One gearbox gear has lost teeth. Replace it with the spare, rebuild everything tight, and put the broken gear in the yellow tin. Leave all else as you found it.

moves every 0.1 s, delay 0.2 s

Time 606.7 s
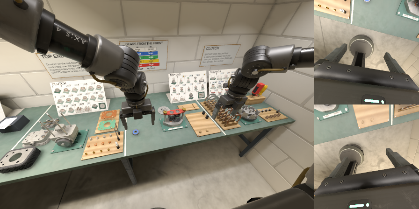C539 R591596350500600500598500521110e626505304 L482589331500600500598500521110e443485290

hold
R500502500 L500502500
R500507500e500507500 L500507500e500507500
R500515500e500515500 L500515500e500515500
R500522500e500522500 L500522500e500522500
R500527500e500525501 L500527500e500525502
R500528500e500526501 L500528500e500526502
R500526500e500525501 L499526500e500525501
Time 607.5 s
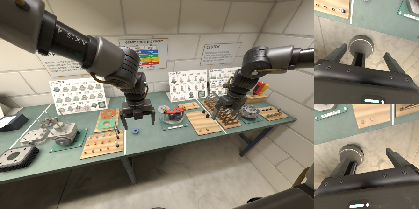C539 R591597351500600500598500521110e626505304 L483590331500600500598500521110e443485290

R499523500e500524500 L499523500e500523500
R499522499e500523500 L500522499e500523500
R500521499e500522499 L500522499e500522499
R500522500e500523499 L500523500e500523500
R500524500e500524500 L500524500e500524500
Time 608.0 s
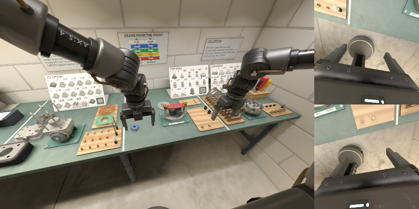C539 R591598350500600500598500521110e626506305 L482591331500600500598500521110e443486291

R500523500e500524500 L500523500e500523500
R500522500e500523500 L500522500e500522499
R500518500e500520499 L499518500e499520498
R500512499e499515498 L499512500e499515497
hold
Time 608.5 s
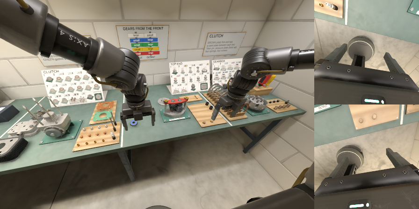C539 R591598350500600500598500521110e626506305 L483591331500600500598500521110e443485291

R499500500 L500500499
hold
hold
hold
R511496490500506500460
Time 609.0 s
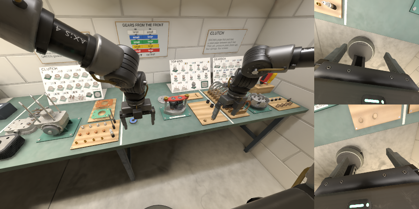C539 R591596351500600500598500521110e626505304 L482589331500600500598500521110e443484290

R523490478500513500460 L500500500
R536484465500520500460e529496457
R544481457500525500460e526487445
R547479453500527499467e520479437
R548478452500528499500e514477433
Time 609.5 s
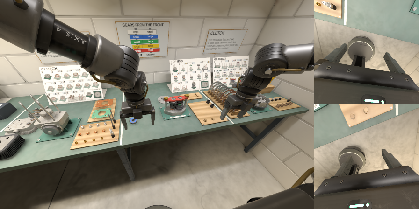C539 R599593343500600500600500506079e633505295 L482590331500600500598500521110e443485290

R548478453499528499500e509479434
R547479455499527500500e504482437
R539483463499522500500e501488450
R529487473500516499500
R515493485500509499500
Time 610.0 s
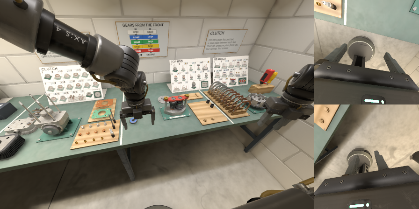C539 R621583321499600500592501461046e640497264 L482589331500600500598500521110e443485290

hold
R501499499
hold
hold
B502500503
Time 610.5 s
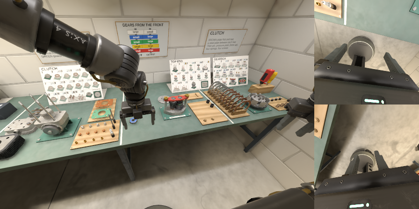C539 R628579313500600500585501448046e641495254 L482589331500600500598500521110e443484290

B506500513
B513500527
R498501503 B521501542
R497500504 L497502502 B528501555
B533502565
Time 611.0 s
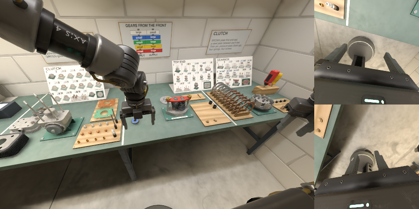C539 R628579314500600501586501448046e640495254 L482589331500600500598500521110e443485291

B536502571
R499500500 B539503577
B540503578
B540503578
L498500500 B537503572
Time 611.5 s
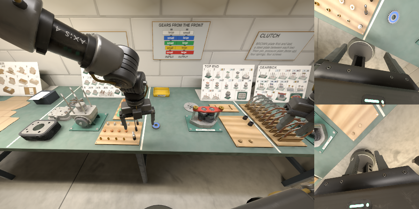C539 R628579314500600500586500448046e639495260 L482589331500600500598500521110e440485290

B534502567
B529502557
R500499497 L501499498 B524501546
R501499497500500500500 B518501535
B510501519
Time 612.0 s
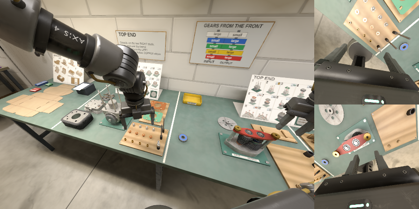C539 R628579314500600500586500448046e641495254 L482589330500600500598500521110e443484289

L502499499
R502500496
hold
hold
hold
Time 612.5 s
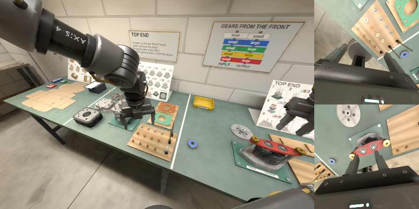C539 R629579314500600500586500448046e640495254 L483589331500600500598500521110e443485290

hold
hold
hold
hold
hold
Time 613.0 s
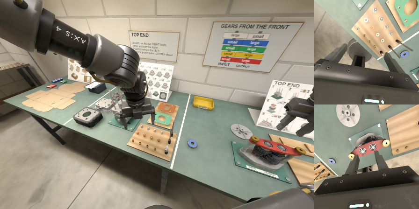C539 R629579313500600500586500448046e641495254 L483589331500600500598500521110e443484289

R512504493500505500496
R525510484500511500500e504504483
R535518478500516500500e506508478
R537524477500519500500
R529532482500519500500
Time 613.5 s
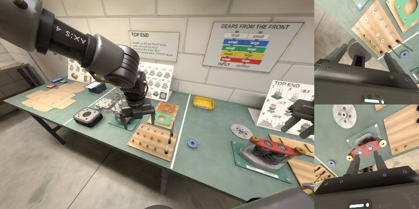C539 R633581311500600500582500443042e642496250 L483589331500600500598500521110e443485289

R518536489500516499500
R508532495500510499500
R503523498500505499500
R500512499
hold
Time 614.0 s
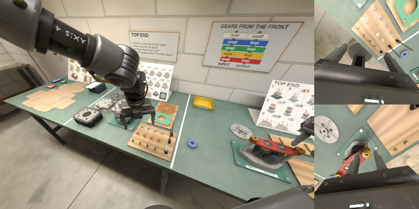C539 R645596303500600500564500423042e646504245 L482589331500600500598500521110e443484290

hold
hold
hold
R499500501500498500476
R498500501500493500500
R498499501500473500500
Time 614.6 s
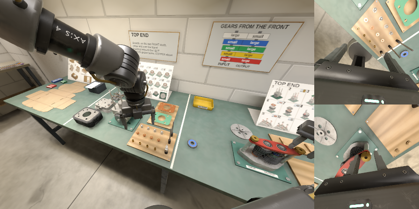C539 R645599303500600500563500422042e647506246 L482589331500600500598500521110e443484290

R499499501500451500500
R500499501499438500500
R500499500499435500500
R499499501499434500500
R499499501500434500500
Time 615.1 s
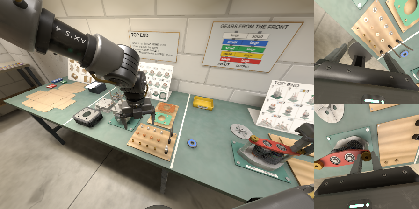C539 R645599304500600500597500477027e647505247 L482589331500600500598500521110e443484290

R499499501500434500500
R499499501500435500500
R499499501500434500500
R498499500499434500500
R498499500499434500500e494490504
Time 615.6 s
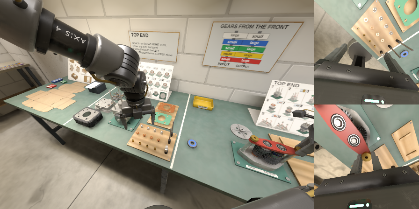C539 R645599304500600500564500577027e645502247 L482589331500600500598500521110e443484290

R498499500499434500500
R498499500499435500500
R498499500499434500500
R498499500499434500500
R498499500499434500500
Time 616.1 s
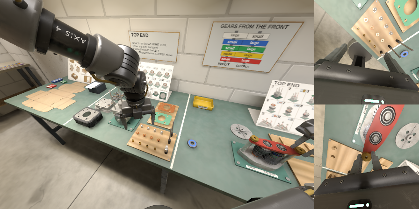C539 R645599304500600501460500592027e643498249 L482589331500600500598500521110e443484290

R498499499499434500500
R498499499499433499500
R499499499499434499500
R499499499499434499500
R499499499499434499500
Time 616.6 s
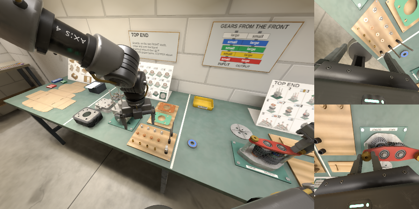C539 R645599304500600501401500515027e641495250 L482589331500600500598500521110e443484290

R499499499499434499500
R499499499499434500500
R499499499500435500500e493491506
R500499500500435500500
R500499500499439500500
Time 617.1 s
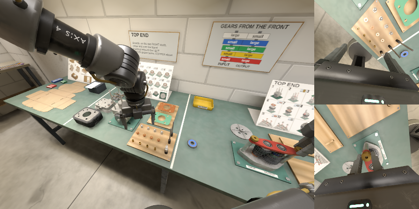C539 R645599304500600500453500412027e639493252 L482589331500600500598500521110e443484290

R500499500499459500500
R500499500500482500500
hold
hold
hold
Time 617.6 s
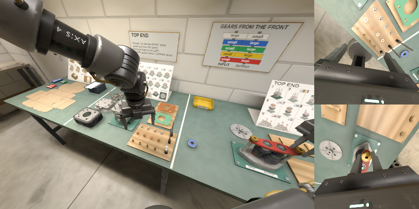C539 R645599304500600500520500402027e637490254 L482590331500600500598500521110e443485290

hold
hold
R500498501
hold
hold
R500500500 B500500500
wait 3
R500499500500501500510
R500498501500507500507
R500498501500527500500
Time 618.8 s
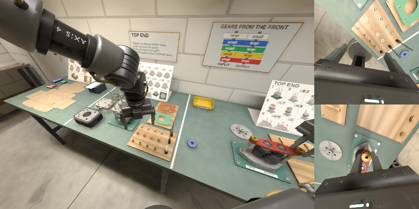C539 R645599304500600500520500402027e637490254 L482590331500600500598500521110e443485290

R500498500500549500500
R499500499500561500500
R500500500500565500500
R500501500500565500500
R500500500500566500500
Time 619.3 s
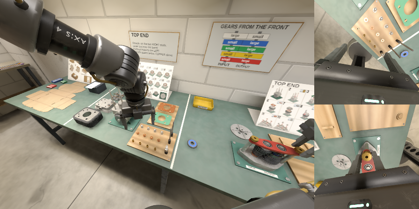C539 R645598304500600500466500406034e638491253 L483590331500600500598500521110e443485290

R499500500500565500500
R499499500500564500500
R499500500500565500500
R500500500500565500500
R500500499500566500500
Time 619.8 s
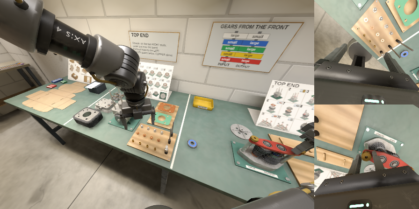C539 R645599304500600500401500488034e640495251 L482590331500600500598500521110e443485290

R500500499500565499500
R500500500500565499500
R500500500500565500500
R500499500501566500500e502504497
R500500500500565500500
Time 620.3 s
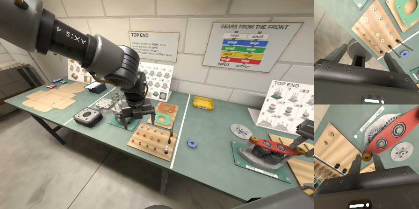C539 R645599304500600500435500576034e643498249 L482589331500600500598500521110e443485290

R499500500500565500500
R499500500500564500500
R500500500500565500500
R500500500500565500500
R500499500500565500500
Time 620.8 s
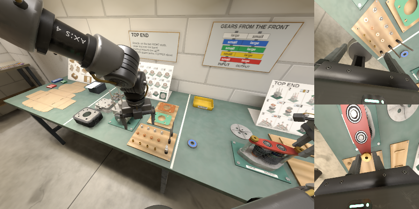C539 R645599304500600500540500592034e645501248 L482589331500600500598500521110e443485290

R500499500500565500500
R500500499500565500500
R500500500500565500500
R500500500500565499500
R500499500500561499500
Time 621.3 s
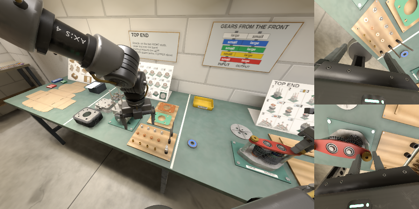C539 R645598304500600500600500495034e647504247 L482589331500600500598500521110e443485290

R499500499500540500500
R499500500501518500500
hold
R500500500500500500500
hold
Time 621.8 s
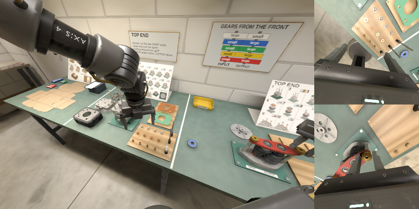C539 R645599304500600500566500425034e648506246 L482589331500600500598500521110e443485290

hold
R500500499500498500484
R500499499500493500500
R499499499500473500500
R499499500500451500500
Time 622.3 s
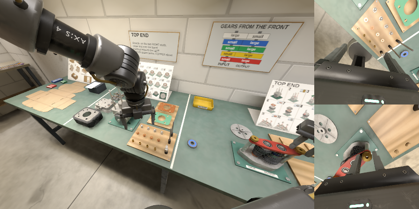C539 R645599304500600500566500425034e648506246 L482589331500600500598500521110e443485290

R499499500500438500500
R499499500499435500500e495490504
R499499500499435500500
R499499500499434500500
R499499500500434500500
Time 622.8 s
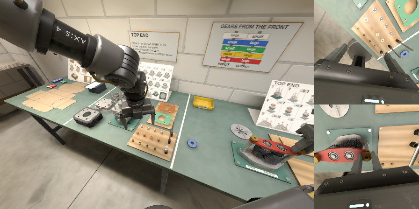C539 R645599304500600500598500481027e646504247 L482589331500600500598500521110e443485290

R499499500500434500500
R499499500500434500500
R499499500500435500500
R499499500500435500500
R499499500499435500500
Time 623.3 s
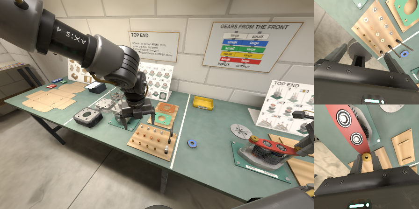C539 R645599304500600500552500586027e644501248 L482590331500600500598500521110e443485290

R499499500499435500500
R499499500500435500500
R499499500500435500500
R499499500500434500500
R499499500500434500500
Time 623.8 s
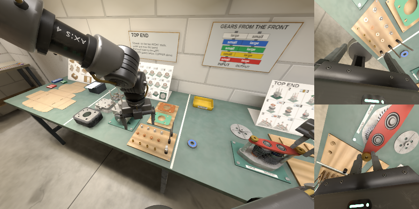C539 R645599304500600500447500585027e643498249 L482589331500600500598500521110e443485290

R499499500500435499500
R499499500500435499500e493491506
R499499500500435499500
R499499500499434499500
R499499500499434499500
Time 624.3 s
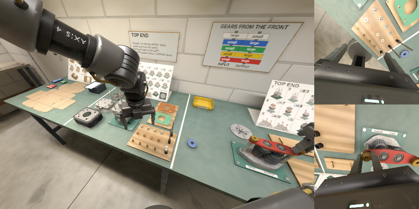C539 R645599304500600500400500491027e640495250 L482589331500600500598500521110e443485290

R499499500500435500500
R499499500500435500500
R499499500500435500500
R499499500500438500500
R499499500500459500500
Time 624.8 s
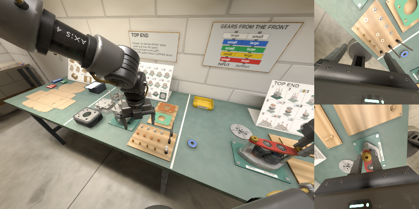C539 R645599304500600500464500407027e638491253 L482590331500600500598500521110e443485290

hold
R499499500500497500500
hold
hold
R499499500500502500510
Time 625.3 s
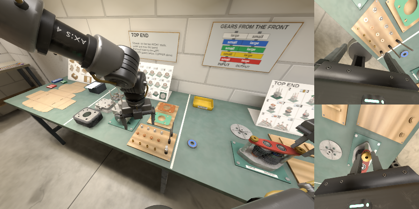C539 R645599304500600500521500402027e636490253 L482590331500600500598500521110e443485290

R499499500500507500507
R499499500500528500500
R500500500500550500500
R500500500500563500500
R501500500500566500500
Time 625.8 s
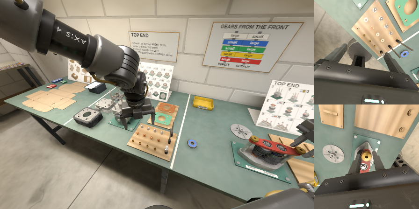C539 R645598304500600500508500400034e637490253 L482590331500600500598500521110e443485290

R500500500500565500500
R500500500500565500500
R499500500501565500500
R500500500501565499500e503504497
R500500500500565500500
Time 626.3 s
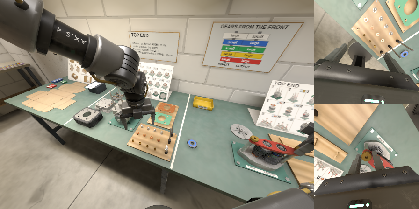C539 R645599304500600500410499456034e640494251 L482590331500600500598500521110e443485290

R500499500500565500500
R499499500500566500500
R500500499500566500500
R500500499500565500500
R500500500500565500500
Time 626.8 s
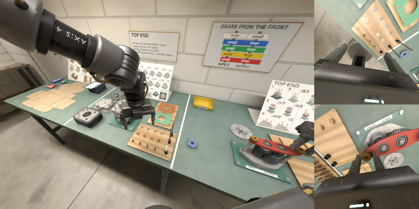C539 R645598304500600500414500552034e642496250 L482590331500600500598500521110e443485290

R499500500500565500500
R500500500500566500500
R500500500500566500500
R500499500500565500500
R499500500500565500500
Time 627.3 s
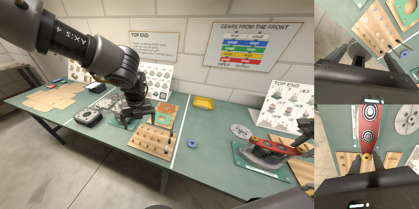C539 R645599304500600500507500600034e644500248 L482590331500600500598500521110e443485290

R500500500500565500500
R500500500500565500500
R500499500500565500500
R499499500500565500500
R500500500500566500500e502503499
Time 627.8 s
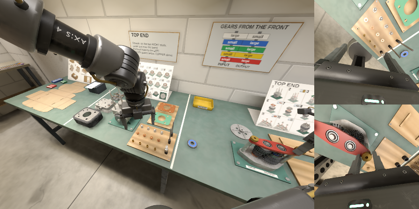C539 R645599304500600500592500538034e646503247 L482590331500600500598500521110e443485290

R500500500500566500500
R500500499500562500500
R499500500500541500500
R500500500500518500500
R500500500
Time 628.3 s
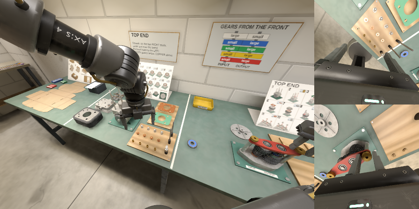C539 R645599304500600500571500429034e647506246 L482590331500600500598500521110e443485290

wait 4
R499500500
hold
hold
R500500499
hold
hold
R500500500500498500484
R500500500500493500500
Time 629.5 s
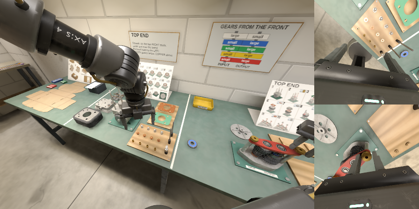C539 R645599303500600500566500424034e648506246 L482590331500600500598500521110e443485290

R500500500500473500500
R500500500500452500500
R500499500500439500500
R500499500500435499500
R499499500500434499500
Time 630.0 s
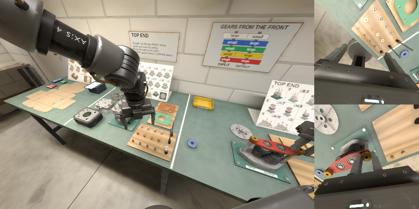C539 R645599304500600500587500450027e647505246 L482590331500600500598500521110e443485290

R499499500500435500500
R499500500500434500500
R499500500500434500500
R499500500500434500500
R499500500500435499500
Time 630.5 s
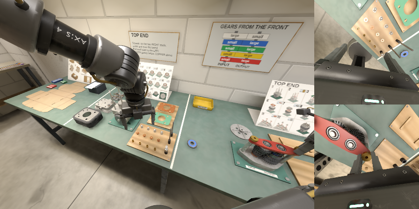C539 R645599304500600500584500554027e645502247 L482590331500600500598500521110e443485290

R499500500500435499500
R499500500500435500500
R498500500499435500500
R498500499499435500500
R498500499499434500500
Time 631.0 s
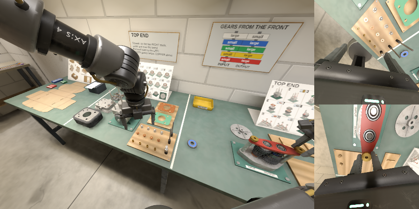C539 R645599304500600500489500599027e644500248 L482590331500600500598500521110e443485290

R499499499499435500500e493491504
R499499499499435500500
R499499499499435500500
R499500499499435500500
R499500499499435500500
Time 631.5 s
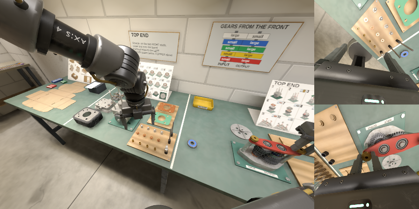C539 R645598304500600500406500534027e641496250 L482589331500600500598500521110e443485290

R499500499500435500500
R499500499500435500500
R499500499500435500500
R499500499500434499500
R500500499500434499500
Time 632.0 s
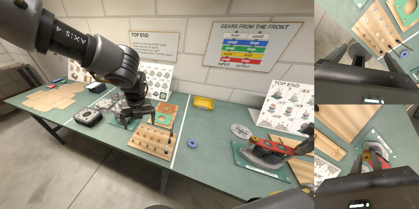C539 R645598304500600500420500440027e639493251 L482589331500600500598500521110e443485290

R500500500499439500500
R500500500499460500500
R500500500500483500500
hold
hold
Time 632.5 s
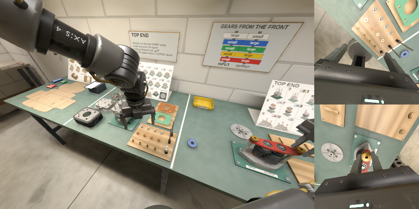C539 R645598304500600500517500402027e637490253 L483589331500600500598500521110e443485290

R500500500500502500510
R500500500500507500507
R500500500500527500500
R500500500500548500500
R500499500500562500500
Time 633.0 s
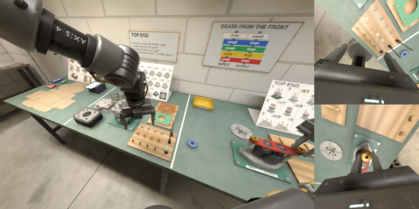C539 R645598304500600500519500402027e637490253 L483589331500600500598500521110e443485290

R500500500500565500500e503503498
R500500499500566500500
R499500499500566500500
R499499500500565500500
R500500500500565499500
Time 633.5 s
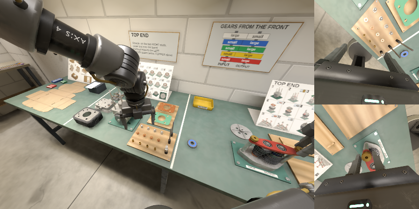C539 R645598304500600500429500430034e639492252 L482589331500600500598500521110e443485290

R500500500500565499500
R500500500501565500500
R500499500501565500500
R500500499500565500500
R499500500500565500500
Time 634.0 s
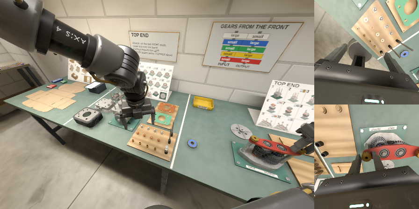C539 R645598304500600500405500532034e641496250 L482589331500600500598500521110e443485290

R499500500500565500500
R500500500500565500500
R500500499500565500500
R500500500500565500500
R499500500500565500500
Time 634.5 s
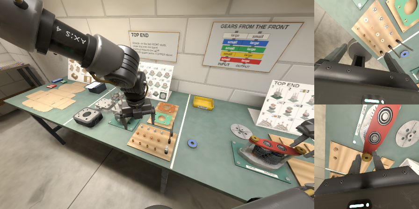C539 R645598303500600500486500599034e643499248 L482589331500600500598500521110e443485290

R500500500500565500500
R500499500500565500500
R500499500500565500500
R500500500500565500500
R500500500500566500500e502504499
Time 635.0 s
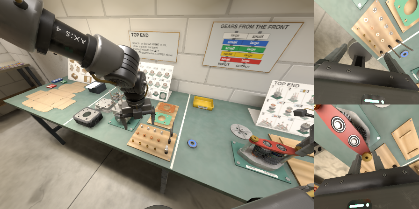C539 R645598303500600500582500557034e646502247 L482589331500600500598500521110e443485290

R500500500500566500500
R499500500500565499500
R499500500500561499500
R500500499500540500500
R500499500501518500500
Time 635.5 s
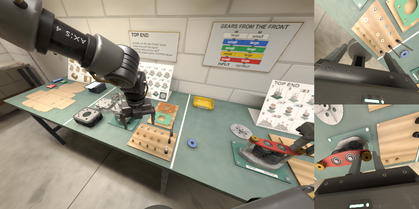C539 R645598304500600500588500452034e647505246 L482589331500600500598500521110e443485290

hold
R499500500500500500500
hold
R500500500500498500484
R500500500500497500500
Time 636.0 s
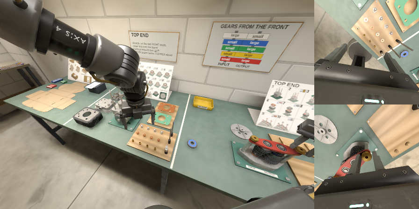C539 R645598304500600500565500424034e647506246 L482589331500600500598500521110e443485290

R500500499500484500500
R500500499500462500500
R499500500500443500500
R499500500499436500500
R499500500499435500500
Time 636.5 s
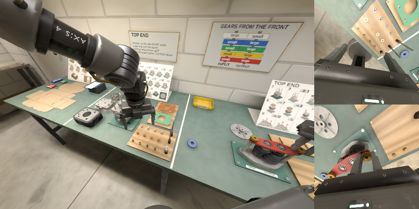C539 R645598304500600500581500441027e647505246 L482589331500600500598500521110e443485290

R499500500499434500500
R499500500499434500500
R499500500499435500500
R499500500500435500500
R499500500500435500500
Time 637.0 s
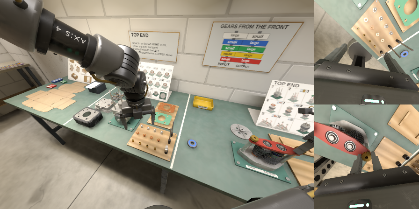C539 R645598304500600500589500545027e646503247 L482589331500600500598500521110e443485290

R499500500499434500500
R499500500499435500500e495490503
R499500500499435500500
R499500499499434500500
R499500499499434500500
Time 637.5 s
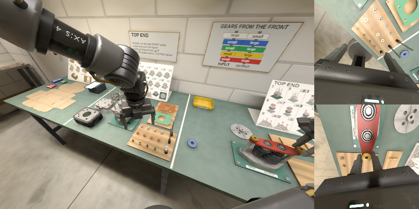C539 R645598304500600500510500599027e644499248 L482589331500600500598500521110e443484290

R499500499499435500500
R499500499499435500500
R499500499499434500500
R499500499499435499500
R499500499499435499500
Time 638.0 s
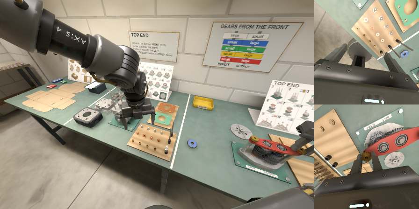C539 R645598304500600500410500544027e641496249 L482589331500600500598500521110e443485290

R499500499499434500500
R499500500500434500500
R499500500500434500500
R499500500500435500500
R499500499500435500500
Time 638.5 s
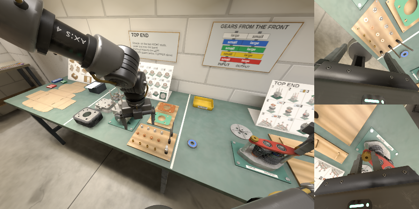C539 R645598304500600500420500440027e639493251 L482589331500600500598500521110e443485290

R499500500500434500500e492491507
R499500500500447499500
R499500500500471499500
hold
hold
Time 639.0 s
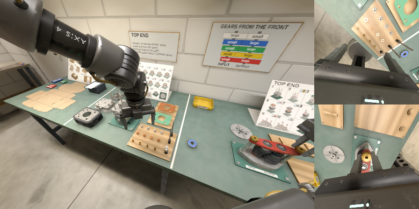C539 R645598304500600500514500401027e636490253 L482589331500600500598500521110e443485290

hold
R499500500500502500510
R499500500500507500507
R499500500500526500500
R500500500500545500500
R501499500500557500500
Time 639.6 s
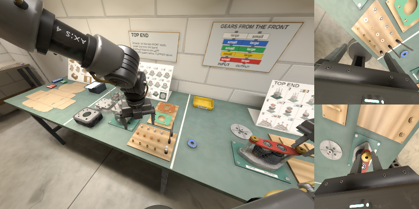C539 R645598304500600500519500402028e636489253 L482589331500600500598500521110e443485290

R501499500500559500500
R500500500500560500500
R499500500501560500500
R499500500501560500500
R500499499500559500500
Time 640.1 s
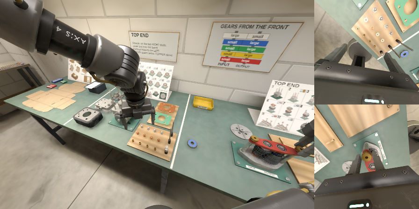C539 R645598304500600500445500417034e638492252 L482589331500600500598500521110e443485290

R500500500500560500500
R500500500500560500500
R499500500500559500500
R500500500500560500500
R500500500500560500500
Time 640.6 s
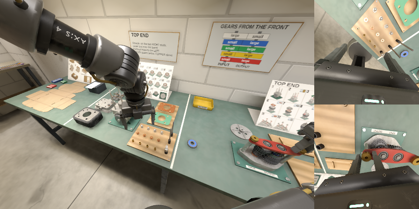C539 R645598304500600500400500504034e641495250 L482589331500600500598500521110e443485290

R500500500500556500500
R500500500500537500500
hold
hold
R499499499
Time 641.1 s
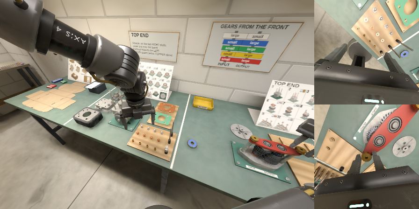C539 R645598304500600500450500587034e643498249 L482589331500600500598500521110e443485290

hold
R500500499500499500484
R500500500500498500500
R500500500500486500500
R500500500500465499500
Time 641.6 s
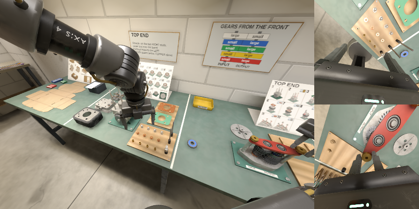C539 R645598304500600500452500587027e643498248 L482589331500600500598500521110e443485290

R500500500500448500500
R500499500500441500500
R500499500500440500500
R500499500500440500500
R499499500500441500500
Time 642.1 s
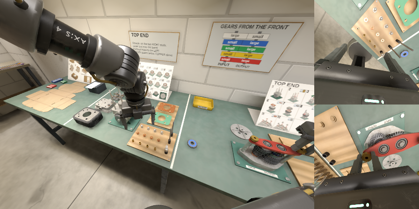C539 R645598303500600500407500536027e642496249 L482589331500600500598500521110e443485290

R499499500500441500500
R499499500499440500500e493491506
R499499500499441500500
R499499500500441500500
R499499500500441500500
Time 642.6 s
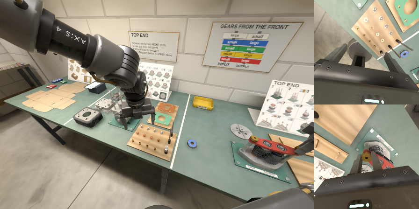C539 R645598304500600500420500441027e639493251 L482589331500600500598500521110e443485290

R499499500500441500500
R499499500500440500500
R499498500500452500500
R499497499500474500500
R499497500
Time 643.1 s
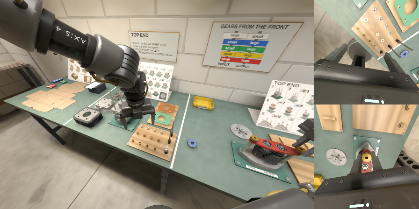C539 R645598304500600500497500400027e637490253 L482589331500600500598500521110e443485290

hold
R499498500
hold
hold
R500498500
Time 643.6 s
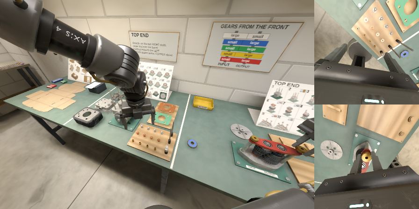C539 R645597304500600500520500402027e636489253 L482589331500600500598500521110e443485290

R500494501500502500500
R502488505500511500500
R504484512500523500500
R508488525500537500500
R513494536500549500500
R515500543500555500500
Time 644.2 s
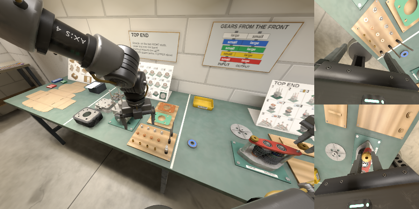C539 R645593306500600500505500400027e635488253 L482589331500600500598500521110e443485290

R515502545500557500500
R514508541500554499500
R512514537501553499500
R510524531501553499500
R509532525501554499500
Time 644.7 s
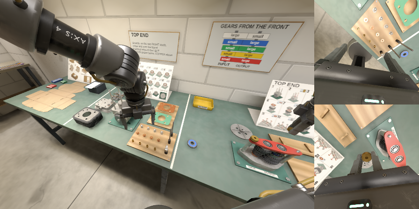C539 R651592323499600499433499426027e638495269 L482589331500600500598500521110e443484290

R507540518500556500500
R505544513501557500500
R503546508501558500500
R501546505501556499500
R500544502500546499500
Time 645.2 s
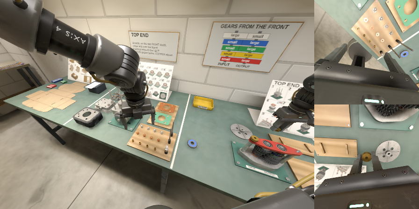C539 R656609336500600499402500519027e645513280 L482589331500600500598500521110e443484290

R500541500500533500500
R500531499500518500500
R500520500
R499508501
R499503500
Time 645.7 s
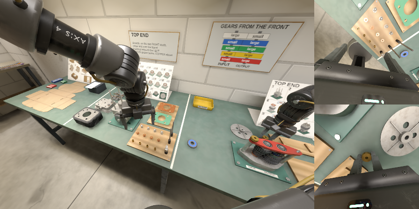C539 R657630337500600499436500577027e650531283 L482589331500600500598500521110e443484290

hold
hold
R500500499500500500515
hold
hold
hold
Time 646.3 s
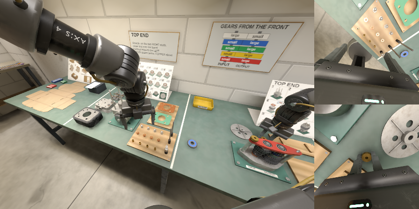C539 R657632338500600500437500577027e650532284 L482589331500600500598500521110e443485290

hold
hold
R500498500
R500488500
R500475500500504500500
R499457500500522500500
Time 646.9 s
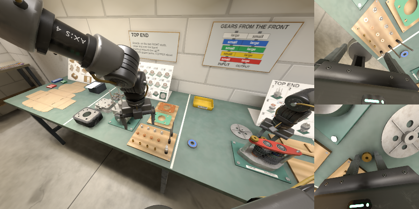C539 R657632337500600500437500577042e650532284 L482589331500600500598500521110e443485290

R497446499500542500500e497474489
R494442498500553500500e493464489
R489446495500553500500e490460490
R483453493500550500500e488461489
R478460490500547500500e488464487
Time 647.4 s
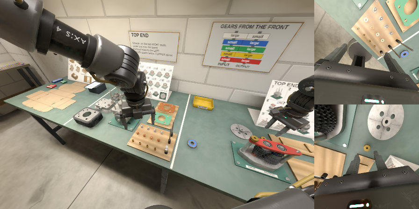C539 R656610337500600500486500599042e649522280 L482590331500600500598500521110e443485290

R472468487500545500500e489469485
R466474484500545500500e491474484
R459483481500547501500e496485484
R455489480500550501500e496486486
R451496479500552501500e498491489
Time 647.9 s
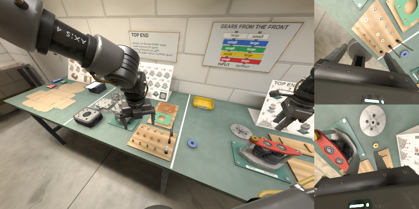C539 R643592331501600500561499579042e644505273 L482589331500600500598500521110e443485290

R449499478500553501500e499496493
R449501478500553501500e501501496
R451502479500552501500e500500501
R462509483500545501500
R474517490500536501500
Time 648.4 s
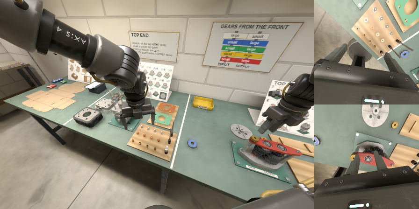C539 R619591321501600500600499503042e643501267 L482589331500600500598500521110e443485290

R487522496500524501500
R495520499500512501500e487484510
R499513500500504501500e479472506
Re483477503
hold
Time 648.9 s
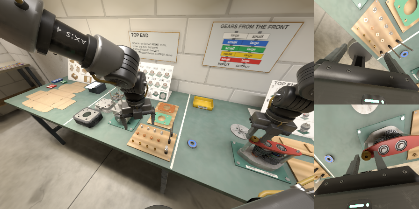C539 R609599317500600500591500459042e641502272 L482590331500600500598500521110e442485290

hold
hold
hold
hold
hold
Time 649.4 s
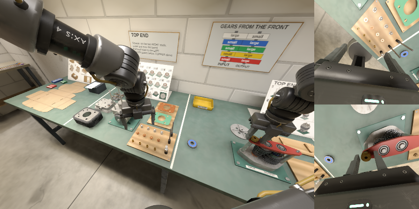C539 R610599317500600500591500459042e637496273 L482589331500600500598500521110e443485290

R500500500500499500476
R500501501500494500500
R500500501500474500500
R500500500500453500500
R500500500500441500500
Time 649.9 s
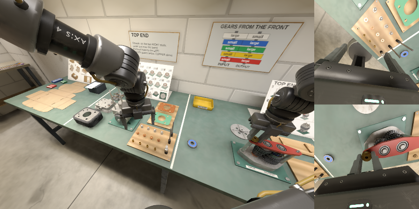C539 R610599317500600500593500464027e638496273 L482590331500600500598500521110e443485290

R500500500500438500500
R500500500500438500500e499499501
R500500500500438500500
R500500500500437500500
R500500500500438500500
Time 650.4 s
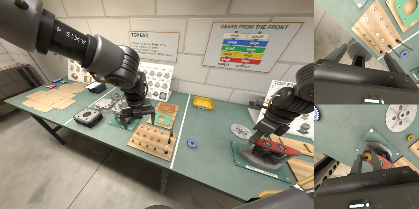C539 R610599317500600500582500558027e638497273 L482590331500600500598500521110e443485290

R500500500500438500500
R500500500500438500500
R499500500500438499500
R499500500500438499500
R499500500500438500500
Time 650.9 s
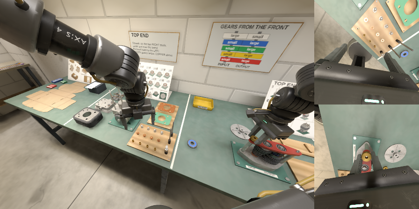C539 R610599317500600500490500599027e639497272 L482590331500600500598500521110e443485290

R499500499500438500500e499500500
R500500499499438500500
R500500499499438500500
R500500499499438500500
R500500499500438499500
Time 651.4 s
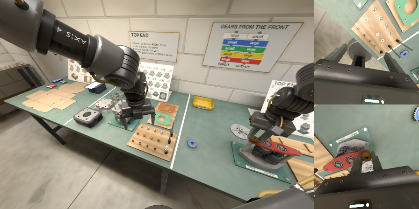C539 R610599318500600500409500541027e639498272 L483590331500600500598500521110e443485290

R500500499500438499500
R500500499500438499500
R500500499500438499500
R500500499500437499500e498499501
R501500499500438499500
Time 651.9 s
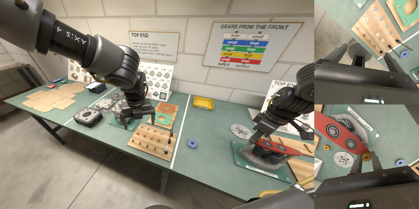C539 R610599317499600500419500441027e640499272 L482590331500600500598500521110e443485290

R501500499500438499500
R501500499500438499500
R501500500500438499500
R501500500500438499500
R501500500500442499500
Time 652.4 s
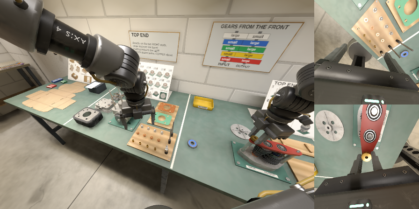C539 R610599317500600500511500401027e641499272 L483589331500600500598500521110e443485290

R501500500500461499500
hold
hold
hold
R501500500500502499510
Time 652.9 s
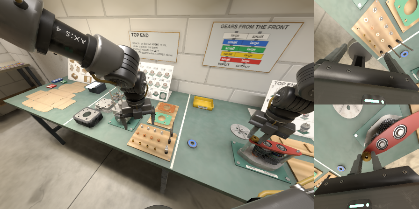C539 R610599317500600500570500428027e641500272 L483589331500600500598500521110e443485290

R501500500500507500507e497496501
R500500500500528500500
R500500500500549500500
R499500500500562499500
R500500500500565500500
R500500500500566500500
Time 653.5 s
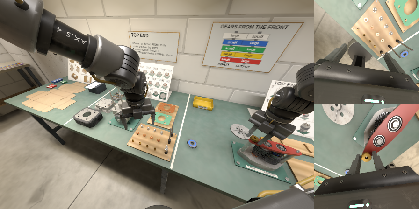C539 R610599317500600500551500414034e640499272 L482590331500600500598500521110e443485290

R500500500501566500500
R500499500501565500500
R499499500501565500500e497496499
R499500500500566500500
R500500499500566500500
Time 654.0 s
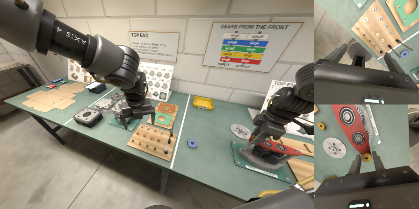C539 R610599317500600500438500422034e640499272 L482590331500600500598500521110e443485290

R500500500500566500500
R500500500500566500500
R500500500500566500500
R500500499501566500500
R500499499501566500500e498496499
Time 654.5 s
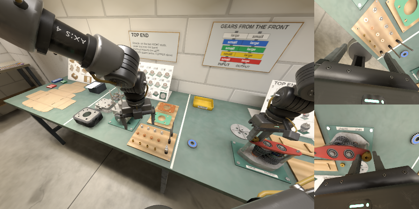C539 R610599317500600500402500521034e639498273 L482589331500600500598500521110e443485290

R499500500500565500500
R500499500500565500500
R500500500500565500500
R500500500501566500500
R500500500500567500500
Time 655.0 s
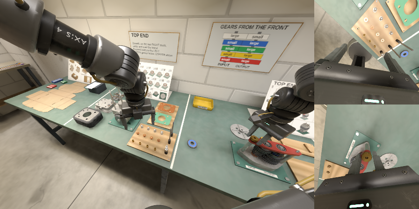C539 R610599317500600500476500597034e639497273 L482590331500600500598500521110e443485290

R499500500500566500500
R500499500500566500500e497496500
R500500500501566500500
R500500500501566500500
R499500499501565501500
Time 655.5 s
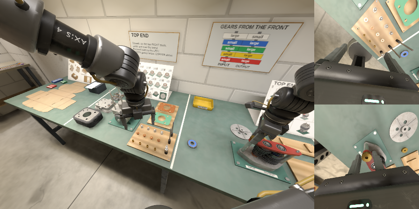C539 R610599317500600500568500573034e638497273 L482590331500600500598500521110e443485290

R499500500500561501500
R500500500500541500500
R500500500
R500499500500503500500
hold
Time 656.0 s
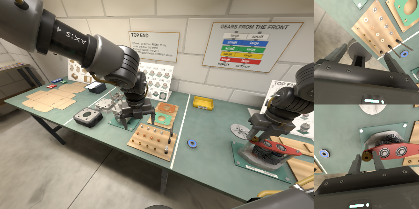C539 R609599317500600500597500475034e638496273 L482590331500600500598500521110e443485290

hold
R500500499500498500484
R500500500500493500500
R500500500500473500500
R500500500500451500500e499499500
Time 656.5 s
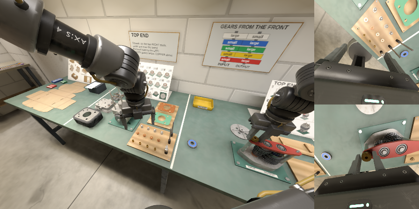C539 R610599317500600500595500468034e638496273 L482590331500600500598500521110e443485290

R500500500500437500500
R500500500500435500500
R500500500500435500500
R500500500500435499500
R500500500500433499500
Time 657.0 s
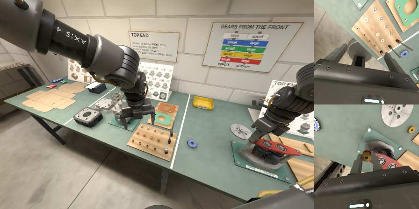C539 R610599317500600500590500544027e638496272 L483590331500600500598500521110e443485290

R500500500500434499500
R500500500500434499500e499499500
R500500500500434499500
R500500500500433500500
R500500499500434500500
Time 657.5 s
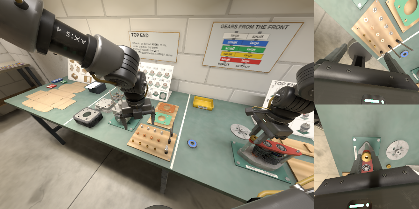C539 R610599317500600500512500599027e639497272 L482590331500600500598500521110e443485290

R500500499500435500500
R500500499500434500500
R500500500500434499500
R500500500500433499500e499499502
R500500500500434499500
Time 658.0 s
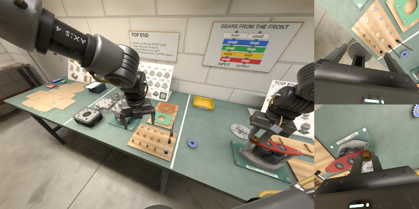C539 R610599317500600500417500555027e639498272 L482589331500600500598500521110e443484290

R500500500500434499500
R500500499500434499500
R500500499500435499500
R500500499500434499500
R500500500500434499500e499499501
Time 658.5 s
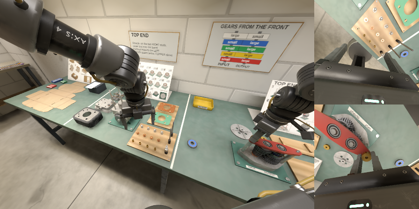C539 R610599317499600500420500440027e640499272 L482589331500600500598500521110e443485290

R500500500500434499500
R500500500500434500500
R500500500500434500500
R500500500500438500500
R500500500500459500500
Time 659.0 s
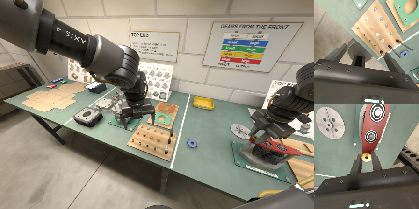C539 R610598317500600500519500402027e640499272 L483589331500600500598500521110e443485290

R500500500500482500500
hold
hold
R500500499500502500510
R500500499500507500507
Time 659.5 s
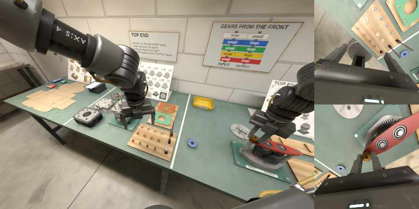C539 R610598317500600500570500429027e641500272 L482589331500600500598500521110e443485290

R500500499500527500500
R500500500500549500500e497496501
R500500500500562500500
R500500500500566500500
R499500500500566500500
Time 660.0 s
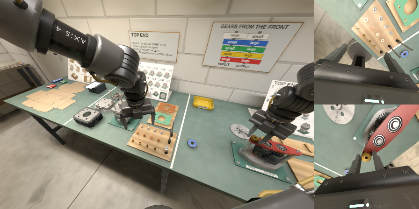C539 R610599317500600500543500410034e640500272 L482589331500600500598500521110e443485290

R500500500500566500500
R500499500501566500500
R500499500501566500500
R499500500500566500500e497496501
R499500500500566500500
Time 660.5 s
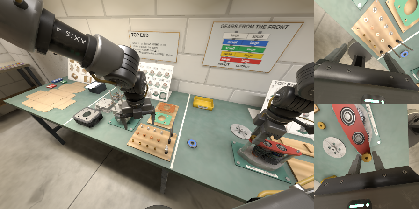C539 R610599317500600500438500421034e640499272 L482589331500600500598500521110e443485290

R500500500500566500500
R500500500500566500500
R500500500500566500500
R500500500500565500500
R500499500501566500500e497496500
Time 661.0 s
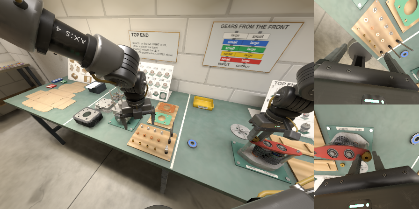C539 R610599317500600500402500521034e639498272 L483589331500600500598500521110e443485290

R500499499501566500500
R500499499500565500500
R500500500500566500500
R500500500500566500500
R499500500500566500500
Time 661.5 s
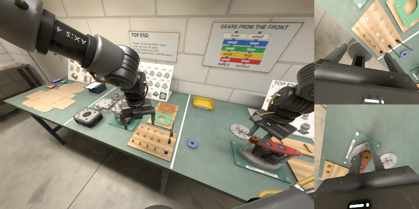C539 R610599317500600500476500597034e639497272 L483590331500600500598500521110e443485290

R499500500500565500500
R500500500500565500500
R500500500500565500500e498497500
R500500500501566500500
R500500500501566500500
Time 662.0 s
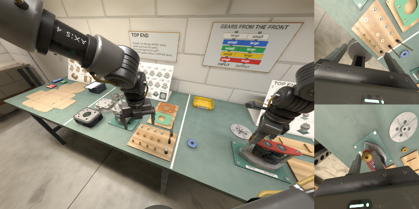C539 R610599317500600500576500565034e638497273 L482590331500600500598500521110e443485290

R500500500500562501500
R500500500500541501500
R500500500500518500500
hold
hold
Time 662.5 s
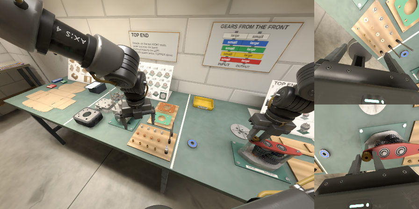C539 R610599317500600500597500474034e638496272 L483589331500600500598500521110e443485290

R499499499500498500484
R499499499500493500500
R500500500500473500500
R500500500500451500500e500499500
R500500500500438500500
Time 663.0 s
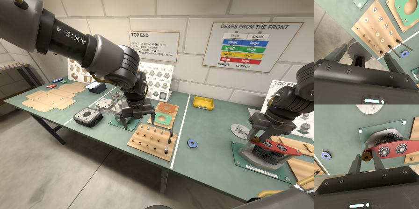C539 R610599317500600500596500470029e638496272 L482589331500600500598500521110e443485290

R500500500500435500500
R500500500500434500500
R499500500500434500500
R499500500500433500500
R499500500500434499500
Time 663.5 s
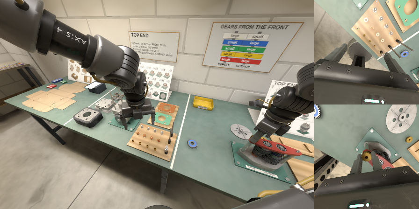C539 R610599317500600500579500561027e638496272 L482590331500600500598500521110e443485290

R499500500500435499500e498499501
R499500500500434499500
R499500499500434500500
R499500499499434500500
R499500499499433500500
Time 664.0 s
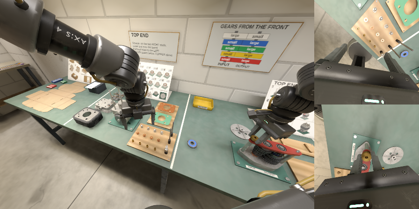C539 R610598317500600500480500598027e638497272 L482589331500600500598500521110e443485290

R499500499500434500500
R499500499500434500500
R499500499500434499500e499499501
R500500499500433499500
R500500499500433499500
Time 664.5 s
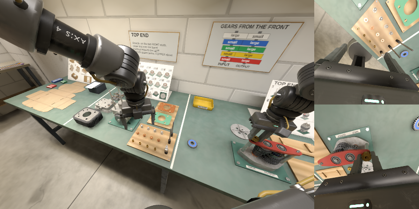C539 R610598318500600500403499525027e639498272 L482589331500600500598500521110e443485290

R500500499499435499500
R500500499499434499500
R500500499500434499500
R500500499500433500500e500499500
R500500499500434500500
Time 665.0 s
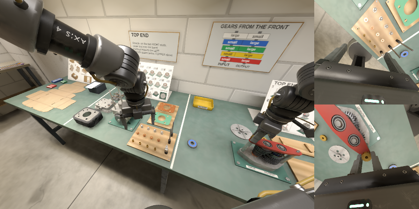C539 R609598318500600500435500424027e640499272 L482589331500600500598500521110e443485290

R501500499500434499500
R501500499500435499500
R501500500500438500500
R500500500500459500500
R500500500500482500500
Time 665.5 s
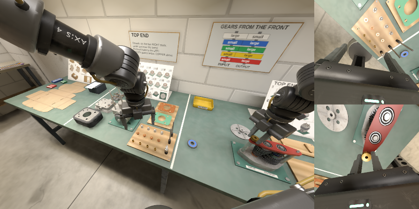C539 R610599317500600500530500404027e640499272 L483590331500600500598500521110e443485290

hold
hold
R500500500500501500510
R500500500500507500507
R500500500500527500500
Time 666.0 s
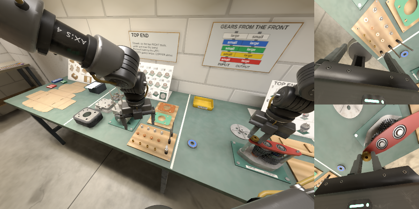C539 R609599317500600500570500429027e641500272 L483590331500600500598500521110e443485290

R500500500500549500500
R500500500500562500500
R500500500500566500500e497496500
R500499500500566500500
R500499500500566500500
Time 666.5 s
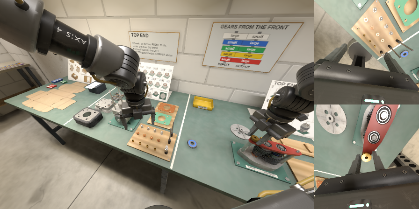C539 R609599317500600500522500403034e641500272 L482590331500600500598500521110e443485290

R500500500500566500500
R500500499500565500500
R500500499501566500500
R499500500501566500500
R499500500500566500500e497496501
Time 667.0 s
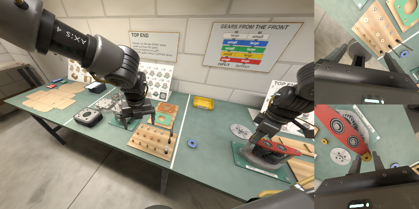C539 R610598317500600500416499446034e640498272 L482590331500600500598500521110e443485290

R500500500500565500500
R500500500500565500500
R500499500500566500500
R500499500500566500500
R500500500500566500500
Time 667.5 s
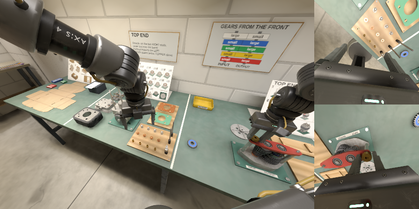C539 R610598317500600500409500542034e639497272 L483590331500600500598500521110e443485290

R499500500500566500500
R499500500500566500500e498496500
R500500500500566500500
R500500499500566500500
R500500500500566500500
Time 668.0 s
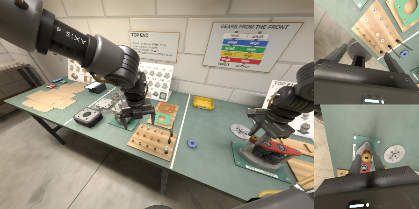C539 R609598317500600500497500600034e639497272 L482590331500600500598500521110e443485290

R500500500500565500500
R500500500500565500500
R500499500501566500500e498496499
R500499500501566500500
R499500499500562500500
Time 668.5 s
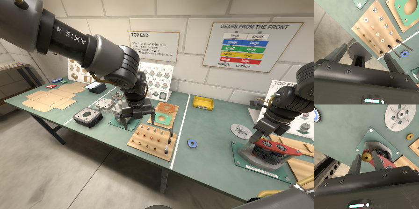C539 R610598317500600500593500537034e638496272 L482590331500600500598500521110e443485290

R499500499500541500500
R500500500
hold
R500500500500500500500
hold
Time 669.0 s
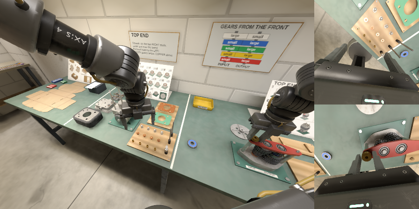C539 R610599317500600500595500468034e637495272 L482590331500600500598500521110e443485290

hold
R500500500500498500484
R500500500500493501500
R500500500500473500500
R500499500500451500500
R500499500500437500500
R500499500500434500500e500500499
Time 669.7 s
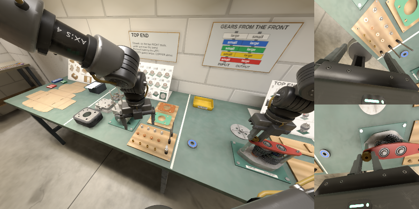C539 R610599317500600500597500474027e638496272 L482590331500600500598500521110e443485290

R500499500500434500500
R500499500500435500500
R500499500500434500500
R500499500500434500500
R500499500500434499500
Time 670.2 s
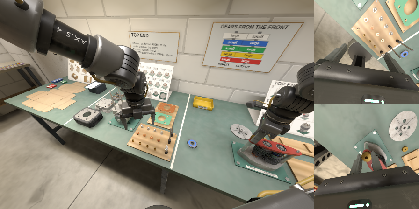C539 R610598317500600500562500578027e638496272 L483590331500600500598500521110e443485290

R500499500500435499500
R500499499500434499500e498498500
R500499499500434500500
R500499499500434500500
R500499499500435499500
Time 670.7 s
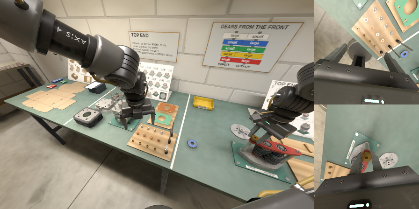C539 R610598317500600500458500591027e639497272 L482590331500600500598500521110e443485290

R500499499500434499500
R500499499500434499500
R500499499500434499500
R500499499500434499500e498498501
R500499499500434499500
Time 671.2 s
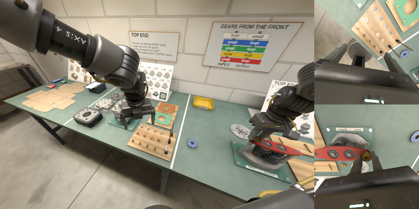C539 R610598317499600500401499513027e640498271 L482590331500600500598500521110e443485290

R500499499500434499500
R500499499500434499500
R500499499500434499500
R500499499500434500500
R500499500500434500500
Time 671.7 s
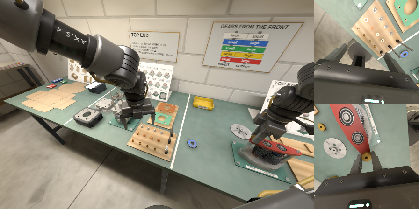C539 R610598317499600500454500411027e640498272 L482590331500600500598500521110e443485290

R500499500500434500500e499499500
R500499500500438500500
R500499500500459500500
R500499500500482500500
hold
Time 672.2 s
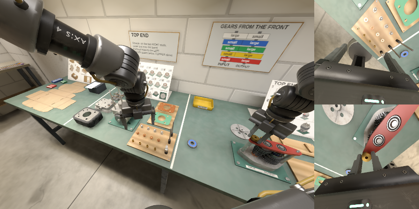C539 R610598317500600500558500419027e640499272 L482589331500600500598500521110e443485290

hold
R500499500500501500510
R500499500500507500507
R500499500500527500500
R500500499500548500500
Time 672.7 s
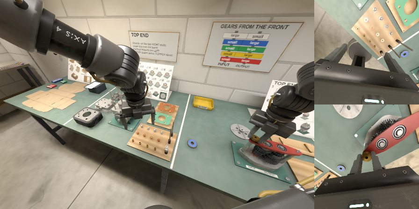C539 R610598317500600500570500429027e640499272 L482589331500600500598500521110e443485290

R500500499500561500500
R500500500500564500500
R500500500500565500500e497496500
R499500500500565500500
R499500500500564500500
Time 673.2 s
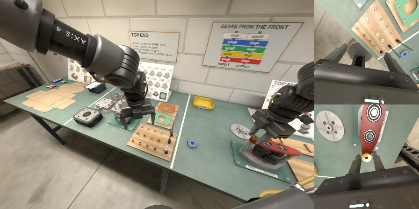C539 R610598317499600500490500400034e640499272 L482589331500600500598500521110e443485290

R500500500500564500500
R500500500500564500500
R500500499500565500500
R500499499500565499500
R500499500500561499500
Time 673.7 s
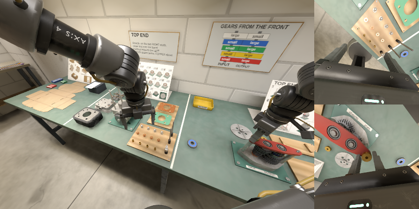C539 R610598317499600500412499453034e639498272 L482589331500600500598500521110e443485290

R500499500500540500500e497496501
hold
R500500500
hold
hold
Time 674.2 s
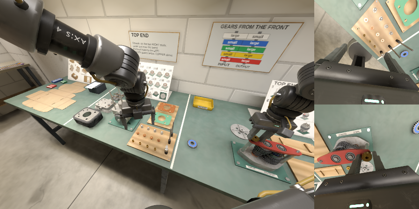C539 R610598317500600500405500530034e639497272 L483590331500600500598500521110e443485290

R499500500500499500484
R499500500500493499500
R500500500500473499500
R500499500500452500500
R500499500500440500500
R500499500500437500500
R500499500500436500500
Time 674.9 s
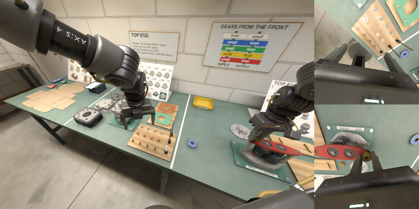C539 R610598317500600500400500508027e639497272 L482590331500600500598500521110e443485290

R500499500500437500500
R500499500500437500500
R500499500500436500500
R500499500500436500500e498498500
R500499500500437499500
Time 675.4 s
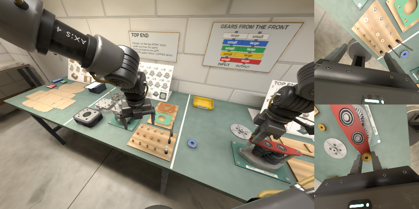C539 R610598317500600500444500417027e640499272 L482590331500600500598500521110e443485290

R500499500500437499500
R500498500500440500500
R500498499499460500500
R500497499500483500500
hold
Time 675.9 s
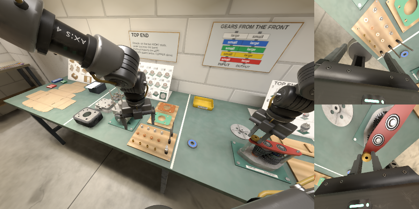C539 R610598317500600500555500416027e640499271 L483590331500600500598500521110e443485290

hold
hold
hold
R500497500
R499493501500502500500
R498487507500513500500
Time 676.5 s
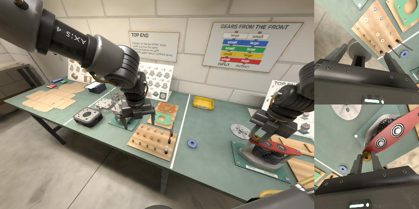C539 R610597317500600500566500425027e640498271 L482590331500600500598500521110e443485290

R498484515500527500500
R497488528500543500500
R495495539500554500500
R495500545500560500500
R495502546501562500500
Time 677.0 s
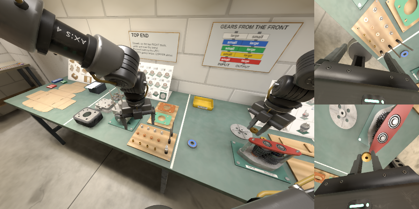C539 R609592325500600500530500405027e637495274 L483589331500600500598500521110e443485290

R495506543501561500500
R495513540501560500500
R496523535501561500500
R497533529501561500500
R498540521501562500500
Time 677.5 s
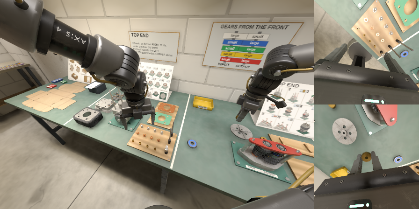C539 R607595346500600499434500425027e628496293 L483589331500600500598500521110e443485290

R498543515501562500500
R499544509501562500500
R499544505501560500500
R500545502501551500500
R500542501501538500500
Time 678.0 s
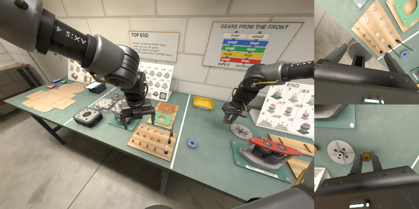C539 R606613355500600499400500510027e627510307 L482590331500600500598500521110e443485290

R500533499501522500500
R499522500
R499510500
R500503500
hold
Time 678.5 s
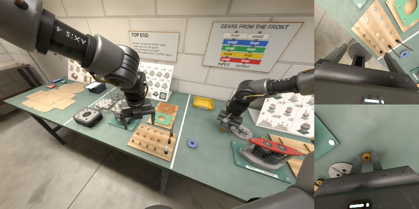C539 R606632355500600500422500562027e628522313 L482590331500600500598500521110e443485290

hold
R500500499500500500540
R500500499500500500540
R500500500500500500540
R500500500500500500535
hold
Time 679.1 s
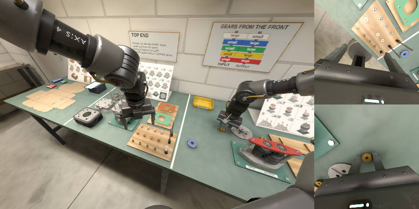C539 R606632355500600500421500562041e628522313 L482590331500600500598500521110e443485290

hold
hold
hold
R500493500
R500480500
R500463499500506500500
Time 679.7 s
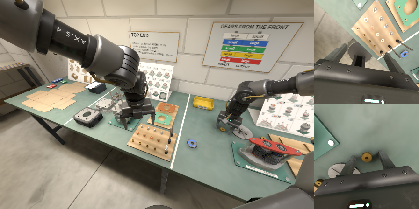C539 R606632355500600500421500562069e628522313 L482590331500600500598500521110e443485290

R501447497500516500500e507477480
R503441493499525500500
R506443488499528500500
R509451482499528500500
R512459476500527500500
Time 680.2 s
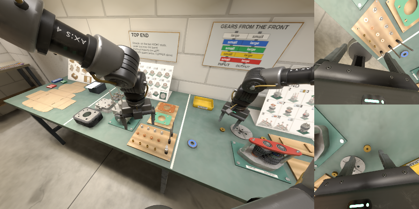C539 R606614354500600500434500575069e631514305 L483590331500600500598500521110e443485290

R515468469500527500500e516487464
R518476463499526500500e514484460
R522484455499529499500e515485454
R526492447499531499500e515487447
R528497442499534500500e516492441
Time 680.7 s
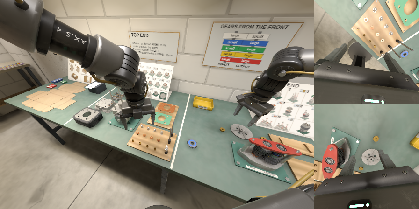C539 R612595342500600501474499597069e638506288 L482590331500600500598500521110e443485290

R529499440500534500500e511490438
R524505449500529500500e508495448
R517513464499520500500
R509521481499511500500
R504527493499505500500
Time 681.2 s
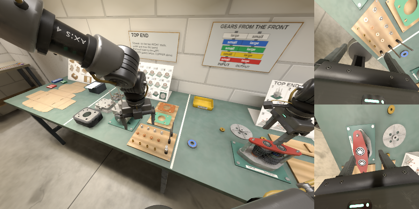C539 R625593316500600501527499596069e644502260 L482589331500600500598500521110e443485290

R501524499
R500513500
hold
hold
hold
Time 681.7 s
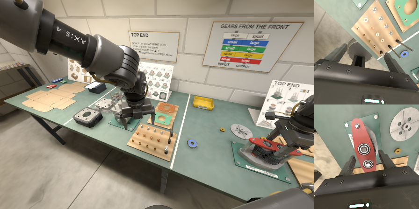C539 R627603310499600500537500593069e648508258 L482590331500600500598500521110e443485290

R500500500500500500469
hold
hold
hold
hold
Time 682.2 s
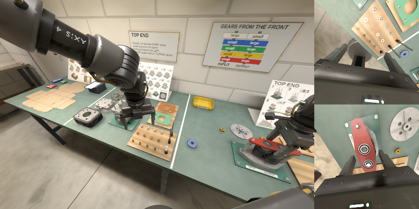C539 R627603310500600500537500593064e648508258 L482590331500600500598500521110e443485290

hold
R500498500
R500494500
R500489500
R500485500
R501484500
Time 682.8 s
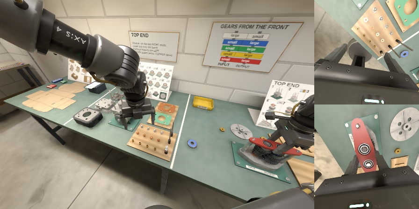C539 R627602310500600500537500593047e648507258 L482589331500600500598500521110e443485290

R504482501
R511480503
R527486507
R543493512
R557499516
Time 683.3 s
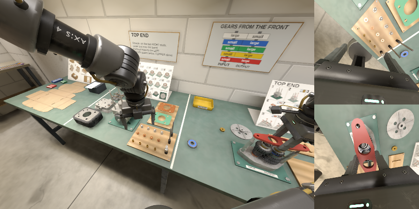C539 R628595311500600500537500593047e645502255 L482589331500600500598500521110e443485290

R564500518
R567501518
R565501518
R559505516
R554510515
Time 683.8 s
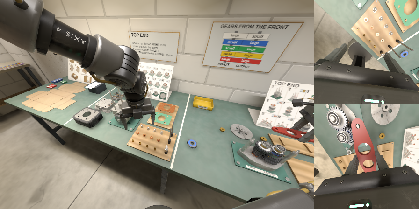C539 R652593317499600500537501593047e645504260 L482589331500600500598500521110e443485290

R547517513
R541523512
R534530510500500499500
R529536508
R522543506
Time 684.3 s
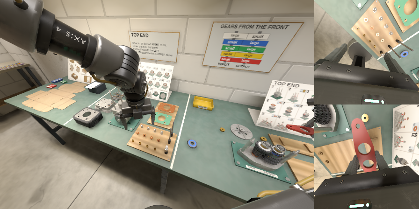C539 R681599325499600500537500593047e646511275 L482589331500600500598500521110e443485290

R516547505
R510548503
R505545501
R501533500
R500521500
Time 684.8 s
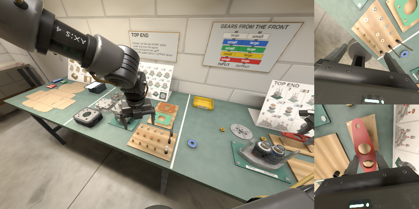C539 R691619328500600499537501593047e648527285 L482589331500600500598500521110e443485290

R500508500
hold
R499499500
hold
hold
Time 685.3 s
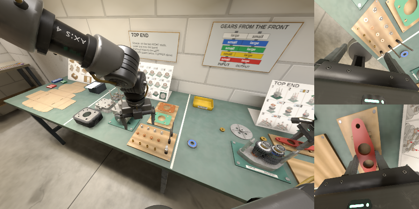C539 R692629328500600500537500593047e649533286 L482589331500600500598500521110e443485290

R499500500500500500522
hold
hold
hold
hold
hold
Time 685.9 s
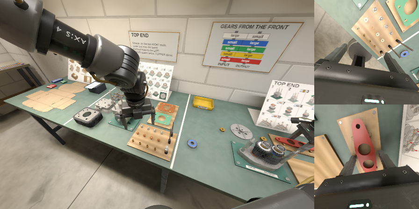C539 R692629328500600500537500593069e650533286 L482590331500600500598500521110e443485290

R500493500
R500482500
R498468500
R495456499
R490451497
R486452496
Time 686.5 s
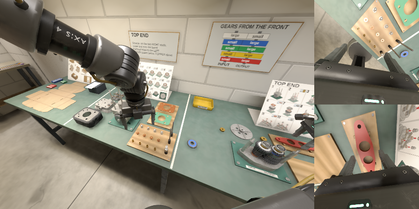C539 R691621328500600500537500593069e649529285 L482590331500600500598500521110e443485290

R479457495
R474463494
R467469492
R461475491e496475475
R456481489e497479473
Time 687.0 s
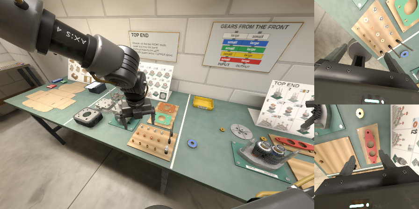C539 R682600326500600500537500593069e647514277 L482590331500600500598500521110e443485290

R451488488e498484473
R445494487
R438498487
R434499486
R433500485
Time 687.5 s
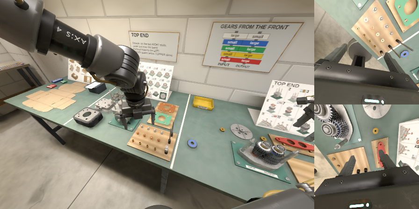C539 R659593321501600500537500593069e646505264 L482590331500600500598500521110e443485290

R435500486
R440502487
R452508490
R467518493
R482526497
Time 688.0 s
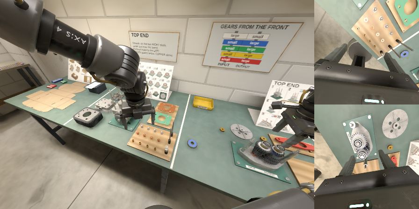C539 R628593314501600500537499593069e646503258 L483589331500600500598500521110e443485290

R492529499
R498527500
R499522500
R499515500
hold
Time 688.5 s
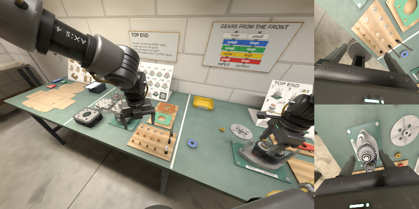C539 R622604313500600500537500593069e648510263 L482590331500600500598500521110e443485290

hold
hold
R500500500500500500473
R500500500
hold
hold
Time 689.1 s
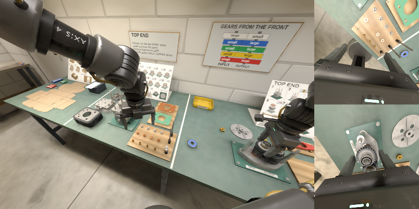C539 R622608313500600500537500593069e650513264 L482589331500600500598500521110e443485290

R500498500
R500490500
R500480500
R499473499
R500472499
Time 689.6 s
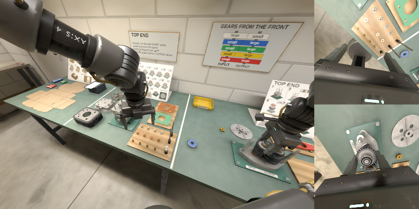C539 R622606313500600499537501593052e649513264 L482590331500600500598500521110e443485290

R506473498
R515476498
R533484495
R550493491
R563498488e499496476
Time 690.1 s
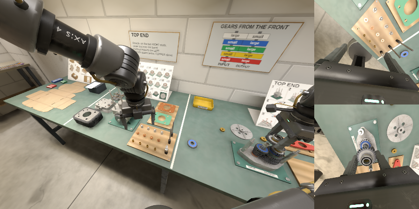C539 R625593312500600500537500593052e646504258 L483590331500600500598500521110e443485290

R568500487
R565503488
R557507490
R547514492
R536521493
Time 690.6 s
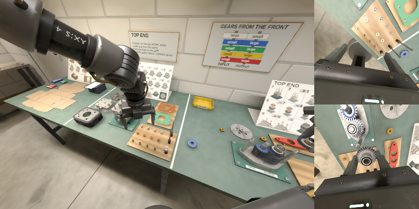C539 R652593307499600500537500593052e646503249 L482589331500600500598500521110e443485290

R524526496
R516527497
R508527499
R505526499
R502526499
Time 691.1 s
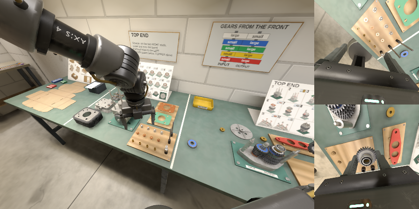C539 R669605304500600500537500593052e649509250 L482589331500600500598500521110e443485290

R501526499
R499526500
R499526500
R499526500
R499526500
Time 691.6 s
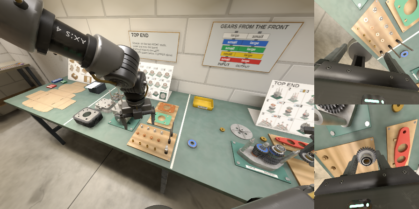C539 R670618304500600500537500593052e652517252 L482589331500600500598500521110e443485290

R500522500
R500517499
R500509500
hold
hold
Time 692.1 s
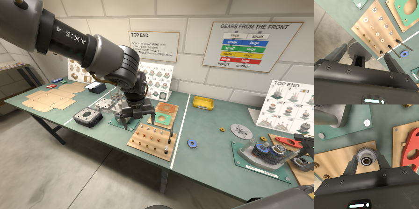C539 R670629304500600500537500593052e654523255 L482589331500600500598500521110e443485290

hold
R500500499500500500510
hold
hold
hold
R500492500
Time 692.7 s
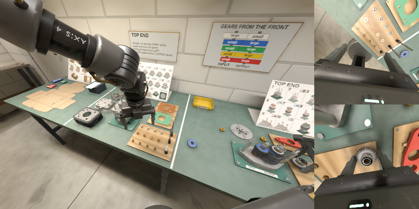C539 R670630304500600500537500593062e655524255 L482589331500600500598500521110e443485290

R499480500
R499462500
R499446500
R496438500
R490441501
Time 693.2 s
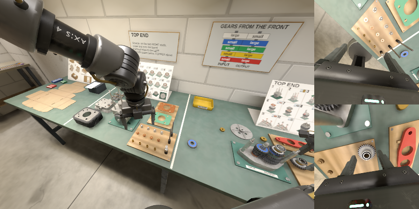C539 R670620304500600500537500593062e653520253 L482589331500600500598500521110e443485290

R482452502
R473463503
R461474504
R450485506
R443493506
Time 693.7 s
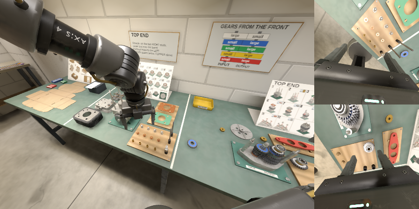C539 R662595305500600500537500593062e647505248 L482589331500600500598500521110e443485290

R439498507
R448507506
R462518505
R479527503
R491530501
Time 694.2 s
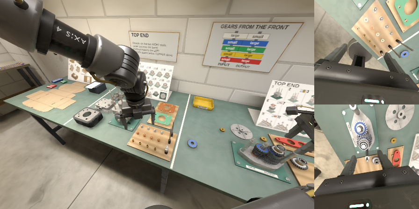C539 R637594308501600500537500593062e646503250 L483589331500600500598500521110e443485290

R498528500
R500522500
R500514500
hold
hold
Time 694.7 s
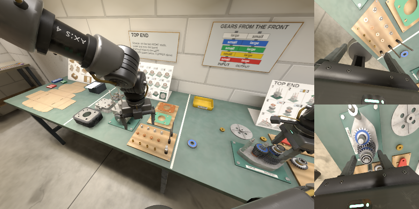C539 R633607308500600500537500593062e650511255 L482589331500600500598500521110e443485290

hold
R500500499500500500468
hold
hold
hold
hold
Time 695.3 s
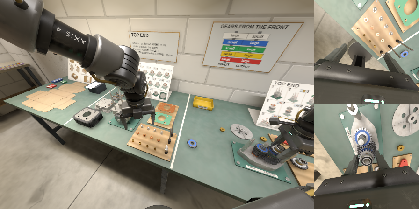C539 R633608308500600500537500593042e650512255 L482589331500600500598500521110e443485290

hold
R500498500
R500490500
R499480500
R499474500
R500472499
R505473495
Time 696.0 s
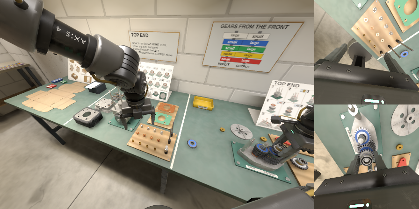C539 R633604308500600500537500593040e649510254 L482589331500600500598500521110e443485290

R512476490
R526485478
R539494467
R546501460
R545505461500500499500
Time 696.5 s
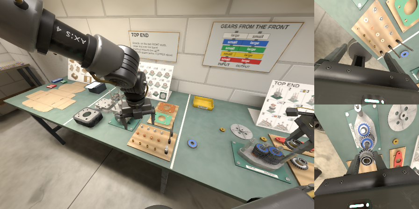C539 R638593304500600500537500593040e646503246 L483590331500600500598500521110e443485290

R538513467
R530520475
R521525482
R514526489
R508527493
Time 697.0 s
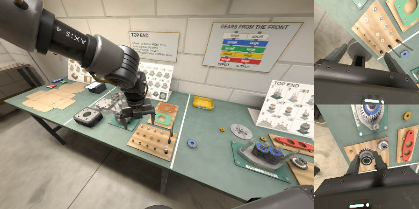C539 R657597287500600500537500593040e645504231 L482589331500600500598500521110e443485290

R504527496
R502527498
R501527499
R500527499
R499527500
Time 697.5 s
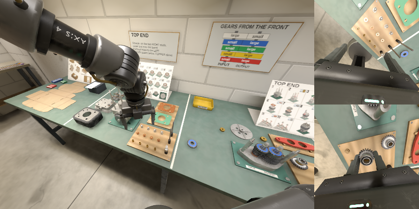C539 R662610284500600500537500593040e648511231 L482589331500600500598500521110e443485290

R499526500
R500526500
R500522500
R500518500
R500509499
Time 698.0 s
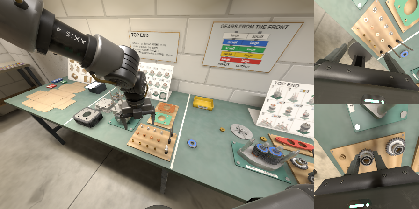C539 R662625283500600500537500593040e652518235 L482589331500600500598500521110e443485290

R499503500
hold
hold
hold
R500501500500500500527
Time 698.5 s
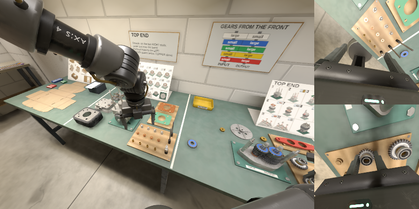C539 R662629283500600500537500593040e653520236 L482589331500600500598500521110e443485290

hold
hold
hold
hold
hold
R500492499
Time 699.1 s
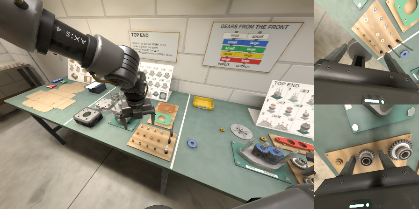C539 R662630283500600500537500593067e653521236 L482589331500600500598500521110e443485290

R500480499
R499462500
R499446500e487474485
R497438503e485471486
R492442506
R485452512
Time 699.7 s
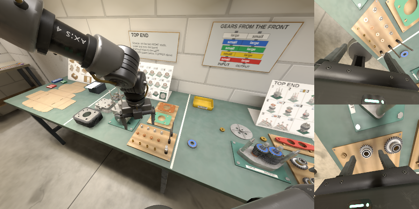C539 R661620283500600500537500593067e649514232 L482589331500600500598500521110e443485290

R478463518
R470474526
R462484533
R456493537
R453499539
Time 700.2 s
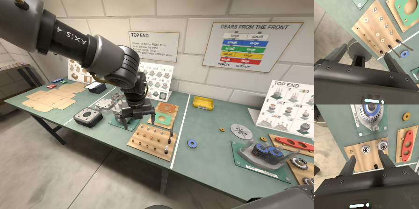C539 R654595290501600500537500593067e644503233 L482590331500600500598500521110e443485290

R459507535
R471517524
R484527513
R494534505
R499535501
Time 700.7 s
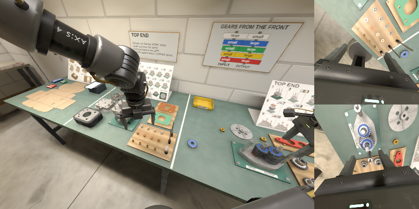C539 R634596307501600499537500593067e648506250 L483590331500600500598500521110e443485290

R501531500
R500521500
R500510500
R500502500
hold
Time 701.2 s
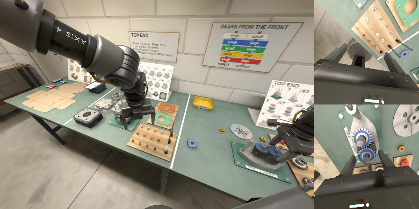C539 R633611308500600499537501593067e651515256 L482590331500600500598500521110e443485290

hold
R500500499500500500470
hold
hold
R499499500
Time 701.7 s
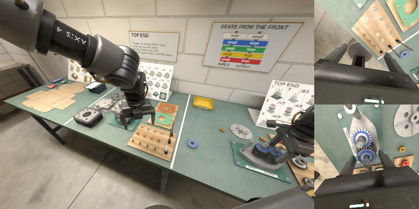C539 R633611308500600500537500593066e652515256 L482590331500600500598500521110e443485290

R499498500
R500489500
R500479500
R500472500
R499470500
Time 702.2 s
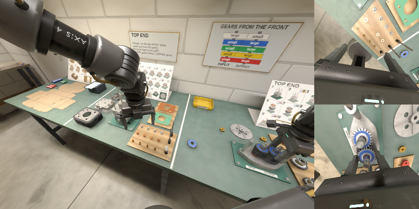C539 R633610308500600500537500593050e651515256 L482590331500600500598500521110e443485290

R500469500500496500500
R502468501500492501500e487475491
R511466503500484500500e482467492
R522466506500476500500e482469495
R537475511500469500500e488481502
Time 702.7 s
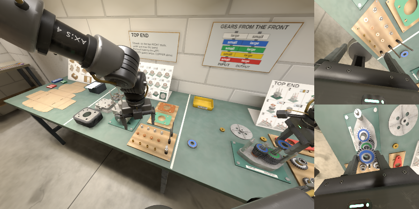C539 R633596308500600500532500595050e647506252 L482590331500600500598500521110e443485290

R549487514500466500500
R549497514500472500500
R540500511500480499500
R521500505500490499500
hold
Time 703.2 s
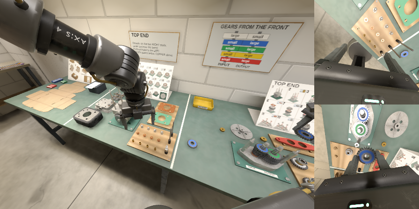C539 R649586313499600500489500599050e642497254 L483590331500600500598500521110e443485290

hold
hold
hold
hold
B500500501
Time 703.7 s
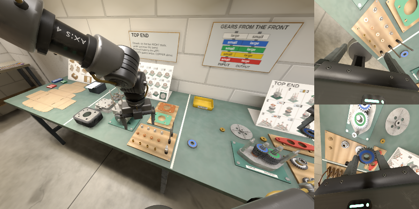C539 R657586315500600500477500597050e642497256 L483590331500600500598500521110e443485290

B500500507
R500499500 B499500520
R499499501 L499500500 B498500536
R498499502 L498500500 B498500550
B498500561
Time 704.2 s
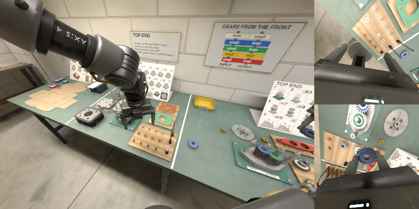C539 R656586315500600500477500597050e641497258 L482590331500600500598500521110e442485289

R498499501 B498500570
L498500500 B497500576
R499499500 B497500579
R499499500500499500500 B496500579
B497500574
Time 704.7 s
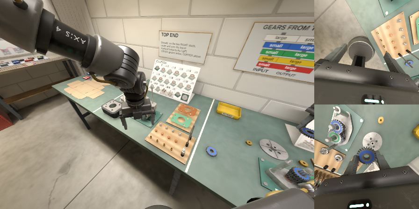C539 R656586315500600500477500597050e642497257 L482590331500600500598500521110e443485290

R500499499 B497500570
B498500561
B498500549
R501499499 L501500499 B499500535
R501499498 B499500520
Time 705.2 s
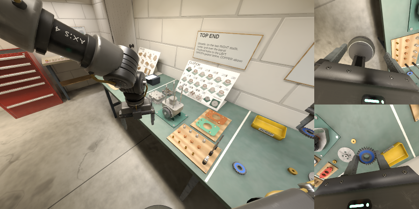C539 R656586315500600500476500597050e642497257 L482590331500600500598500521110e443485290

R502500498501501500500
R501500498 L502499500
hold
L500500500
hold
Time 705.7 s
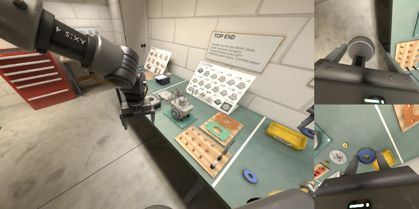C539 R657586315500600500477500597050e642497256 L482590331500600500598500521110e443485290

hold
hold
hold
R509505510
R520512521
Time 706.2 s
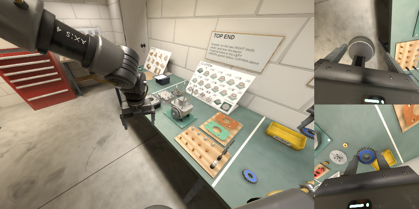C539 R656586315500600500477500597050e642497256 L482590331500600500598500521110e443485290

R532524531
R541532536
R547537537
R547538536
R541541531
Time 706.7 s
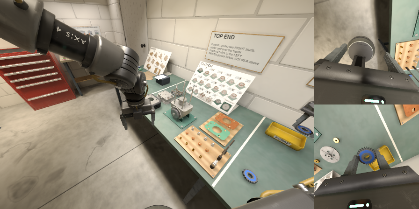C539 R667594325500600500477500597050e644504269 L482590331500600500598500521110e443485290

R532543524
R520540515
R511533507
R503518502
R500506500
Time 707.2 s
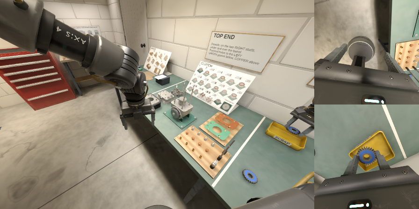C539 R686614338500600500477500597050e644523292 L482590331500600500598500521110e443485290

hold
hold
hold
hold
R501508502
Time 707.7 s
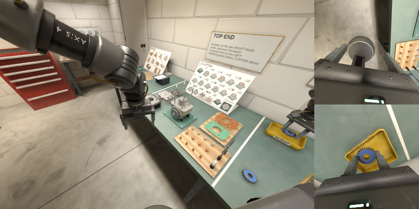C539 R687619339500600500477500597050e644526293 L482590331500600500598500521110e443485290

R503517505
R503525504
R502526503
R500521500500500500500
R499514499
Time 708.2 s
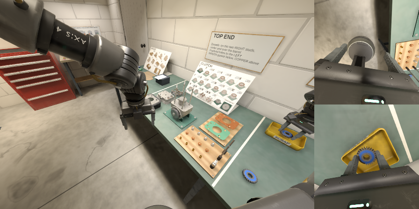C539 R687625340500600500477500597050e644530296 L482590331500600500598500521110e443485290

R499506500
hold
hold
hold
R500500499500500500515
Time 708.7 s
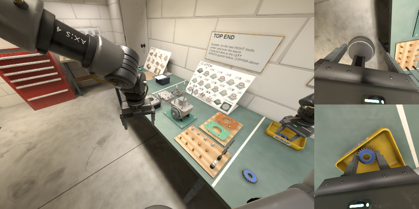C539 R688631340500600500477500597050e644535297 L482590331500600500598500521110e443485290

hold
hold
R500500500
hold
hold
R499493500
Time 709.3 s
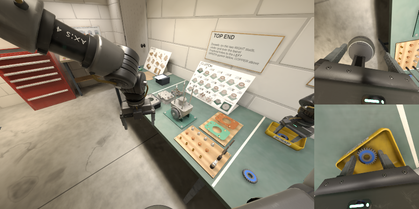C539 R687632340500600500477500597065e644535297 L482590331500600500598500521110e443485290

R500481500
R499468499
R497458498500501500500
R490453493500503500500e501471483
R481453486500504500500e506470470
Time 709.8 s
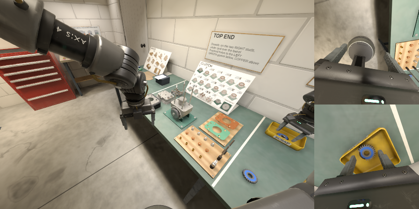C539 R687626340500600500477500597065e644531296 L482590331500600500598500521110e443485290

R472456478500505500500e507466461
R466460473499505500500e502460458
R462464471499505500500e499461458
R458466472499505500500e498467459
R455470476499505501500e497474463
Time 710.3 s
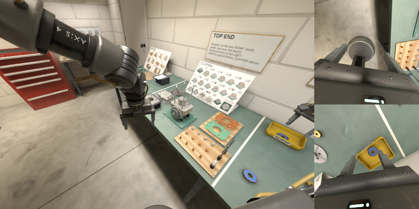C539 R676602332500600500484500599065e645514281 L482589331500600500598500521110e443485290

R451475481499505501500
R446479486499505501500
R440483492500505500500
R435487497500505500500
R432492502500506501500
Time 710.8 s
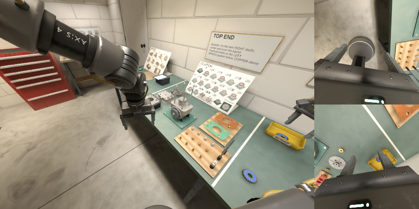C539 R655590323500600500491500600065e644502264 L482590331500600500598500521110e443485290

R430496506499506501500
R430499510499506501500
R430500511500506501500e482487532
R429501511500506501500e478486535
R428500511500505501500e474487539
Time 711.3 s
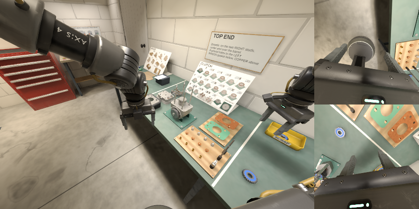C539 R620586325501600500502500600065e641498267 L482590331500600500598500521110e443485290

R429501510500505502500e470486540
R433501510500505502500e466484538
R446501508
R460501506
R478501502
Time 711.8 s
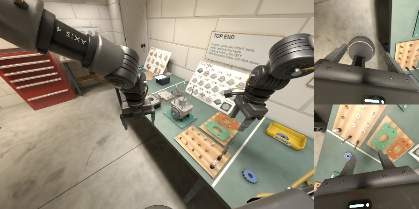C539 R588586330501600500511500599065e627490285 L482590331500600500598500521110e443485290

hold
hold
R500500500
hold
hold
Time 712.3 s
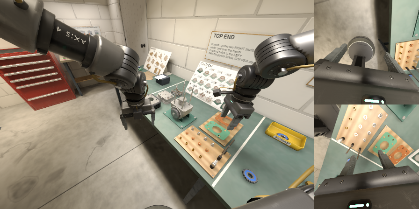C539 R580586331500600500511500599065e620487291 L482590331500600500598500521110e443485290

B499500498
B490500488
B476501470
R502499497 B462502452
L504497494 B455502442
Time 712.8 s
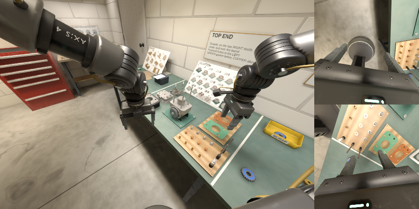C539 R580586331500600500511500599065e620487292 L483590330500600499598500521110e443484289

R503498494 B456502445
B465501456
B480501475
R496501506 L496502505
R496502506 L496502505
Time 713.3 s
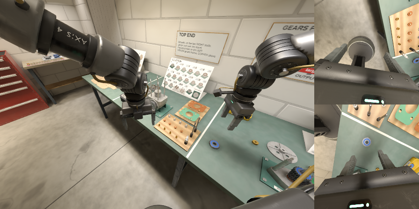C539 R580586331500600501511499599065e619488295 L482589331499600501598500521110e441485292

hold
hold
hold
hold
hold
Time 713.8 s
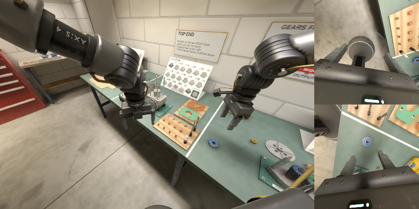C539 R580586331500600500511500599065e621487291 L482590331500600500598500521110e443485289

R500502501
R502512501
R504526501
R504544501
R502556501
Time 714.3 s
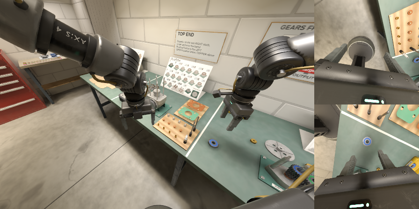C539 R581589331500600500511500599065e621488292 L482589331500600500598500521110e443485290

R501561501
R500559500
R500546500
R500533499500500500500
R500516500
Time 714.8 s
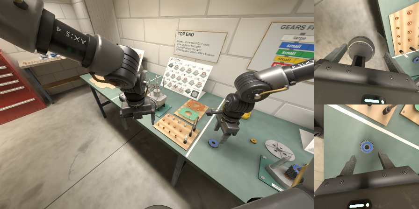C539 R582616331500600500511500599065e621502307 L482590331500600500598500521110e443485290

hold
hold
hold
hold
R499512501
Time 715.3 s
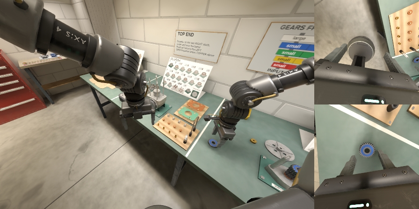C539 R582622332500600500511500599065e620508312 L482590331500600500598500521110e443485290

R499523502
R499528502
R500523502
R500514500
hold
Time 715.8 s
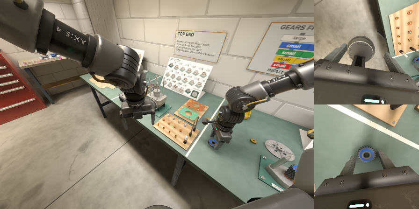C539 R581630332500600499511501599065e619513316 L482590331500600500598500521110e443485290

hold
hold
hold
R500500500500500500475
hold
hold
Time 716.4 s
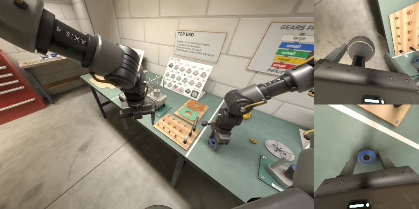C539 R582632332500600500511500599065e619515318 L482590331500600500598500521110e443485290

hold
hold
hold
R499492500
R499479500
R500461500500502500500
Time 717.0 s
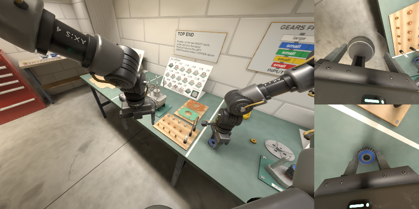C539 R582632332500600500511500599050e619515318 L482590331500600500598500521110e443485290

R500447499500506500500
R502440499500510500500
R505442498500511500500
R511449496500510500500
R517454495500509500500
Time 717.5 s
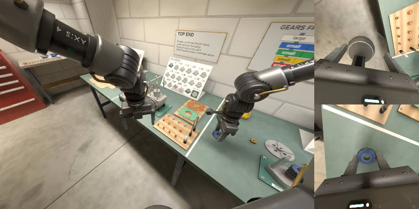C539 R582613332500600500518500598050e621502308 L482590331500600500598500521110e443485290

R524461493500508499500
R530467492500508499500
R536474490499508500500
R541481488499509500500
R549487487500510499500
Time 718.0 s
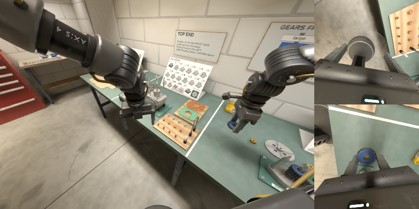C539 R592591329500600500534500594050e628493288 L482590331500600500598500521110e443485290

R556493485500510499500
R561497483500511499500e520510459
R564499481500511499500e514506460
R558499483500510499500e509503467
R545500486e506503477
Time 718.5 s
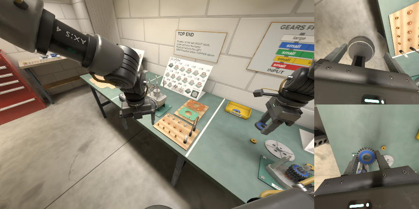C539 R618586322499600500550500587050e640498268 L482589331500600500598500521110e443485290

R529500492500503499500e502501487
R514500497e500500495
hold
hold
hold
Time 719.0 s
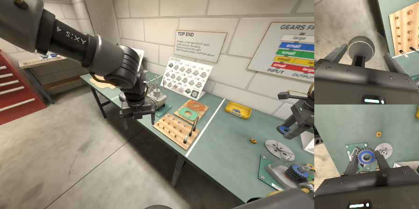C539 R634586317500600500556500583050e643500257 L482590331500600500598500521110e443485290

R500499499 B499500499
B491500489
B477501472
R502499496500500500500 L502498497 B464501459
B461501462
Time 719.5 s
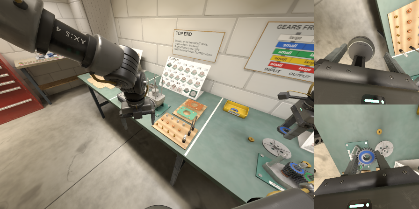C539 R634586316500600499556500583050e643499259 L483590330500600499598500521110e442484288

B468500471
B484500486
R495500507 L495504506
R495501509
hold
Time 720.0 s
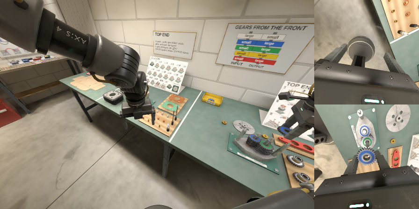C538 R634586317500600501556499583050e643500259 L482589331499600501598500521110e443485292

hold
hold
hold
hold
hold
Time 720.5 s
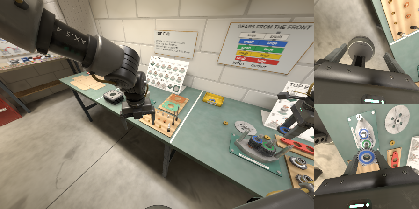C539 R634586317500600500556500583050e643500259 L482589331500600500598500521110e442485291

hold
hold
R500511498
R500523498
R501530498
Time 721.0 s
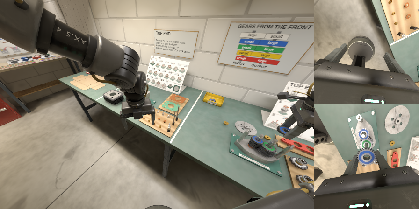C539 R634586317500600500556500583050e643499258 L482589331500600500598500521110e443485290

R502528499
R501523499
R499519499
R499517500
R499517500
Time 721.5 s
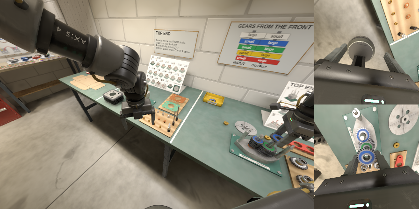C539 R634599316500600500556500583050e647507260 L482589331500600500598500521110e443485290

R500518500
R500518499
R500516500
R499514500
R499509500
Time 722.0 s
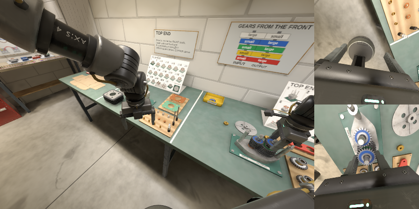C539 R634609316500600500556500583050e650513262 L483590331500600500598500521110e443485290

hold
hold
R500500500500500500510
hold
hold
hold
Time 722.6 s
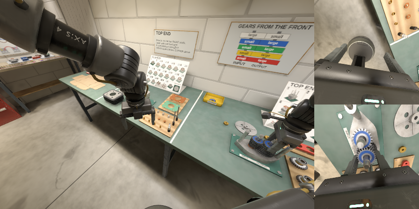C539 R634612316500600500556500583050e651515264 L483590331500600500598500521110e443485290

R500497499
R500485499
R500471499
R501460499
R502459496
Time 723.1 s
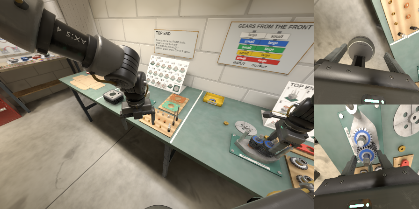C539 R634608316500600500556500583060e650514263 L482590331500600500598500521110e443485290

R509467487
R517479477
R528490463
R535498453
R535505452
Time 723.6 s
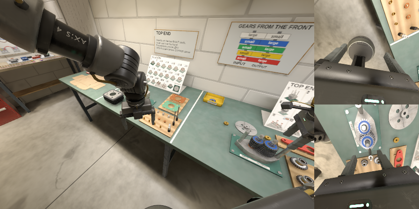C539 R639593310500600500556500583060e646504253 L483590331500600500598500521110e443485290

R531511457
R525520467
R520530474
R514540483
R509547489
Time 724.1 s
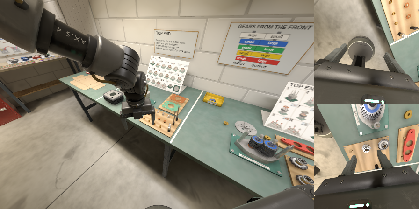C539 R654598290500600500556500583060e645503234 L483589331500600500598500521110e443485290

R504544495
R501535498
R499519500
R499507500
hold
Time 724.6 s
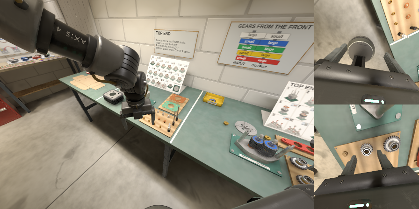C539 R657618285500600500556500583060e650513234 L482590331500600500598500521110e443485290

hold
hold
R499512500
R499523500
R499529500
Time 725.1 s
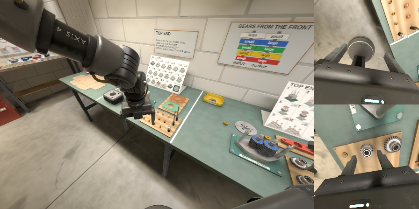C539 R657619286500600500556500583060e650514235 L483590331500600500598500521110e443485290

R500525500
R499515500
hold
hold
hold
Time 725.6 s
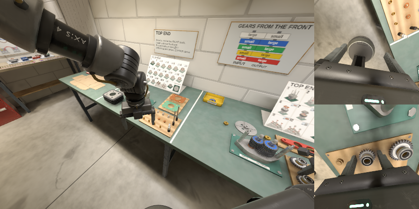C539 R657630285500600500556500583060e653520238 L482590331500600500598500521110e443485290

hold
R500500500500500500470
hold
hold
hold
hold
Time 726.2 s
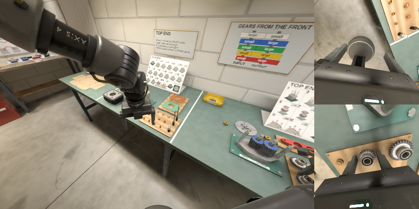C539 R657630286500600500556500583056e653520238 L483590331500600500598500521110e443485290

hold
R500494500
R500482500
R500469500
R500459499
R499454500
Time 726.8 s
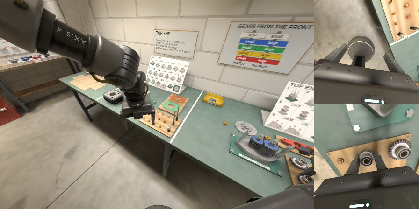C539 R656627286500600500556500583040e652519237 L482590331500600500598500521110e443485290

R498453501
R496454506
R492457511
R486462519
R480471526
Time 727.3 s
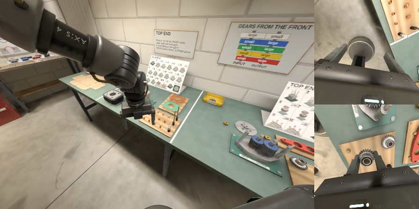C539 R656608286500600500556500583040e646507232 L483589331500600500598500521110e443485290

R474480535
R469489543
R466496547
R465500547
R472505537
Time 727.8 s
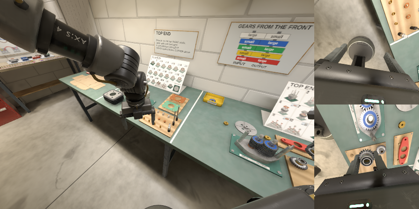C539 R648593298500600500556500583040e645501242 L483589331500600500598500521110e443485290

R482511523
R492512511
hold
R499501501501500500500
hold
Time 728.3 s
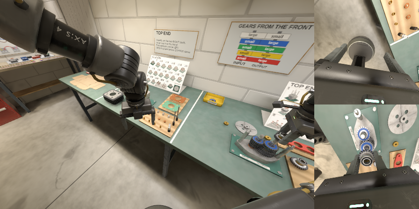C539 R635596316500600499556500583040e647506259 L483590331500600500598500521110e443485290

hold
R500504500
R500510500
R499514500
R499514500
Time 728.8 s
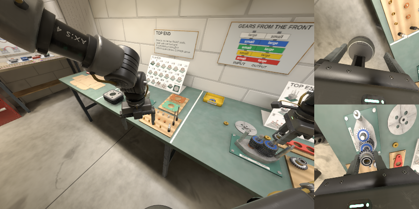C539 R635597316500600500556500583040e647506259 L483590331500600500598500521110e443485290

R499513500
R500513499
R500513499
R500513499
R499508500
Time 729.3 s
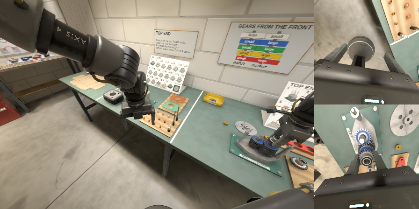C539 R634604316500600500556500583040e649511261 L483590331500600500598500521110e443485290

hold
hold
hold
R500500500500500500529
hold
hold
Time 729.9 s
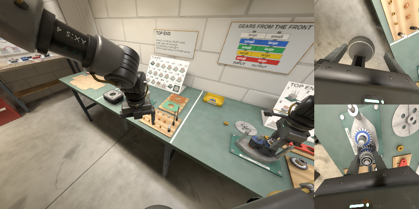C539 R634608316500600500556500583040e650513262 L483590331500600500598500521110e443485290

hold
hold
hold
R500493500
R500480500
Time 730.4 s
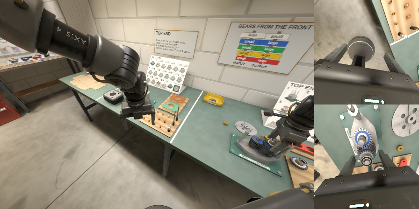C539 R634608316500600500556500583069e650513262 L483590331500600500598500521110e443485290

R502468499
R505464497
R514470494
R527481490
R542492486
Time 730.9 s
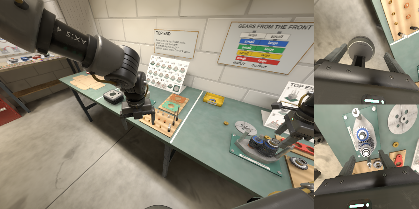C539 R636596316500600500556500583069e648507259 L483590331500600500598500521110e443485290

R553498482
R554504481
R548510482
R539518486
R531527489
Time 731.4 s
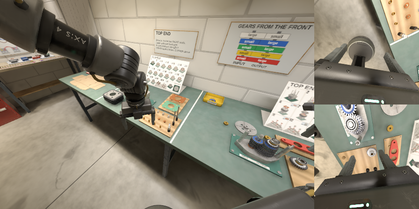C539 R657594308500600500556500583069e646504250 L483589331500600500598500521110e443485290

R522536493
R514545495
R507545498
R503538499
R501525500
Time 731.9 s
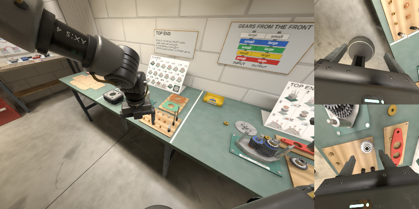C539 R669607304500600500556500583069e650512250 L483589331500600500598500521110e443485290

R499511500
hold
hold
hold
R500512500
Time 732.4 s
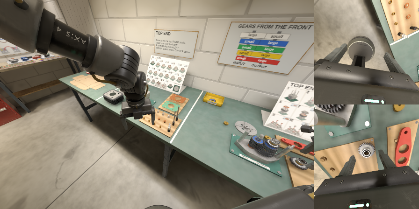C539 R670619304500600500556500583069e653518252 L483589331500600500598500521110e443485290

R499524500
R499530500
R499525500
R500514500
hold
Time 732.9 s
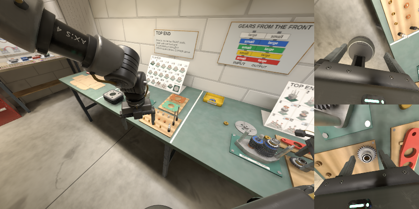C539 R670627304500600500556500583069e654522254 L483590331500600500598500521110e443485290

hold
hold
R500500499
hold
hold
R499499500500500500473
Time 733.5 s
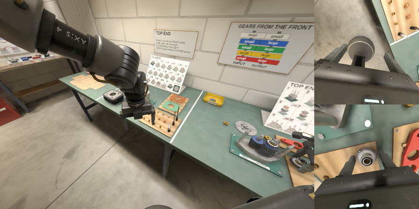C539 R670630304500600500556500583069e655523255 L483590331500600500598500521110e443485290

hold
R500500500
hold
hold
hold
R500494500
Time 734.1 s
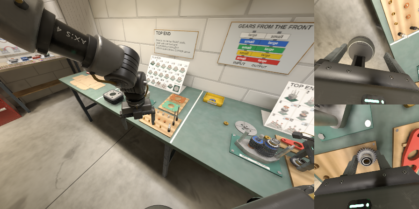C539 R670630304500600500556500583053e655523255 L483590331500600500598500521110e443485290

R500483500
R500470500
R499459500
R499454500
R498453500
R495456502
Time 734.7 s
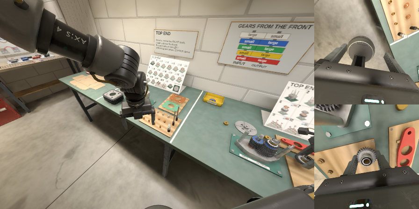C539 R670620304500600500556500583052e653518252 L482589331500600500598500521110e443485290

R489457504
R480462508
R472468511
R463478516
R454488520
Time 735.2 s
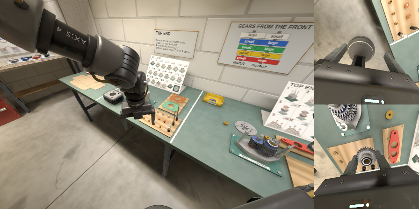C539 R666599305500600500556500583052e648507249 L482589331500600500598500521110e443485290

R446495523
R440498525e493492526
R440499525e491491531
R444501523e492494532
R457505518e496502527
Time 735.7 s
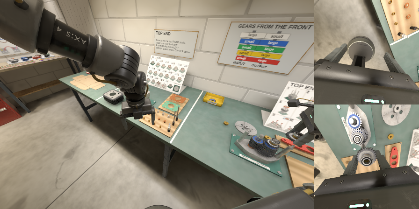C539 R643592315501600500556500583052e645503256 L482589331500600500598500521110e443485290

R473511511e500506520
R487513505e502508512
Re502504504
hold
hold
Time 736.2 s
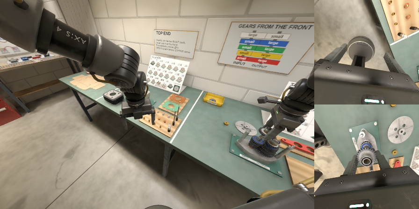C539 R625596323500600500556500583052e644503268 L483589331500600500598500521110e443485290

hold
R500504501
R499510501
R499514501
R499513500
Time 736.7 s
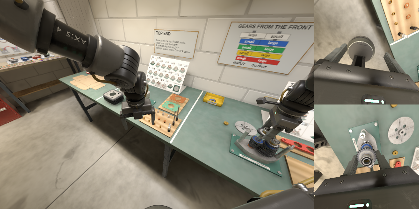C539 R625597323500600500556500583052e644504269 L483590331500600500598500521110e443485290

R500512500
R499512499
R500513499
R500513500
R500509500
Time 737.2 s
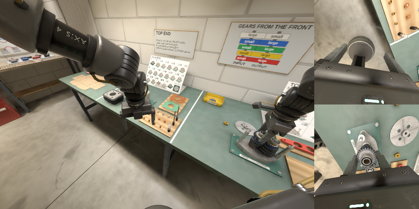C539 R624604323500600500556500583052e646508271 L483590331500600500598500521110e443485290

hold
hold
R499500499500500500516
hold
hold
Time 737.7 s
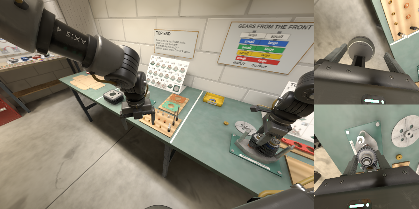C539 R624608323500600500556500583052e647511272 L483590331500600500598500521110e443485290

hold
R500497500
R500485500
R501471500
R505464500
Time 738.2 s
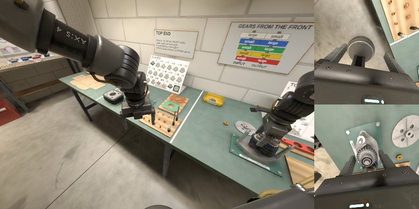C539 R624607323500600500556500583068e647511272 L483590331500600500598500521110e443485290

R513466500
R530477500
R547489500
R561497499
R569500499
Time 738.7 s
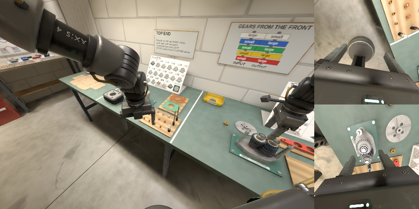C539 R630593323500600500556500583068e644503267 L483590331500600500598500521110e443485290

R571500499e500501503
R571501500e499502511
R567503500
R563508500
R556514500
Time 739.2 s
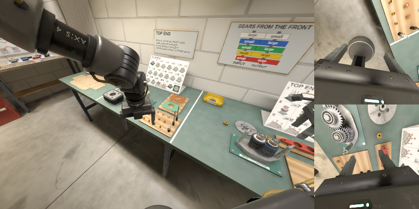C539 R662593323499600500556500583068e645504265 L483589331500600500598500521110e443485290

R549521500
R541528500
R533534501
R525541501
R518546500
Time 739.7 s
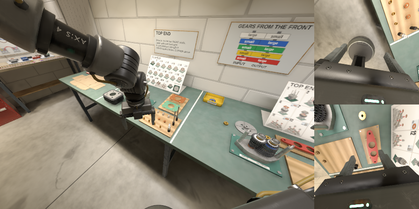C539 R688600322499600500556500583068e646513276 L483590331500600500598500521110e443485290

R511544500
R506536500
R502521500
hold
hold
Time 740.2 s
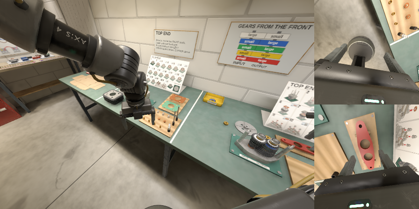C539 R696618322500600500556500583068e650528282 L482590331500600500598500521110e443485290

hold
hold
R500508500
R499515501
R499518500
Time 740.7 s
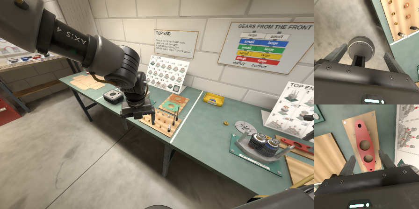C539 R697622322500600500556500583068e650529282 L483590331500600500598500521110e443485290

R499515501
R499510500
hold
hold
R500499500
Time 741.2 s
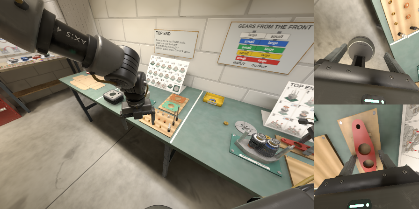C539 R696629322500600500556500583068e651534283 L483590331500600500598500521110e443485290

hold
R500500500500500500469
hold
hold
R500499500
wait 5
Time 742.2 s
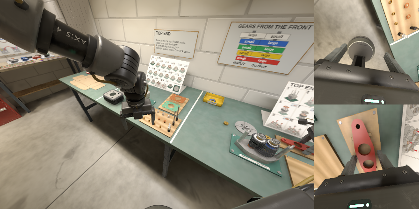C539 R696629323500600500556500583054e651534283 L483590331500600500598500521110e443485290

hold
R500494500
R500483500
R499466500
R499449499
R498439499
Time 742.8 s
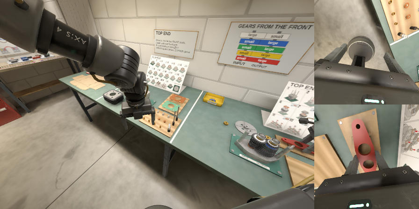C539 R696627323500600500556500583047e650532283 L482590331500600500598500521110e443485290

R497437499
R491445499
R483456499
R470470498
R457482497
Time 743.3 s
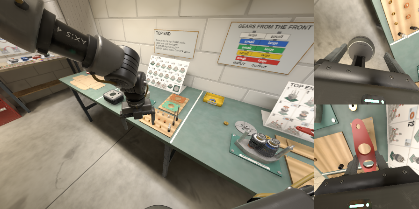C539 R695600323500600500556499583047e646516281 L483590331500600500598500521110e443485290

R445492496e500481468
R437497496
R433499496
R432499497
R432500497
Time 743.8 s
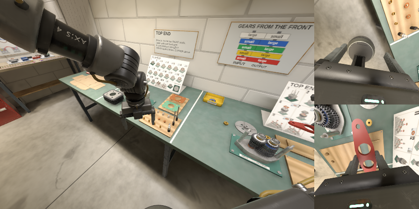C539 R674592322501600500556499583047e645505268 L483589331500600500598500521110e443485290

R431500497
R435501497
R445503498
R460508498
R475514499
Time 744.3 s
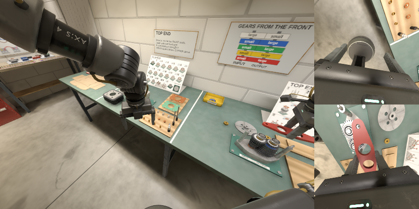C539 R641591320501600500556499583047e645503261 L483589331500600500598500521110e443485290

R488515500
R495509501
hold
R499499500
hold
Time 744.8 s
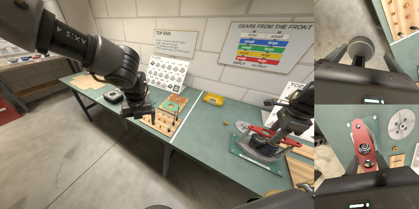C539 R630597320500600500556500583047e646506264 L482589331500600500598500521110e443485290

R500500500
R500504500
R500508500
R499510499
R499511500
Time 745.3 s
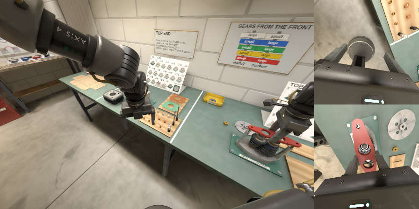C539 R630597320500600500556500583047e646506264 L483589331500600500598500521110e443485290

R499511500
R500510500
hold
R500502500
R500500500
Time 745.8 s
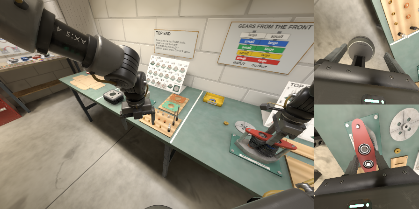C539 R629603320500600500556500583047e648510266 L483589331500600500598500521110e443485290

hold
hold
hold
R500500500500500500510
hold
hold
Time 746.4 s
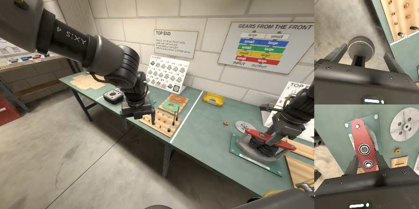C539 R629603320500600500556500583047e648510266 L483589331500600500598500521110e443485290

hold
R500498500
R499487500e495489497
R499476502500498500500e491481496
R497472510500490500500
R494478520500479500500
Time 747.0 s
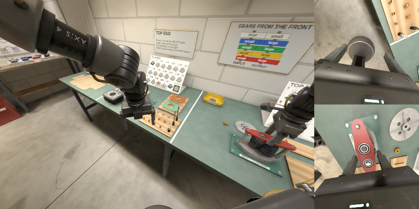C539 R629600320500600500556500583057e647509265 L482589331500600500598500521110e443485290

R491487536500465500500
R489496549500454500500
R487500557500447500500
R485502557500445500500
R486505552501448500500
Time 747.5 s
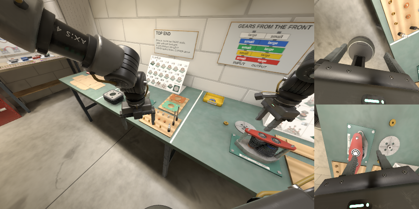C539 R626593335500600500508500600057e640501276 L483589331500600500598500521110e443485290

R488510547501453500500
R491518540501457500500
R492525535501458500500
R494533528501457500500
R495539523501456500500
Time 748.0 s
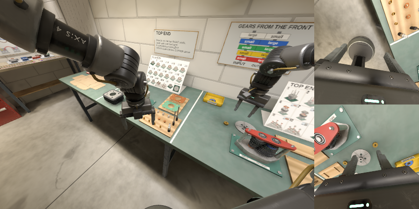C539 R620598359500600499432500574057e625499300 L483589331500600500598500521110e443485290

R497546516501452500500
R498550511501452500500
R499545506501464500500
R500534502500481500500
R501518500501493500500
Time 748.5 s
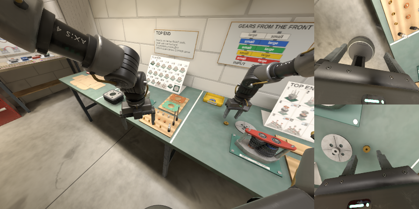C539 R618616368500600500401500512057e617508315 L483589331500600500598500521110e443485290

hold
hold
hold
R500500500
hold
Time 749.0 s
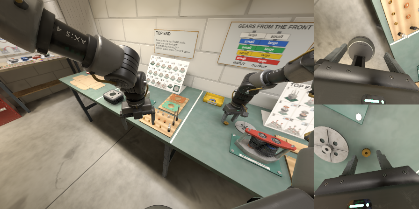C539 R618625368500600500400500495057e617513319 L483589331500600500598500521110e443485290

hold
R500507500500500500485
R501515499
R501518499
R500514500
R499508500500500500500
hold
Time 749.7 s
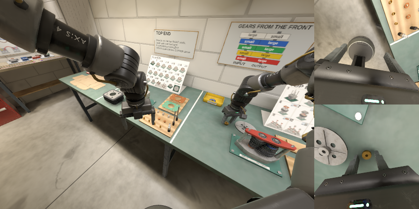C539 R619630368500600500400500495042e617516320 L483589331500600500598500521110e443485290

hold
hold
hold
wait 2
R500500500500500500475
hold
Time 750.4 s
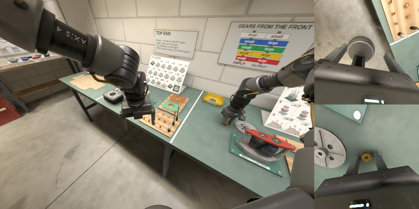C539 R619632368500600500400500495042e617518321 L483589331500600500598500521110e443485290

hold
hold
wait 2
R500493500
R500482500500499500500
R500468500500487500500
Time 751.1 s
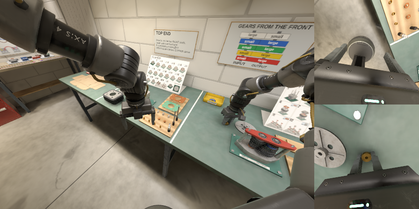C539 R619632368500600500400500495027e617518321 L483589331500600500598500521110e443485290

R499455498500467500500e496469486
R499447495500451500500e500467480
R499444492499444500500e504469476
R499449487499445499500e507473474
R498455482499447499500e509476472
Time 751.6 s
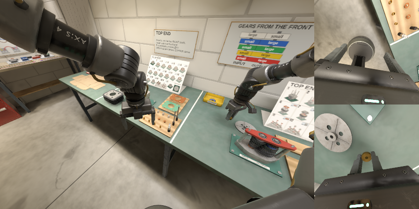C539 R619616367500600501409500459027e616506315 L483590331500600500598500521110e443485290

R497463475499451500500e509476470
R496471469499454500500e512481469
R496481463500454500500e513483466
R495490456500451500500e513485464
R495496450499448500500e511485464
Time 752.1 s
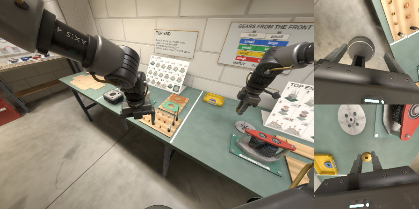C539 R617595358500600500473500404027e621495300 L483590331500600500598500521110e443485290

R494499448499446499500
R494503454499453500500
R495507467499469500500
R498508482499484500500
hold
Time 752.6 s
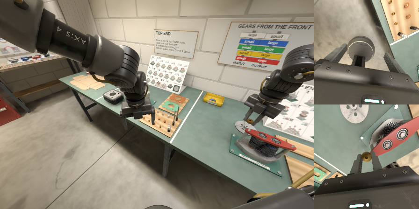C539 R614593335500600501554501416027e626488283 L483589331500600500598500521110e443485290

R500502499
R499500500500500500500
hold
hold
R500503500
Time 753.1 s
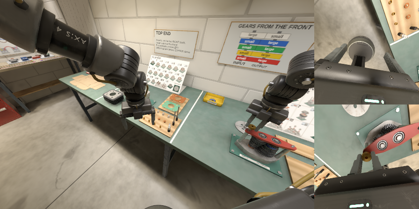C539 R614595330500600500566500425027e628488281 L483589331500600500598500521110e443485290

R500506500
R500507500
R499506500
R499504500500502500500
R499502500500507500500
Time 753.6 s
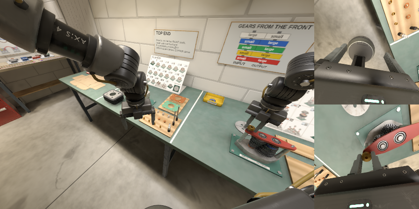C539 R614597330500600500566500425027e628489282 L483589331500600500598500521110e443485290

R499501500500527500500
R499501500501549500500
R499501500501563500500
R499501500501566500500
R499501500501567501500
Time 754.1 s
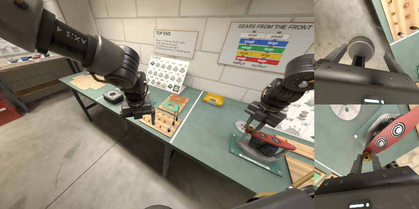C539 R614598331500600500538500407027e629490282 L483589331500600500598500521110e443485290

R499501501501567501500
R499501501501567501500
R500500501501566500500e504504499
R500500500501567500500
R500500500501567500500
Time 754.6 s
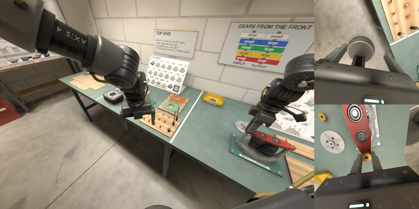C539 R614598331500600500433500425027e632493282 L483589331500600500598500521110e443485290

R500500500501566500500
R500500500501566500500
R500500500501566500500
R500500500500566500500
R500500500500566500500
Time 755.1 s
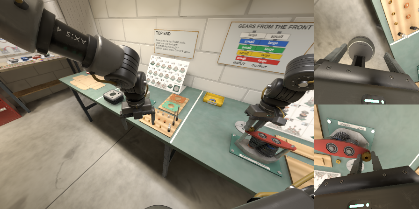C539 R614598330500600500404500528027e635496281 L483590331500600500598500521110e443485290

R500500500500566500500e502503500
R499500500500566500500
R499500500500566500500
R499500500501566500500
R499500500501566500500
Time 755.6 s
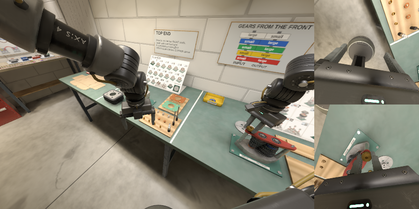C539 R614598330500600500472500596027e636498280 L483589331500600500598500521110e443485290

R499500500501566500500
R499500500501566500500
R499500500501566500500
R499500500501566500500
R499500500501566500500
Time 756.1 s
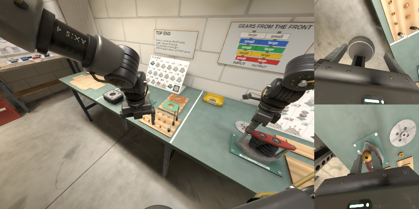C539 R614598330500600500581500558027e638501280 L482589331500600500598500521110e443485290

R499500500501562500500
R499500500501541500500
hold
R499500500500503500500
hold
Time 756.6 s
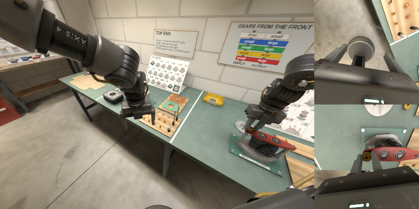C539 R614598330500600500593500462027e640504280 L483589331500600500598500521110e443485290

hold
R499500500500499500510
R500500500500493500507
R500500500500473500500e497495500
R500500500500451500500
R500500500500438500500
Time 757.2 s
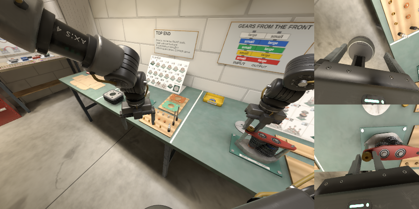C539 R614598330500600500593500463034e640504280 L483589331500600500598500521110e443485290

R500500500500435500500
R500499500500435499500
R500499500500434499500
R500500499500435499500
R500500499500434500500
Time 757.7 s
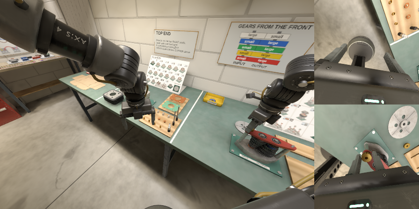C539 R614598331500600500584500555034e639501280 L483590331500600500598500521110e443485290

R500500500500434500500
R500499500500435500500
R500499500500435499500e493491502
R499499500500435499500
R499500500500435499500
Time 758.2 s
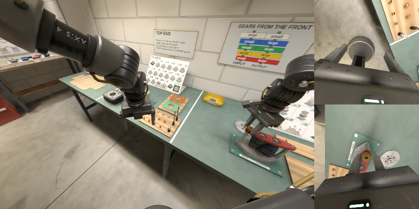C539 R614598331500600500499500600034e637499280 L483590331500600500598500521110e443485290

R500500500499435500500
R501500500499434500500
R500500500500435500500
R499500499500434500500
R499499500500434500500
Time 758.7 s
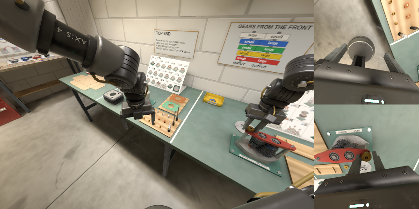C539 R614599331500600500406500534034e635496281 L483590331500600500598500521110e443485290

R500499500500435500500
R500500500500435500500e493493500
R500500500500435500500
R500499500500435500500
R500499500500435500500
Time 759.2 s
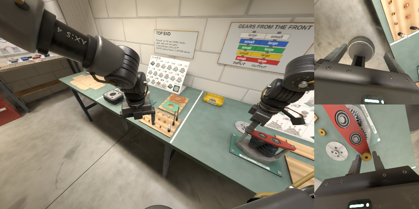C539 R614598331500600500427500431034e633494281 L483590331500600500598500521110e443485290

R500499500500434500500
R500500499500434499500
R500500500500439499500
R499500500500459500500
hold
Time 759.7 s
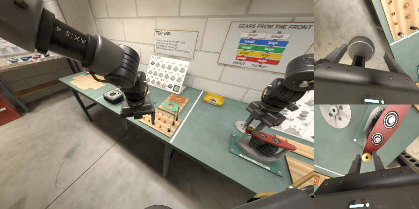C539 R614598331500600500529500404034e630491282 L483589331500600500598500521110e443485290

hold
hold
R500500500500502500484
R500500500500507500500
R500500500500527500500
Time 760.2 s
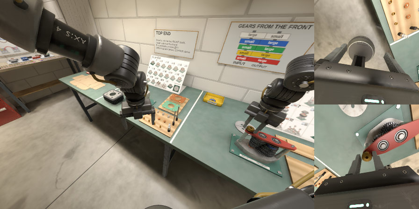C539 R614598331500600500561501421034e629490282 L483589331500600500598500521110e443485290

R500499499500549500500
R499499500500562500500e503502500
R499499500500565500500
R499499500500565500500
R499499500501565500500
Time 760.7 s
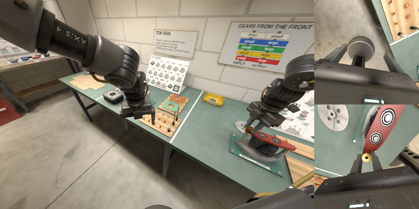C539 R614598330500600500499500400027e630492281 L483590331500600500598500521110e443485290

R499499500501565500500
R500499500501566500500
R500499500501566500500
R500499500501565500500
R499499500501565500500e503503499
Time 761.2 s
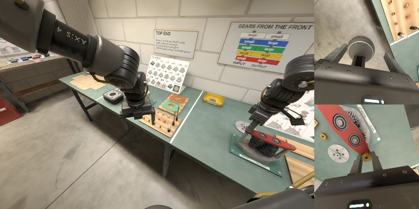C539 R614599330500600500410500456027e633494281 L483590331500600500598500521110e443485290

R499499500501566500500
R499499500501566500500
R500499500501565500500
R500499500500565500500
R500499500500565500500
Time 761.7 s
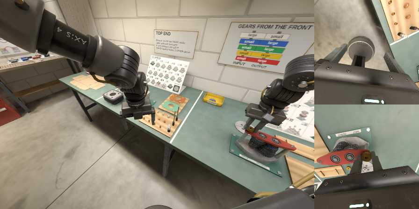C539 R614599330500600500414500551027e635497281 L482590331500600500598500521110e443485290

R500499500501565500500
R500499500501565500500
R500499500501566500500
R500499500501566500500e502503499
R500499500501566500500
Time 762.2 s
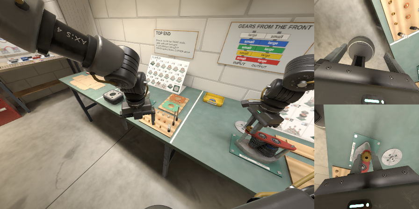C539 R614599330500600500507500600027e637500280 L483590331500600500598500521110e443485290

R500499500501565500500
R500499500501565500500
R500499500501566500500
R500499500501566500500
R500499500500562500500
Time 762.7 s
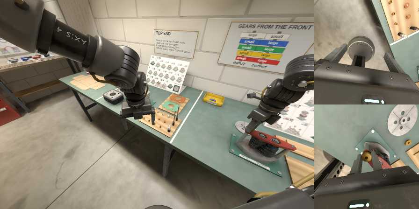C539 R614599330500600500596501528027e639502280 L483590331500600500598500521110e443485290

R500499500500541500500
hold
hold
hold
R500499500500499499510
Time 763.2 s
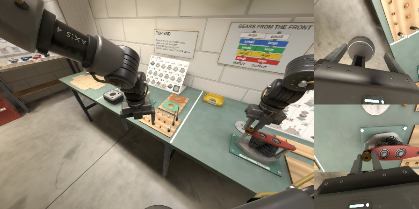C539 R614599330499600500592500460027e640504280 L483590331500600500598500521110e443485290

R500499500500493499507
R499500500500473500500
R499500499500451500500
R500500499500438500500
R500500500500435500500
R500500500500435500500e494492500
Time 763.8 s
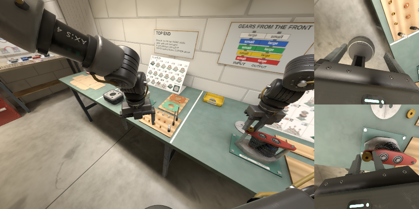C539 R614599331500600500598500481034e640503280 L483590331500600500598500521110e443485290

R500500500500434499500
R500499500500434499500
R499499500500435500500
R500500500499435500500
R500500500500434500500
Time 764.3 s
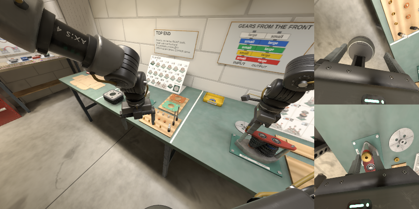C539 R614598330500600500552500585034e638500280 L483589331500600500598500521110e443485290

R500500500500435500500
R499499500500435500500
R500499499500435499500
R500500499500434499500
R500500500500434500500
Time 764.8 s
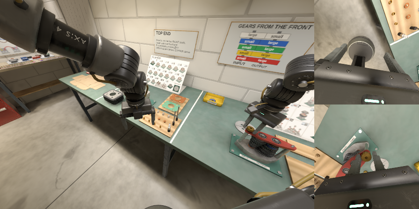C539 R614598331500600500447500585034e636498281 L483589331500600500598500521110e443485290

R500500500500435500500
R500500500500435500500e494493501
R499500500500435500500
R500499500500434500500
R500499500500434500500
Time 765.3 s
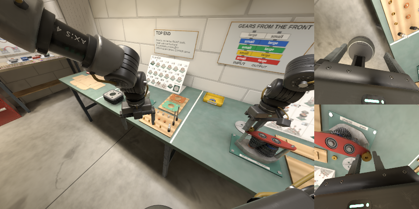C539 R614599330500600500400500491034e634495281 L483589331500600500598500521110e443485290

R500500500500435500500
R500500500500435500500
R500500500500435499500
R500499500500435499500
R499500499500435500500
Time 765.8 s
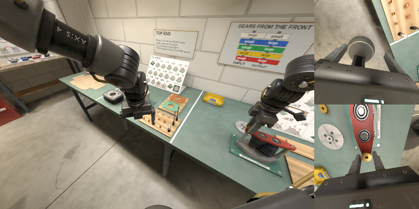C539 R614599331500600500464500407034e632493281 L483589331500600500598500521110e443485290

R500500500499438500500e493493502
R500500500500459500500
R500499500500483500500
R499499499500497500500
hold
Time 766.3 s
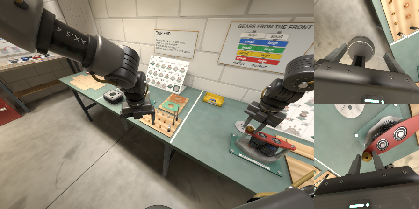C539 R614599331500600500559500419034e629490282 L483589331500600500598500521110e443485290

R500500500
R500500500500501500484
R500500500500502500500
R500500500500516500500
R500500500500539500500
R500500500500557500500
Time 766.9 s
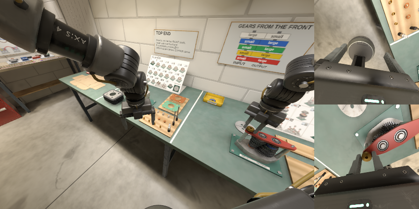C539 R614598330500600500560500420027e629490282 L483589331500600500598500521110e443485290

R500500500500564500500
R500500500501566500500
R500500500501565500500
R500500500501565500500
R500500500501566500500
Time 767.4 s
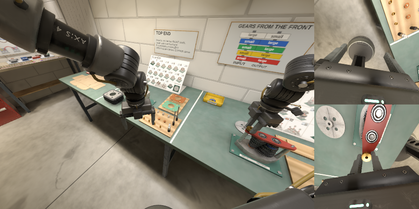C539 R614598330500600500488500401027e631492282 L483589331500600500598500521110e443485290

R500500500501566500500e504504499
R500500500501566500500
R500500500501565500500
R500500500501565500500
R500500500501565500500
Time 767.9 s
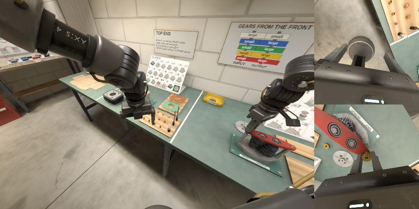C539 R614599330500600500403500477027e634495281 L483590331500600500598500521110e443485290

R500500500500565500500
R500500500500565500500
R500500500500566500500
R500500500500566500500e502503500
R500500500501566500500
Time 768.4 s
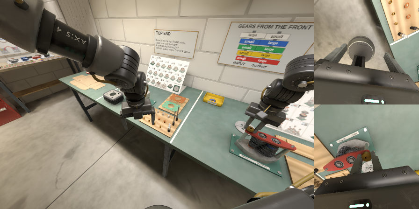C539 R614599330500600500435500576027e636498281 L483590331500600500598500521110e443485290

R500500500501565500500
R500500500501565500500
R500500500501565500500
R500500500501566500500
R500500500501566500500
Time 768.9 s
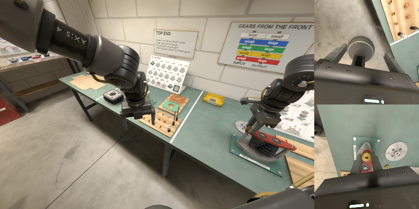C539 R614599330500600500539500592027e638500280 L483590331500600500598500521110e443485290

R500500500501566500500
R500500500501565500500
R500500500501565500500
R500500500500552500500
R500500500500529500500
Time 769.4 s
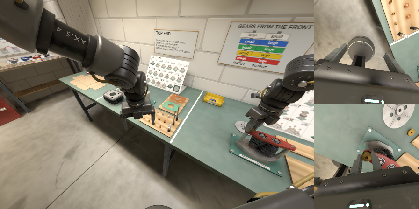C539 R614599330500600500600500506027e640503280 L483589331500600500598500521110e443485290

hold
hold
hold
R500500500500499500510
R500500500500493500507
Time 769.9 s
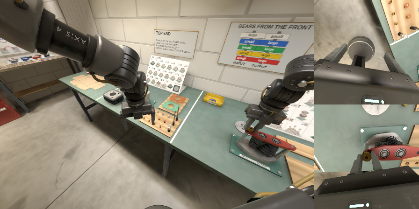C539 R614599330500600500592500460027e641504280 L483589331500600500598500521110e443485290

R500500500500473500500e497495500
R499500500500451500500
R499500499500438499500
R499499500500435499500
R500499500500435500500
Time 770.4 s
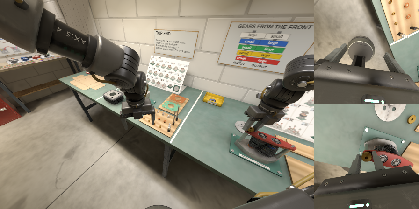C539 R614599331500600500600500492034e640503280 L483589331500600500598500521110e443485290

R500500500500435500500
R500500500500435500500
R500500500500435499500
R500499500500434499500
R500500500500435500500e494492501
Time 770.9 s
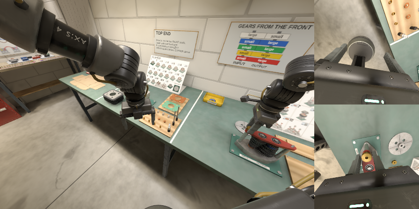C539 R614599331500600500543500590034e638501280 L483589331500600500598500521110e443485290

R500500500499434500500
R500500499500435500500
R500499500500435500500
R500499500500435500500
R500500500500434499500
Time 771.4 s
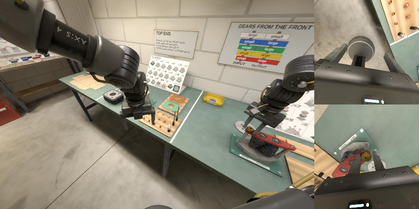C539 R614599330500600500438500579034e636498281 L483590331500600500598500521110e443485290

R500500499500434499500
R500500500500434500500
R500500500500435500500
R500500500500436500500
R500500500500434500500
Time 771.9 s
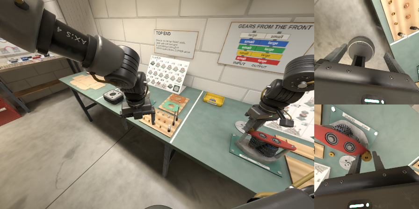C539 R614599331500600500402500480034e634495281 L483590331500600500598500521110e443485290

R500499500500435500500
R499499500500434500500e493492501
R499499500500435500500
R500500499500435499500
R500500500500435499500
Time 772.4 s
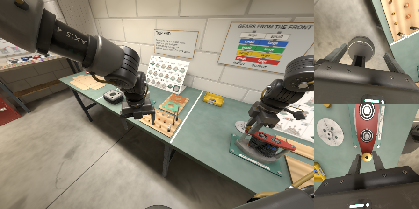C539 R614599331500600500464500407034e632493281 L483590331500600500598500521110e443485290

R500500500499439500500
R500500500499459500500
R500500500500482500500
hold
hold
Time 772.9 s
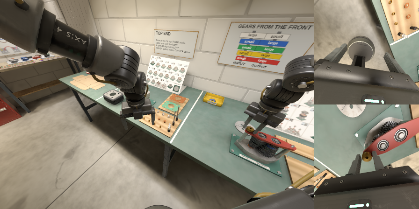C539 R614599331500600500560500420034e629491282 L483590331500600500598500521110e443485290

R500499499500502500484
R500500500500507500500
R500500500500527500500
R500500500500549500500
R500500500500562500500
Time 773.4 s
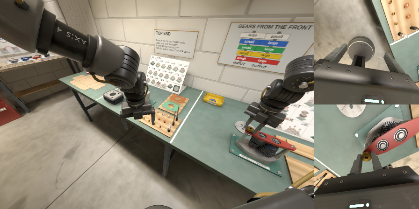C539 R614599330500600500556500417027e630491282 L483590331500600500598500521110e443485290

R500500500500565500500
R500500500500566500500e503504499
R500500500501566500500
R500500500501565500500
R500500500501566500500
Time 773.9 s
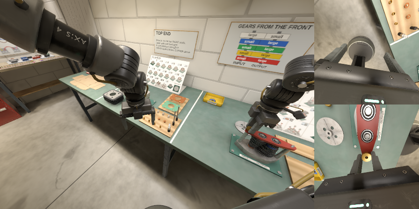C539 R614599330500600500467500406027e632493282 L483590331500600500598500521110e443485290

R500500500501566500500
R500500500501566500500
R500500500501566500500
R500500500501565500500e503503499
R500500500501565500500
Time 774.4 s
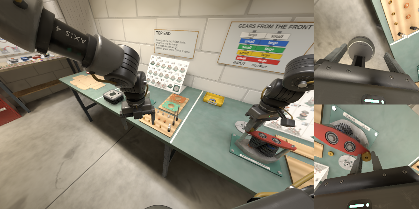C539 R614599330500600500400500499027e634495281 L483589331500600500598500521110e443485290

R500500500501566500500
R500500500500565500500
R500500500500565500500
R500500500500566500500
R500500500500566500500
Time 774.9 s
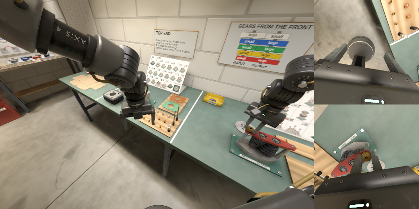C539 R614599330500600500454500589027e636498281 L483589331500600500598500521110e443485290

R500500500501565500500
R500500500501565500500
R500500500501566500500
R500500500501566500500
R500500500501566500500
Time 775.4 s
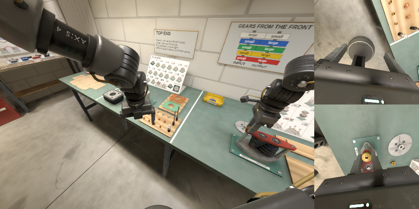C539 R614599330500600500549500587027e638501281 L483589331500600500598500521110e443485290

R500500500501565500500e502503499
R500500500501566500500
R500500500501561500500
R500500500500541500500
R500500500500518500500
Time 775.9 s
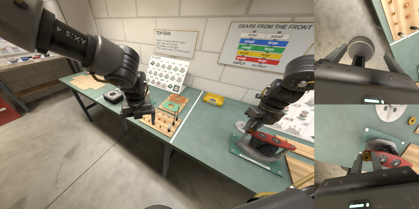C539 R614599330500600500600500495027e640503280 L483589331500600500598500521110e443485290

hold
hold
R500500500500498500510
R500500500500493500507
R500500500500473500500
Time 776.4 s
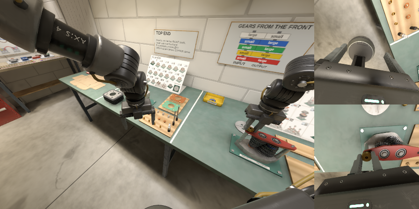C539 R614599330500600500591500459027e640504280 L483589331500600500598500521110e443485290

R500500500500452500500
R499500500500440500500
R499499500500437500500
R500499500500436499500
R500500500500436499500
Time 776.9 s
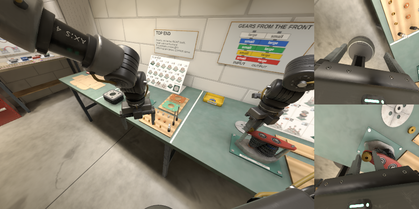C539 R614599331500600500599500512034e640503280 L483589331500600500598500521110e443485290

R500500500500437500500
R500500499500436500500
R500500499500436500500e495492500
R499500500500436500500
R499499500500436500500
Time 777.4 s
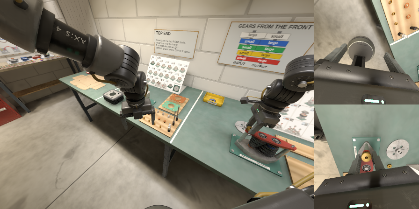C539 R614599330500600500526500596034e638501280 L483589331500600500598500521110e443485290

R500499500500437500500
R500500500500437499500
R500500500500437499500
R500500500500437500500
R500499500500440500500
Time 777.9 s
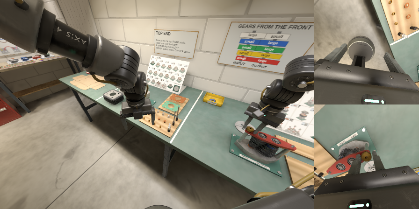C539 R614599331500600500428500569034e636498281 L483590331500600500598500521110e443485290

R500500500500460500500
R500500500500483500500
R500500500
hold
R500500500500500500500
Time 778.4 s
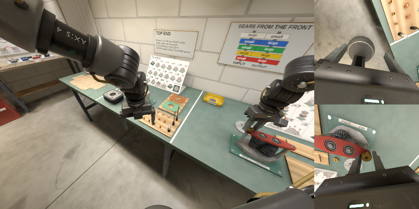C539 R614599331500600500400500508034e635496281 L483590331500600500598500521110e443485290

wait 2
R499499500500502500467
R499499499500507500500
R500499499500525500500
R500500500500545500500
R500500500500557500500
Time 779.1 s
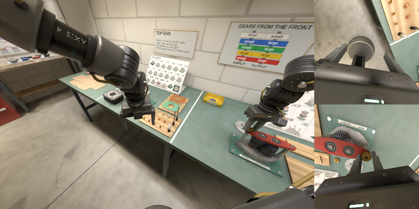C539 R614599330500600500401500514027e635496281 L483590331500600500598500521110e443485290

R500500500501559500500
R500500500501560500500e502503499
R499500500501560500500
R499500500501560500500
R499500500501560500500
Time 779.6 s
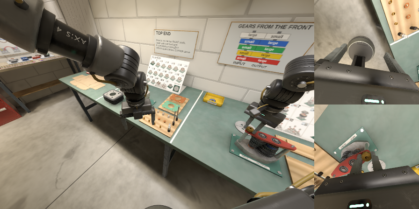C539 R614599330500600500454500589027e636498281 L483589331500600500598500521110e443485290

R499500500501560501500
R499500500501558500500
R499500500501552500500
R500500500501546500500
R500500500501543500500
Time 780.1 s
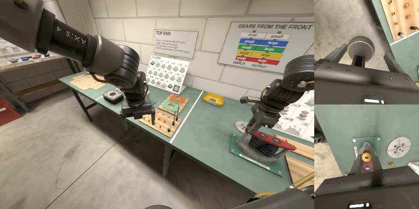C539 R614599330500600500542500591027e638500281 L483589331500600500598500521110e443485290

R500500500501543500500
R500500500500543500500
R500500500500539500500
R500500500500527500500
R500500500500513500500
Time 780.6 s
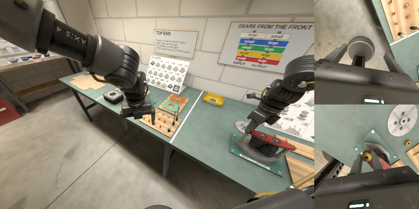C539 R614599330500600500594500534027e639502280 L483589331500600500598500521110e443485290

hold
hold
R500500500500501500516
hold
hold
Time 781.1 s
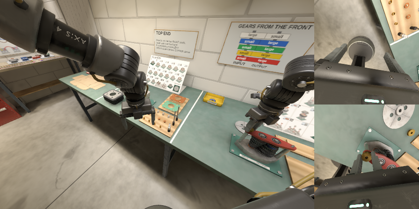C539 R614599330500600500598500517026e640503280 L483589331500600500598500521110e443485290

hold
R500498500
R501489500
R504480501500499500500
R514480503500490500500
R527487504500480500500
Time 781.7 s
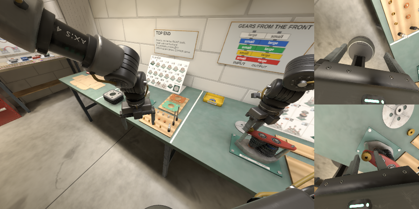C539 R614599330500600500599500516042e639502280 L483589331500600500598500521110e443485290

R540495507500464500500e501496492
R549499510500453500500e499496496
R554500511500445499500e496495501
R555501511500443499500e495497505
R552505510500445499500e495498510
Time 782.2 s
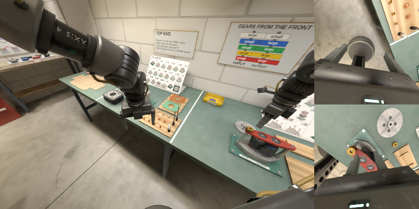C539 R626592333499600500587501549042e639499276 L483590331500600500598500521110e443485290

R548510509500448499500e496502515
R542518508500451499500e497506517
R537525507500453499500e499511519
R529533506500454500500e501516520
R523540505500452500500e502520520
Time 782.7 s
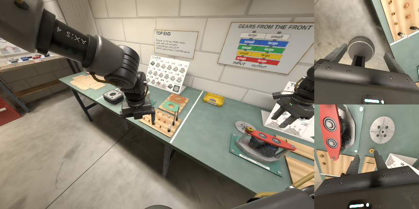C539 R653596338500600500507500600042e637500281 L483590331500600500598500521110e443485290

R516547503501449500500e503523521
R511552503501447499500
R506547501501459499500
R501537500500477500500
R499521500500491500500
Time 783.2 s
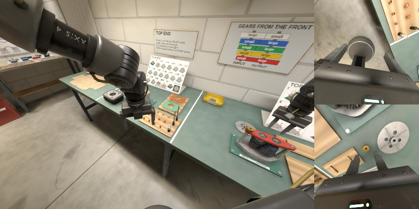C539 R664616340500600500431500572042e638509292 L483589331500600500598500521110e443485290

R499508500
hold
R499499500501500500500
hold
hold
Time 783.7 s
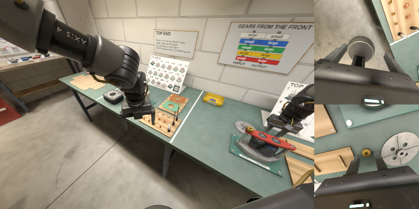C539 R665626340500600500417500556042e639515295 L483590331500600500598500521110e443485290

R500508499
R499515499
R499518499
R500514499
R500508500
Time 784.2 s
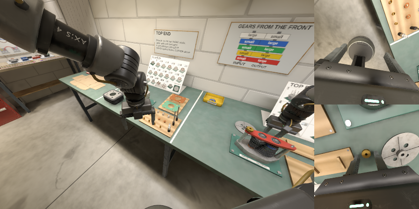C539 R665627340500600500417500556042e640517296 L483590331500600500598500521110e443485290

hold
hold
hold
R500500499
R500500499500500500475
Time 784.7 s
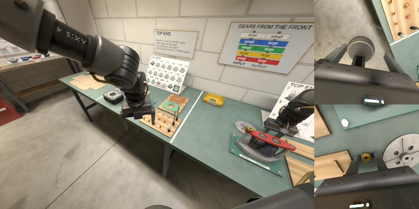C539 R665632340500600500417500556042e640520296 L483590331500600500598500521110e443485290

hold
hold
hold
hold
hold
R500493500500499500500
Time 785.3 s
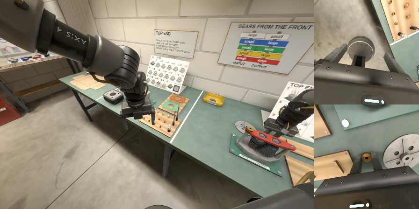C539 R664632340500600500417500556027e640520296 L483590331500600500598500521110e443485290

R500482500500498500500
R499468500500485500500
R499456500500464500500
R498450498499448500500
R497448495499441500500
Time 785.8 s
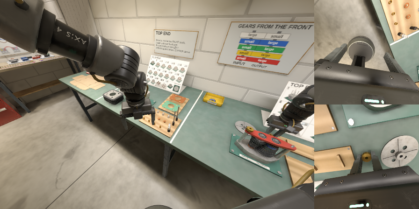C539 R664624340500600501411500545027e639515295 L482590331500600500598500521110e443485290

R494451490500441500500
R491454486500442500500
R488460480500444500500
R484468474499447500500e482468479
R480479468499448500500e496476466
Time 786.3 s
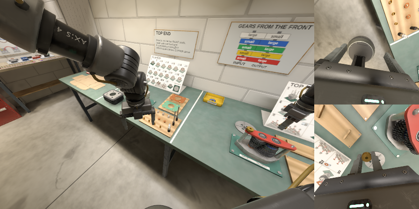C539 R662600336500600500413500451027e627494292 L483590331500600500598500521110e443485290

R478489463499446500500e507483455
R476496459499444500500e514490450
R474499457499441500500e515494449
R477502462499449500500e508495462
R483507472499464500500e502496480
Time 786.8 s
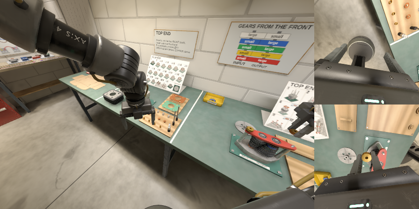C539 R653593321500600500476501403027e625483275 L483589331500600500598500521110e443485290

R490509485499481500500
hold
R499502499
hold
hold
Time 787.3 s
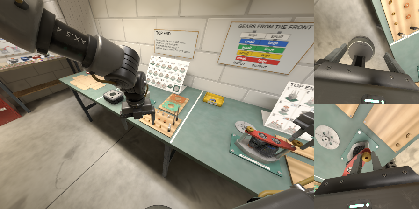C539 R645595309500600500530500405027e627481265 L483590331500600500598500521110e443485290

R500503500
R500506501
R500508501
R500506500
R500504499501501500500
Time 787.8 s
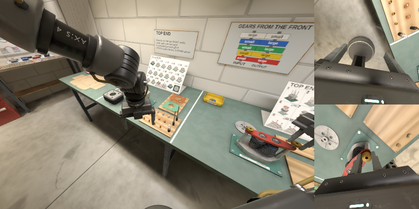C539 R645597309500600500530500405027e627482265 L483590331500600500598500521110e443485290

R500502500501507500500
R500501500500527500500
R500501500500549500500e512509489
R500501500501562500500e517514484
R500501500501565500500
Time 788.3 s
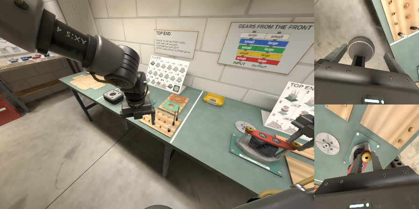C539 R646598309500600500508500400027e629483265 L483590331500600500598500521110e443485290

R500501500501566500500
R500501500501567500500
R500501500501567500500
R500501500501566500500
R500501500501566500500
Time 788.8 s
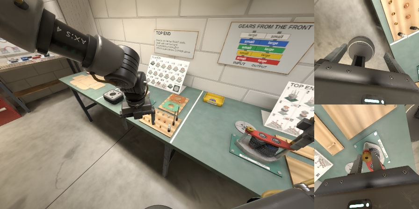C539 R645598309500600500415500448027e635489260 L483590331500600500598500521110e443485290

R500501500501567500500
R500501500501566500500
R500501500500566500500e505506496
R500501500500567500500
R500501500500566500500
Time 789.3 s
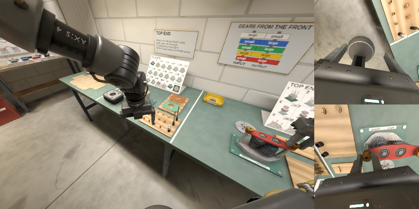C539 R645598309500600500415500553027e639493256 L483589331500600500598500521110e443485290

R500501500500567500500
R500501500500567500500
R500501500500567500500
R500501500500566500500
R500501500500567500500
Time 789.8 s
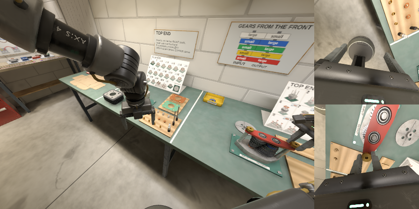C539 R645598309500600500499500600027e641496255 L483589331500600500598500521110e443485290

R500501500500567500500e505507497
R500501500501566500500
R500501500500566500500
R500501500500567500500
R500501500501566500500
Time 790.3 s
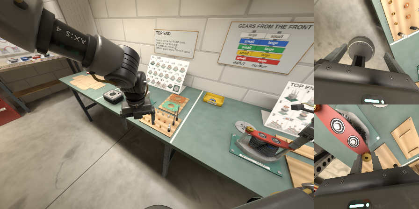C539 R645598309500600500594500535027e644500253 L483589331500600500598500521110e443485290

R500501499501567500500
R500501499500563500500
R500501499500542500500
hold
hold
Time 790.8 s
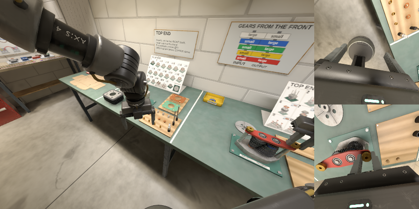C539 R645598309500600500575500434027e647504252 L483589331500600500598500521110e443485290

hold
R500501499500499500510
R499501499500493500507
R499501499500473500500e497494501
R500500500500451500500
R500499500500439500500
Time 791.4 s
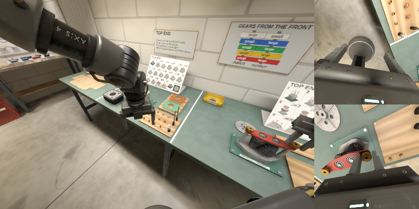C539 R645598309500600500574500433034e647505252 L483589331500600500598500521110e443485290

R500499500500436500500
R500500500500436500500
R500499500500435500500
R499499500500436499500
R499499500500435499500
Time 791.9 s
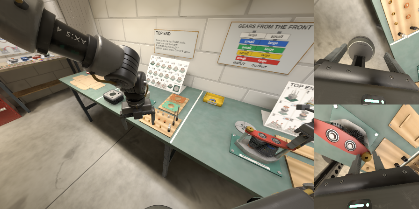C539 R645599309500600500596500529034e645502253 L483590331500600500598500521110e443485290

R500500500500435500500e493490504
R500500500500436500500
R500500500500436500500
R500500499500435499500
R500499500500435499500
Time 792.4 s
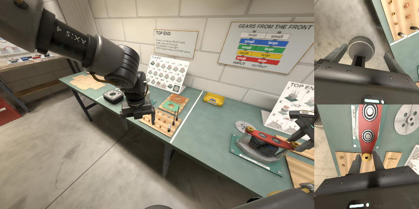C539 R645598309500600500518500598034e642497254 L483589331500600500598500521110e443485290

R500499500500436500500
R500499500500435500500
R500500500500436500500
R500500500500436499500
R499500500500436500500e492490507
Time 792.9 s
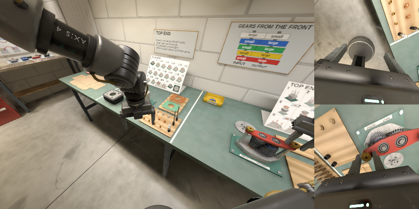C539 R645598309500600500421500561034e639494256 L483589331500600500598500521110e443485290

R499499499500436500500
R500499499500435500500
R500500500500435499500
R500500500500435499500
R500500500500435500500
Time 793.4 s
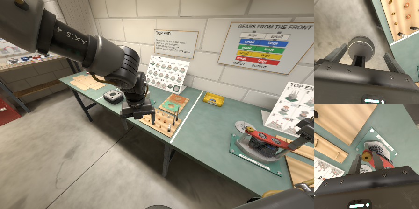C539 R645598309500600500409500458034e636490259 L483590331500600500598500521110e443485290

R500499500499435500500
R500499500499436500500
R500500500500439500500
R500500500500460500500
R499500500500482500500
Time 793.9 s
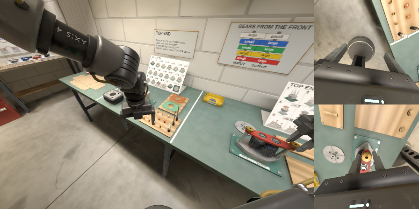C539 R645598309500600500495500400034e633487262 L483590331500600500598500521110e443485290

hold
hold
hold
R500500500500502500484
R500500500500508500500
R500499500500527500500
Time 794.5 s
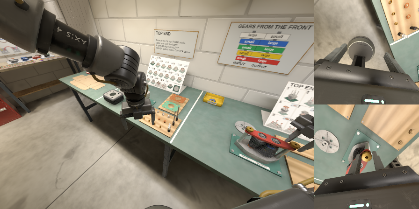C539 R645598309500600500521500402034e632486263 L483590331500600500598500521110e443485290

R500499499500548500500e503503496
R500500500501561500500
R500500500501565500500
R500500500500565500500
R500500500500565500500
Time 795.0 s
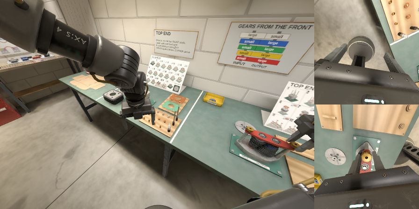C539 R645598309500600500467500406028e633487261 L483590331500600500598500521110e443485290

R500500500500565500500
R500500500501565500500
R500500500501565500500
R500500500501564500500e505505496
R500500500500565500500
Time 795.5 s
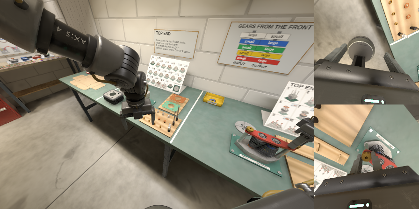C539 R645598309500600500403500476027e637491258 L483589331500600500598500521110e443485290

R500500500500565500500
R500500500501565500500
R500500500501565500500
R500500500500565500500
R500500500501565500500
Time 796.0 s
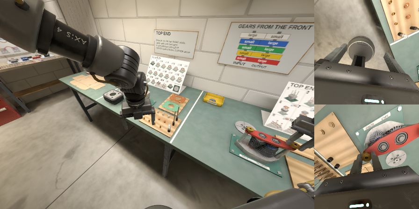C539 R645599309500600500443500582027e640494256 L483590331500600500598500521110e443485290

R500500500501566500500
R500500500501565500500
R500500500501565500500
R500500500501565500500e504506497
R500500500501565500500
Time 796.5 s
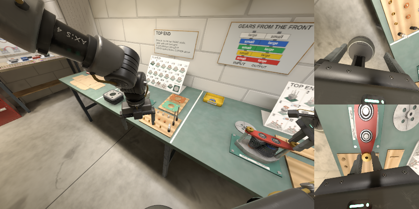C539 R645599309500600500547500588027e643499254 L483590331500600500598500521110e443485290

R500500500501565500500
R500500500501564500500
R500500500501565500500
R500500500500565500500
R500500500500561500500
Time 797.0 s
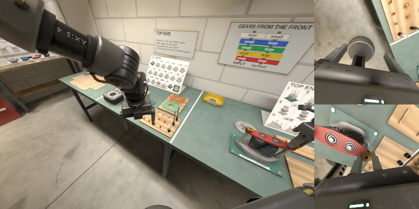C539 R645599309500600500600500498027e645502252 L483590331500600500598500521110e443485290

R500500500500541500500
hold
hold
hold
R500500500500498500510
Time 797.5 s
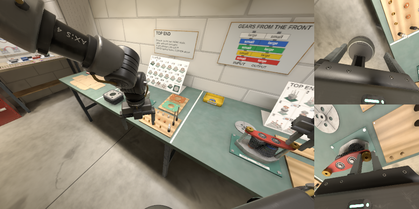C539 R645599309500600500568500427027e647506252 L483590331500600500598500521110e443485290

R500500499500493500507
R500500500500473500500
R500500500500452500500
R500499500500439500500e494490502
R499499499500436500500
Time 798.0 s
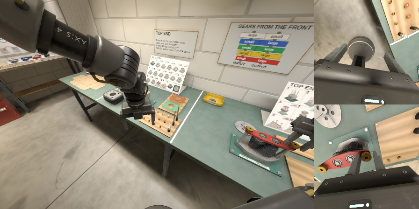C539 R645599309500600500583500444034e647505252 L483590331500600500598500521110e443485290

R499499499500434500500
R499500500500434500500
R500500500500435499500
R500500500500435500500
R500499500500435500500
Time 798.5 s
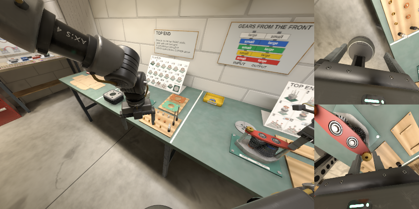C539 R645599309500600500588500547034e645501253 L483590331500600500598500521110e443485290

R500499500500436500500e493490504
R500500500500436499500
R500500500500435500500
R500500500500435500500
R500499500500435500500
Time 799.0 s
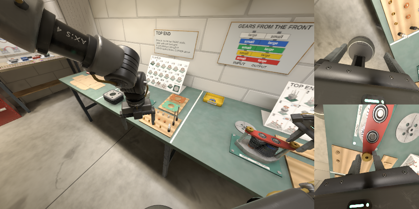C539 R645599309500600500509500600034e642497255 L483590331500600500598500521110e443485290

R499500500500435500500
R499500500500435500500
R500500500500435500500e492491505
R500499500500435500500
R500499500500435500500
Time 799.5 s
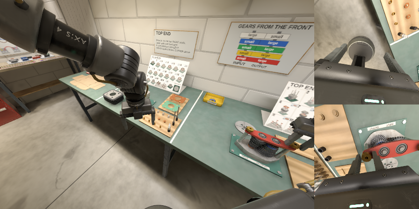C539 R645599309500600500410500543034e639493257 L483590331500600500598500521110e443485290

R500499500500435500500
R500500500500435500500
R500500500500435500500
R500500500500435500500
R500500500500435500500
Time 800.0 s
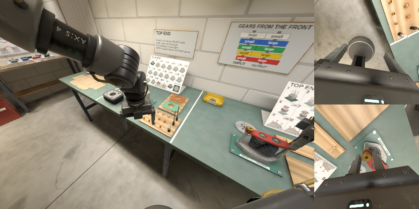C539 R645598309500600500420500440034e635489259 L483589331500600500598500521110e443485290

R500500499500435500500
R500500499500439500500e492492507
R499499500500460500500
R499499500500483500500
hold
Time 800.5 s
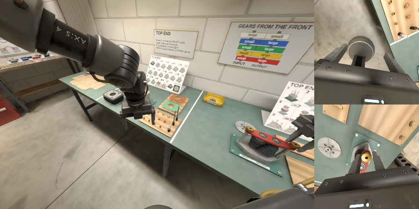C539 R645599309500600500514500401034e632486262 L483589331500600500598500521110e443485290

hold
R500500500500502500484
R500500500500507500500
R500500500500527500500
R500500500500548500500
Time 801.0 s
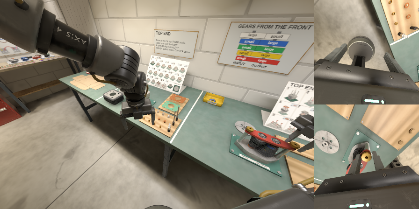C539 R645599309500600500519500402028e631485263 L483590331500600500598500521110e443485290

R500500500500561500500
R500500500500565500500
R500500500501566500500
R500500500501565500500
R500500500500564500500
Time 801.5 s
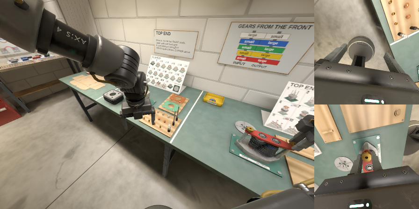C539 R645599309500600500438500422027e634488261 L483590331500600500598500521110e443485290

R500500500500565500500e505506496
R500500500501565500500
R500500500500565500500
R500500500500565500500
R500500500500565500500
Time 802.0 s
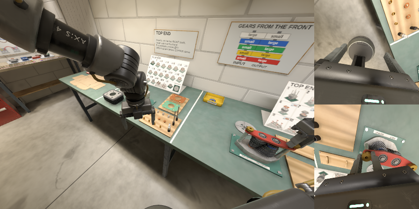C539 R645598309500600500400500508027e637491258 L483589331500600500598500521110e443485290

R500500500501564500500
R500500500501564500500
R500500500500565500500e505506497
R500500500500566500500
R500500500501565500500
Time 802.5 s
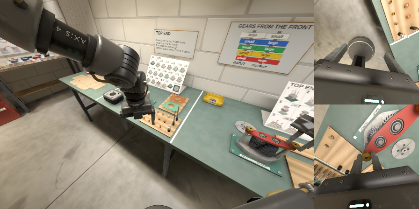C539 R645599309500600500472500596027e641495255 L483589331500600500598500521110e443485290

R500500500501565500500
R500500500501565500500
R500500500501565500500
R500500500501564500500
R500500500501565500500e504506497
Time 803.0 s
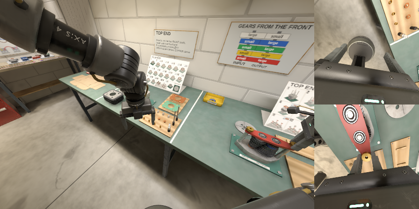C539 R645599309500600500565500576027e644499254 L483589331500600500598500521110e443485290

R500500500501565500500
R500500500501565500500
R500500500500564500500
R500500500500560500500
R500500500500540500500
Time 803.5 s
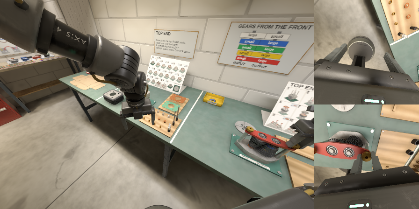C539 R645599309500600500594500466027e646503252 L483590331500600500598500521110e443485290

R500500500500518500500
hold
hold
hold
R500500500500498500510
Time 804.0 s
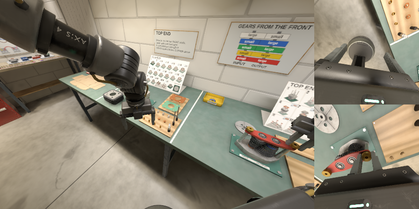C539 R645599309500600500569500427027e647505252 L483590331500600500598500521110e443485290

R500500500500493500507
R500500500500473500500
R500500500500451500500
R500499500500438500500
R500499499500435500500e494489502
R499500499500435500500
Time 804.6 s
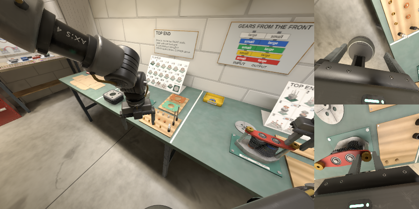C539 R645599309500600500588500453034e647504252 L483590331500600500598500521110e443485290

R499500499500435500500
R499500500500435500500
R500499501500435500500
R500500500500435499500
R500500500500435499500
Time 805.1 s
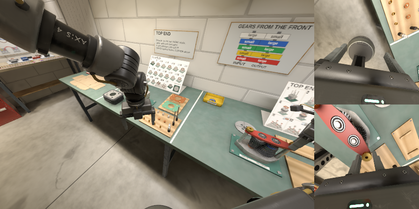C539 R645599309500600500582500557034e644500253 L483590331500600500598500521110e443485290

R500500500500435500500
R500499500500435500500e492490504
R500499500500436500500
R500499499500435500500
R500500500500435500500
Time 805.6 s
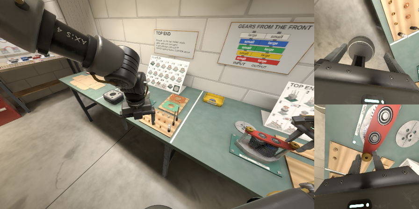C539 R645599309500600500486500599034e642497255 L483590331500600500598500521110e443485290

R500500500500435500500
R500500500500435499500
R499499500500436500500
R499500500500435500500
R500500500500435500500
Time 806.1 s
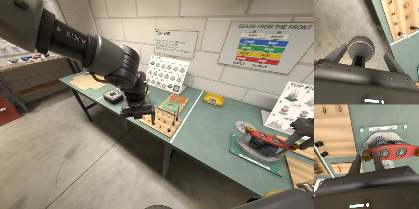C539 R645599309500600500406500533034e638492257 L483589331500600500598500521110e443485290

R500500500500435500500e492491506
R500500499500435500500
R499499500500435500500
R500499500500435500500
R500499500500435500500
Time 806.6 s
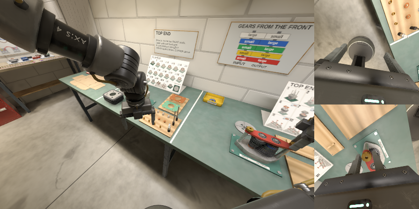C539 R645599309500600500420500439034e635489260 L483589331500600500598500521110e443485290

R500500500500440499500
R500500500500459500500
R500500500500482500500
hold
hold
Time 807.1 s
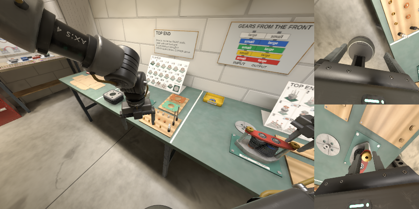C539 R645599309500600500518500402034e632486262 L483590331500600500598500521110e443485290

hold
R499500500500502500484
R499500500500507500500
R500500500500527500500
R500499500500548500500
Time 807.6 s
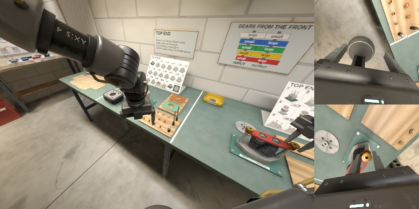C539 R645599309500600500520500402028e632486262 L483590331500600500598500521110e443485290

R500499500500562500500e505505495
R500499500500565500500
R500500500500566500500
R500500500500565500500
R500500500501564500500
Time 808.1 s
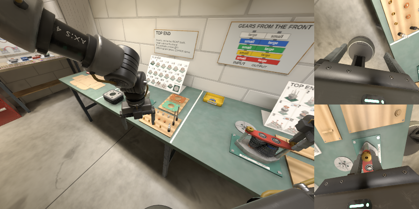C539 R645599309500600500438500422027e634488261 L483589331500600500598500521110e443485290

R500499500501565500500
R500499500501566500500e505505495
R500499500500565500500
R500499500500566500500
R500499500501565500500
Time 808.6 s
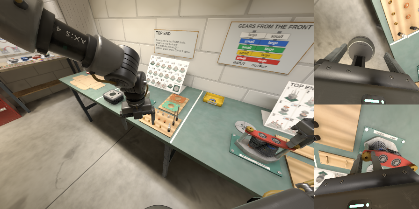C539 R645599309500600500400500508027e638492258 L482589331500600500598500521110e443485290

R500499500501565500500
R500499500501564500500
R500499500501565500500
R500499500501565500500
R500499500501565500500
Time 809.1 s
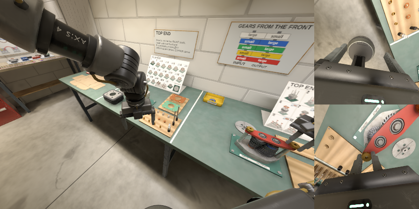C539 R645599309500600500472500596027e641496255 L483590331500600500598500521110e443485290

R500499500501565500500e504506496
R500499500501565500500
R500499500501565500500
R500499500501565500500
R500499500501565500500
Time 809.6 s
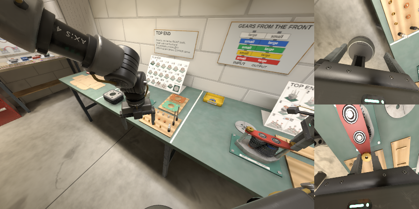C539 R645599309500600500573501568027e643499254 L483589331500600500598500521110e443485290

R500499500501565500500
R500499500501565500500
R500499500500564500500
R500499500500561500500e503505499
R500499500500541500500
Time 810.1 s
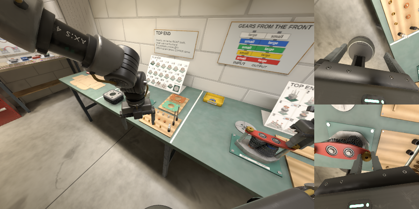C539 R645599309500600500594500466027e646504252 L483589331500600500598500521110e443485290

R500499500500518500500
hold
hold
R500499500500498499510
R500499500500493499507
R500499500500473500500
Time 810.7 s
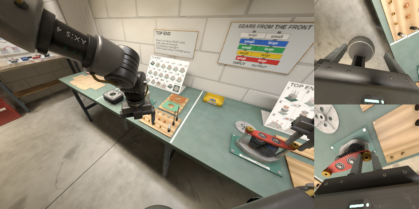C539 R645599309499600500568500427027e647505252 L483590331500600500598500521110e443485290

R500500499500451500500
R500500499500437500500
R499500499500435499500
R499500500500434499500
R500500500499434499500
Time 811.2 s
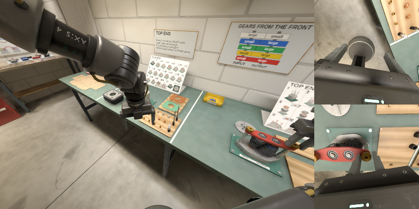C539 R645599309500600501597500474034e646504252 L483590331500600500598500521110e443485290

R500499500499434500500e493489505
R500499500500435500500
R499500500500435500500
R500500500500434500500
R500500500500433500500
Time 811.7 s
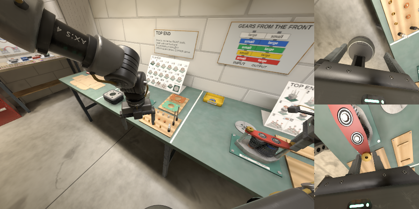C539 R645599309500600500566500575034e643499254 L483590331500600500598500521110e443485290

R500500500500434500500
R500500500500434499500
R500499500500434499500e492490505
R500499500500434500500
R499499500500439500500
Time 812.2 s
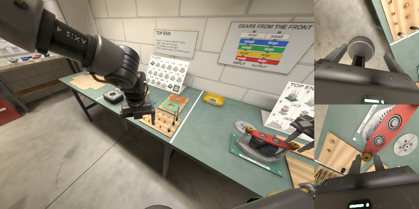C539 R645599309500600500461500592034e641496255 L483589331500600500598500521110e443485290

R500500500500460500500
R500500500500482500500
R500500499
hold
hold
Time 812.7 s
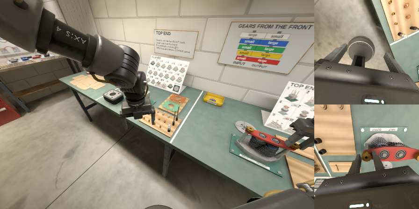C539 R645599309500600500407500536034e639493257 L483589331500600500598500521110e443485290

R500500500500502500467
R500500500500508500500
R500500500500527500500
R500500500500548500500
R500500500500561500500
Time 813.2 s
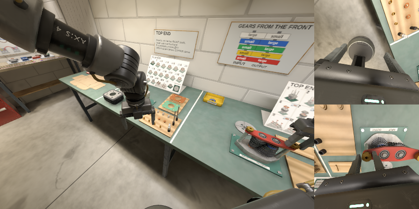C539 R645599309500600500407500537034e639493257 L483589331500600500598500521110e443485290

R500500500500565500500
R500500500500566500500e505506497
R500500500500565500500
R500500500501565500500
R500500500501565500500
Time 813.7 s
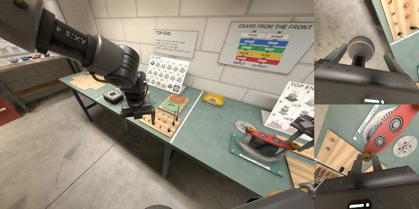C539 R645599309500600500479500598027e641496255 L483589331500600500598500521110e443485290

R500500500501564500500
R500499500501564500500
R500499500501557500500
R500499500501548500500
R500499500501542500500
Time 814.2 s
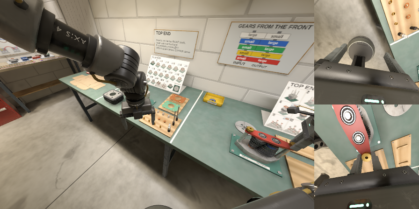C539 R645599309500600500577500564027e644500253 L483589331500600500598500521110e443485290

R500499500500541500500e501502499
R500499500500541500500
R500499500500539500500
R500499500500526500500
hold
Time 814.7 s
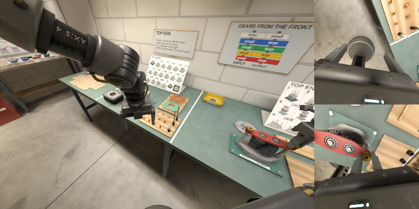C539 R645599309500600500600500494027e646503253 L483589331500600500598500521110e443485290

hold
hold
R500499500500502500524
hold
hold
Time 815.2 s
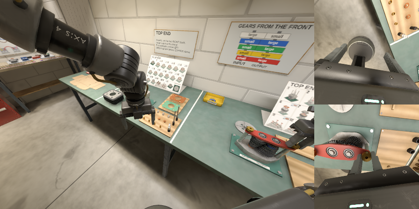C539 R645599309500600500596500473027e646503252 L483589331500600500598500521110e443485290

R499500499500500500500
hold
hold
R500495500
R500485500
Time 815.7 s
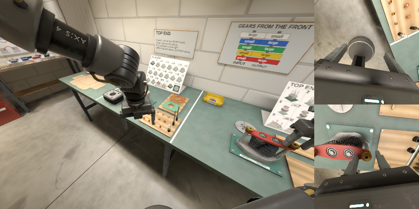C539 R645599309500600500596500472051e646503252 L483589331500600500598500521110e443485290

R498473497
R495464493
R489463484
R483468475
R482476472
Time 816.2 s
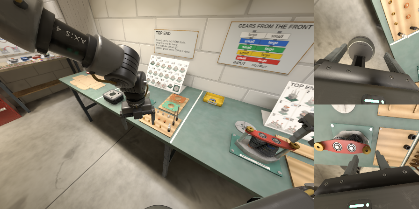C539 R644590308500600500596500472051e643498249 L483589331500600500598500521110e443485290

R484484475
R489491483
hold
hold
hold
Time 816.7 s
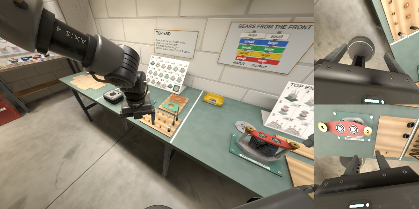C539 R637579297500600500596500472051e637492236 L483589331500600500598500521110e443485290

hold
hold
hold
hold
hold
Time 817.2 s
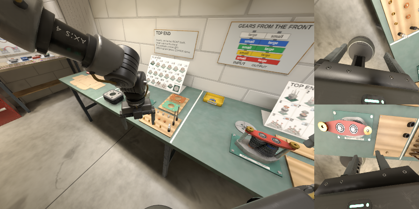C539 R637579297500600500596500472051e637491236 L483589331500600500598500521110e443485290

hold
hold
hold
hold
hold
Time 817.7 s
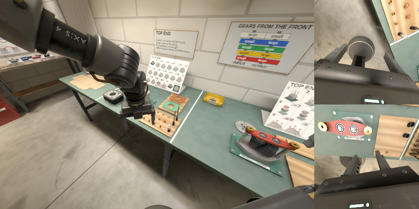C539 R637579297500600500596500472051e637491236 L483589331500600500598500521110e443485290

done
